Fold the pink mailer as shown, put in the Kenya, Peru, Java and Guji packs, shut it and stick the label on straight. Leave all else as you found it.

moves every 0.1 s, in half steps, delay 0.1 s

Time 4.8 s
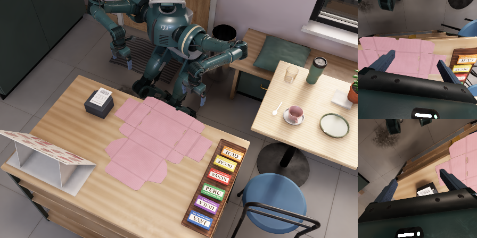C555 R429868597499600500574501433110e391825661 L525869536500600500574500432110e583827582

hold
R500496500 L500496500
R500484500e500484500 L500484500e500484500
R500468500e500466500 L500468500e500466500
R500454500e500456500 L500454500e500454500
R500446500e502452500 L500446500e498450500
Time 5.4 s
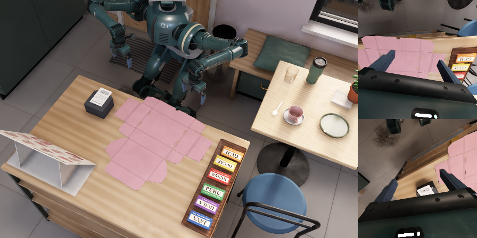C555 R429863597499600500574501433110e391822661 L525864536500600500574500432110e583824582

R500448500e502452500 L500448500e498452500
R500454500e502454500 L500452500e500456500
R500460500e500458500 L500458500e500458500
R500458500e500458500 L500460500e500458500
R500458500e500458500 L500460500e500458500
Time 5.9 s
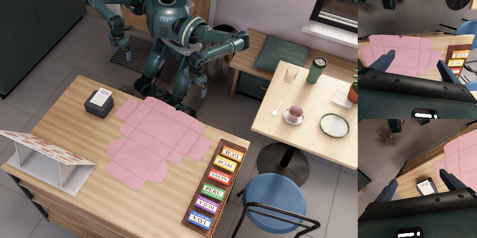C555 R429851597499600500574501433110e391809661 L525852536500600500574500432110e583811582

R500460500e500460500 L500460500e500458500
R500466500e498462500 L500464500e502462500
R500476500e496468499 L500476500e504470497
hold
hold
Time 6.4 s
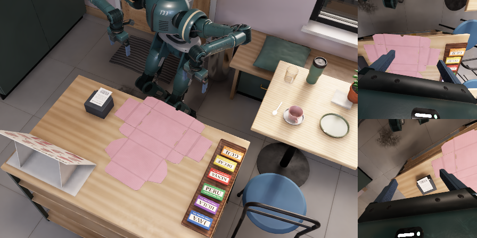C555 R429841597499600500575500433110e391799660 L525843536500600500574500432110e583801582

L500500500
hold
hold
hold
B501503502
B502508505
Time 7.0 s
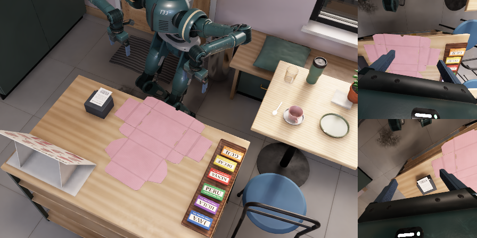C555 R429842597499600500574501433110e390799660 L525843536500600500574500432110e583801582

B503513509
B504518512
B506522514
B507526517
B507529520
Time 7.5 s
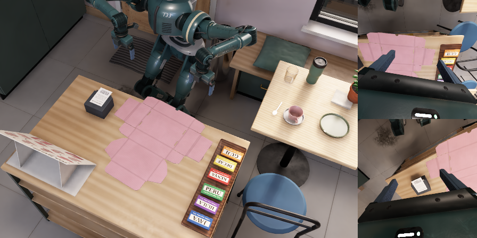C555 R436842589499600500577500436110e395799651 L534843531500600499576500435110e591801579

B507532521
B508534522
B509536524
B509538526
B509539526
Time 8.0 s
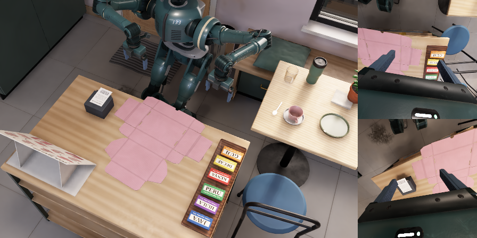C555 R452842572499600500581500441110e408799628 L553843521500600499580500440110e608801572

B509538525
B509537524
B508536524
B508534523
B507531520
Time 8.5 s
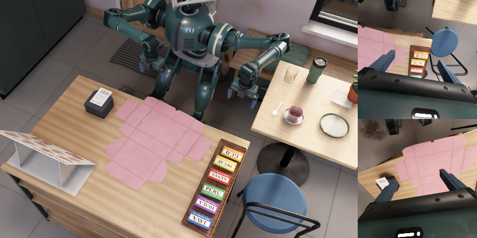C555 R476842550499600500587501450110e425799603 L582843510500600500586500449110e630801567

B507528518
B506524516
B505520514
B504516511
B503511508
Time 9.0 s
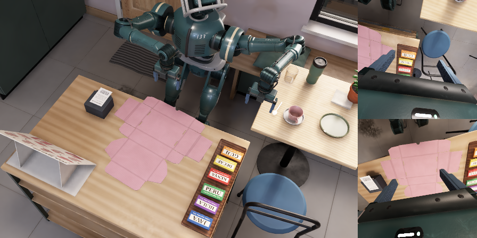C555 R493842537499600500590501456110e439799587 L602843504500600500589500455110e645801564

B501506504
hold
hold
hold
hold
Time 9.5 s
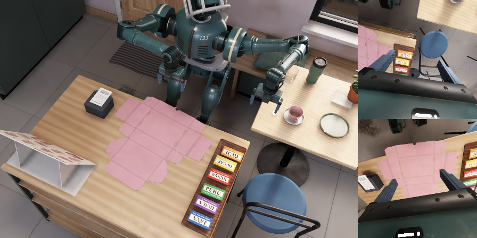C555 R497842534499600500590501457110e442799584 L606843503500600500590500456110e649801563

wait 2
R502500500500502498500
R506502499499504496500
R512504500501508490500
R520506501502514484500e490506503
R529506502503520477500e487506506
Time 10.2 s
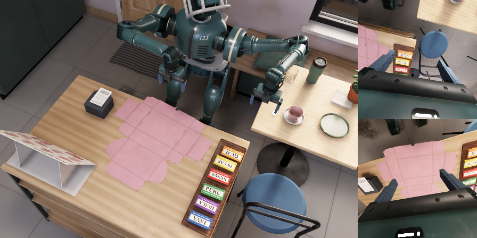C555 R498842534503600500589497454110e441800584 L606843503500600500590500456110e649801563

R537506503504524471500e485508506
R543504502505530465500e481514507
R549500501508536460500e477516509
R553490500513544454500e475518510
R557484500519550449500e473522510
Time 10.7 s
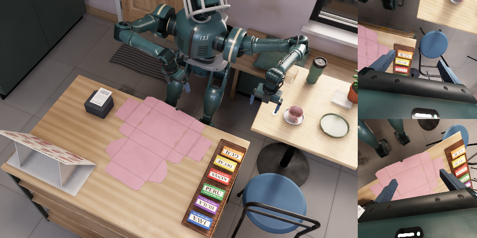C555 R508843535530595500571477434110e437802585 L606843503500600500590500456110e649801563

R556474496526554444500e470522515
R551464492532556441500e472522514
R544454483539562438500e468528517
R535444477547564432500e467526521
R524438468554566427500
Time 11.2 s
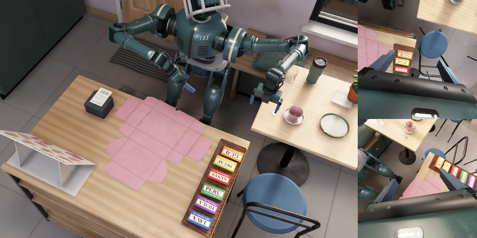C555 R521837534569572495522473406110e430808589 L606843503500600500590500456110e649801563

R506434459562568426500
R487434449568568423500
R465438440573566419500
R444448433576564414500
R421462429580564411500
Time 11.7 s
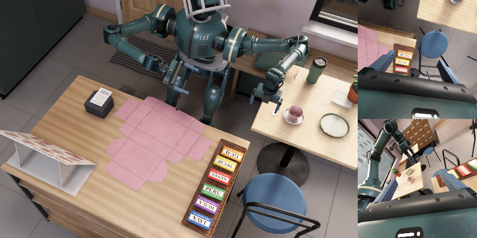C555 R522818522592520466461543419110e421816595 L606843503500600500590500456110e649801563

R403482429580562409500
R385504434579562407500
R372526442577562406500
R366546453573562408500e477526536
R362568468569562409500e481520535
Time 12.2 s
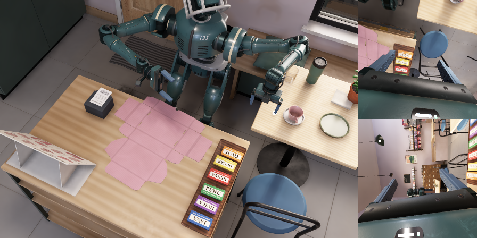C555 R496815504562494422501600493110e413824605 L606843503500600500590500456110e649801563

R364584484564564412500e481522535
R369598503557564417500e483522535
R376606522553566421500e485520535
R386610539548564428500e485518535
R396608552545564435500e489516532
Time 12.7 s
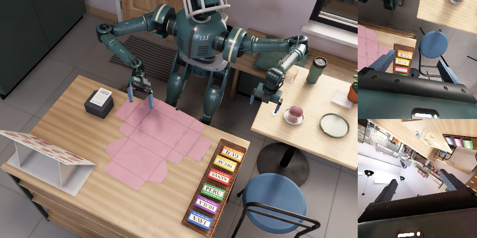C555 R461838501511517402577560519110e408830614 L606843503500600500590500456110e649801563

R410604562540562444500e490514530
R425596570535560452500e490512530
R436588574532558459500e493510523
R448576574527552466500e495508521
R458564571524546472500
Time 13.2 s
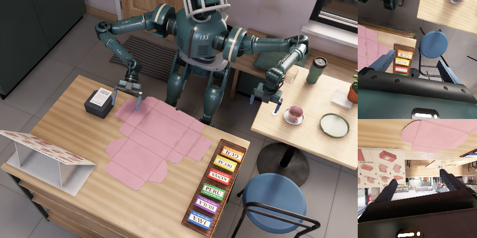C555 R438865518477554419597512481110e406834623 L606842503500600500590500456110e649800563

R467552565521540479500
R474542556518534483500
R482532545514526488500
R489522532511518492500
R493512519506510497500
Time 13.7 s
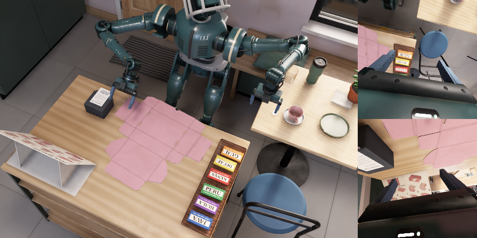C555 R430878534465572440586500450110e405836627 L606843503500600500590500456110e649801563

hold
R498500502500502500500
hold
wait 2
L502502500
L503508495498496500500
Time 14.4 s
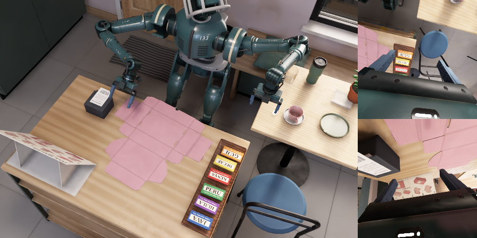C555 R429880536463574444584500445110e404836628 L606843503500600500590500456110e649801563

L507516491496492503500
L512528486497490505500
L514538482495488507500
L513548478493484507500e516544498
L506558475493482507500e515554494
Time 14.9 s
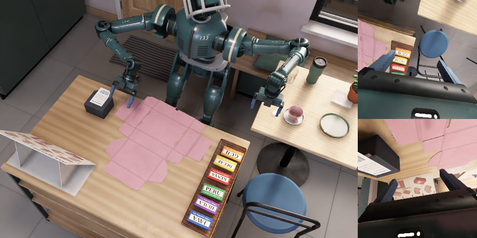C555 R429880536463574444584500446110e404836628 L608848500497600497593502463110e651806564

L498568470493482507500e510560486
L487576464491484507500e505570479
L474580461489486508500e500572474
L456580460489488508500e493570469
L435578457487492510500e484568460
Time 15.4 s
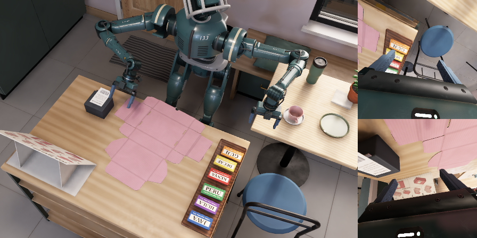C555 R429880536463574444584500446110e404836628 L606866492491599488597506477110e653823560

Re498500500 L417572456485496508500e475564455
L401560456483500507500e466558448
L385546458481504507500e457548444
L373536464479510507500e449538441
L366522469477512505500e445520439
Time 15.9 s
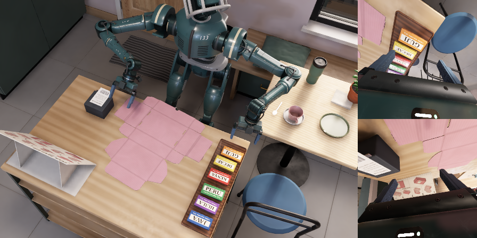C555 R429880536463574444584500445110e404836628 L583884480484595475597511478110e645839546

L365508475475514506500e441512442
L366496481473518506500e437506445
L371490491472520504500e440494450
R500502500 L382484497474518504500e441484454
L395480501476518503500e446480461
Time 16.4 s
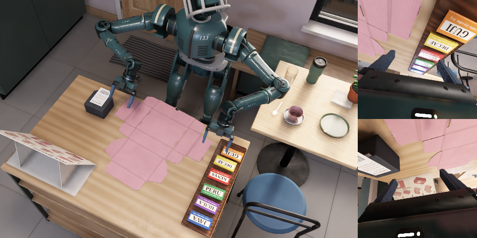C555 R429880536463574444584500445110e405836628 L548886475474586457592509462110e629842531

L412480505478518503500e451478469
L426480507480516501500e460478476
L440484507484512500500e467480481
L454488507488510502500e476488487
L472492504492506501500e483494492
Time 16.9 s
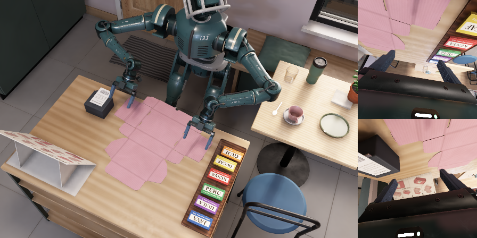C555 R429880536463574444584500445110e405837628 L526881476466577446586502449110e616837523

L488496502e493496497
Le498496498
hold
L500498500
hold
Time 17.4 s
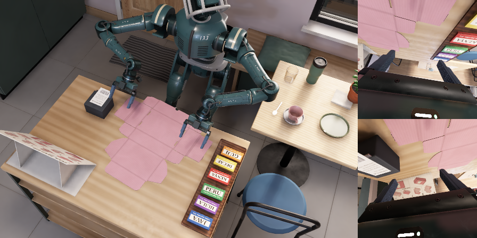C555 R429880536463574444584500445110e404837628 L521880476464574444584500446110e614835522

R497512494500500500460 L497514494500502500460
R490540485500500500460e503508492 L490542485500502500460
R485564478500500500460 L485566478500500500460
R484572474 L482570474498500500460
R484574474 L482570474498500500460
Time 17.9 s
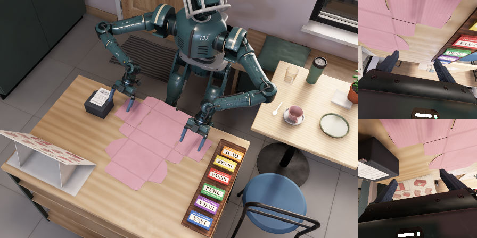C555 R427887533463574444584500445110e405838626 L519887474464575444584500445087e612838521

R484570474500498500460 L484568474500500500460
R487556480500498500460 L487558480500500500460
R493530491500500500460 L492532489500500500460
R500506498500500500460 L500506498500500500460
R500500500500500500460 L500498500500500500460
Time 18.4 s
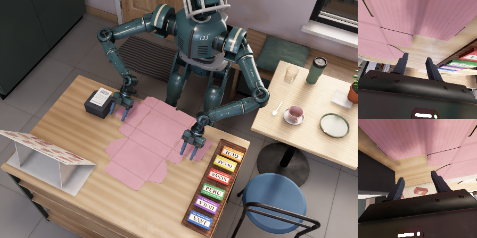C555 R423902528464574444584500446065e407845623 L515903468464574444584500446042e605846520

R500500500500500500460 L500498500500500500467
R500500500500500500460
R500498502500500500463
hold
R500500500
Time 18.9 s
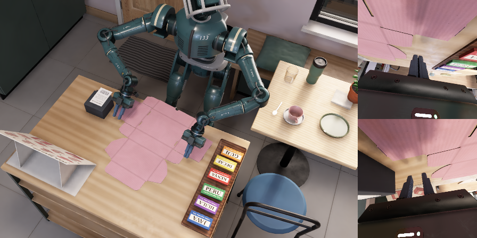C555 R423902528464574444584500446020e407845623 L515902468464574444584500446000e606846520

hold
hold
R504514499 L504514499
R510534501e505512491 L508534501
R510548501e506516489 L508550503
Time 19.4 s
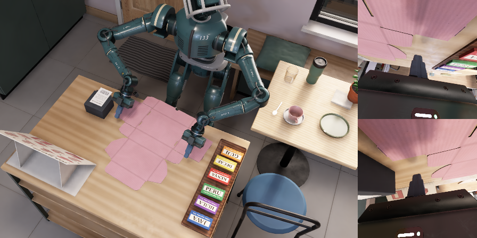C555 R424903528464574444584500446000e407846622 L516903468463574444584500445000e606846520

R506550499e507520491 L507554503
R504540501 L502540502
R502520502 L500520500
hold
hold
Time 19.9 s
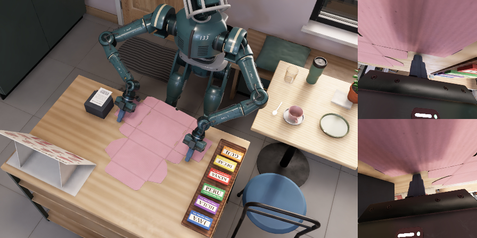C555 R425912528463574443584500446000e408850621 L517913469463574444584500446000e605851521

R508508511 L505504509e508494501
R518504524502498498500 L516504524e521494505
R530504542504492497500 L531504548500496500500e536500513
R536504553504486497500 L544504568500492500500e547504519
R539502557502484498500 L550504576502488500500e548504521
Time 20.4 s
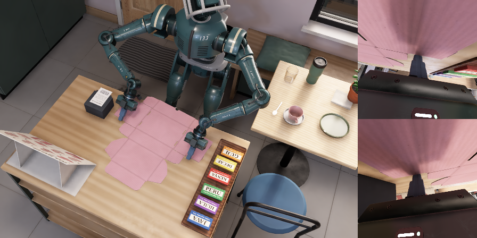C555 R427912530464573443584500447000e408849623 L519913471463574443584500446000e609850522

R538502555502484500500 L547504574502488500500e544504522
R531502548502490500500 L547504574502488498500e539504520
R522502537 L547504572502488498500e537504521
R511502523 L537504561e529502518
R503494508 L524504543
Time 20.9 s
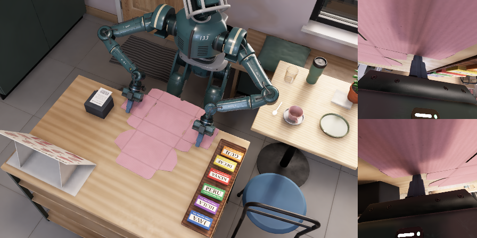C555 R436912544471574439590500457000e406849632 L532913492470574440589500455000e621851528

R491454491 L512504525
R483414482 L505496507
R488432488 L501456492
L497416478
R498498498 L497432482
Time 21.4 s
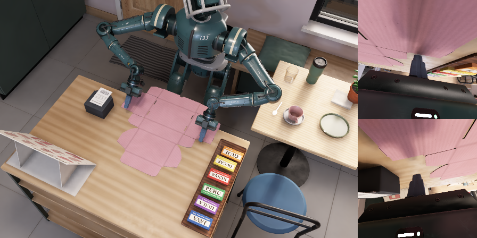C555 R435900543471574440590500457000e404844634 L536909497471574440590500456000e624850530

hold
L500498498
L500500500
R507500505500498500500 L498498498501502504540
R544498526502496500500 L489484481509512521540
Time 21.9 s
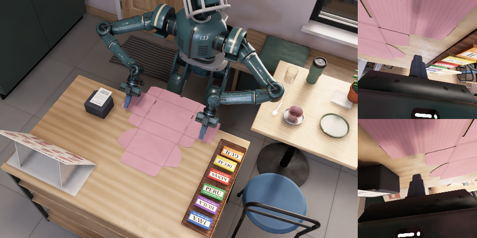C555 R435900543471574440590500457000e404844634 L535901495471574440590500456000e625846529

R584496548506492497500e505506481 L480468462520522538540
R603496556508490497500e506508469 L477460457523528545540
R603498554506490499500e510516456 L476460459521530547540
R588504536506492499500 L479464467516524542540
R575510517506494497500 L484472474513518534534
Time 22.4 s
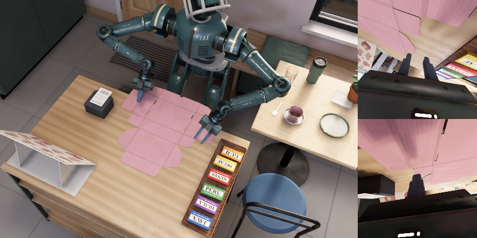C555 R454899554476577441593501463000e406846628 L530894487439568460575533443036e633841534

R568516506506494497500 L485478480512516529500
R568516506506492499500 L485478480512518529500e494522499
R574514509506492499500 L483480480515520530500e490546501
R577514515506492497500 L483482482515520532500
R584514520508490497500 L481476483515522536500
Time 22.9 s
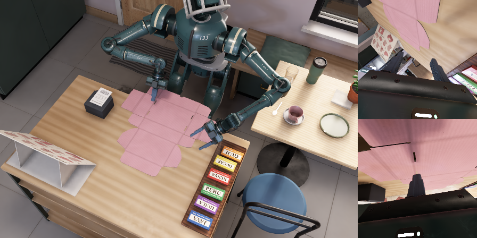C555 R474902558481580444595501469000e413853612 L526887480417551479552559438070e632845534

R597512530510486497500e562536428 L477472481518526542500
R607512541512482496500e574538424 L475470479521528547500e435576487
R609514553516478496500e576538436 L475470479522530551500e415586486
R590518549516478496500 L477474481522528551500e395582487
R546526528510486497500 L479478483521528547500e378562484
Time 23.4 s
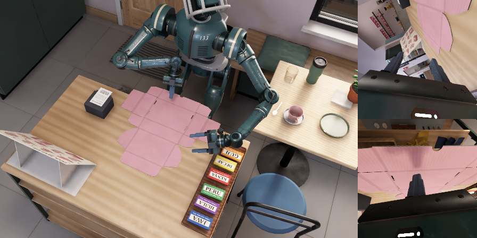C555 R500906567491586450599501483000e430864594 L521880475402517507510582443070e618863532

R513536508 L482484488518524540500e384538483
R498544500 L487490496511514523500e428516488
R497544496 Le477504495
R497544494 L502498500500500500500
R495544491 L492502503500502498500
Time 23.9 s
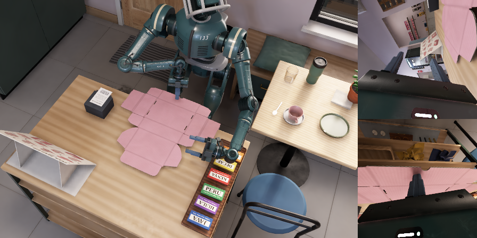C555 R506915570495588453599500489000e433868594 L517876472404487523477587455070e597872529

R492542485 L464502515497510494500
R492534485 L440500529495518491500
R495520491 L430500535494520489500
R497506496 L430500535494520489500
L430500535494520489500
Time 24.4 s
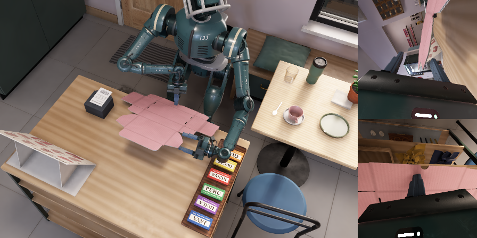C555 R504925567495588453599500489000e432871597 L509876476406492532477586455070e589870527

L440500531497518490460
L466500517497510494460
L489500506500504498460
L500500500500500500460
L500500500500500500460
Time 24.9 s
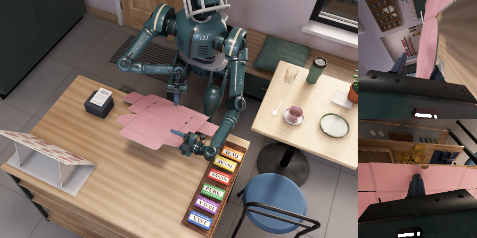C555 R504925567495588453599500489000e432871597 L495876483411500545477586455048e579867525

L502500498500500500461
hold
L500500500
hold
hold
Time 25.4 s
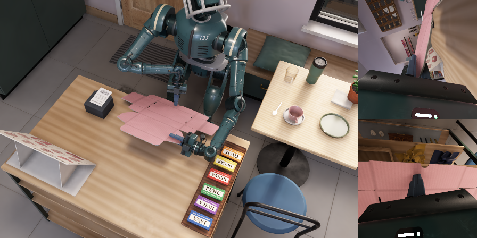C555 R504925567495588453599500489000e432871597 L495876483411500545477587455003e578866524

hold
hold
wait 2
R494452485e492472485
R485408466e482446476
R471402440e473432482
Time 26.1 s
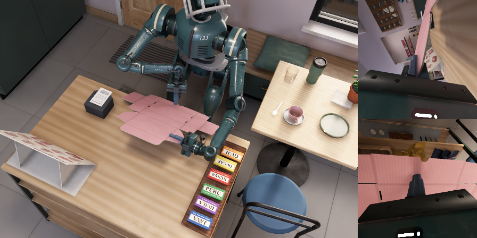C555 R503918565495588453599499489000e431869596 L495876483411500545477586455003e579867525

R460422417
R451456402
R452486404 L500498500498500500500
R466506434500500500500 L503492504489500506500
R483516470 L505488509477500511500
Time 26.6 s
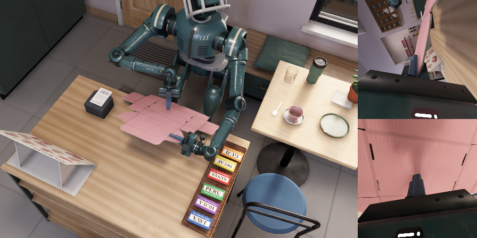C555 R492905543495588453599500489000e425855595 L495876483411500545477586454003e579866524

R494522489 L506490513472500516500
R497524494 L509496517470500517500
R497526496e502504500 L509502521470500515500
R497530496 L510506527470500515500
R498534498 L511508533472502514500e535520515
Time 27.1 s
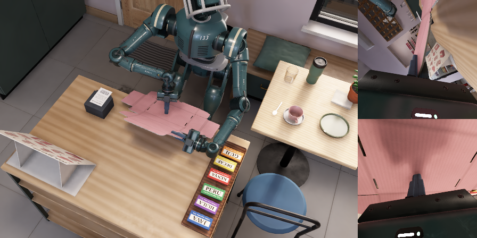C555 R491909540495588453599500489000e424855595 L498874487410500544467566433003e585871527

R500534500502500500500 L512508541472504514500e539520517
R500530502 L518492552466504517500
L525474563459502520500
R503518506 L531466572453502523500
L533472574453504523500
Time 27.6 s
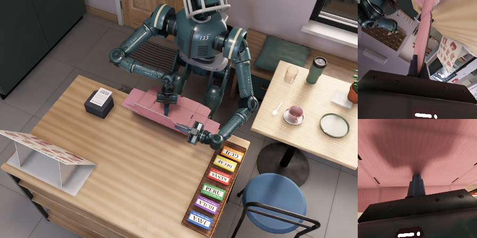C555 R490912539495588452599500489000e424857596 L504872499410500543459533415003e598877533

L533484576455504523500
L534490578453502521500e559516542
L534500578453502521500e557514546
R503514510 L531506574455504521500e549514547
R513492545 L523508557464504517500
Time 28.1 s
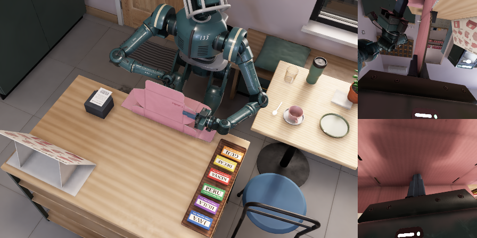C555 R491912540495588452599500489000e424857596 L513870518410500544457485411003e614883544

R524468579503500495500 L514508540477502511500
R524462583511496476500 L510510529483500509500
R519478574522490456500 L514512524483500509500
R505492572527488448500 L511514523483502507500
R487498577526486444500 L514516524481502509500
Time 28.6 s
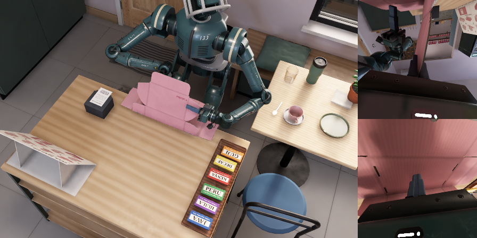C555 R495906558516591463598480493000e419857604 L517872528410500544459462417003e621886553

R460500583526486446500 L517522534470500515500
R432500585523488450500 L522530541460500520500
R414498577520492457500 L523534543455500523500e521514549
R404498573517492461500 L521538543453500523500
R399498567515492465500 L520542541453500523500
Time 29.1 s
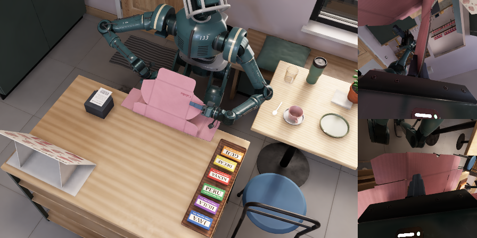C555 R480906578557581484581441494000e405848643 L522879538410500544468432434003e625889563

R406498562514492470500 L518546538453502523500
R443498539 L517548534453502523500
R482500513503498493500 L514548528457500521500
L509532519471500512500
L503514506490500503500
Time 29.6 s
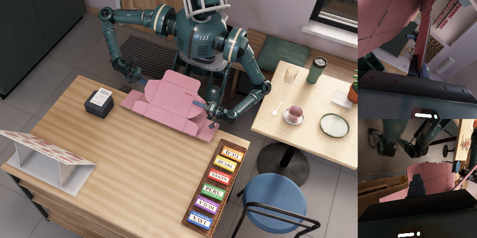C555 R464905589570570491570429492000e406841661 L526889546411499545483408466003e626894577

R502500500500498500500
hold
R500500500
hold
hold
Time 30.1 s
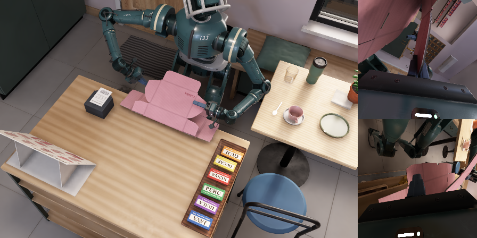C555 R464906589571570492570429492000e406841661 L527891547411499545486406470003e626895579

L500500498504500497500
L496480484521500489500
L489456467543500477500e509478448
L485444456554500472500
L483446452554500472500
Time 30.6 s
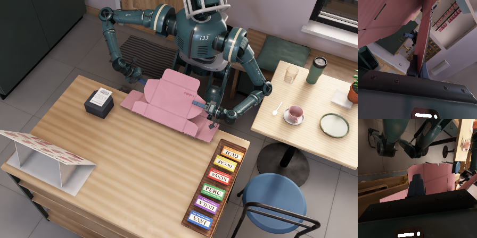C555 R464906589571570492570429492000e406841661 L526887544411500545478413456003e627893574

L482452448552500472500
L480456444554500472500
L477462443555498474500
L475468439555498474500e479474438
L474472431554500472500
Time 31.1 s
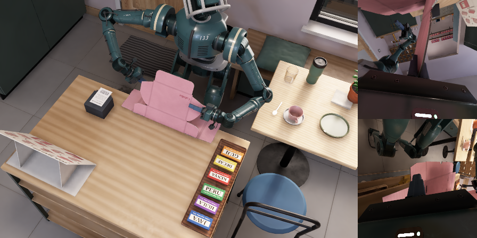C555 R464906589571570492570429492000e406841661 L520873529411500545459457419003e623887557

L471480423554500472500
L466488418554498472500
L466498418552498472500
L466508418552500472500
L469516424551500472533
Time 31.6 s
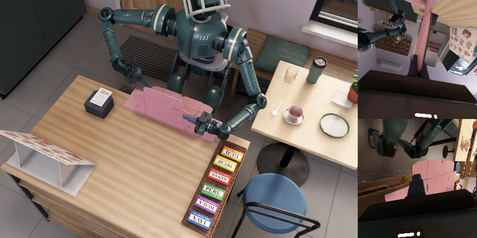C555 R464906589571570492570429492000e406841661 L512870508411500545455512411003e611881540

L479514451534498483500
L493506481
hold
hold
L500500500500500498500
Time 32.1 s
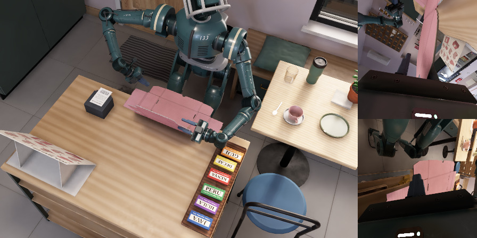C555 R464906589571570492570429492000e406841661 L508872499411500545458534416036e602878534

L504500497500500500540
L539502478508496511540e517500506
L582504454515490522540
L608504440518486528540e519516521
L603502442518488526500e501522518
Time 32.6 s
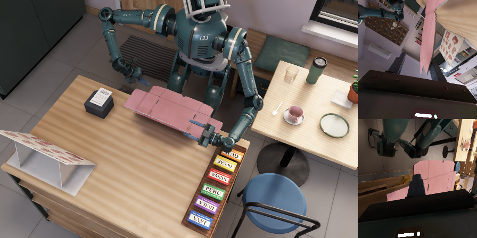C555 R464906589571570492570429492000e406841661 L519872493409488540458536417064e606878535

L565502464511492517500e492516511
L526500486505496507500e492510503
Le496502501
hold
hold
hold
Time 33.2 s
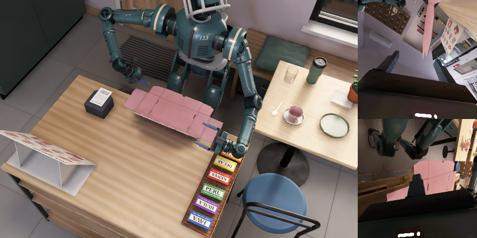C555 R464906589571570492570429492000e406841661 L531872486409476534459537417091e605881538

B496501500
B485505498
B470510497
B460514496
B458514496
L500502500500500500500 B466511496
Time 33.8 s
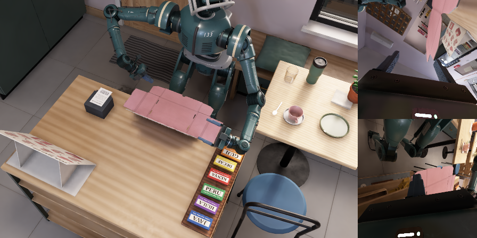C555 R469906595571570492570429492000e414841670 L536872492409476535458538417091e612881546

L498502498 B481506498
hold
hold
hold
hold
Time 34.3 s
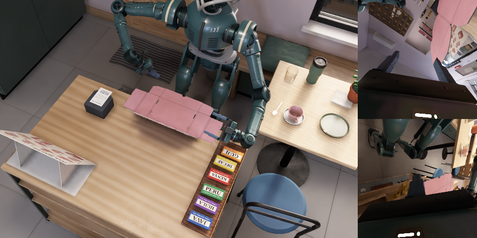C555 R478906605571570491570429491000e421841678 L543873501410476536458538418091e619881552

hold
hold
R525506488478500513500 L480506517504490475500
R549508477455502525500 L463510534507480452500
R555508474448502528500 L462510542509478448500
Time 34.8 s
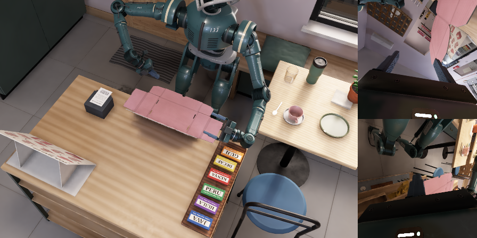C555 R479906603568572487572431495000e421841678 L542873502407482533462541417091e621881554

R547510473451502525500 L465512535509480452500
R541514474457500523500 L466514529507482454500
R536520472461500522500 L470514527506484459500
R528524472462500520500 L475512524507484463500
R526526472462500520500e511554492 L477512524507484463500
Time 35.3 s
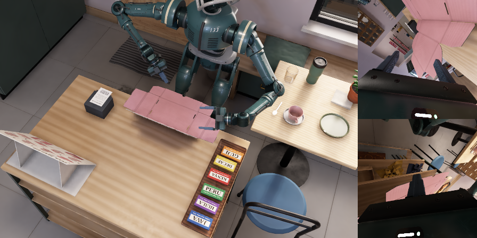C555 R492910597551573455586452519000e421844678 L532876512404522516499556417091e637874556

R529524476460500520500e521570505 L477512524507486463500
R533518479459502522500e531580518 L475514524506484461500
R534514481459502522500e540582524 L475516522508484458500
R533522477457502524500 L475518522510482456500
R532536471453502525500 L475522522509480452500
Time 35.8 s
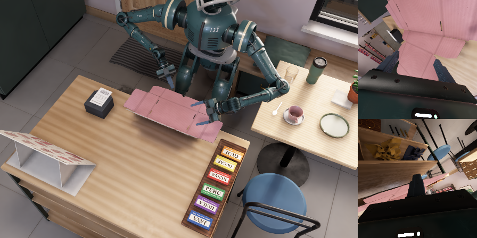C555 R501915590538561431592478531000e428862680 L526880518416554505530555422091e638863549

R528532468459506522500 L473524524509478448500
R517518465478514513500 L473526524510476444500
R508504458493522505500 L473530524509474440500
R503500455500526502500 L475534520511474438500
R503500465502522502500 L477536520511474438500
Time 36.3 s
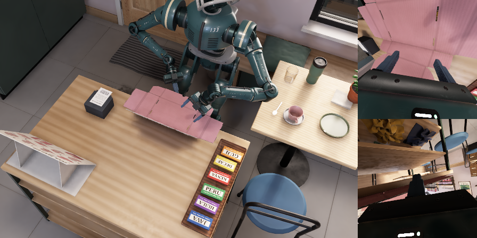C555 R506921581522545413597500524000e444883683 L519887525451587497568537437091e617858538

R501500482 L479536519511474438500
L479550519509478448500e390486496
L475576522505486467500
L480588517503494481500
L489574510501498494500
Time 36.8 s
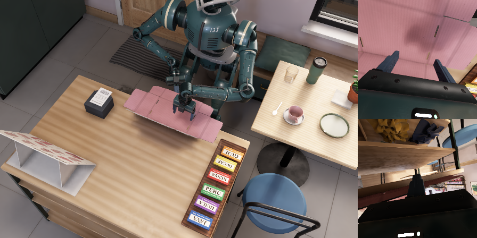C555 R506921577513546412599500515000e448889680 L512900530497600500589502455091e588855535

L496546503
hold
L500504500
hold
hold
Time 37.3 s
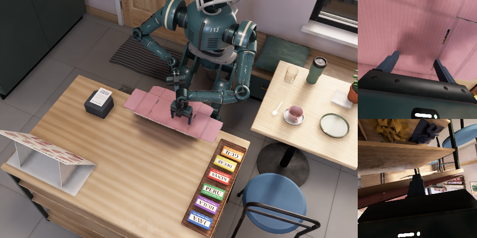C555 R507921577513546412599500515000e448889680 L511911531500600500590500456091e585860537

L500520500
R500496502 L500538500
R503472506498502500500 L500530500
R505444505498506498500 L502520500
R499430496498510498500
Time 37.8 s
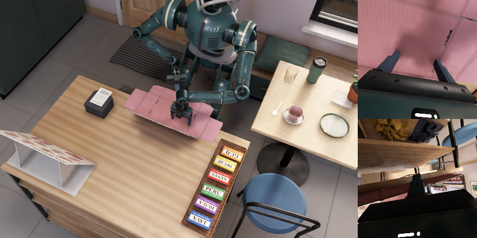C555 R507917578512545412599500514000e448889681 L511914531499600500590501455090e585861537

R494428487496512499500
R488432471496510501500e501510465
R480440459498506500500e490506449 L502522500
R473452443510502501500e482504422
R469468438525500502500e481500398
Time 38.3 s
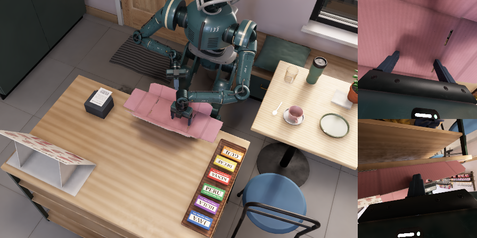C555 R504901572505545411600500506000e449891674 L510914531499600500590501456090e585861537

R468484434535500503500e483492385
R466502432539500502500e489486386
R468522436541500502500e497484399
R470534444539502502500
R481528464525502502500
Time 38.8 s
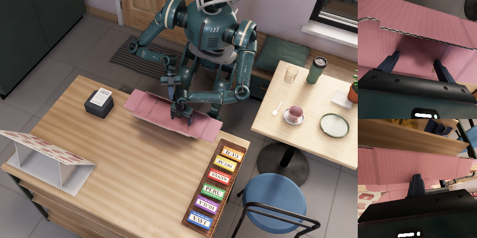C555 R497900556505571430600500507000e445889647 L510914531499600500590501456090e585861537

R492512489506502501500
R512488527476500500500
R527474561453500499500
R538488581447500496500
R540510581451502495500
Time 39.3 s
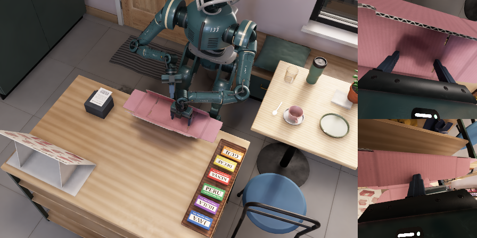C555 R499898562505560420600500506000e445890651 L510914531499600500590501456090e585861537

R525532563474500488500
R498544531506496473500e471466553
R468544515529496461500e436436516
R451530521538496454500e421412512
R447512538540496454500e419390524
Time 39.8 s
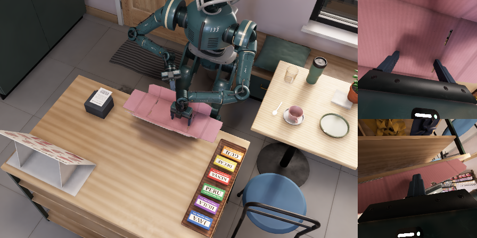C555 R499906573518555418597479507000e441885673 L510914531499600500590501456090e585861537

R449498552540496454500e426374531
R458490555536498456500e440370531
R469490547533498461500e461392522
R476492540529498465500
R476498530528498468500
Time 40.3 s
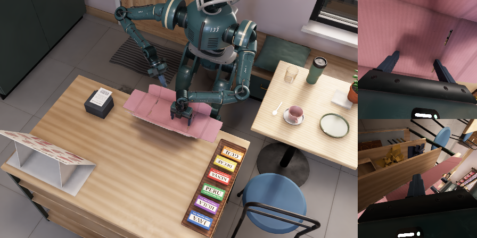C555 R488904586544566439582443497000e424854680 L510914531499600500590501456090e585861537

R474506518528496468500
R471510508528496468500
R468512503529496463500e504520497
R464514499534496457500
R471510498529498461500
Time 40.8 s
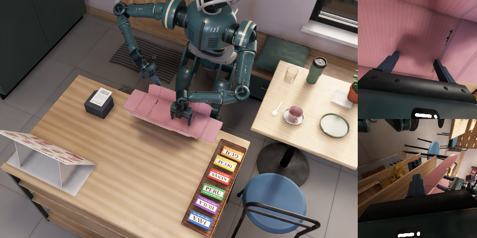C555 R480906589565563457562423482000e423848682 L510914531499600500590501456090e585861537

R487502496513498480500
hold
R500502498
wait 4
R499500496
hold
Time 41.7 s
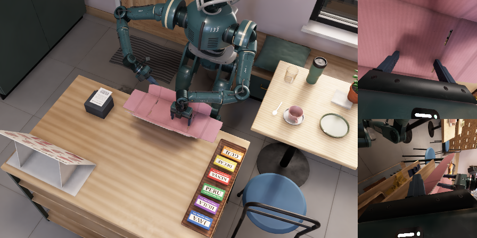C555 R477907589573557463551418475000e424853680 L510914531499600500590501456090e585861537

R500502498
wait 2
R474488477 L502530502
R453476454502498500500 L502538500502500498500
R456470436 L504540499
R477472427
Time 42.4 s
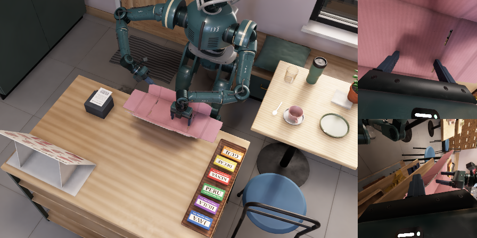C555 R472904585574557464552418475000e424854677 L510914531499600500590501456090e585861537

R501474421
R525478426
R547486436
R563496450
R575508475
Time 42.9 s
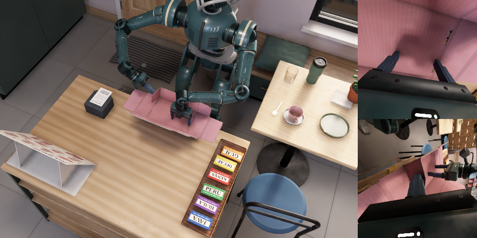C555 R475898567574557465552418475000e425863661 L510914531499600500590501456090e585861537

R566512492
R498498500500504502500e493486507
R423478501503508506500
R383462513505508505500
R382458525505508505500
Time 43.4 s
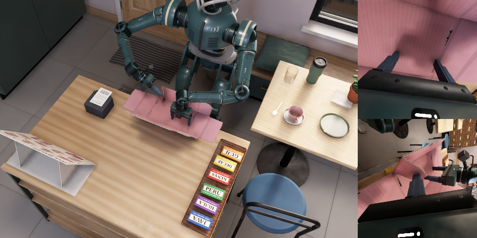C555 R480896565572559463553419473000e424862658 L510914531499600500590501456090e585861537

R386460511505508505500
R390468482505508505500
R402480440505508505500
R418492409505506505500
R433502389503506504500
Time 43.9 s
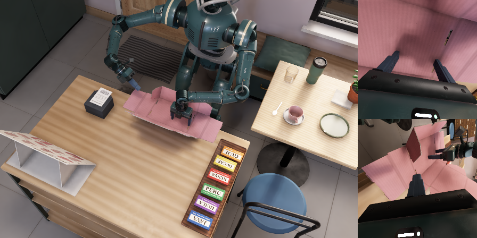C555 R451887563566564460554423466000e422856660 L510914531499600500590501456090e585861537

R442510383503506504500
R455520383503506506500e530492374
R463528388505506505500e539478377
R491552408505508507500e541494405
R521580434505512509500
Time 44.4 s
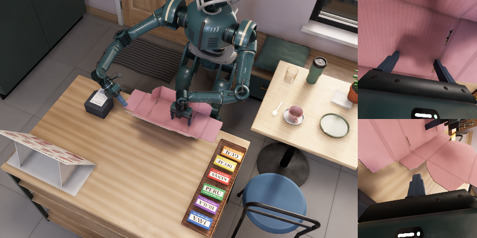C555 R436889535562567459555426462000e428855628 L510914531499600500590501456090e585861537

R549596479506512511500
R564588521505512509500
R552544549501512504500
R531494558497510496500
R537482559497506492500
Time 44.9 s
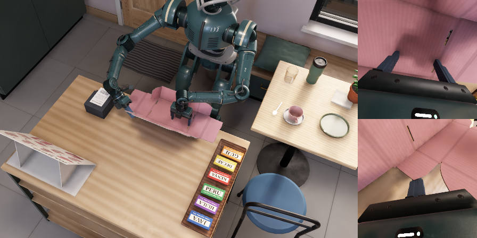C555 R446904532552572454555430454000e430863632 L510914531499600500590501456090e585861537

R545466544493508491500e476492572
R558466526495514493500e482486555
R568474506497522496500
R573486487500526498500
R570498469500526500500
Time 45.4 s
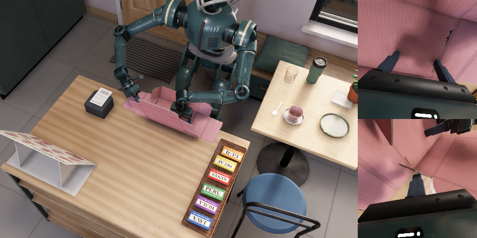C555 R460898543550567445546426451000e425862648 L510914531499600500590501456090e585861537

R561512451500528500500
R546522443500530498500
R528520455500522498500
hold
R499506494502504500500
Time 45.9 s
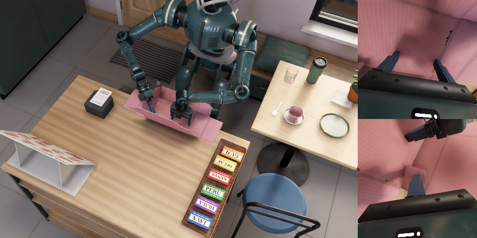C555 R474899534537567435533425442000e429866640 L510914531499600500590501456090e585861537

hold
hold
hold
hold
R497506496
R495508495
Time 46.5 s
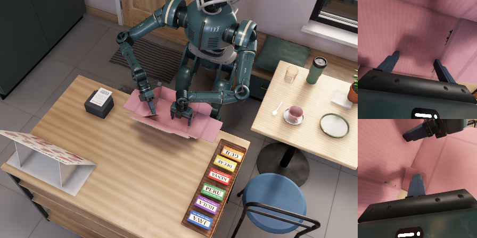C555 R474899533535567434531426441000e429866639 L510914531499600500590501456090e585861537

hold
hold
hold
R470490543
R443476583501498504500
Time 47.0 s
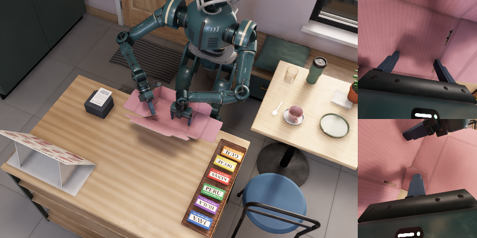C555 R474899533535567434531426441000e429866639 L510914531499600500590501456090e585861537

R441474577499490522500
R453478549498482543500
R460484528498476555500
R462486518499476561500
R464488515499476563500
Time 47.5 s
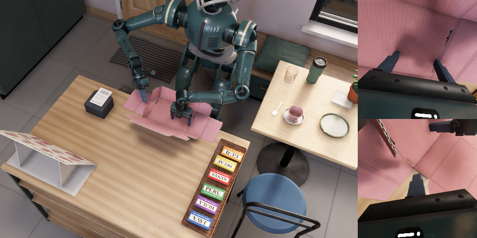C555 R462894549523573436556436447000e422857654 L510914531499600500590501456090e585861537

R466490517497476563540e492474503
R467490523497474563540
R470490527497474563540
R475492534499476561540
R478492542499476561540
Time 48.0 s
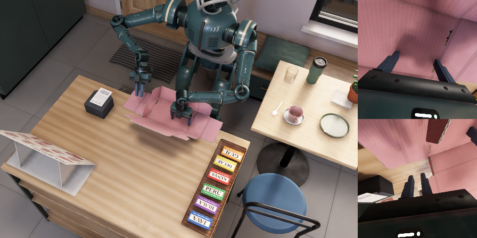C555 R453890556489575435593486468023e420851656 L510914531499600500590501456090e585861537

R479494550497476563540
R482498553497476563540
R477506548497476563540
R472516541497476563536
R470528541497474563500
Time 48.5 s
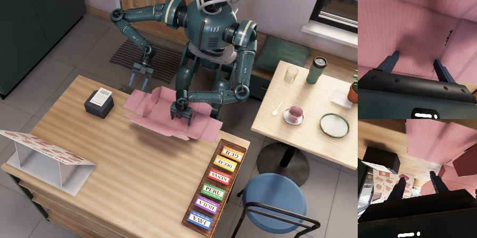C555 R448889569466561428593535486064e420848667 L510914531499600500590501456090e585861537

R476534546497474563500
R488530554497476563500
R499524561497476565500
R513508559497474563500
R519502550497476559500
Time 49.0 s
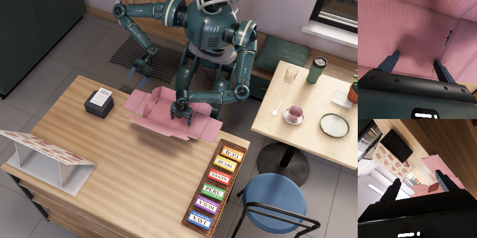C555 R444896585455532417554584503091e422847680 L510914531499600500590501456090e585861537

R514536528497482545500
R505574503498488529500e504548475
R493562479e501540467
R484526462
R488506471
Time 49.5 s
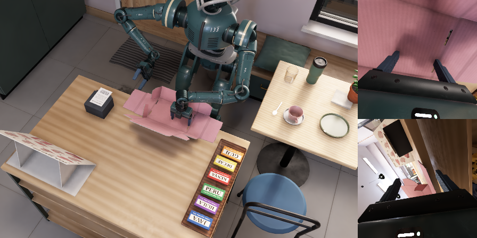C555 R446906588457517411526596506091e424853679 L510914531499600500590501456090e585861537

R494504487502500500500
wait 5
R500502498
hold
hold
hold
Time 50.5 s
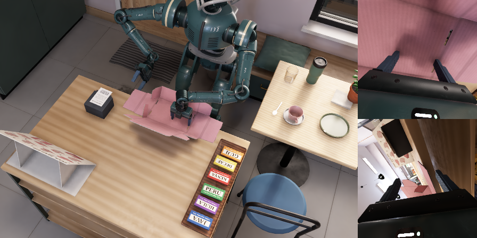C555 R445906586457517411526596506091e424854678 L510914531499600500590501456090e585861537

R489504479
R481500464500500498500
R482468472493502491500
R486432488485504480500
R491414491476506471500
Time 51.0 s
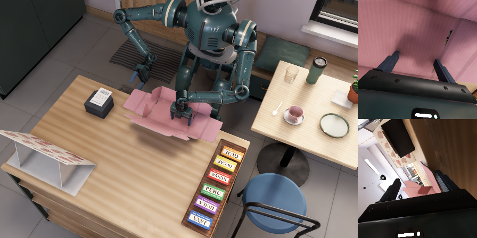C555 R442902582457516411530595502091e423853677 L510914531499600500590501456090e585861537

R496416484470506464500
R504428473466506459500
R511438462463506453500
R515450453466510448500
R521464448473512443500e497532450
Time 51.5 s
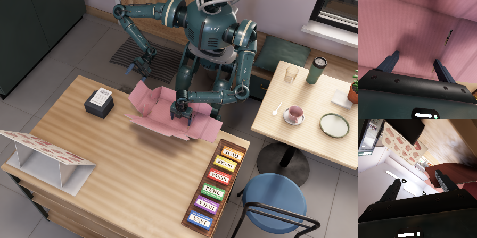C555 R443881577456506410562574474091e423848679 L510914531499600500590501456090e585861537

R527478448485516440500e498536434
R531490449498518442500
R535498450512520442500
R535506452522518440500
R535512461532516443500
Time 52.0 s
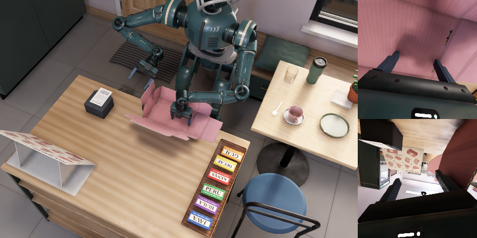C555 R450876565450522416584536459090e423858662 L510914531499600500590501456090e585861537

R534518469537512446500
R534522473541508448500e508494430
R531518477541506451500e507488438
R514476488528504470500e500478458
R500440498514502486500e496468472
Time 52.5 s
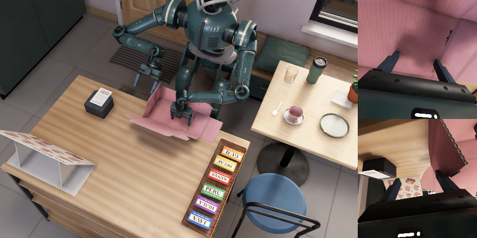C555 R460878557466571438590505457090e425858642 L510914531499600500590501456090e585861537

R495440497522502487500
R503462492537500478500
R512478484547500475500e510452434
R521488481549500475500e514440431 L504532501500500498460
R529494476549502475500e522442430 L508486503500500498460
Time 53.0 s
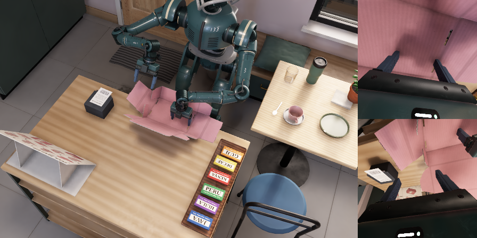C555 R461866556479590461590502457091e426849630 L510914531499600500590501456090e585861537

R536500472547502473500e529448433 L515434508502498500460
R542502472543502476500e533450437 L522388515503498506460
R549508473536500481514e538454440 L534380527506500511460
R562530465523500489500e539462446 L552400541511500523460
R573552461e541488449 L571422554517500534460e621502500
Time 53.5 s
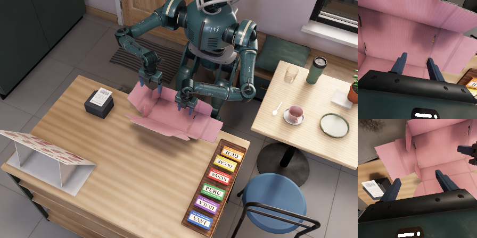C555 R472867548499600499590500457095e433835612 L516892535494600503590507457048e591855534

R570574465e539522460 L589458568520500541460e651518522
R557590473 L594482573523500545466e671518548
R540606482 L596514575525502549500
R527608488 L592534565526502553500
R515608494 L578554549528502552500
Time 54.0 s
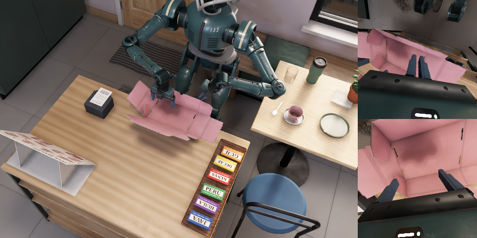C555 R487889541500600501590500457105e443840602 L540886553456587521578549462003e631858543

R508604499 L561568527526500553500
R502586500 L537586491521498545500
R500564500 L514594459513498532500
R500550500 L501570464509500519500
R500548500 L498530486
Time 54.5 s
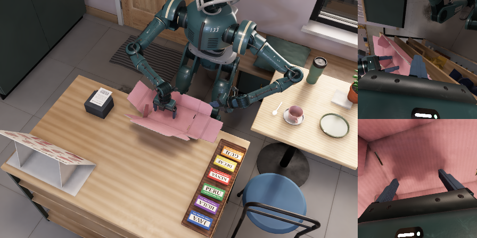C555 R489911540500600500590500457105e446852602 L551906552427558535553581475000e657855564

R500532500
R498530502
hold
hold
hold
hold
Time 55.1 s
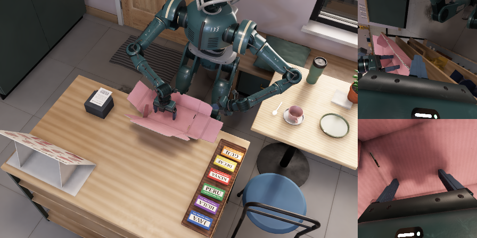C555 R489913540501600499590499457104e447854603 L550908552426557536552582475000e656858564

L499502494
L497502492
hold
hold
R500536502 L500490470
R502540502 L496478444
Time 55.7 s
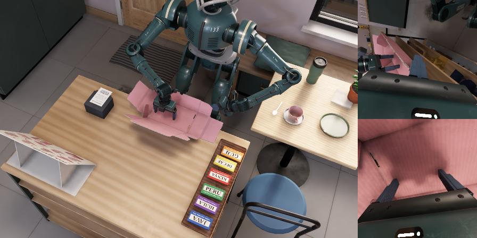C555 R489913540501600499590499457104e447854603 L550908551426557536552582475000e656858564

R504542501 L479470436
L458468446
L438470463
L428476480e448522463
L424488503500500500500
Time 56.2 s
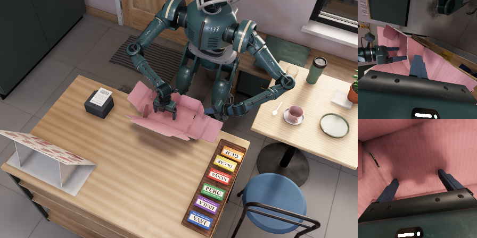C555 R489913540501600499590499457104e447854603 L540899539426557536552582475000e647863557

L428498521
L437510542
L450518548
L471516535
hold
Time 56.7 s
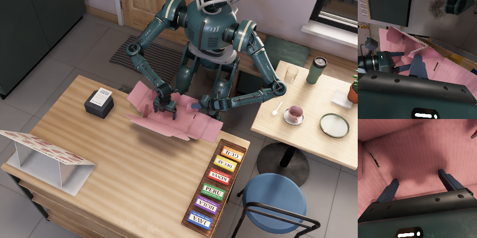C555 R489913540501600499590499457104e447854603 L526900547426557535552582475000e636869552

hold
hold
hold
hold
L499506494
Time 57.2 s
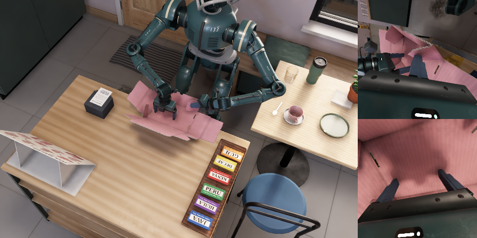C555 R489913540501600499590499457104e447854603 L524900549426557535551582475000e636870552

hold
hold
hold
L530498455500496498500
L560494416499492496500
L586494409499490494500
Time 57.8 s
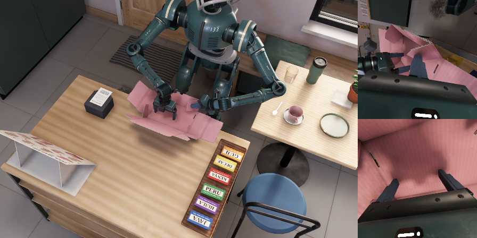C555 R489913540501600499590499457104e447854603 L527900545426558535552582475000e637869553

L594500422499490494500
L592506422499488494500
L580512413499488494500
L545516396499490496500e488494486
L505520384499492496500
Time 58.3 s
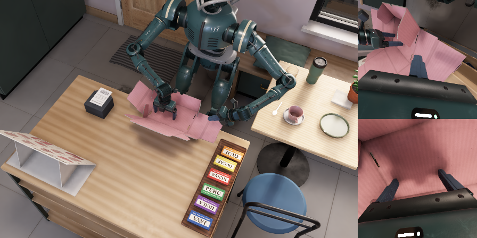C555 R489913540501600499590499457104e447854603 L550900523426562526558579480000e648860556

L472522381499492496500
L451524386499492494500
L429526401499492494500
L412530424499492494500
L399536472497490494500
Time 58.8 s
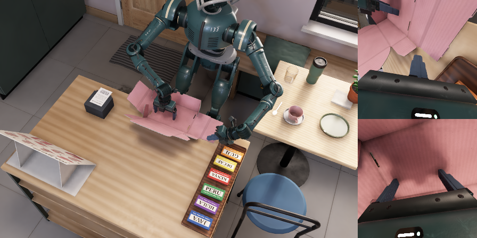C555 R489913540501600499590499457104e447854603 L543904495426564520562577484000e626865544

L402532518497488494500
L448504542497490496500e515506508
L500472544500490498500e559488514
L508460555500492500500e567484516
L496460557500490500500
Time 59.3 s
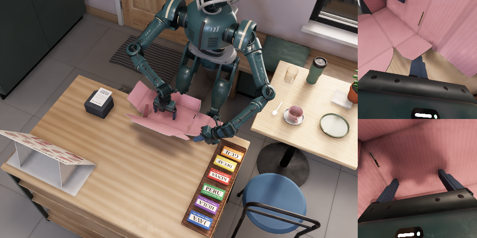C555 R489913540501600499590499457104e447854603 L528906498427567513566574488000e621867543

L476466556502484500500
L457476551502476500500
L439488541500474500500
L431502528500472502500
L427518511502472502500
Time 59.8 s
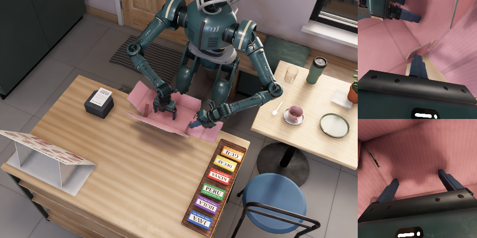C555 R489913540501600499590499457104e447854603 L521898513426567500567574499000e628865545

L441524501502472500500
L510508503502482500500
L581486512500494498500
L600478506484506488500
L576480497468516476500
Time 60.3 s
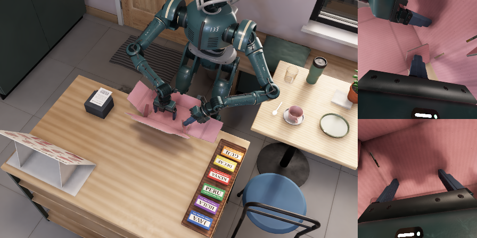C555 R489913540501600499590499457104e447854603 L518898517427567486566574511000e629866546

L551486487457522468500
L542488482450524463500
L538490480448524461500
L536490483450524461540e505472491
L539492488450524461540
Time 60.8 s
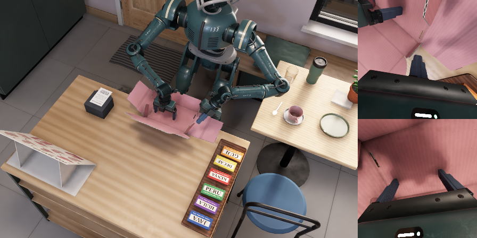C555 R489913540501600499590499457104e447854603 L532893515441576471581554476000e637858546

L541492492450524461540
L544492500450524461540
L548492507450524463540
L553496514450526463540
L553500518450524461540
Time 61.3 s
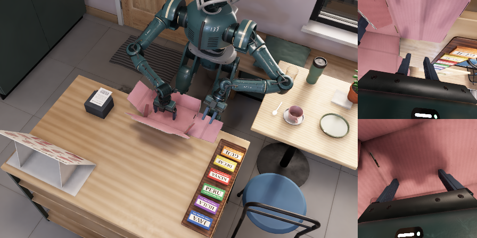C555 R489913540501600499590499457104e447854603 L543890515459573446582504443034e641853547

L550510509450524461540
L544520498450524463534
L544534498450524463500
L548540507448524463500
L552538523448526463500
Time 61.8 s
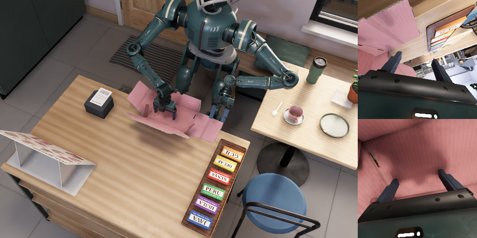C555 R489913540501600499590499457104e447854603 L557893518466552422557445439083e649852554

L552528539448526463500
L545512548448526461500
L533504548450524465500
L517532532462518473500e499518506
L504564512478510485500
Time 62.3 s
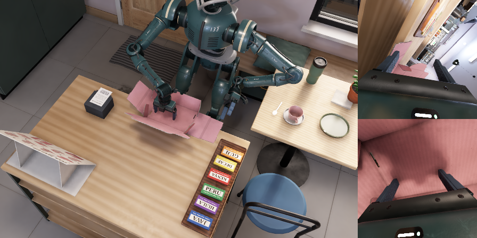C555 R489913540501600499590499457104e447854603 L570898529460524412520408466090e658852563

L496552499489504494500
L498522498498502498500
L499506496
hold
L497504492
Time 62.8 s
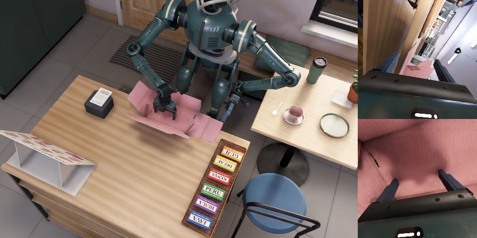C555 R489913540501600499590499457104e447854603 L571907531457517411511404476090e655857562

L491504477
L482506462
L479506453
L481502456
L491468469504498512500
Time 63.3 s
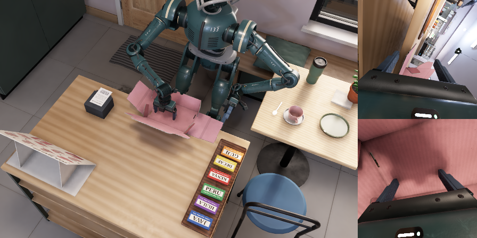C555 R489913540501600499590499457104e447854603 L568907525457517411512404476090e653858561

L499432482506496525500
L500416486508494537500
L492418485511494545500
L479424483512494553500
L467434481513494559500e486504486
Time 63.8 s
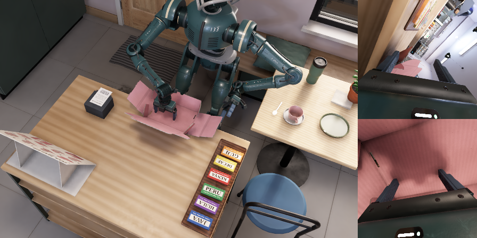C555 R489913540501600499590499456104e447854602 L567891521456512411535411471091e657851562

L455452482519490560500e470522472
L447464486527486557500
L442478488537484547500
L440488491546482540500
L441498495553482531500
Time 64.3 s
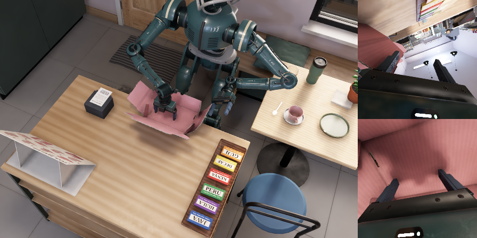C555 R489913540501600499590499456104e447854602 L557879518461508408574443464090e648857555

L441504499560482522500
L448512502564484511500e423512457
L454518507565488505500e429498460
L457522510567492500500
L467528507569496500465
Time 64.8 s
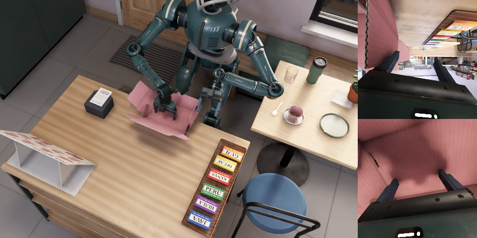C555 R489913540501600498590499456104e447854602 L541878519471551419589484457090e629863544

L512536482564502511500
L560546455560508525500
L580558442560510534500
L572566439558510536500
L556574441556510534500
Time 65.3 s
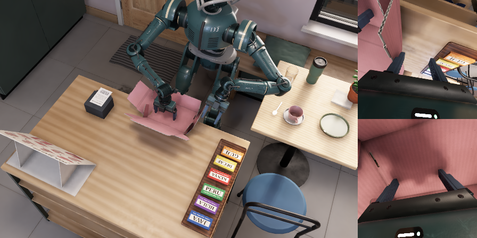C555 R489913540501600498590499456104e447854603 L545886514461581455588517455063e642857549

R501534506 L546576445551508533500
R501488508 L527552466533504521500
R500436512 L508520487
R494384515
R490370518498496500506
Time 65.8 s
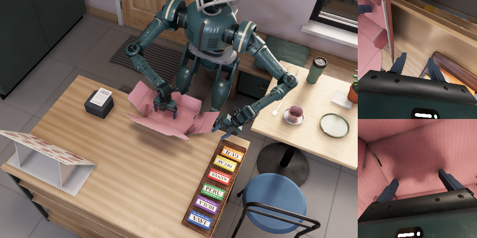C555 R490911540501600500590500456105e446852603 L557902501439579491576555464055e648857555

R484398516496480499500
R480426517492460497500
R477450520487444496500e463474534
R476468518487438496500e461482540
R474480518487438496500
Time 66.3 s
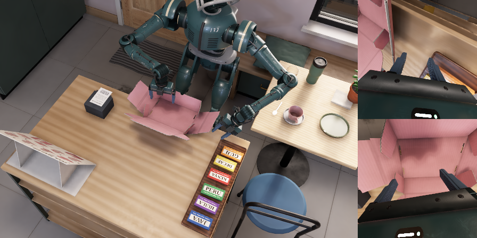C555 R486884545502600495597497475110e438841608 L557901502439579491576554464055e648857554

R472490516485438494500
R472496516485436494500
R472500516485436496500
R472502514485436496500
R472508514485438496500
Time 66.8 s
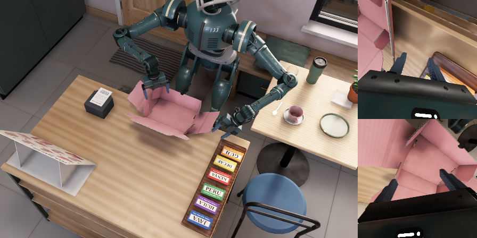C555 R479880550512598485594494533110e429841620 L557901502439579491576554464055e648857554

R471510512485438494500
R471516510485438496500
R469522511487440496500
R467526511489448496500
R477518505492468497500
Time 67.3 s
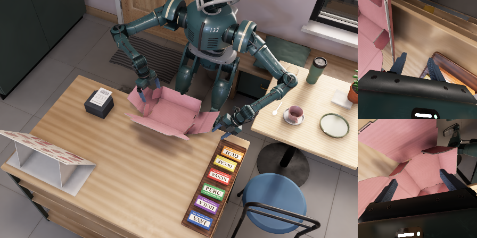C555 R471882553525595481561500579110e424845630 L557901502439579491576554464055e648857554

hold
R500502500
hold
hold
hold
R502500502500498500500e498490500 L500500502
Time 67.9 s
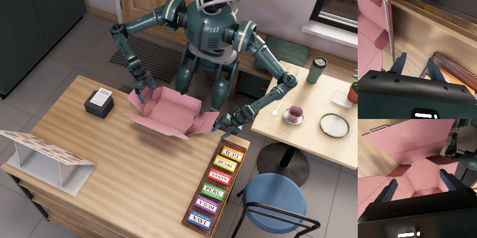C555 R467885554530594482545503589110e424846633 L557901502439579491576554464055e648857554

R502498502e498490500 L501498504
Re500498500 L501498504
hold
hold
hold
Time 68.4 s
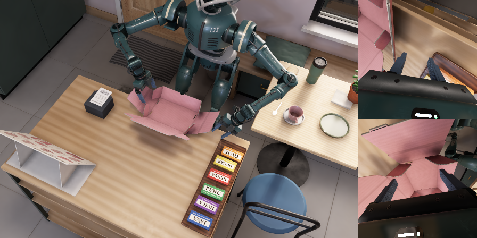C555 R468885554530594483544503590110e423845633 L557901502439579491576554464055e649856555

R500514502502500500500
R503528504
R503536504
R500534502500502500478
R504524499
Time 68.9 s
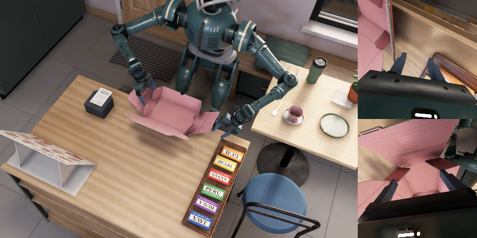C555 R468891555530594483544502590110e424847634 L557901502439579491576554464055e649856555

R512514498500500500460 L498496500
R518516495 L482478503499502496500
R518516495502500500460 L464456505497502492500
R516518498 L453446513495502491500
R516520498504500499462 L452450519494500489500
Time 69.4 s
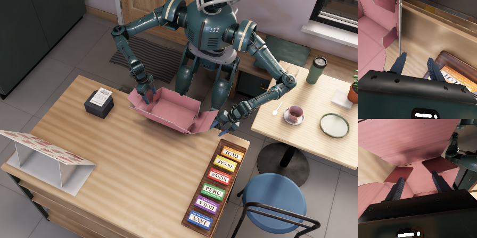C555 R471893554530594483545502589067e424849633 L552895504442581490577551462055e646856552

R516522498 L449456524495500491500
R512522498504500499465 L451462521497500490500
R508524499 L468478515
R506524501504498499473 L483490507497500496535
R504524501 L475490512495502491500
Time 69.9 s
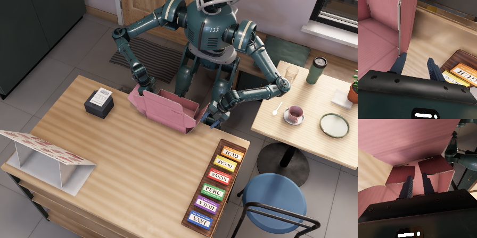C555 R474896553531594484544500590021e426851630 L542886509449585488581543461055e637856546

R502522502 L457484521493502481500
R500516502502500500500 L443486527492502473500
L443494527490500473500
L443504527490500473500
L447514526490500471500
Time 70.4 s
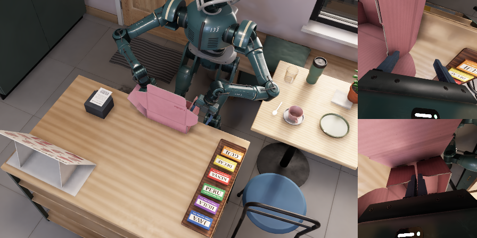C555 R474898553531594486544499590005e426852630 L530883514466592481587524457090e621856538

L455524521491502469500
L462532518493502469500
L473544512497502478500e449500495
L483552509501502492481
L489548506502500498500
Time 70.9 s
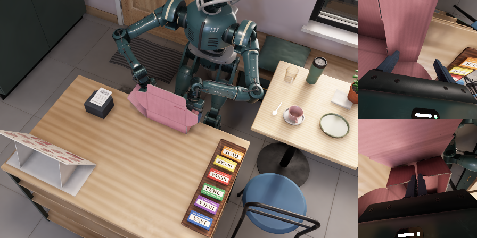C555 R474898553532594486544499590005e426852630 L520891519488596475590500456090e600855534

L489540506
L489536506
L492548503502500498474
L496536501
L504526497
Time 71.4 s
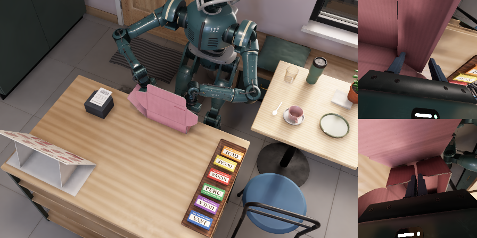C555 R474898553532594486544498590005e426852630 L517900521487596475590501456057e598860536

L507518495500500498500
hold
hold
hold
L505512495
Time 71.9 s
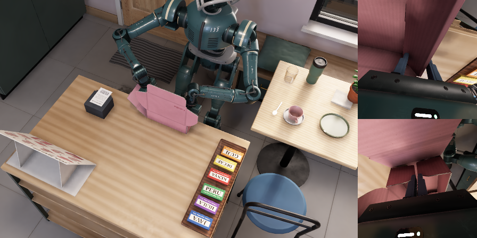C555 R474898553532594486544498590005e426852630 L518902521488596475590500456045e599861536

L509524495
L509546495
R498510500500500500540 L507558495500500500460
R499486504500500500540 L509544495500500500460
R497458508500500502540 L511518492500500500460
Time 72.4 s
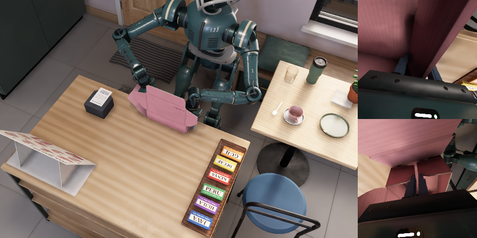C555 R474897553532594486544499590013e426852630 L519911520487596475590500456040e600864538

R500440512500500502540 L511504492500500500465
R498428502500502500540e493464495 L513502492
R492424463501510496540 L509502495
R480422422503520492540 L505502493
R465434414506536485540 L516502471
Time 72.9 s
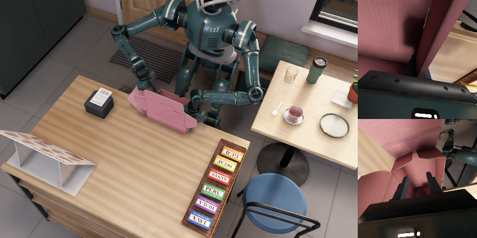C555 R473882552532594485546498589046e425845628 L522912519487596475590501456009e603865538

R447452427507552481535 L530502445
R426476450509562476500 L538502430
R411498473509564476500 L538502428e521480495
R398524497509564476500 L538502428
R401542515507562477500 L535502434500500498510
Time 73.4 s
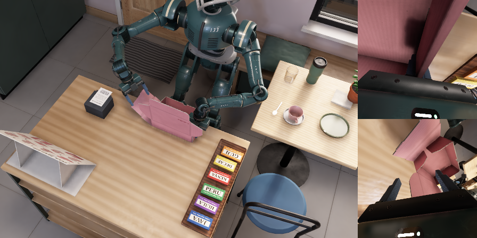C555 R455872536540588474582478553090e428842622 L530912503487596475590501455009e608862537

R410552523507562477500 L524502458500498498505
R425554525509564476500e479520566 L510500482496498501500
R449554524509562478500e483514563 L499490496479500509500
R467556523509562478500 L498480498460500518500
R487554520507562477500 L499474496451498523500
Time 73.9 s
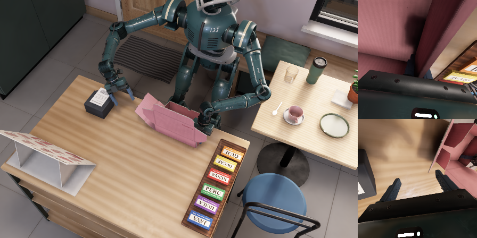C555 R435886541539581457590457500090e422847639 L533911496484592466590499456014e612861537

R504556514507560479500 L497476496453500525495
R532566495506544485500 L498490500470500517500
R552568480504526489500 L498508500487500506500
R540548480 L500520500
L500524502
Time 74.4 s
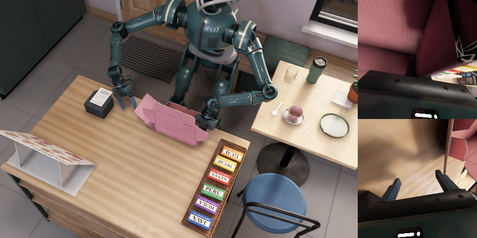C555 R440900542532578447576445465090e422854646 L533907495472577442590500457010e622863541

R502502500 L503522504
hold
hold
hold
R509478495506502511500 L502528502
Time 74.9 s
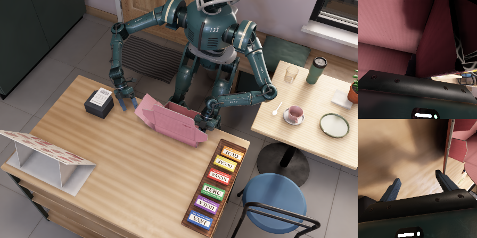C555 R442903541532578447575444464090e423855645 L533907495472577443590500457009e622864541

R525456490509502523500 L502534502
R540446482509500519500 L503540504
R549448475 L503546504
R554454470502500502500 L503548504
R558458467503500504500e510482456 L503544504
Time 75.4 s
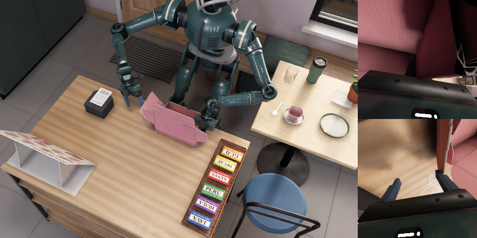C555 R451891538523584451580455461090e423850639 L533908495472577442590500457010e621864542

R562464465508498511500e517474437 L503530504
R562470465513498518500 L502518502
R565480464513500522500 L502514502
R568488466514500524500
R568500466516498526500
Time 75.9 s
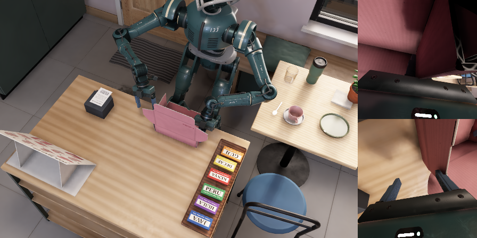C555 R466883530513590457585468458090e428844622 L533908495473578443590500457010e621864541

R562510469516498526500
R553520474518498526500 L500512502
R540528480520500523500
R527542488514500516500
R519552491507498507480
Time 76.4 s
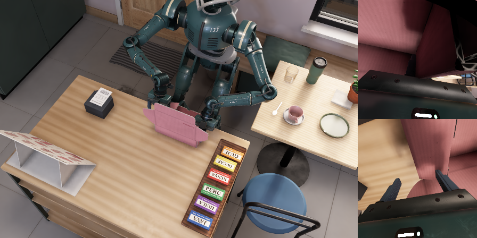C555 R481887522489596474590498456090e444840601 L533908495473578443590500457010e622864542

R513550494e515518492
R511538494e509510495
R509532495 Le504500501
R509532495500500500475
R504528497
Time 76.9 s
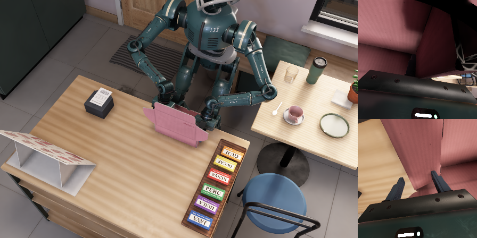C555 R484898521488596475590500457066e449844597 L533908495472578443590500457010e621863541

R496528503
R489526506
R487528506
R490544503
R492558503500500500460
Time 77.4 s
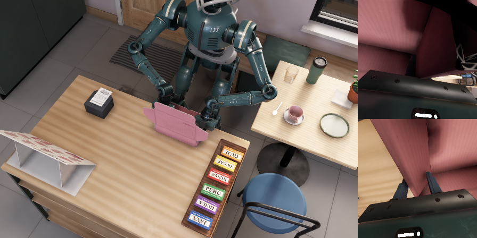C555 R484904521488596475590500457045e449847598 L533908496472578443590500456010e621863541

R492544503500500500460
R489520506500500502460
R483506507
R481508509
hold
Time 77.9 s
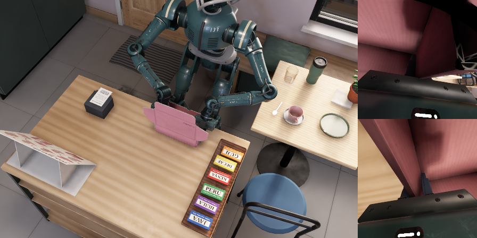C555 R481910522489596474590498457014e448851600 L533908496472578443590500457010e621863541

R496508501504502501505
hold
R498506498502500502500
hold
R498498500496500503500
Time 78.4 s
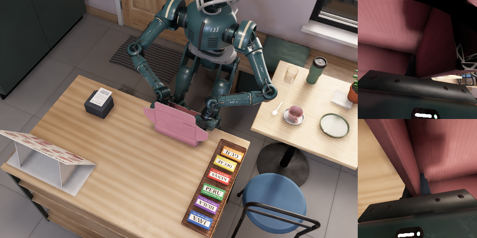C555 R481912523488596475590500457015e448851600 L533908496472578443590500457010e622863541

R498490498479500511500
R495480497460500520500
R497474496451500523500
R499476496451500523495e479504521
R499490496470500515500e491502509
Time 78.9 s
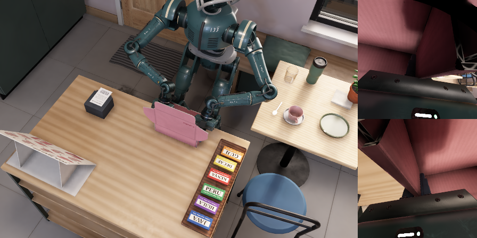C555 R480908522477585453590500456015e444851604 L533908496472577443590500456010e622863541

R499506496489500506500
R498514498498500500497
R498520500
hold
hold
R498528500 L502522498
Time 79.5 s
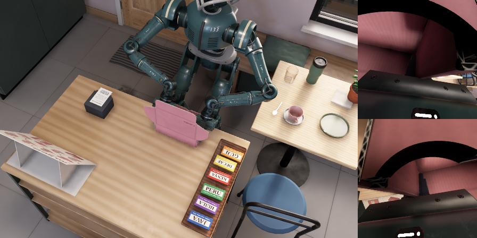C555 R480907522473577442590499457010e442852606 L533908496472577443590500456010e622863541

R498534500 L502530498
R498540500 L502540500
R498546500 L504546499
R498548500 L504548499
R498544500502500502503 L504546499498500498503
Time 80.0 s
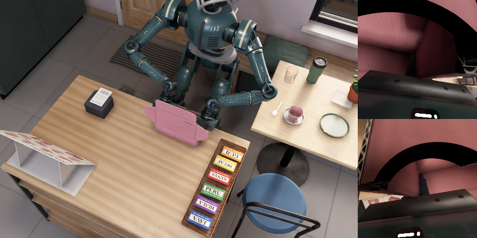C555 R480907522473576441590499457010e443852606 L533908496472577443590500456010e621863541

R496526501505500507500 L504528499495500493500
R496512501508500513500 L506514497492500489500
R496516499 L504522497491500493500
R498532498 L502536498
R498548498499502504500e512516496 L502552498
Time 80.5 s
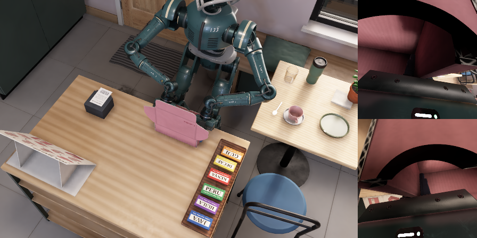C555 R480907522470577444590505457013e444852605 L533908496475578442589495455014e620863541

R498560500 L502566500
R498558500 L504564499
R498548500 L504554499
R496520499 L504528497
R495494497 L502502498
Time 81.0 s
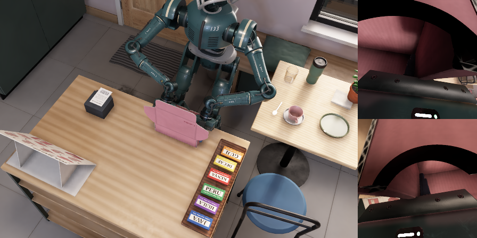C555 R480908523471579445590504457013e444852604 L533909496475578443589496455013e620864541

R495488497 L501496496
L501496496
R498496498495502505497
R498500498496502503496 L502504498496498501497
R498502500498500502509 L502504498498498500508
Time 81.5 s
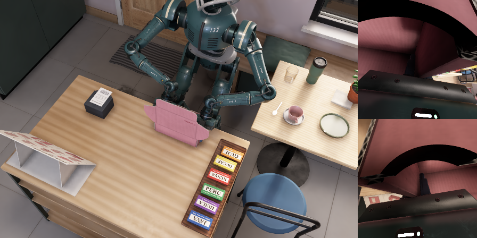C555 R480906522469577445590505457013e444851604 L533907496476577441589495456013e620864541

L502506498498498498490
hold
hold
R500500498500502502500
hold
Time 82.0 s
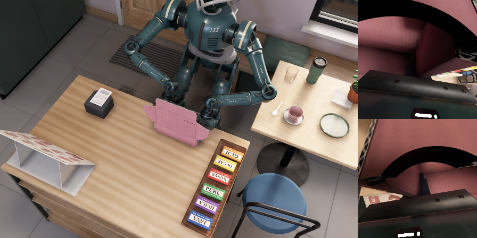C555 R480906522469577444590505457013e444851605 L533907496474577442590497456010e621864541

hold
R500490500497500494494 L508490499500498498526e506490497
R502480500495500491494 L510472503503498504500e514480496
R500484500497502492494 L509448509514498498500
R502496500500502498495 L511436519525498488500
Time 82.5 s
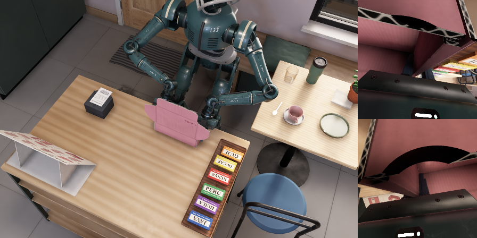C555 R480904522471577442590501457010e442851606 L534904496472577443590500456024e623862541

R500500498500500500495 L509426523530500483500
R496500501500500500495 L514428528532502483510
R464500505500508500500 L533434544530502485500
R428500508498518500500e473490524 L555444561527500488500
R409500511498522498500 L573462568523500489500
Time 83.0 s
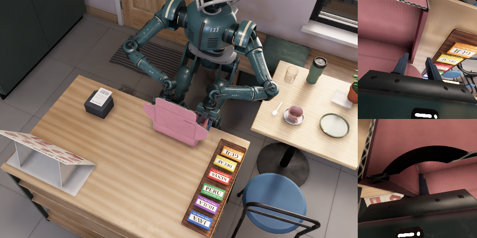C555 R477904522470577443589501454009e441851607 L539886503482592464590500456045e620852536

R409500511500522498500 L581480569519500491500
R409500511500522500500 L587494568515500492500e573478530
R415500511500522500500 L589500568513500494500
R446500506 L591504568513500494500
R482500503500504500526 L584508562511500494500
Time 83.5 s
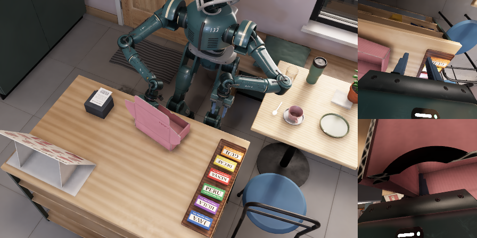C555 R453904525460577450578500437009e434849614 L560881521490597479590500456045e638846543

R500498500 L554508539508500497500
R502492502502500500500 L520504515
R505470507511500490500
R512442514522502483500e493462497
R517426520527502478500e495450493
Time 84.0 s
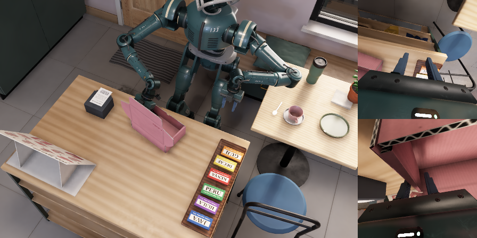C555 R451901526461579453577500436035e433847615 L572882530492598484590500455045e649843550

R518428526526498474510
R510438555523486462500
R501448589517476451500
R487464615511476452500
R474480627508480458500
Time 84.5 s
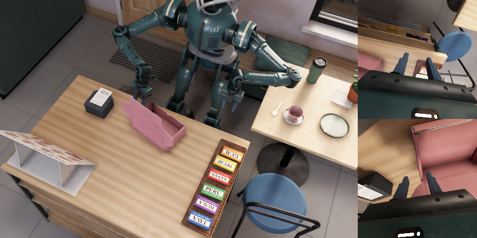C555 R454883538490595469581490442045e427838623 L572882530492598484590500456045e648843550

R467492632507482465500
R463496635506484471500
R459500635506486473500
R457504636506488475500
R457508634507488479500
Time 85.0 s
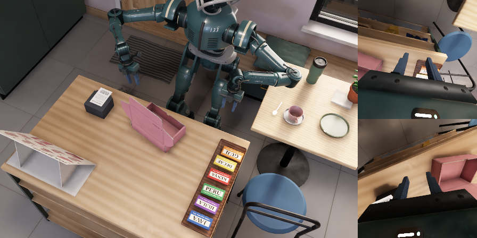C555 R447880569521594475583469454045e418838660 L572882530492598484590500456045e648843550

R459508623505490481500
R473506579504494487500
R489504532
R499504504
hold
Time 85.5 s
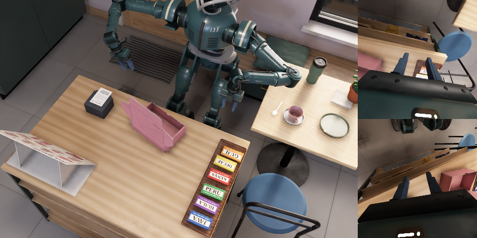C555 R438881597538590480581457460045e422833683 L572882530492598484590500456045e648843550

hold
hold
B501501496
B503505486
B505510470
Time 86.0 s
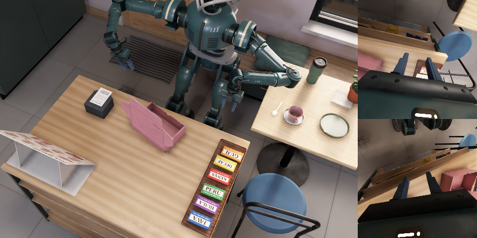C555 R438881597538591481581458459045e422833683 L571882530492598484589500455045e648843550

B507515455
B509520443
B511523434
B512524428
B513524427
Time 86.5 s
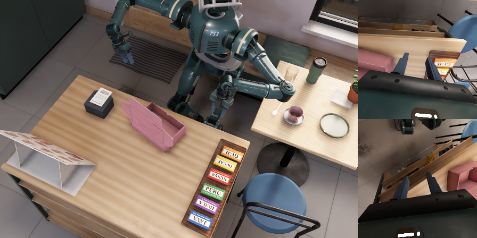C555 R437881612533591474571458444045e435833697 L555882519489598486579500439045e636843527

B512523430
B510521438
B509518447
L500500500 B507514460
B504508475
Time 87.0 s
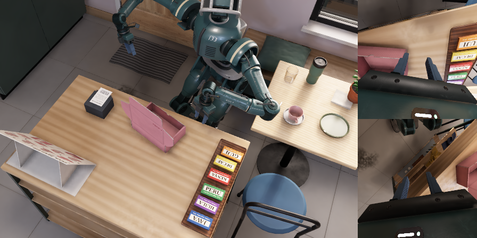C555 R439881629526591467556458429045e459833713 L533882512486598489563500422045e612843499

B501503490
B500500498
B500500499
B501501496
B501503494
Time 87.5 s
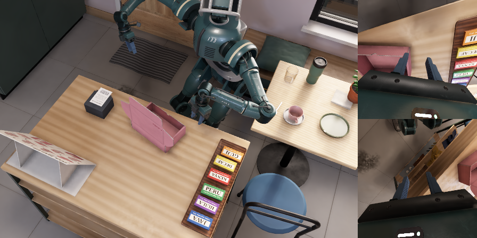C555 R440881631525591466554458427045e464833715 L529882511486598490560500420045e607843495

B501503492
B501504490
B502504489
B502504488
B502504487
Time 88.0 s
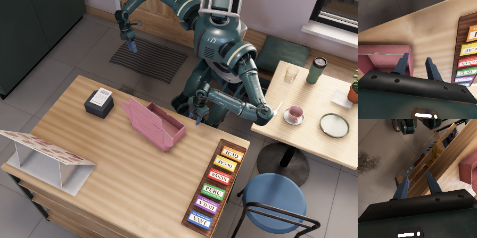C555 R441881633524591465552458426045e467833716 L526882510486598490557500418045e604843492

B502505485
B502506484
B503506484
B503506483
B503506483
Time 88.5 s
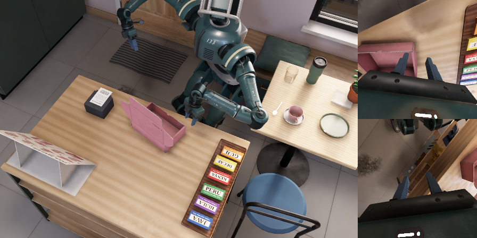C555 R442881637522591464548458423045e473833719 L521882510485598491553500415045e597843487

B502506482
B502506482
B503506482
B503506482
B503506483
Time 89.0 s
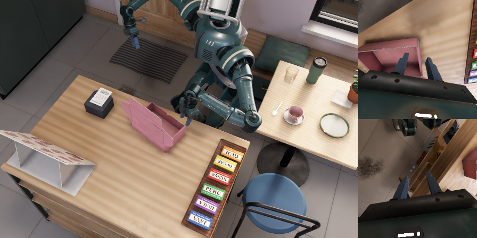C555 R444881642520591462542458420045e480833721 L514882509485598492547500412045e589843481

B502506484
B502505484
B502505484
B503505485
B502505487
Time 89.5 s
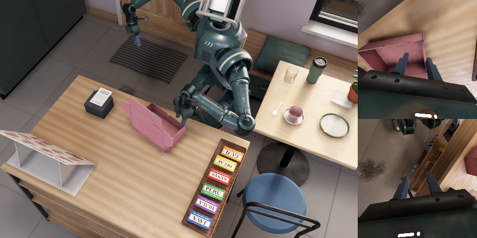C555 R446881646517591461537458417045e487833723 L508882510484598493541500409045e581843477

B502504489
B502503490
B502503491
B501503492
B500502494
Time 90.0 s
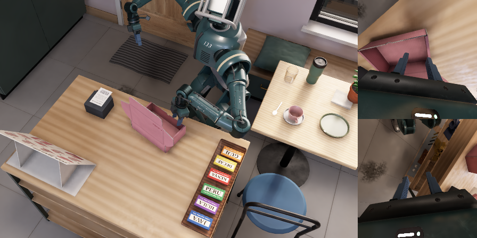C555 R447881648516591461534458416045e492833723 L504882510484598493538500408045e575843474

B500501496
B500501498
hold
B500500499
B501500498
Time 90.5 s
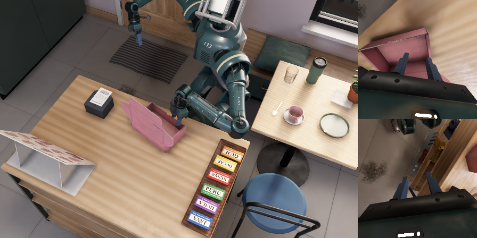C555 R448881649515591461533458416045e494833724 L503882510484598494537500407045e573843473

B501501497
B501502496
B500502495
B501502495
B501502494
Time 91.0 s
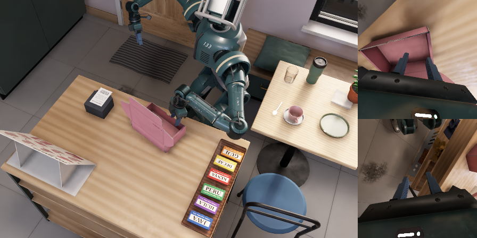C555 R449881650515591460532458415045e495833724 L501882510484598494535500407045e572843472

B501502493
B501502492
B501503492
B501503492
B501503492
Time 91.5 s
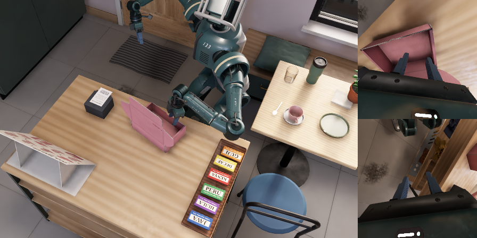C555 R450881652514591460529458414045e498833724 L499882510484598494533500406045e568843471

B502503491
B502503491
B501503491
B501503491
B501503492
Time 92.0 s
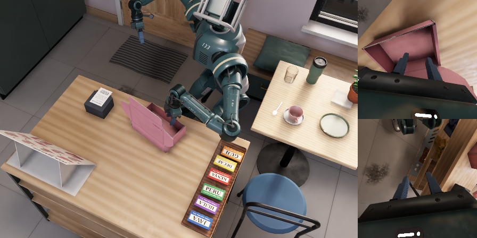C555 R451881654513591460527458413045e501833725 L495882511483598495530500405045e564843469

B501503492
B501502493
B501502493
B501502495
B501502495
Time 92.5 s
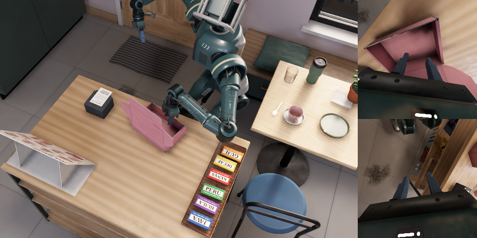C555 R452881655511591459524458413045e505833725 L493882511483598495527500404045e560843468

B501501496
B500501497
hold
B500501499
hold
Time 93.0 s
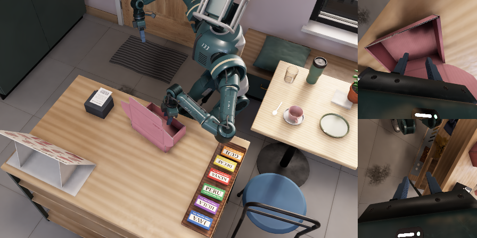C555 R453881656511591459523458412045e506833725 L492882511483598495526500404045e558843467

hold
hold
L510458470502486500500
L521420438506472497500
L528406415508462497500
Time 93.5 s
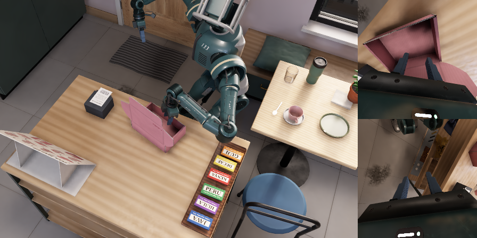C555 R453881656511591459523458412045e506833725 L493876507484599495533501405045e559841467

L531418409508458497531
L534426400505454495500
L533436396503452493500
L534450390503448492500
L536464388501446490500
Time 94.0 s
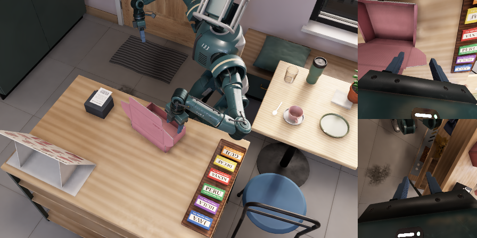C555 R453881656511591459523458412045e506833725 L501856481490599495568504426071e572832466

L532484390496446488500
L528502399494450487500
Re500502500 L527518397490448485500e504492501
L530532388486444486500
L530546386480442489500
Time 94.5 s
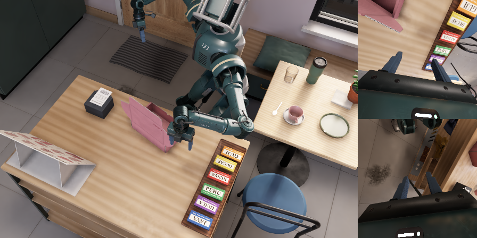C555 R453881656511591459523458412045e506833725 L509855453504599490594493467076e575831466

L526560389476442491500
L524568391473442492500
L523572396469444494500
L521576398465444495500
L522574400463446495500
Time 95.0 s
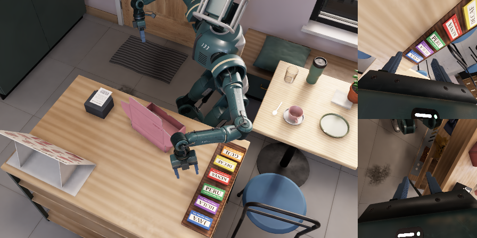C555 R453881656511591459523458412045e506833725 L516869427518596478597485517076e574832466

L520574402463448495500
L520578402463448495500e448522502
L521586412467458497500e446526504
L523594422471468498500
L518582447480482499500
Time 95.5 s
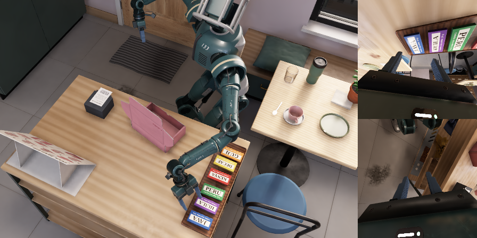C555 R453881656511591459523458412045e506834725 L523891399537585462576496565076e562838466

L507544477490494499500
hold
hold
hold
hold
L507524491
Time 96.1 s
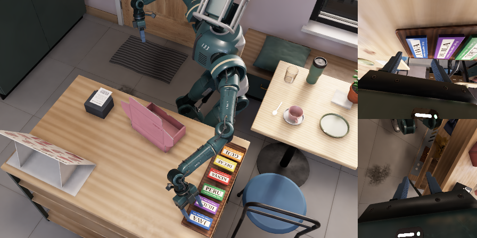C555 R453881656511591459523458412045e506834725 L525899395540582459572500570076e557843467

L514550484
L516562484500502500500
L512558486
L507536493
hold
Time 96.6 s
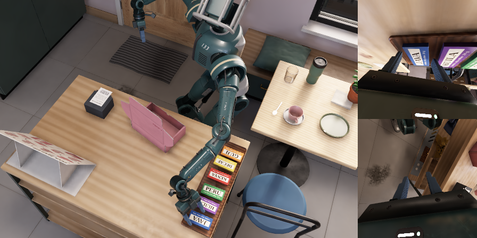C555 R453881656511591459523458412045e506834725 L527911391540582459572500569076e554848469

L500502500
L500502500500500500497
hold
L500502500500500500497
hold
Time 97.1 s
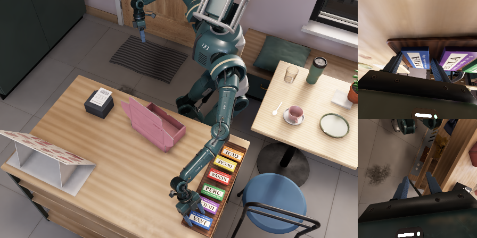C555 R453881656511591459523458412045e506834725 L528912391539582458572501569074e553848469

L500502500502500500497
hold
L500502500500500500497
hold
L500502500500500498497
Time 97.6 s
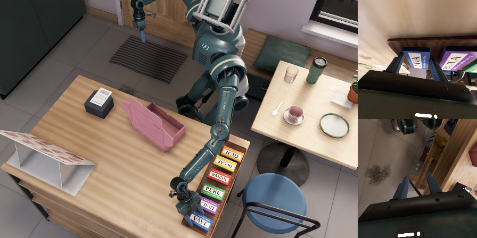C555 R453881656511591459523458412045e506834725 L528912391539582458572500569065e553848469

hold
L500502502502500500497
hold
L500502500500500500497
L500502500
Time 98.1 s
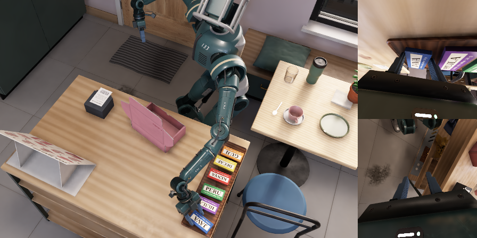C555 R453881656511591459523458412045e506834725 L528912391539582458572500569060e553848469

L500502500500500500497
hold
hold
hold
L497448508502502500500
L493394519504506501500
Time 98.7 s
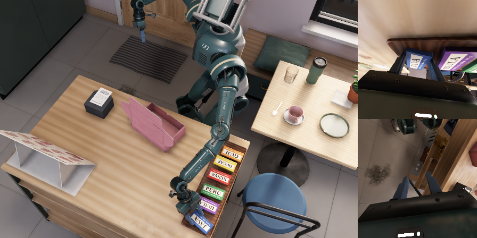C555 R453881656511591459523458412045e506834725 L528912391540582458572501569056e553848469

L491370536506510501500
L484378557508514503500
L477394576512518502500
L473406593513524504500
L471416603515528504500
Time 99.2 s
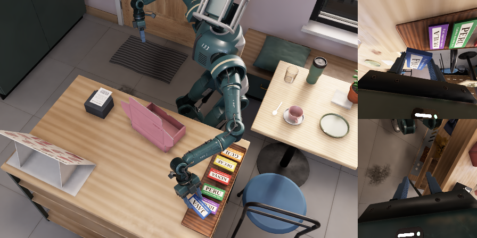C555 R453881656511591459523458412045e506834725 L524884403534585460579498561056e568837466

L472424609515528506500
L470428614513530508500
L472430615511532508500
L473430617511532508500
L476434611510530511500
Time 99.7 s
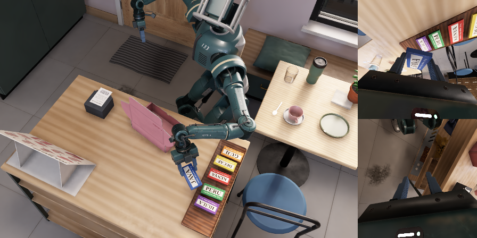C555 R453881656511591459523458412045e506834725 L517863432517591462593497537056e578831466

L484452581507524509500
L491472550505514505500
L493482535503510504500e498494500
L493482533503510504500e498494500
L493482533503508504500
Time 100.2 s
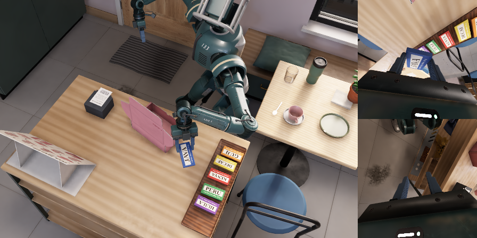C555 R453881656511591459523458412045e506834725 L513853450505593465598502519056e579830466

L494484531501508504500e496496501
L494484531500510502500
L490476554501516506500
L481464594501526510500
L477462621501534510500
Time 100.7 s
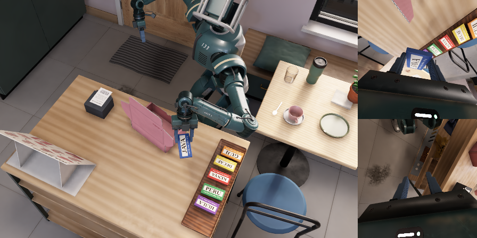C555 R453881656511591459523458412045e506833725 L511848461497594465599507508056e579828466

L473466635500540512500e470466500
L471484634497540510500e468450503
L464502629495540509500e454446505
L452526616494538503500e434448508
L439552606496538499500
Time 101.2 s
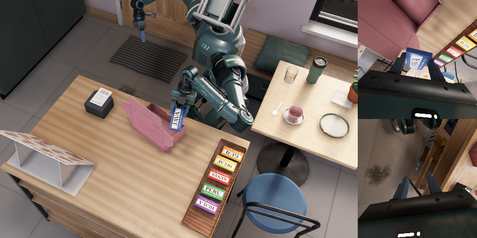C555 R453881656511591459523458412045e506834725 L505842491479592468596515478056e571817467

L428572587497534494500
L422588572497532490500
L422598558498530486500
L422606550498528486500
L429610543498524488500
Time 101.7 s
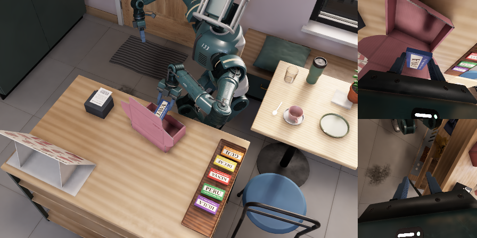C555 R453881656511591459523458412045e506834725 L486861516475592471584507446056e545811471

L439620537499520490500
L459592524501514494500
L482546513
hold
hold
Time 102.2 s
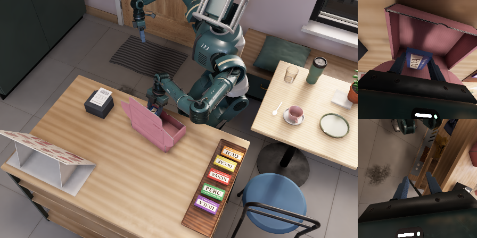C555 R453881656511591459523458412045e506834725 L474884523478594474576499435056e528819477

L498508500
L498540500
L500576500e486528504
Re500496502 L500594502
L500590502
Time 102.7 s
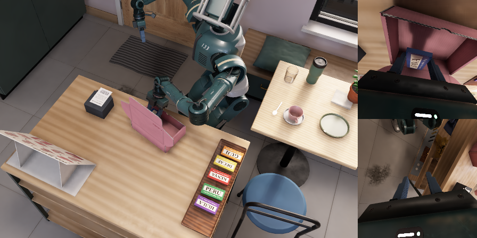C555 R453881656511591459523458412045e506834725 L474893524478594475576500435056e526822478

L502570502
L502550500
L500534498
L500532500
L500520500
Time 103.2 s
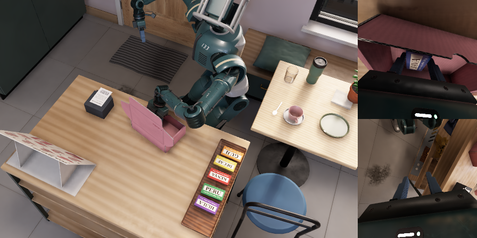C555 R453881656511591459523458412045e506833725 L474909524478594474576500435056e523830479

L500508500498500500513
hold
hold
hold
hold
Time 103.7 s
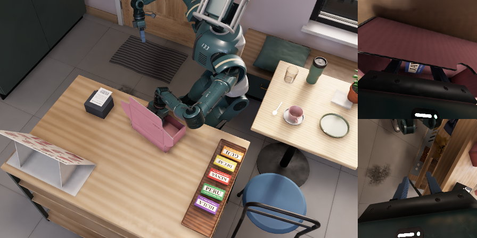C555 R453881656511591459523458412045e506833725 L474912524478594474576500435069e522832480

hold
L500444500
L498390500e519442489
L498366500e526432486
L497376494e523444493
L488414475e525466490
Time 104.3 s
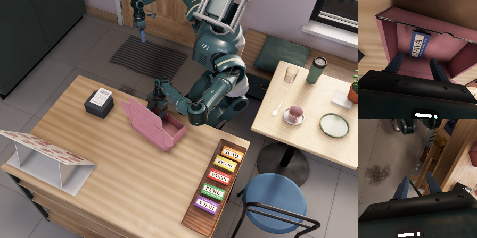C555 R453881656511591459523458412045e506834725 L474891524477594474575500434069e526822478

L480454460e525484488
L485486468e517494491
hold
L500500498500500500500
hold
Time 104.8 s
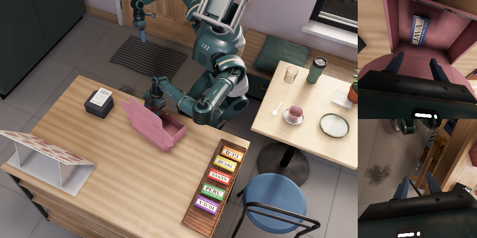C555 R453881656511591459523458412045e506834725 L471882518478594474576500434069e531818476

hold
B500500507
B500499519
B500498533
B500498545
B501497557
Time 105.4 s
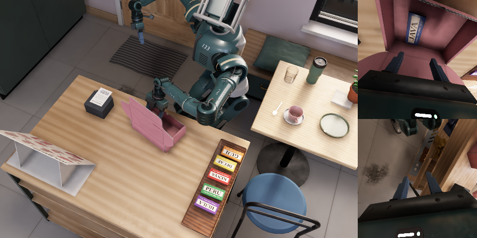C555 R450881651513591460528458414045e500834722 L475882514479594473579500438069e537818475

B501497565
B501496573
B500496575
B500496576
B500496575
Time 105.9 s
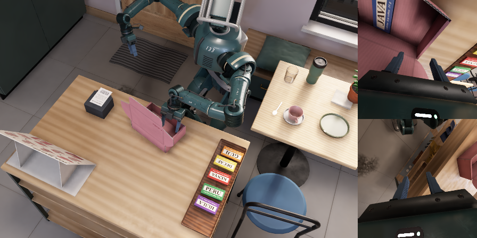C555 R441881623523591464548458423045e472834704 L498882496486594469591500459069e568818473

B501496571
B501497565
L498500500 B501497556
B500498545
B500499532
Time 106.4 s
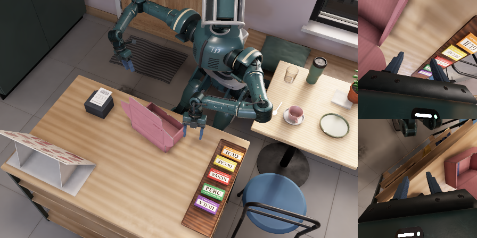C555 R439881593531591471566458437045e448834680 L526882484494594466599500483069e599818480

B500499518
hold
hold
hold
hold
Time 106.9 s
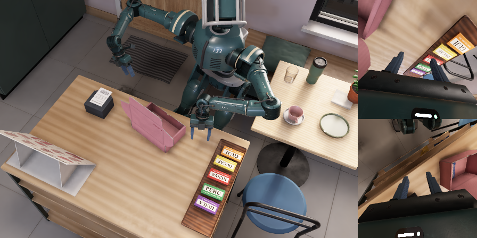C555 R439881586532591473569458442045e443834673 L533882483497594466599500490069e606818483

L508496471505526493500
L516494443510552486500
L522500428512562486500
L522510428512564486500
L522514430510566486500
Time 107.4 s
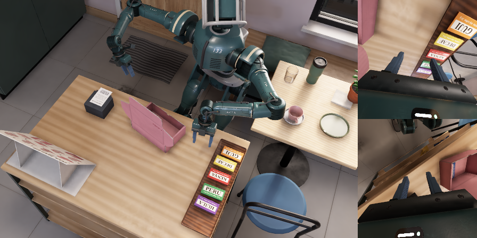C555 R439881586532591473569458442045e443834673 L536881473494596472592495461069e613819484

L522514430508568489500e519508503
L520514430509568493500e512506502
L520514430509566495500
L522516430507568495500
L520516430508568497500
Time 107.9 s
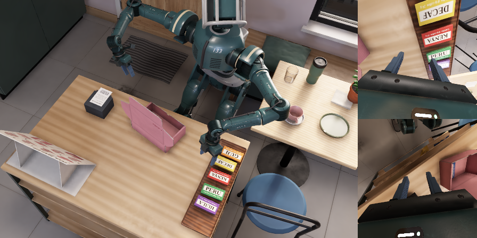C555 R439881586532591473569458442045e443833673 L541885454490599486553494415069e617822484

L520514430506568499500
L520514430506568499500
L520514430504568501500
L518520433505568503500
L515550439503560506500e447530494
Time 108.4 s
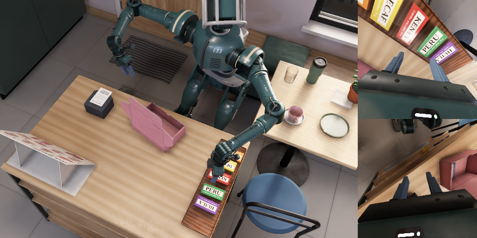C555 R439881586532591473569458442045e443833673 L546889436486599500494499400069e612827483

L509576452503548506500e441538495
L506558473501528504500
L503522490
hold
L500500500498500498500
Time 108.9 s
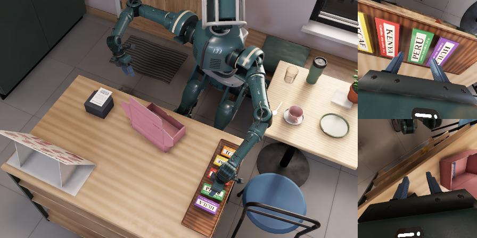C555 R439881586532591473569458442045e443834673 L548901426483598508460500408069e601834481

hold
hold
L502524500
L504550497
L502562500500502500500
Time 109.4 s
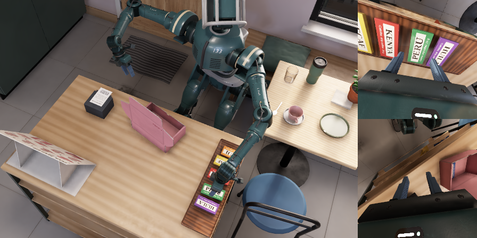C555 R439881586532591473569458442045e443834673 L548901426484598507460500408069e601834481

L498556500
L498534500
L498512500
hold
L500502502500500500497
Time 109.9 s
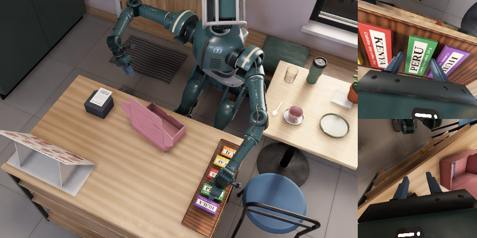C555 R439881586532591473569458442045e443834673 L549913425484598507460500408069e598840482

hold
L500502500
L500502498500500500497
hold
L500502500500500500497
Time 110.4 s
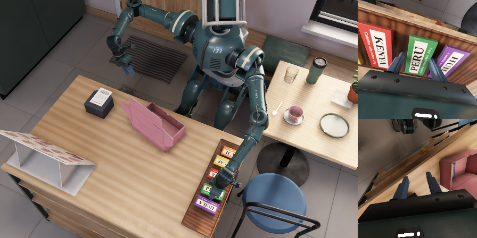C555 R439881586532591473569458442045e443834673 L549913426484598507460500409063e598840482

hold
L500502500500500500497
hold
L500502500500500500497
hold
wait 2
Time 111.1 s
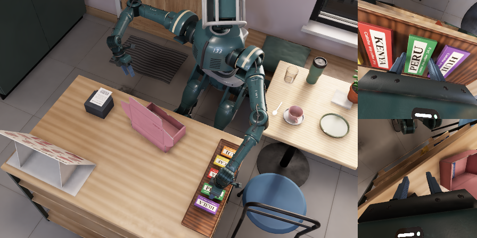C555 R439881586532591473569458442045e443834673 L549913426484598507460500409055e598840482

hold
L497446507500498500500
L492394515500494500500e536444495
Re500498502 L479378537500484500500e544432500
L467402565502474498500
L453440592501466496500
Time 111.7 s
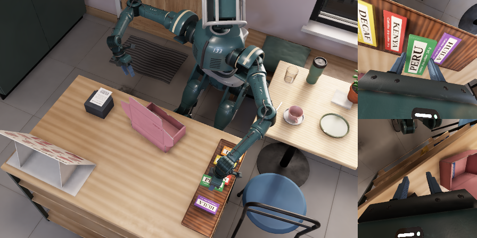C555 R439881586532591473569458442045e443834673 L545894431484599505467500406055e604831482

L445472607499458496500
L440488616500456498500e513476504
L438490616500454498500
L436490615500454498500
L434488615500454500500
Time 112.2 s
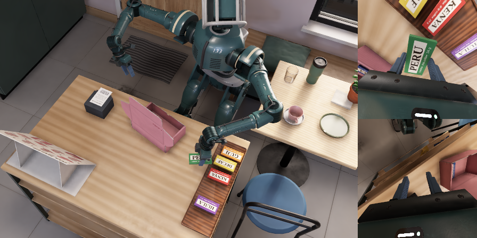C555 R439881586532591473569458442045e443834673 L531887461486599499505500400055e610823483

L430488613500454502500
L423490610500454502500e427478499
L416490603500452502500e408474503
L411490594500452502500e396480509
L402490589500452502500e384484519
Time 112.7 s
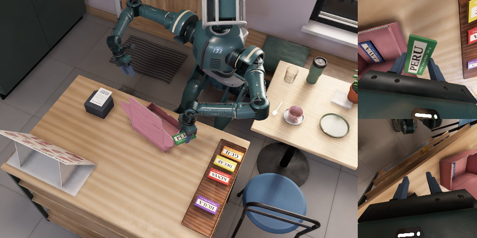C555 R439881586532591473569458442045e443834673 L511884489487599493545499411055e594818482

L397496582499454504500e379488530
L403520571499458504500e388504535
L419542554499464504500e406520534
L452536531500478502500e443520523
L483514511500492502500e481504509
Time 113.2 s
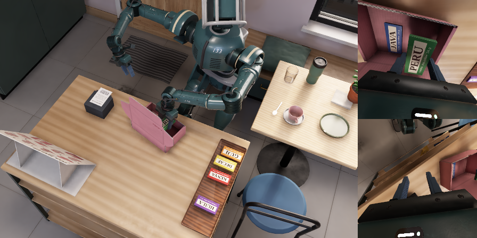C555 R439881586532591473569458442045e443834673 L489888507489599487573499432055e564817490

L500500498e502496500
Le506500497
hold
hold
L500530498
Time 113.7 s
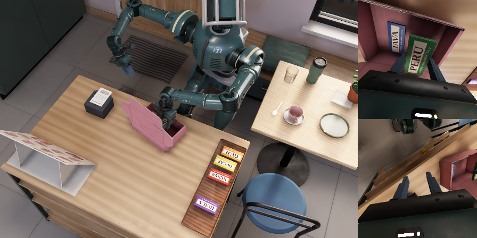C555 R439881586532591473569458442045e443834673 L486889508488598487575500434055e562818491

L500560498
L500574498
L500570500
L500556500
L500542500e494514503
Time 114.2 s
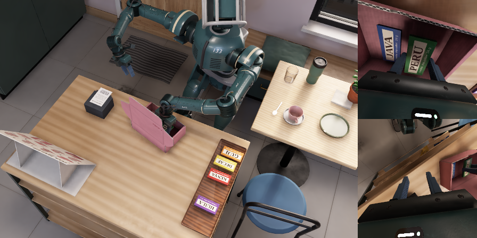C555 R439881586532591473569458442045e443834673 L486905508489599487575500434055e560826491

L500536500e494512503
L500532500
L500520500
L500508500500500500513
hold
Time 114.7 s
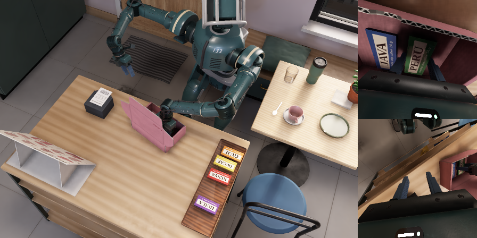C555 R439881586532591473569458442045e443833673 L486912508489599487575500434055e558830492

hold
hold
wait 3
L502444498
L505388495500502500500
L514360488500508500500e537422489
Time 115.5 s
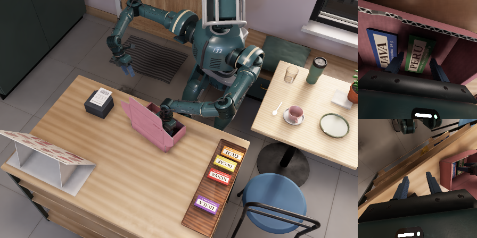C555 R439881586533591473569458442045e443833673 L486909508489599487575500434068e559829492

L527372478500514498500
L550408456501526496500
L575450434503538495500
L593488418503546495500e612504467
L600510412502550498500e616512475
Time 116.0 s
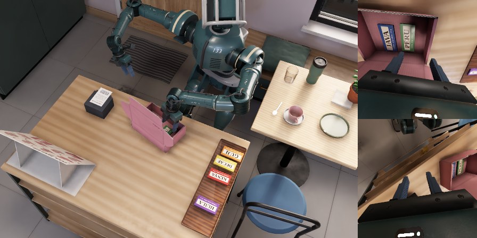C555 R439881586533591473569458442045e443833673 L497881499488599490562500421068e575815486

L598518413502552498500
L600518412502552498500
L602518410502552498500
L602518412500552498500e590520507
L602518412500552500500e583518512
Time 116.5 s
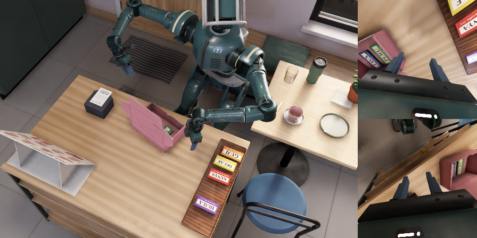C555 R439881586533591473569458442045e443834673 L523884476486599498520501402068e605821482

L600520412500552502500e571520514
L600522412500554502500e561520515
L597526415500552502500e542516512
L579552430500544502500
L557576447498534502500
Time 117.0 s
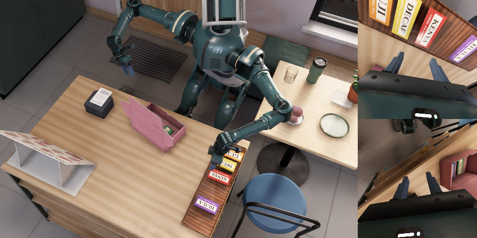C555 R439881586532591473569458442045e443834673 L550890452484599505473501404068e623826486

L532560471498520502500
hold
hold
hold
hold
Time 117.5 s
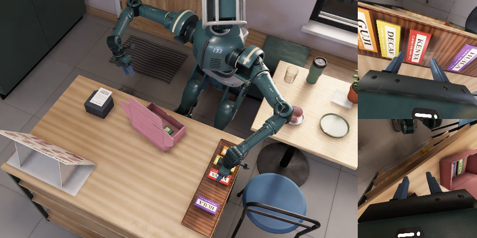C555 R439881586532591473569458442045e443833673 L558900445484598507458500409068e624830486

hold
L500524502
L501548506
L501562506
L498554502
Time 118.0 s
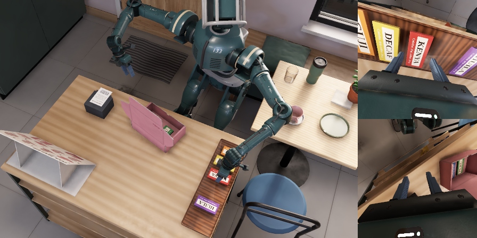C555 R439881586532591473569458442045e443834673 L558907446484598507458500409068e624832486

L498534502
hold
L500500500
L500498500500500500497
L500500500500500500496
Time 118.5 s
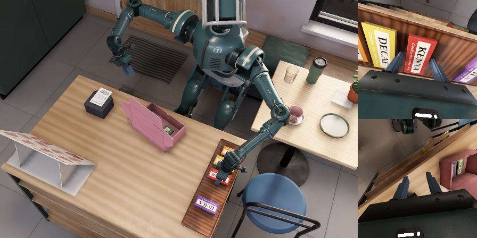C555 R439881586532591473569458442045e443834673 L557913446484598507458500409068e622835485

L500500500
L500500500500500500497
hold
L500500500500500500497
hold
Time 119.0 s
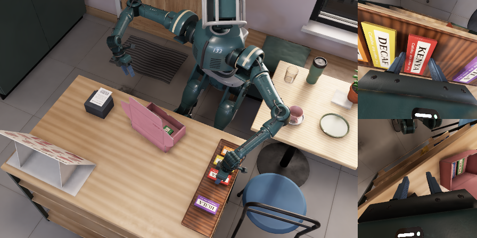C555 R439881586532591473569458442045e443834673 L557913446484598507458500409061e622834485

L500500500500500500497
hold
L500500500500500500497
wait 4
L495448505500498498500e508476501
L488398512500494498500e513458504
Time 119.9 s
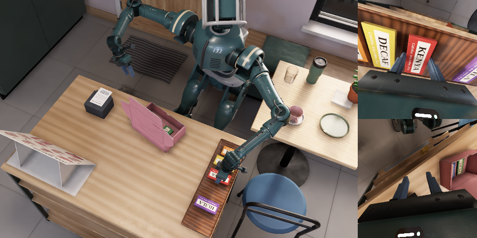C555 R439881586532591473569458442045e443834673 L557913446484598507458500409055e622834485

L468382527500486500500
L448402546500478498500
L427440565499468496500
L415472579501462496500
L410488586502460498500e445480486
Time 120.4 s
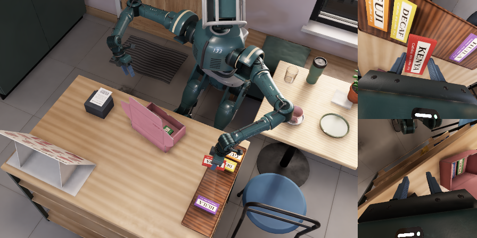C555 R439881586532591473569458442045e443834673 L549890453485599505470500405055e622826485

L406492587500458500500
L406492587498458500500
L406492587500458500500
L406490589500458500500e406478496
L408490586500458500500
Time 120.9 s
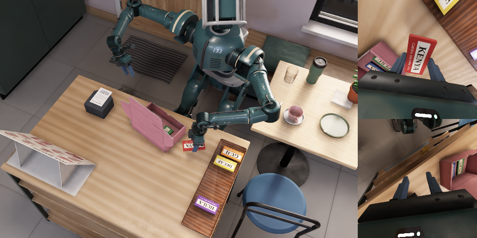C555 R439881586532591473569458442045e443833673 L522887479486599498510500400055e604821482

L408490586500458500500
L407490584500458502500
L405490583499458504500e387482529
L401490581499458504500
L400492577498458502500
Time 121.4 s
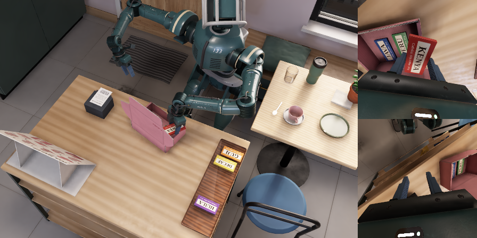C555 R439881586532591473569458442045e443834673 L498884502487599493546499411055e576817486

L400498575498460502500
L409520566499464504500e402510559
L421542556499470504500e417522557
L454536531499482504500
L483514511
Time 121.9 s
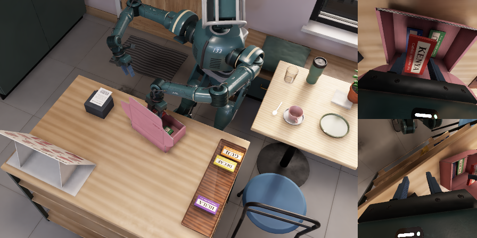C555 R439881586532591473569458442045e443833673 L475886519489599488572499430055e548818501

hold
hold
hold
hold
L502548498
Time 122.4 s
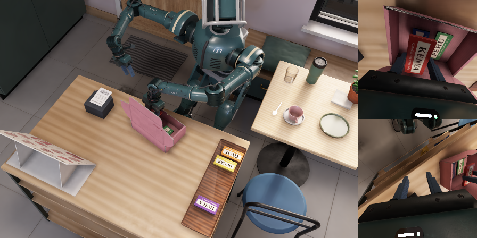C555 R439881586532591473569458442045e443834673 L471889521488598487575500434055e546819502

L502590500
L500586500
L500550500
L500536500500500500500e495514505
L500532500
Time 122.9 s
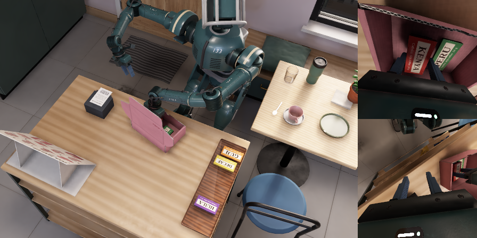C555 R439881586532591473569458442045e443834673 L472905521488598487575500434055e545828502

L500520500
L500506502500500500513
hold
hold
hold
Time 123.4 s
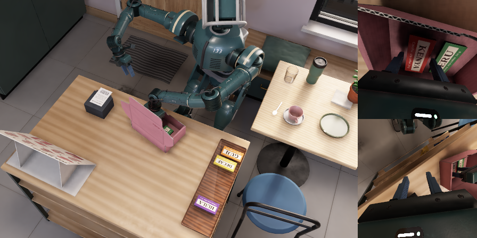C555 R439881586532591473569458442045e443834673 L471909521488598487575500434068e544830503

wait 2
L504444497
L509388495500502500500
L524366486502510498500e535422479
L543382479503518495500
L573424461505528493500
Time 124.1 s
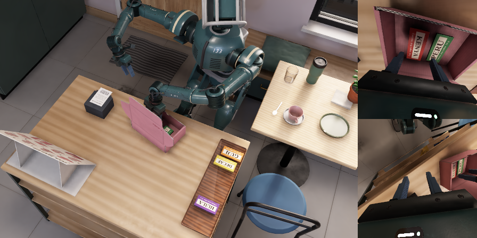C555 R439881586533591473569458442045e443834673 L474891520488599487573500432068e548820500

L602472449504540489500
L619502440506546489500e609502444
L623516440507548491500e620508450
L624522437509548491500e623514460
L622520438509548493500
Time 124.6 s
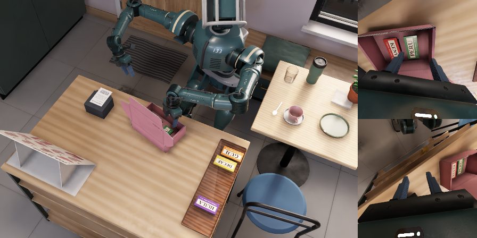C555 R439881586533591473569458442045e443834673 L496881509492599494549499413068e574815487

L622520438509548493500
L626522439509550493500
L625520441507548495500e624520504
L623518445508546499500e626518516
L626516451505544505500e628520530
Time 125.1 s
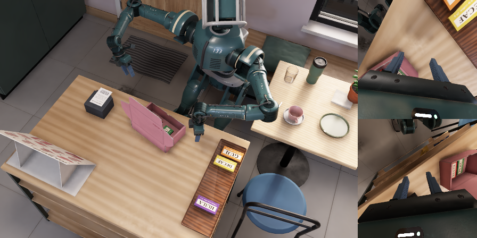C555 R439881586533591473569458442045e443834673 L532887491497600505503505400068e608821483

L629516459501542510500
L629514467498538514500
L625518471496534515500
L610546478496530515500
L585570484496524511500
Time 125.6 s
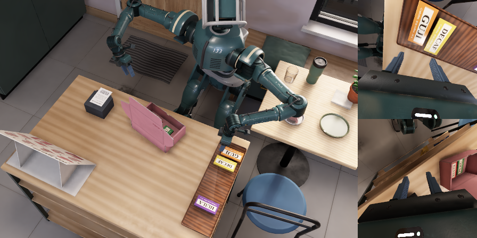C555 R439881586533591473569458442045e443834673 L562890481490599508469505405068e643828496

L547552491497514507500
L516518496
L502502500500502500500
hold
L500500500
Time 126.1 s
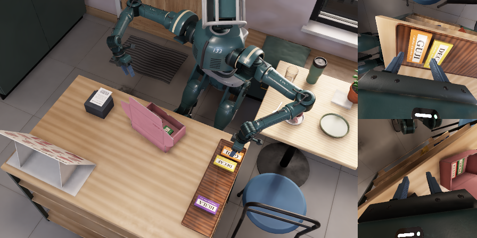C555 R439881586532591473569458442045e443834673 L577901478484598508455499411068e653832504

L504500497500500498500
L530500485497500492500
L557506475494500487500
L563524473491500479500
L551542478489502477500
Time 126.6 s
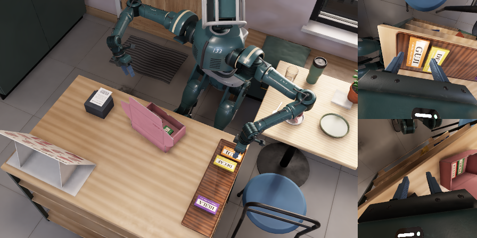C555 R439881586532591473569458442045e443834673 L583901475489599506455500411068e654832506

L529542488492502485500
L509532495
L500526500
L500524500
L500514500
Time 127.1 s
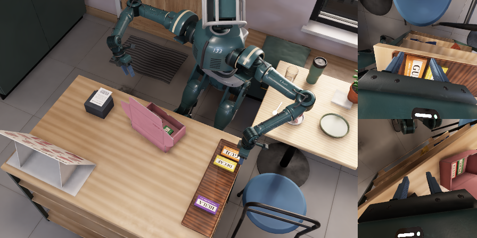C555 R439881586532591473569458442045e443834673 L590910472500600500454500411068e653832505

L500504502
L503500508
L506500513
L506500511
L501500506
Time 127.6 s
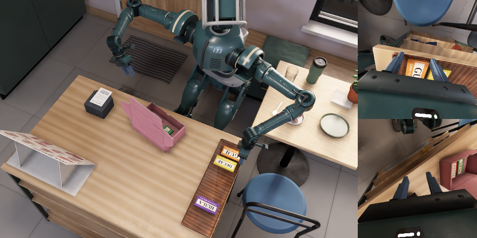C555 R439881586532591473569458442045e443834673 L590912474499600500454500411068e654832505

L485500508503500504500
L468500515505500509500
L459504520506500515500
L457506521509500517500
L459506520508500515500
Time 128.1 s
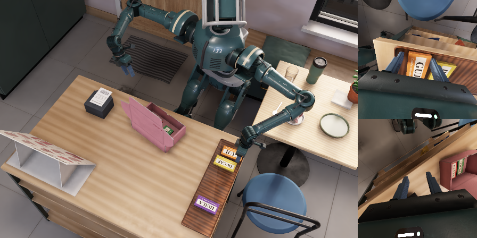C555 R439881586532591473569458442045e443834673 L586912476495600503454500411068e653832505

L466504517506500513500
L481502511
L495502505
hold
L500502500500500500497
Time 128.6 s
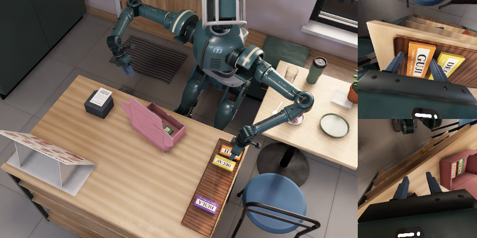C555 R439881586532591473569458442045e443834673 L579913480485599508454500411068e652833503

L500502500
L500502500500500500497
hold
L500502500500500500497
hold
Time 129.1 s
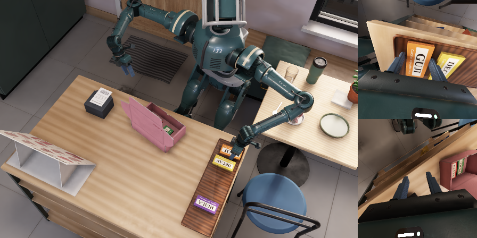C555 R439881586532591473569458442045e443834673 L578913481485599508454500411062e652833503

L500502500500500500497
hold
L502502500500500500497
hold
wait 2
L490446499502496498500
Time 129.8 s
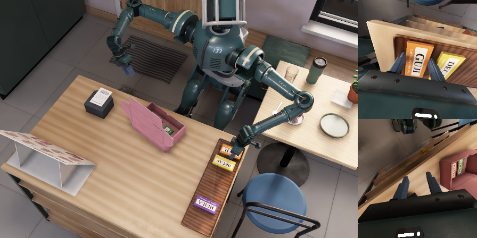C555 R439881586532591473569458442045e443834673 L578913481485599508454500411056e652833503

L473392498503494495500
Re498500500 L441382499504486489500e458476462
L409410501505478481500e409464429
L383448499506470475500e370464412
L371480503506466473500e345470420
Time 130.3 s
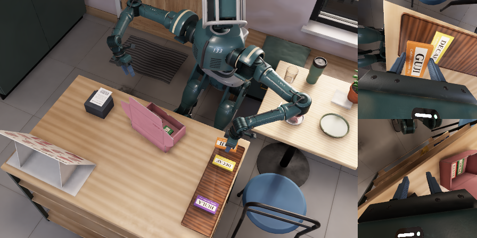C555 R439881586532591473569458442045e443834673 L567892481491599509464506407056e643828496

L364492512503460477500e337474439
L362490522496454484500e347476462
L368484536489446496500e374476482
L371476547483440507500
L371474557481436511500
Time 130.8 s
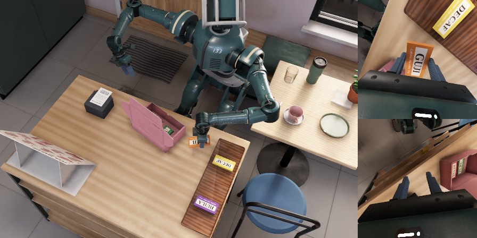C555 R439881586532591473569458442045e443834673 L532888485505599509504509400056e603821482

L373478559482434513500
L374482561484434516500e390476522
L376488565485436518500
L390516561488442516500
L411542552492452515500
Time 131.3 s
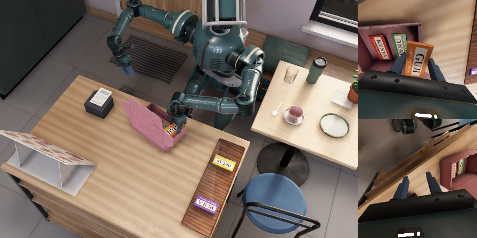C555 R439881586532591473569458442045e443834673 L502883499494600495554499416056e574815487

L448538530496472511500
L481516511
hold
L502500498
L500500498500500500500
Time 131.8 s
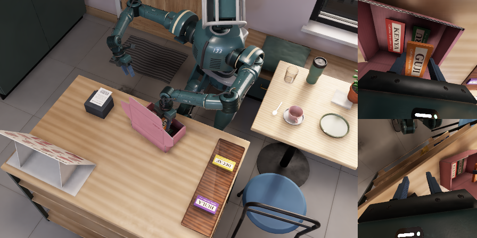C555 R439881586532591473569458442045e443834673 L486889508488598487575500434056e562818491

hold
L502526500
L502570500e488528502
L502588498
L500566500
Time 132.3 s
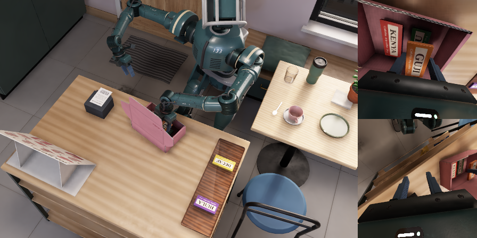C555 R439881586532591473569458442045e443834673 L487896508488598487575500434056e561821491

L500542500
L500534500
L500526500
L500512500
L500502500500500500512
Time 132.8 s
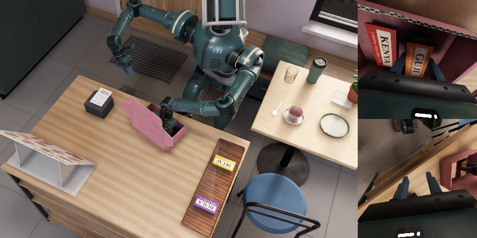C555 R439881586532591473569458442045e443834673 L487909508489599487575500434056e559828492

hold
hold
hold
hold
hold
R494468460506512489500e476508457 L506444501
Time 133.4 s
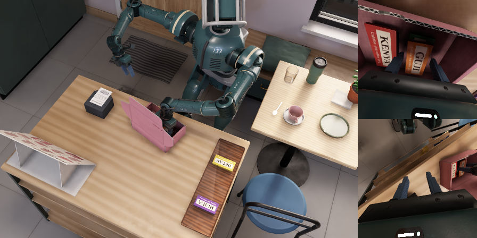C555 R439881586532591473569458442045e443834673 L487909508489599487575500434068e559828492

R488436419511526476500e457518411 L512390502
R487422399514532472500e456520391 L524368497
R489426400516534469500e463512384 L539374488
R491426400515536467500 L561392473
R493426400517538465500 L581416458500504502477
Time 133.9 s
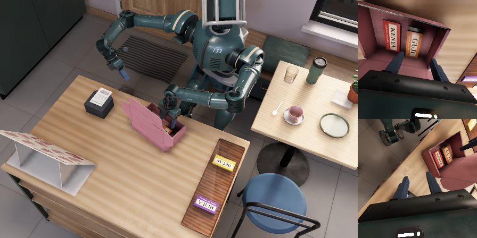C555 R437865565546585473542452423045e435837652 L493881507488598487575500434068e567814489

R497432399517540463500 L585454449499526510500e627488471
R500436403517542461500 L583484445499548520500e648516474
R501444409519544461500 L570494441500558526500e649534484
R502454417519544461500 L553488438500560528500
R505464424518546459500 L535476432500562528500
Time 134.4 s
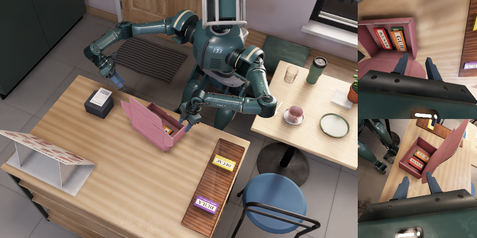C555 R436847539563570466494460408045e433834624 L513872492469595494548510413045e600814483

R509472434518546459500 L518466431498562529500
R514480443519544461500 L499452427498562529500
R517490449519544461500 L483444426498564529500
R520500457518544459500 L472448433498564529500
R519506467517540461500 L468458444496562529500
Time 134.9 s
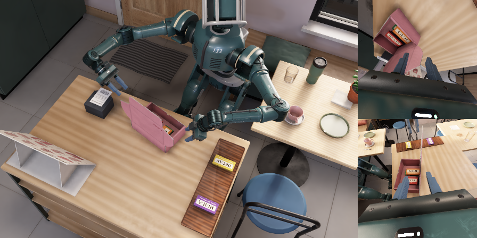C555 R440841523569552449447487416045e434835616 L514860474448583518490515402045e616822484

R514506482511526476500 L464472459496562529500e438516489
R505502495505510491500 L462488475498560529500e430516492
R500500500e498496502 L457510496498554527500
Re498490502 L457524510497546523500
L471520510498528512500
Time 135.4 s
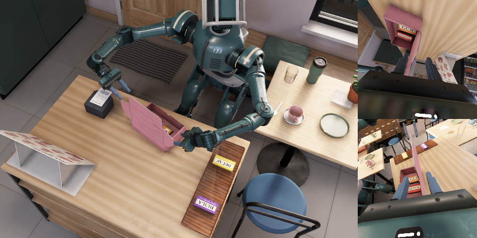C555 R442842520568545442434502425045e434838619 L506856466445571544443506418045e599827481

hold
hold
L502500500
R502502498 L498504502
R514510488 L484520514
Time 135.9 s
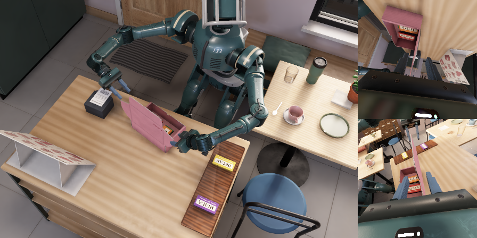C555 R442842520568545442434502425045e434837619 L502859468447568550433501426045e593829481

R529520478502500500500 L472538526500500502500
R538524470502500498500 L463548536498500502500
R534522473502500498460 L464544534498500500460
R522514483502500500460 L477528522500500500460
R507506493502500500460 L493510507500500500460
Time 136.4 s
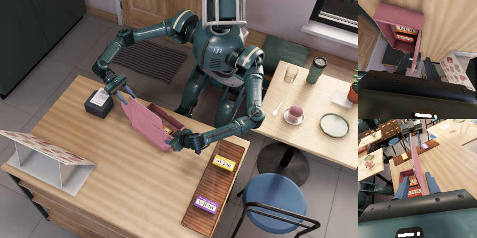C555 R450847514568545443434503425037e434840616 L494868475446568549433501426035e591833482

R500500500500500500467
hold
L500500500
hold
hold
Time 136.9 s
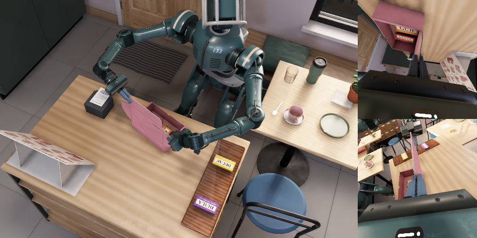C555 R450847514568546443434503425002e435840615 L494869475446568549433501426003e591834482

R500500502496500503500
R505502505482500517500
R510502511464500532500
R512504512453500539500
R512506512452498541500
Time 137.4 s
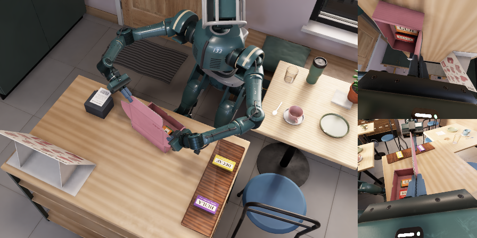C555 R451847515562545436434486426002e434842621 L494869475446568549433500426002e591834482

R510510513452498541500
R510512513452498543500
R510514511452498543500e506524552
R509516509452498543500
R507518509452496541500
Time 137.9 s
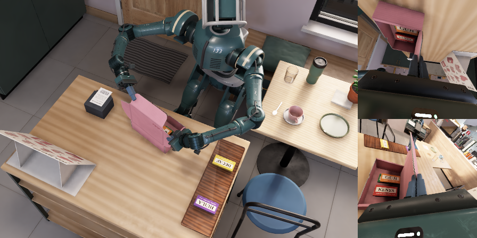C555 R454849518546534418450434444002e434848636 L494869475446568549433500426002e591834482

R507518507453496541500
R507520505454498543500
R507522503453498541500
R506522501453496541500
R506522499454496543500
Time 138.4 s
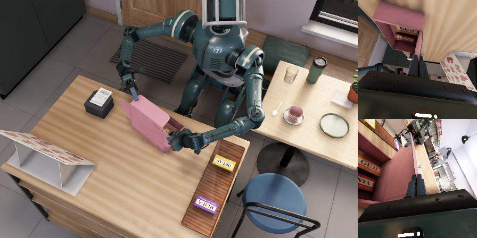C555 R455854520537509407486402485002e439861645 L494869475446568549433500426002e591834482

R506522499454496543500
R504522497454496543500
R503522495454496543500
R503520493457496539500
R503514495472498526500
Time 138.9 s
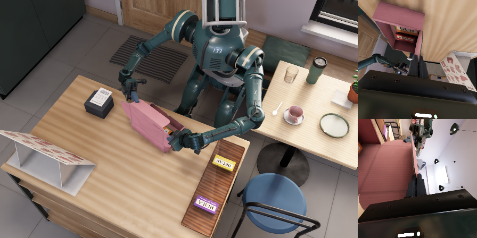C555 R455858520538483409524407527002e454884641 L494869475446568549433500426002e591834482

R504508497490498512533
R504506497500498502500
R504504497
hold
hold
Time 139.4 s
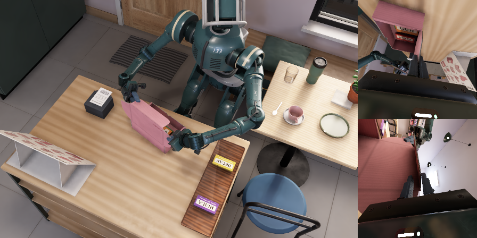C555 R455859520540478411531412535022e460890637 L494869475446568549433500426002e591834482

hold
R499502504
R483504537e497492533
R467504567
R474502556
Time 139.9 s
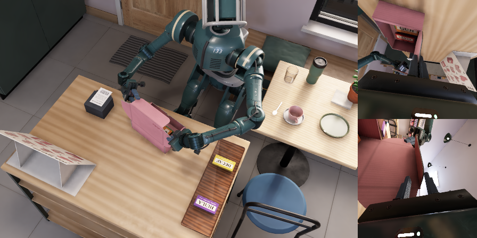C555 R454860522540479411531411535035e459889640 L494869475446568549433500426002e591834482

hold
R500498500
hold
R498500500
hold
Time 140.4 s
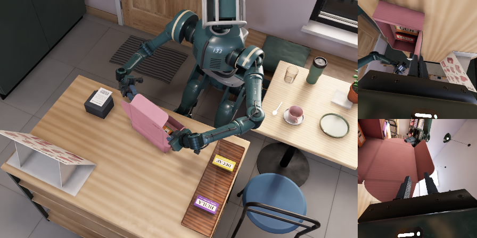C555 R450860530540479411531411535035e459888645 L494869475446568549433500426002e591834482

R493500505499496510510
R476498518500484530500
R460496528499476549500
R454494529500472557500
R457494523501472559500
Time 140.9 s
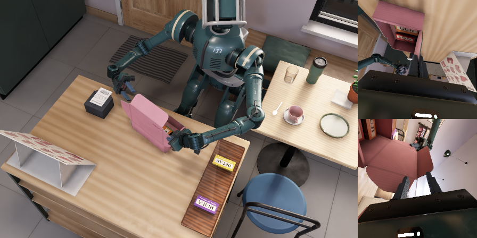C555 R445860534555491417547421540045e454884643 L494869475446568549433500426002e591834482

R458490516501472561500
R459488510501472559500
R460484506501472559500
R464484499501472559500
R467486495500472557500
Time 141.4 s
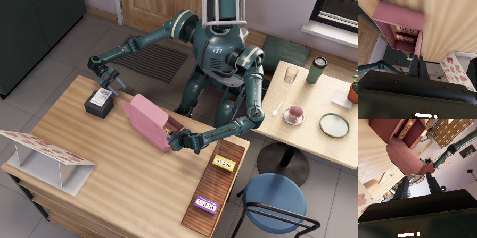C555 R434856537569526433570455555045e442868631 L494869475446568549433500426002e591834482

R473490492500472557500
R480496491501472559500
R490504485500474557500
R504520475501478548500
R520534469501484536500
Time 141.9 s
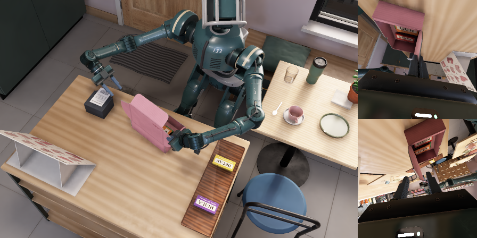C555 R429855534561561450568492573045e437853618 L494869475446568549433500426002e591834482

R530542469499492518500e505512491
R534546469e508522497
R536546470500500500500e509524495
R532538473500500500460
R518520485500500500460
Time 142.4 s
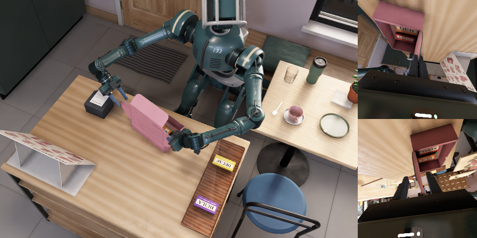C555 R437867525556569453565500576045e438855614 L494869475446568549433500426002e591834482

R506506497500500498460
hold
hold
hold
hold
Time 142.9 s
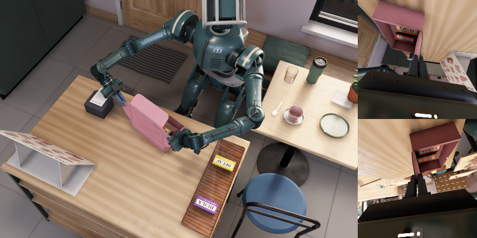C555 R438868524556568453565499576003e439857614 L494869475446568549433500426002e591834482

hold
hold
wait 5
R505498505502528502500 L505500505500472500500
R510500511502554502500 L508500513500446500500e585484498
R518500515502564502500 L513502518498434500500
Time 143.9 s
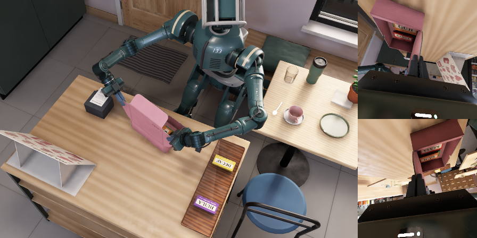C555 R439868525549568446574500567002e439858617 L494869476440568542443501418002e594834481

R518500512502564502500 L509502519500436498500
R517500508502562500500 L506502515500440498500
R517500506502558500500 L504502516500442498500
R515500504504554499500 L502502516500444498500
R514500502504552499500 L500502514499448496500e496480501
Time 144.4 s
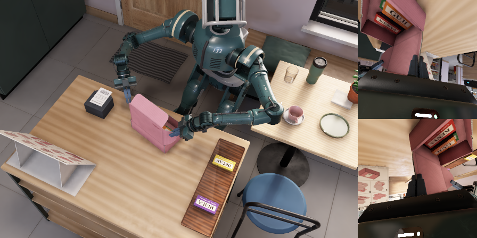C555 R443868527517568428597500523002e439863635 L496869481427568508490500401002e611826483

R514502500504554499500 L498502514501448496500e483508496
R516502498504558501500 L494502515499442496500e463520493
R518500495504562501500e508512444 L492502515500436498500e440514493
R517500493504566501500 L490502514500434498500
R515498492504566499500 L488500514500434498500
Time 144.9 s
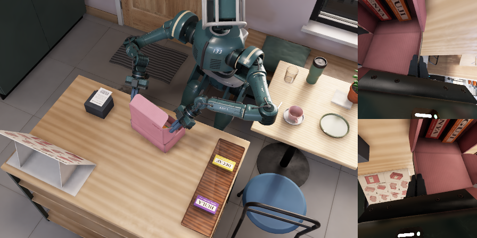C555 R449868527475569431594500466003e440866630 L495869486435569467546501411002e604826482

R515500490502564500500 L486500512500434498500
R515502492499558504500 L490502514496440503500
R520510509482536517500 L507512519482464517500e441510511
R524518529468510529500 L524520527466488529500
R526526539463500536500 L533528532459500534500
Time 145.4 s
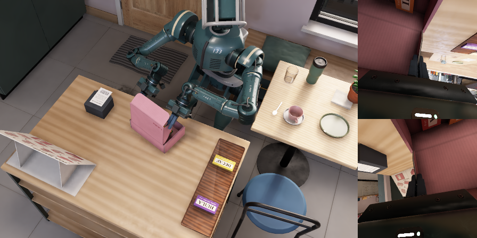C555 R454869526443560444570499428003e446870610 L494870491451560437580501440002e582827483

R524530537461498536500 L531532530459500534500
R523536533461498536500e513528573 L528538526457500535500e473556510
R521538531461500538500 L526540526457500535500e471564512
R518540528461500538500 L526544523457500535500e479586519
R515540522466498533500 L521544519462500530500e489594524
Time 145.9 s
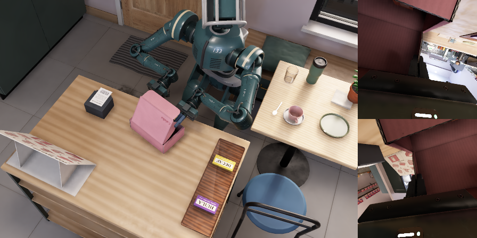C555 R460877534432519429572496430002e449879629 L500877498438519424578504437002e578841485

R510526515479498521500 L514530512476498518500e498564516
R505510505 L507512503
hold
L502504498
hold
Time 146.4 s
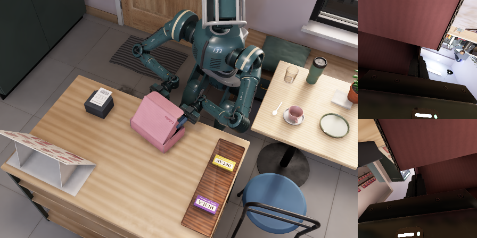C555 R462882537432496427573496432002e451882635 L503883501436496423577504436002e577853488

R500498502500502500520
hold
hold
hold
hold
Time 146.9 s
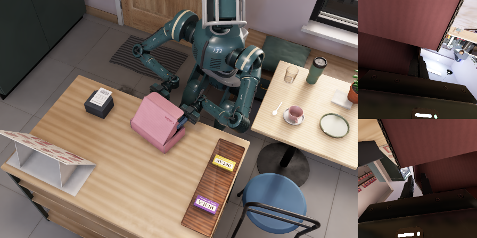C555 R462882537431496428572496431022e452882635 L504883501437497422578504437002e577853488

hold
R502502502
R513502516
R523502531
R526500539
R517498544502498500500
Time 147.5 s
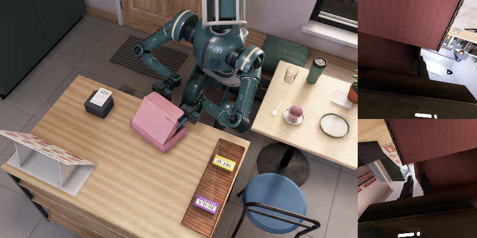C555 R466882541431496428572496431022e453883636 L503883501437497422578504437002e577853488

R484490553510492499500
R451486554520484497500
R437496523534472495500
R438508489544464494500
R444494478544464494500
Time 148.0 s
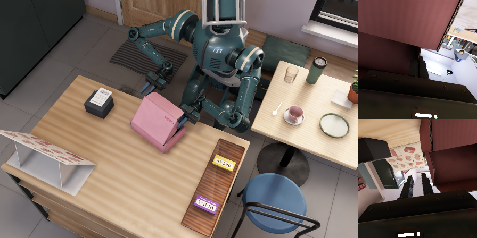C555 R457881551443513419582506444022e445868654 L503883501437497422578504437002e577853488

R449474485542466494500
R467460493540468494540
R486452502536472495540
R503450508531474493540
R511450508531474493540
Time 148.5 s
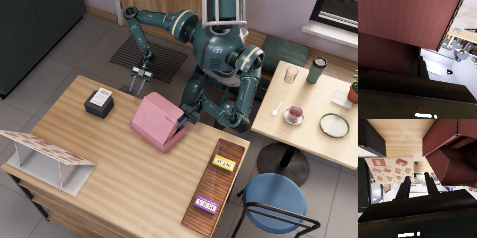C555 R449872549469544416595518474041e440842665 L503883501437497422577504437002e577853488

R527456508535470493540
R542462508537468492540
R542468494542464494540e475478441
R534472471547460493533
R535474450551456492500
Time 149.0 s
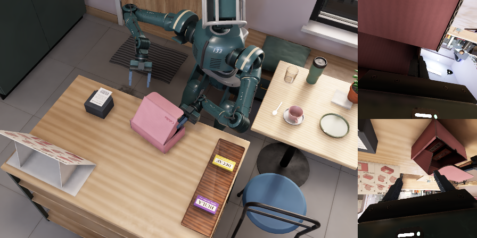C555 R456861549494571430598517508086e438834661 L503883501437497422578504437002e577853488

R540480440551456492500
R546484431551456492500
R551490424551458492500
R556498425552458494500
R555506431550458495500
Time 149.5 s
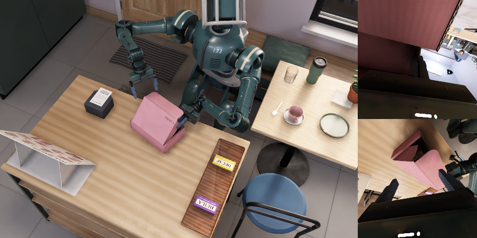C555 R466856534518593468589499546106e433828619 L503883501437497422578504437002e577853488

R552514442550458495500
R547520451550460495500e585478366
R553538460542466494500e585482389
R556560470528476496500e569506421
R544558483514486500500
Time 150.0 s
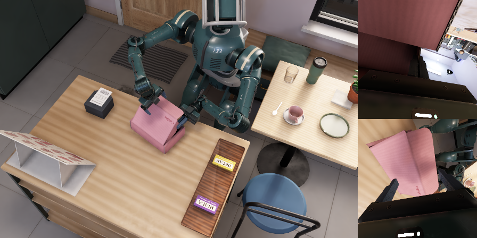C555 R480861519525595520566468568106e452822581 L503883501437497422578504437002e577853488

R519530493
R502506498500500500500
hold
hold
R500502500500500500497
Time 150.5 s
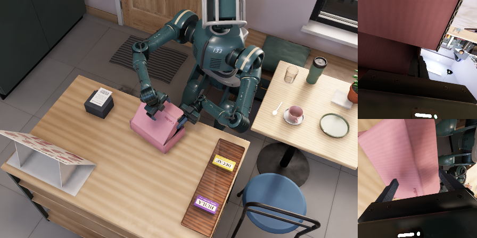C555 R486869517524593528561463570106e458825575 L503883501437497422578504437002e577853488

R502512502498500502500
R502526502495500505500
R502532502495500505500
R500530502495500505500 L500500500500500500523
R502518502
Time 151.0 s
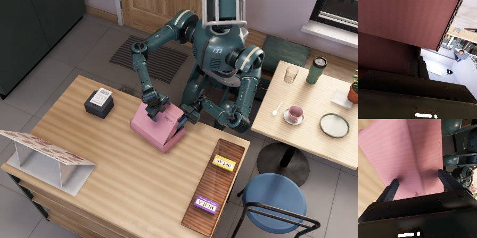C555 R486874517522594525562467571103e456827576 L503883501437497422578504437004e577853488

hold
hold
hold
hold
L503500504
L516502516e510518503
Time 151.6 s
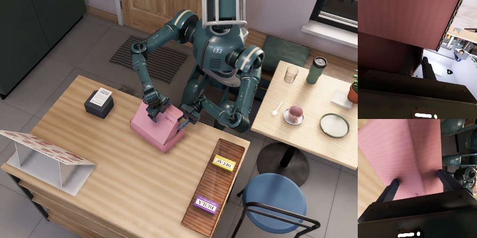C555 R486875517521595524562468571103e456828577 L503883501437497422578504437025e577853488

L532502528e521532505
L539502533e527540508
L540502526504502499500e539536506
L542504496523510493500e595508488
L542504457544520485500
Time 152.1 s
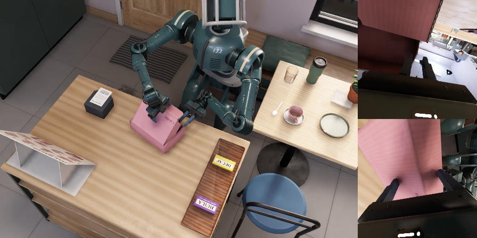C555 R486875517521595524562468572103e456828577 L511883507437498423577504437025e583861489

L531506435556526480500
L516510429560526479475
L502510433560526479500
L495506438558526481500e591408515
L484504446550522485500e542424508
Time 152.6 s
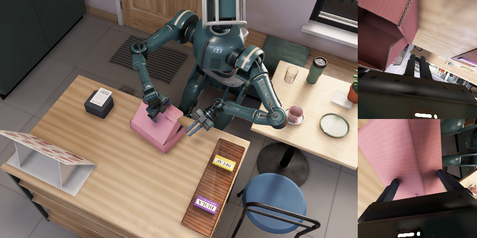C555 R486875517521595524562468571103e456828577 L517885492426542447565524428013e620841485

L475506451544518485500
L469510456540516486500
L470508462533514489500e466444491
L476504473525512492500e463446493
L481506481521510493500e463454495
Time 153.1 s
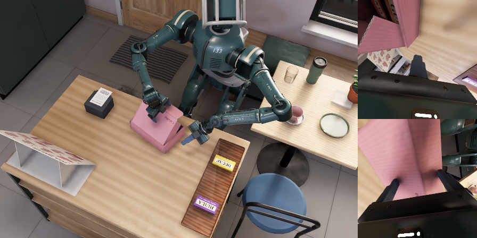C555 R486875517521595524562468571103e456828577 L511887479427566482557545431000e621824485

L481506483519508493500e463462495
L481506481517506493500e465476495
L481506481517506493500
L479506481519508493500
L469512478531514489500
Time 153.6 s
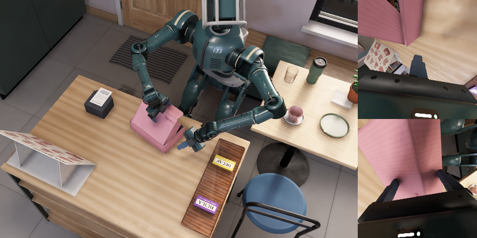C555 R486875517521595524562468571103e456828577 L505888473430572498556553436000e612817484

L456516476542520486500
L451516483547520487500
L454514493543518488500
L459514496539518488500
L446520506531514491500
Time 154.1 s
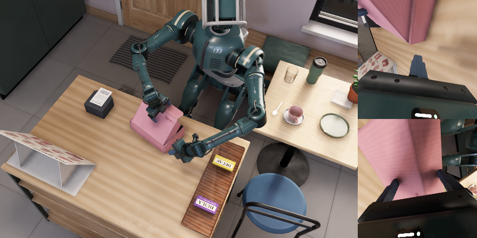C555 R486875517521595524562468571103e456828577 L495891468441574532553566447000e594832481

L421536528516506496500
L409550558504500497500e419550528
L421552584e457540521
L451540578e483522509
L478520544
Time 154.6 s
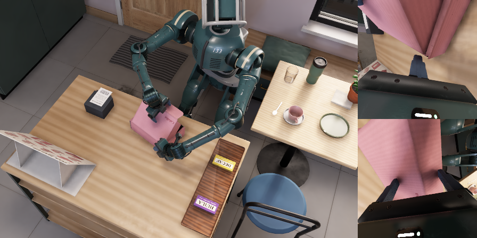C555 R486875517521595524562468571103e456828577 L475902482447570547553571454000e570844487

L496506511500500500500
hold
hold
R500508502493498505495 L505500505
R500516502484498513489 L509500509500498500500
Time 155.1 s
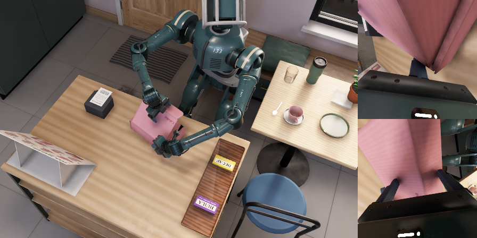C555 R486875517520595524562469572103e456828577 L474904486447571547553571454000e570845488

R500518502480498517500 L507500507
R500518502480500517493e483488519
R498518498482500517500
R498518498482500517492
R495516497482500517500
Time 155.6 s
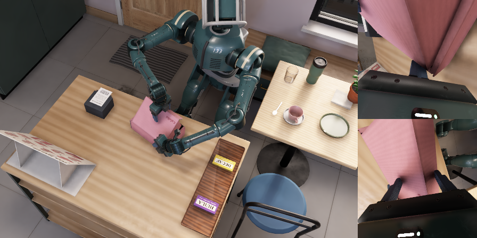C555 R486880517506600507565491576082e451826581 L475904487446571546554571454000e572845487

R497514496484500514492
R495514495484500513500
R497514496486500512496
R495510497487500510500
R497510496491500509500
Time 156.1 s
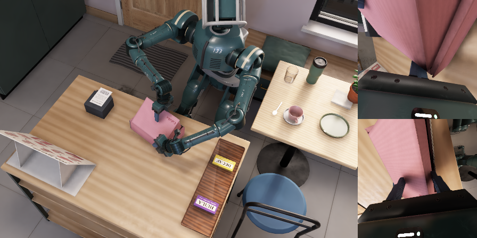C555 R486883516493599492565511576067e449826584 L475903487446571546554571454000e572845487

R498512498489500510500
R500518502488500512500
R500520502486500512500
R500520502486500512500
R500520502486500512500
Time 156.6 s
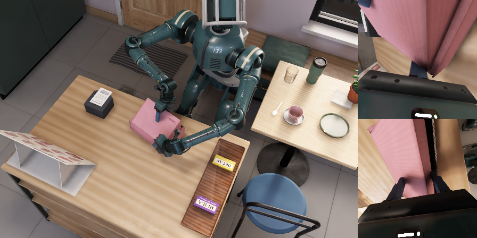C555 R486886517484597481563525574067e448826586 L475903487446571546554571454000e572845487

R503520504489500510513
R505514507506500497500
R510508513524500482526
R512506514525500478500e503502495
R515508518520500483522e502502498 L503496493
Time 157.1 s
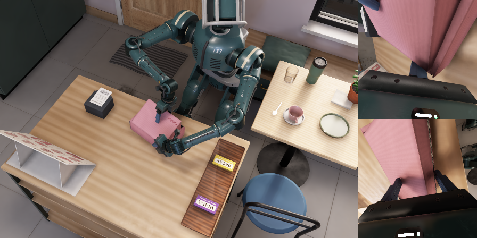C555 R487889519485597482563524574087e448828586 L475904487446571546554571454000e572845487

R513512516514500488500e502508498 L514470459498502500500
R512516514511500492507e500516498 L526444427492508503500
R510520513e500516498 L530442431481528511500
R508526511e500514498 L528460455470546517500
R505530507e500514498 L528474472462554520500
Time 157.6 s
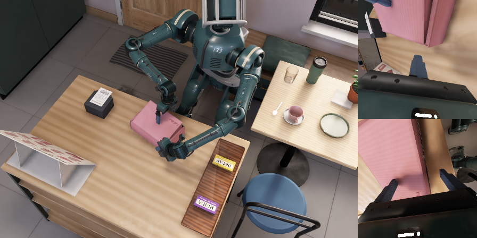C555 R491892522493599492564510576110e448829586 L480894475449572547543568441000e572840486

R503526504 L530470473461556522500
R500516502 L536470481462556520500
L538470486462554520500
L542470496462554520500e540472486
L547470501462556520500e551470487
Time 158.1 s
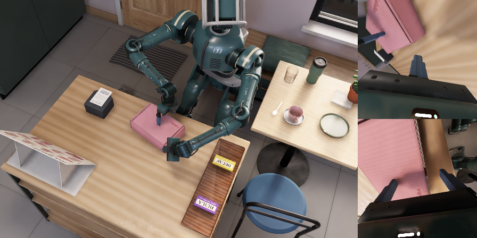C555 R491896523494599492564510576110e448831586 L489886470457579543493545411000e575836485

L550468511460556520500
L556468520462556520500
L559464528462556520500
L557466532464552519500
L535478521479532511500
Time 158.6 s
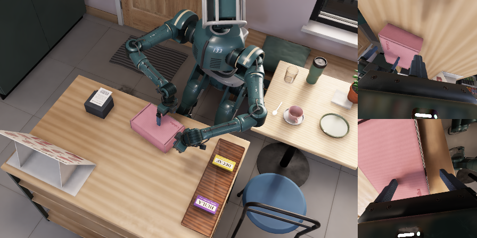C555 R491896523494600492564510576110e448831585 L502878474462585535447511416000e593829481

L513492508494512503500
L500500502500502500500
L498502500
hold
R500500500
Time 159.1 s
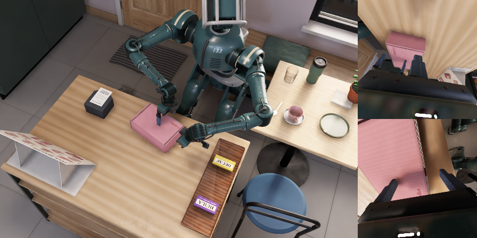C555 R491896523494600492564510576110e448831585 L507875476462587532435499424000e599828481

R500484500
R498458502502500500460
R486418512502500500460
R475396520500500498460
R478424517500502498462
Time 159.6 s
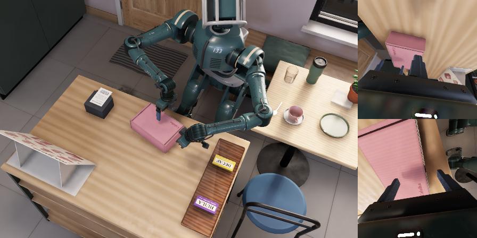C555 R490887524494600494564509576098e447827587 L507876476462587532435500424000e599828481

hold
R500500500
hold
hold
hold
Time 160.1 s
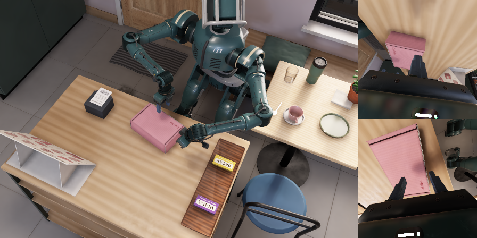C555 R487877526495600493565508575060e445823590 L507875477462587532435500424000e599828481

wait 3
R500502498
hold
R500500500
hold
B499500499
B494498489
B485496473
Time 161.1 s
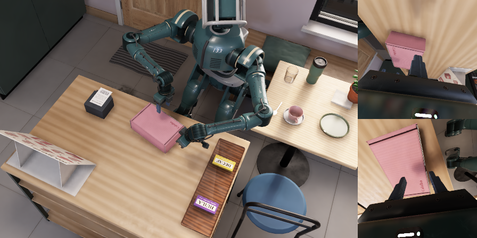C555 R487878526495600494565508575060e445823590 L507875477462587532435500424000e599828481

B478494462
B477494462
B485496475
hold
hold
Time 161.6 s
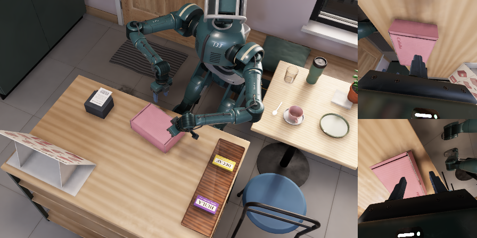C555 R483877544494600494573509568060e448823612 L497875493466587536427500432000e589828487

hold
hold
hold
hold
R451504525479494511500
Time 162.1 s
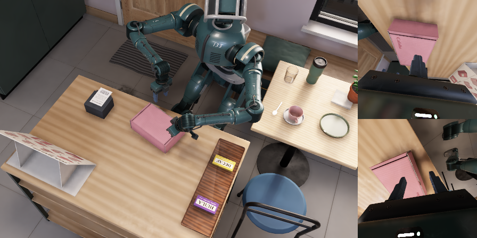C555 R483878543494600494573508568060e448823611 L497875492466587536427500432000e589828486

R405508552457486523470
R383516570448482528500
R383524568448482532500
R382530566450484534500
R384530566450486534500
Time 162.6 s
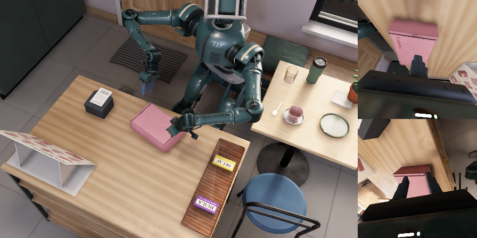C555 R461881555478589459560545566041e440828645 L497875492466587536427500432000e589829486

R381530568451488536500
R384528566453490537500
R411520552464492532500
R437514538473494524500
R446510528477496520500
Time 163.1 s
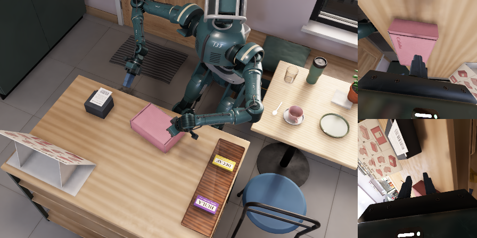C555 R433888572462555426534583544030e450837685 L497875492466587536427500432000e589829486

R446512528478496517500
R449512522480496517500e517522520
R449514510482496517500e512534510
R450514501482498517500
R451514497482498515500
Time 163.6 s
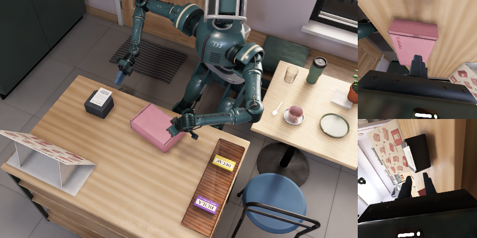C555 R420891578458536417520593530030e455842691 L497875492466587536427500432000e589829486

R455514498484498513500e511554494
R472510500491498507500e512542498
R490504503e506516501
R498496500498500502500
hold
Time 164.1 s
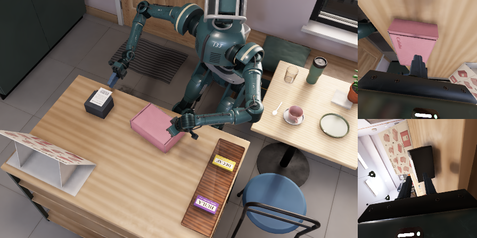C555 R409894578457521412510598519030e457851690 L497875492466587536427500432000e589828486

hold
R496502486
R490504473
R487504468
R485504470
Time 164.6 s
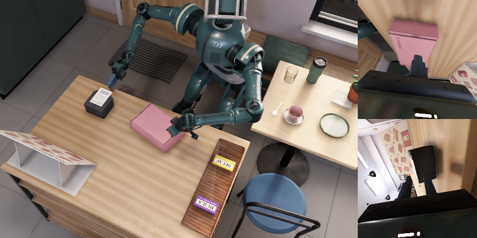C555 R408895575456521412509598518030e456853688 L497875492466587536427500432000e589828486

R485504470
R487504470
R493502481
hold
hold
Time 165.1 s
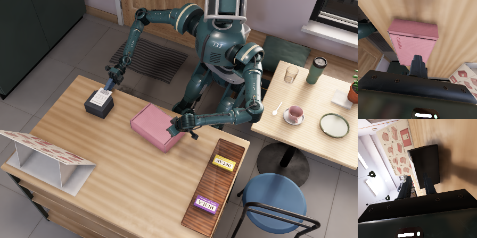C555 R405895567457520412509598518030e454858682 L497876492466587536427500432000e589828486

hold
R500500500500498500497
hold
hold
R500500500500500500497
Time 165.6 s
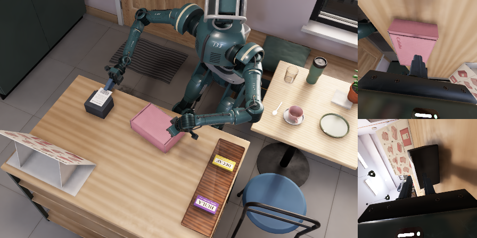C555 R405895568457520412509598518027e454858682 L497875492466587536427500432000e589828486

hold
R500500500500500500497
hold
R500500500500500500497
hold
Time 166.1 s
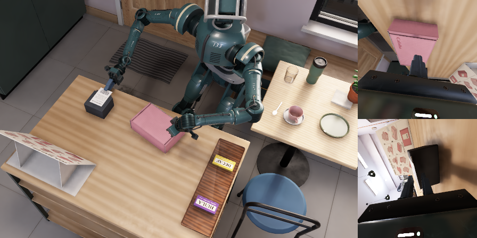C555 R405895568457520412509598518018e454858682 L497875492466587536427500432000e589828486

R500500500500500500497
hold
R500500500500500500497
hold
R500500500500500500497
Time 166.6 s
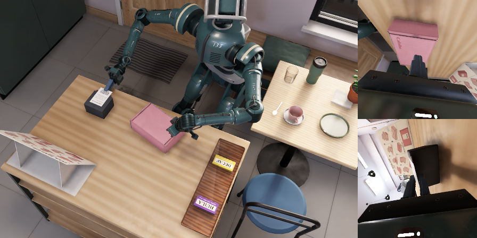C555 R405895568457520412509598518012e454858682 L497875492466587536427500432000e589828486

hold
R500500500500500500497
hold
R500504500502500500500
hold
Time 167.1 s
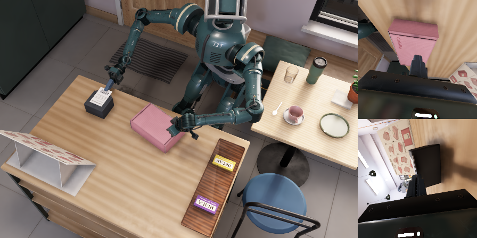C555 R405894568457520412509598518002e454858682 L497875492466587536427500432000e589828486

hold
R503502510 L455512523490494489500
R509496517 L410522548481488479500
R514494526 L388524563476486473500e356474537
R514482526 L399520555476486475500e366470552
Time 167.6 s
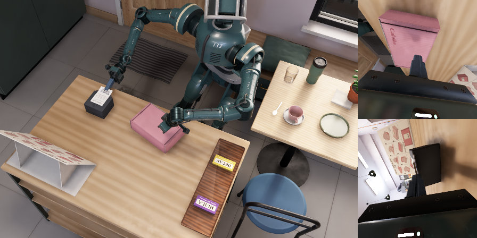C555 R406894568457520412509598518000e454857683 L488878496471591530430501429000e578827488

R528446514498506502500 L436514534484490486500e413482539
R547420501494510503500 L476506514e468498515
R570422482495512505500 L500500500498498500500
R587446461496510503500
R595470446496508503500
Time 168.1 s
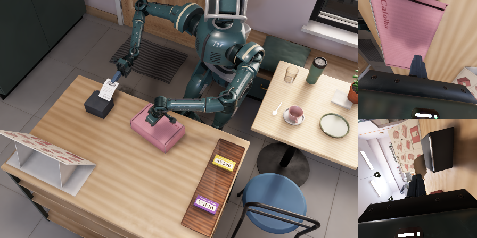C555 R419879570451517415508599515000e454846688 L474881504480597517435500424000e560823496

R598480439496506503500e479544440
R597488433496506503500e479556424
R595494433496506503500e485566411
R595500431496506503500e495572400
R595502431496506503500e506574392
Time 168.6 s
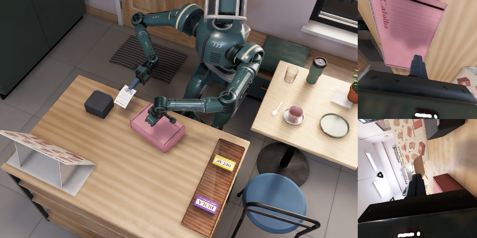C555 R444875553445513417507599511000e449858672 L474881504480597517435500424000e560824495

R595508429496506503500e519574384
R593512432496506503500e531572384
R593516432496506503500e546568384
R595522431496508503500e558564388
R589538434494510503500e572558396
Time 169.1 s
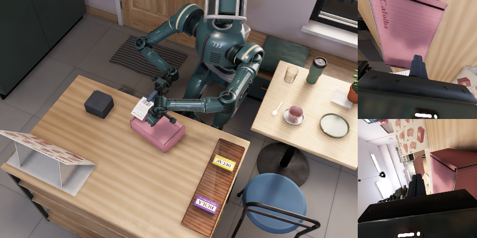C555 R469878535440509420505600508000e455877642 L474881504480597517435500424000e560824495

R579546444494510503500e575548416
R548532467496506503500e550528452
R518512487e517510481
hold
hold
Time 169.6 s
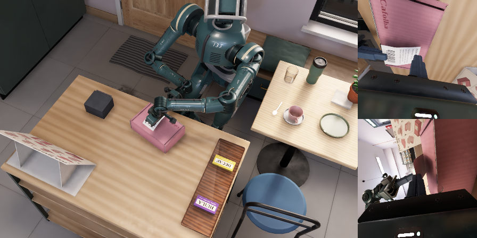C555 R482885525435505424503600504000e469887624 L474881504480597517435500424000e560824495

hold
hold
R500502500 L477528520
R500508500 L459554534e455520525
R500520500 L466546529e463514522
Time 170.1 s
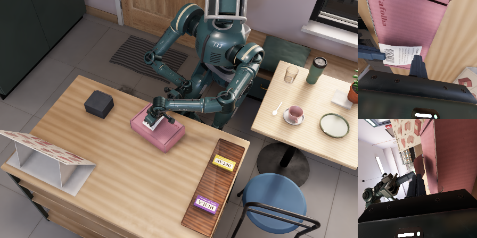C555 R482885525435505424503600504000e469887624 L473883505480597517435500424000e558825496

R500526500 L487516510e487508506
R502516500e505496505 L500512500
L502526500
R500506500 L500536500
L498528500
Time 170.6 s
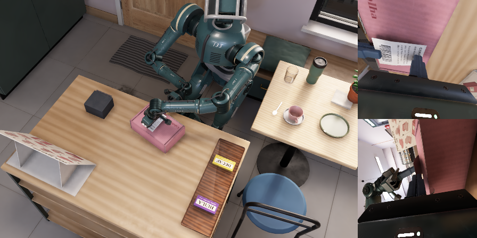C555 R482889525435506424503600504000e470888625 L468892509480597517435500424000e554830499

L500520502
R502498500500500500513 Le498496500
R502496500
R502492500
hold
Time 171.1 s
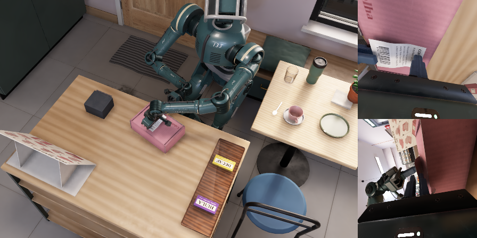C555 R482889525435506424503600505014e470888625 L468894509480597517435500424000e553830499

R500498502
R506500513
R512502525
R515502530
R517500530
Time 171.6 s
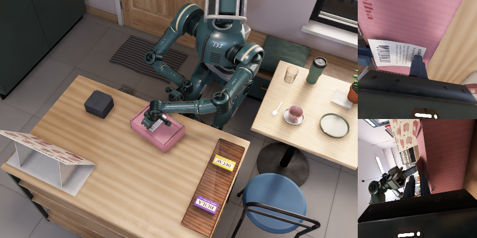C555 R484888528435506424503600504014e470889626 L468894509480597517435500424000e553830499

R511500519
hold
hold
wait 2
R461488536500500500540 L510488511
R424476576500500500540e436462588 L520474523
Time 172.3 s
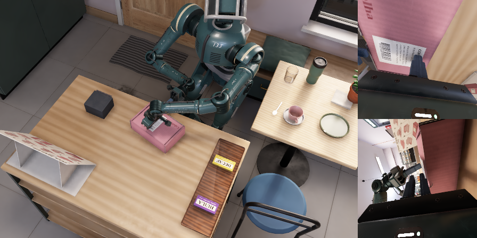C555 R486888532435505424503600504014e470890629 L468894509480597517435500424000e553830499

R409470594500500500540e428444614 L530476536
R418472587498500500534e443440609 L534498541
R447482552 L524522527
R481494519500500500500 L507530509
L502522500
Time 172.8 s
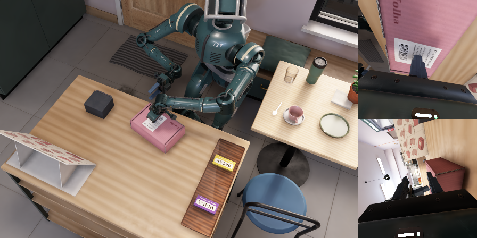C555 R467882551436505424503600504053e456878653 L475893517480597517435500424000e559827496

L502506502
R500500498 L510488511
L519472521
L527476532
L532498540
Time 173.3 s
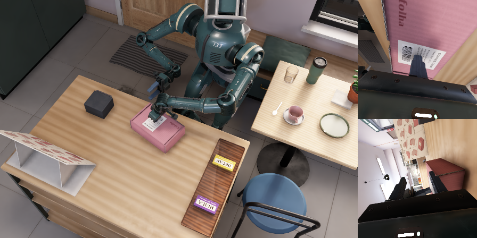C555 R467882551436505424503600504060e456878653 L477892519480597517435500424000e560827495

L522520527
L508528511
L500522502
L502500498500500500540e502492500
L519452491500500500540e519466493
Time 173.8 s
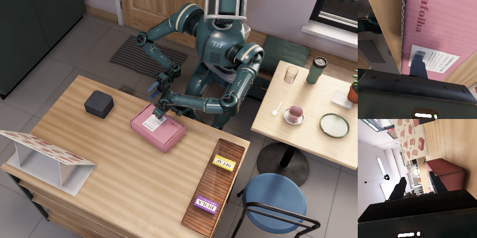C555 R467882551436505424503600504060e456878653 L482895525480597517435500424000e563828494

L540404480500500500540
L568394466500500500540
L590410454500500500540
L606430448502500500535
L608444450e615480487
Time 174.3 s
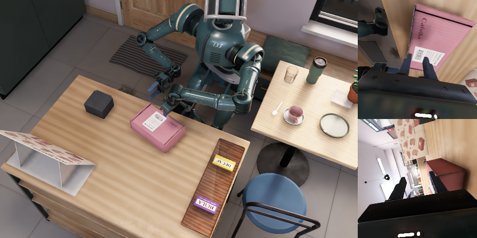C555 R467882551436505424503600504060e456878653 L492878520480597516435499424030e578818489

L570468467e572488495
L527490488
hold
L500502500500500498500
R497496505500500500540
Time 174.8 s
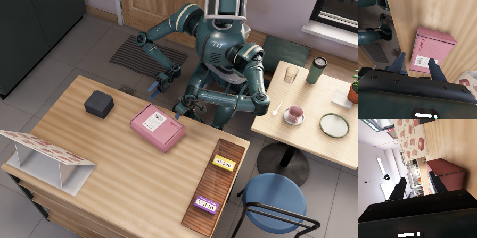C555 R467882551436505424503600504060e456878653 L509868511480596517435500424061e594816487

R473478522500500500540
R448458542500500500540
R437450552500500500539
R441450549
R464468530
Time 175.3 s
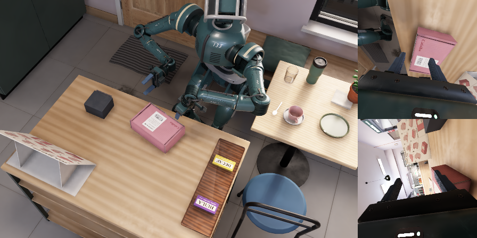C555 R458875559436505423503600504090e452869664 L509868511480597517436500424061e594816487

R487488510
hold
hold
hold
hold
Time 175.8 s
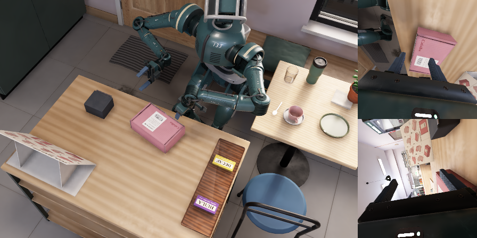C555 R454871562436505423503600504110e451863670 L510868511480597517436500424061e594816487

hold
hold
hold
hold
hold
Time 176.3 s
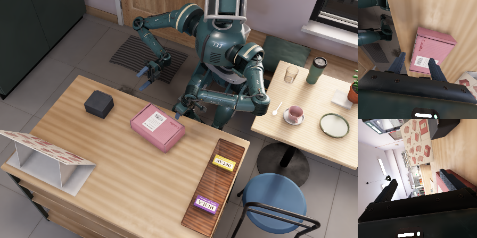C555 R454871562436505423503600504110e451863670 L510868511480597517436500424061e594816487

hold
hold
hold
hold
hold
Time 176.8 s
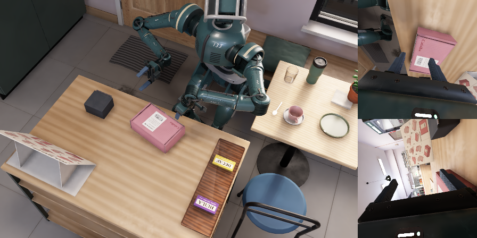C555 R454871562436505423503600504110e451863670 L510868511480597517436500424061e594816487

done
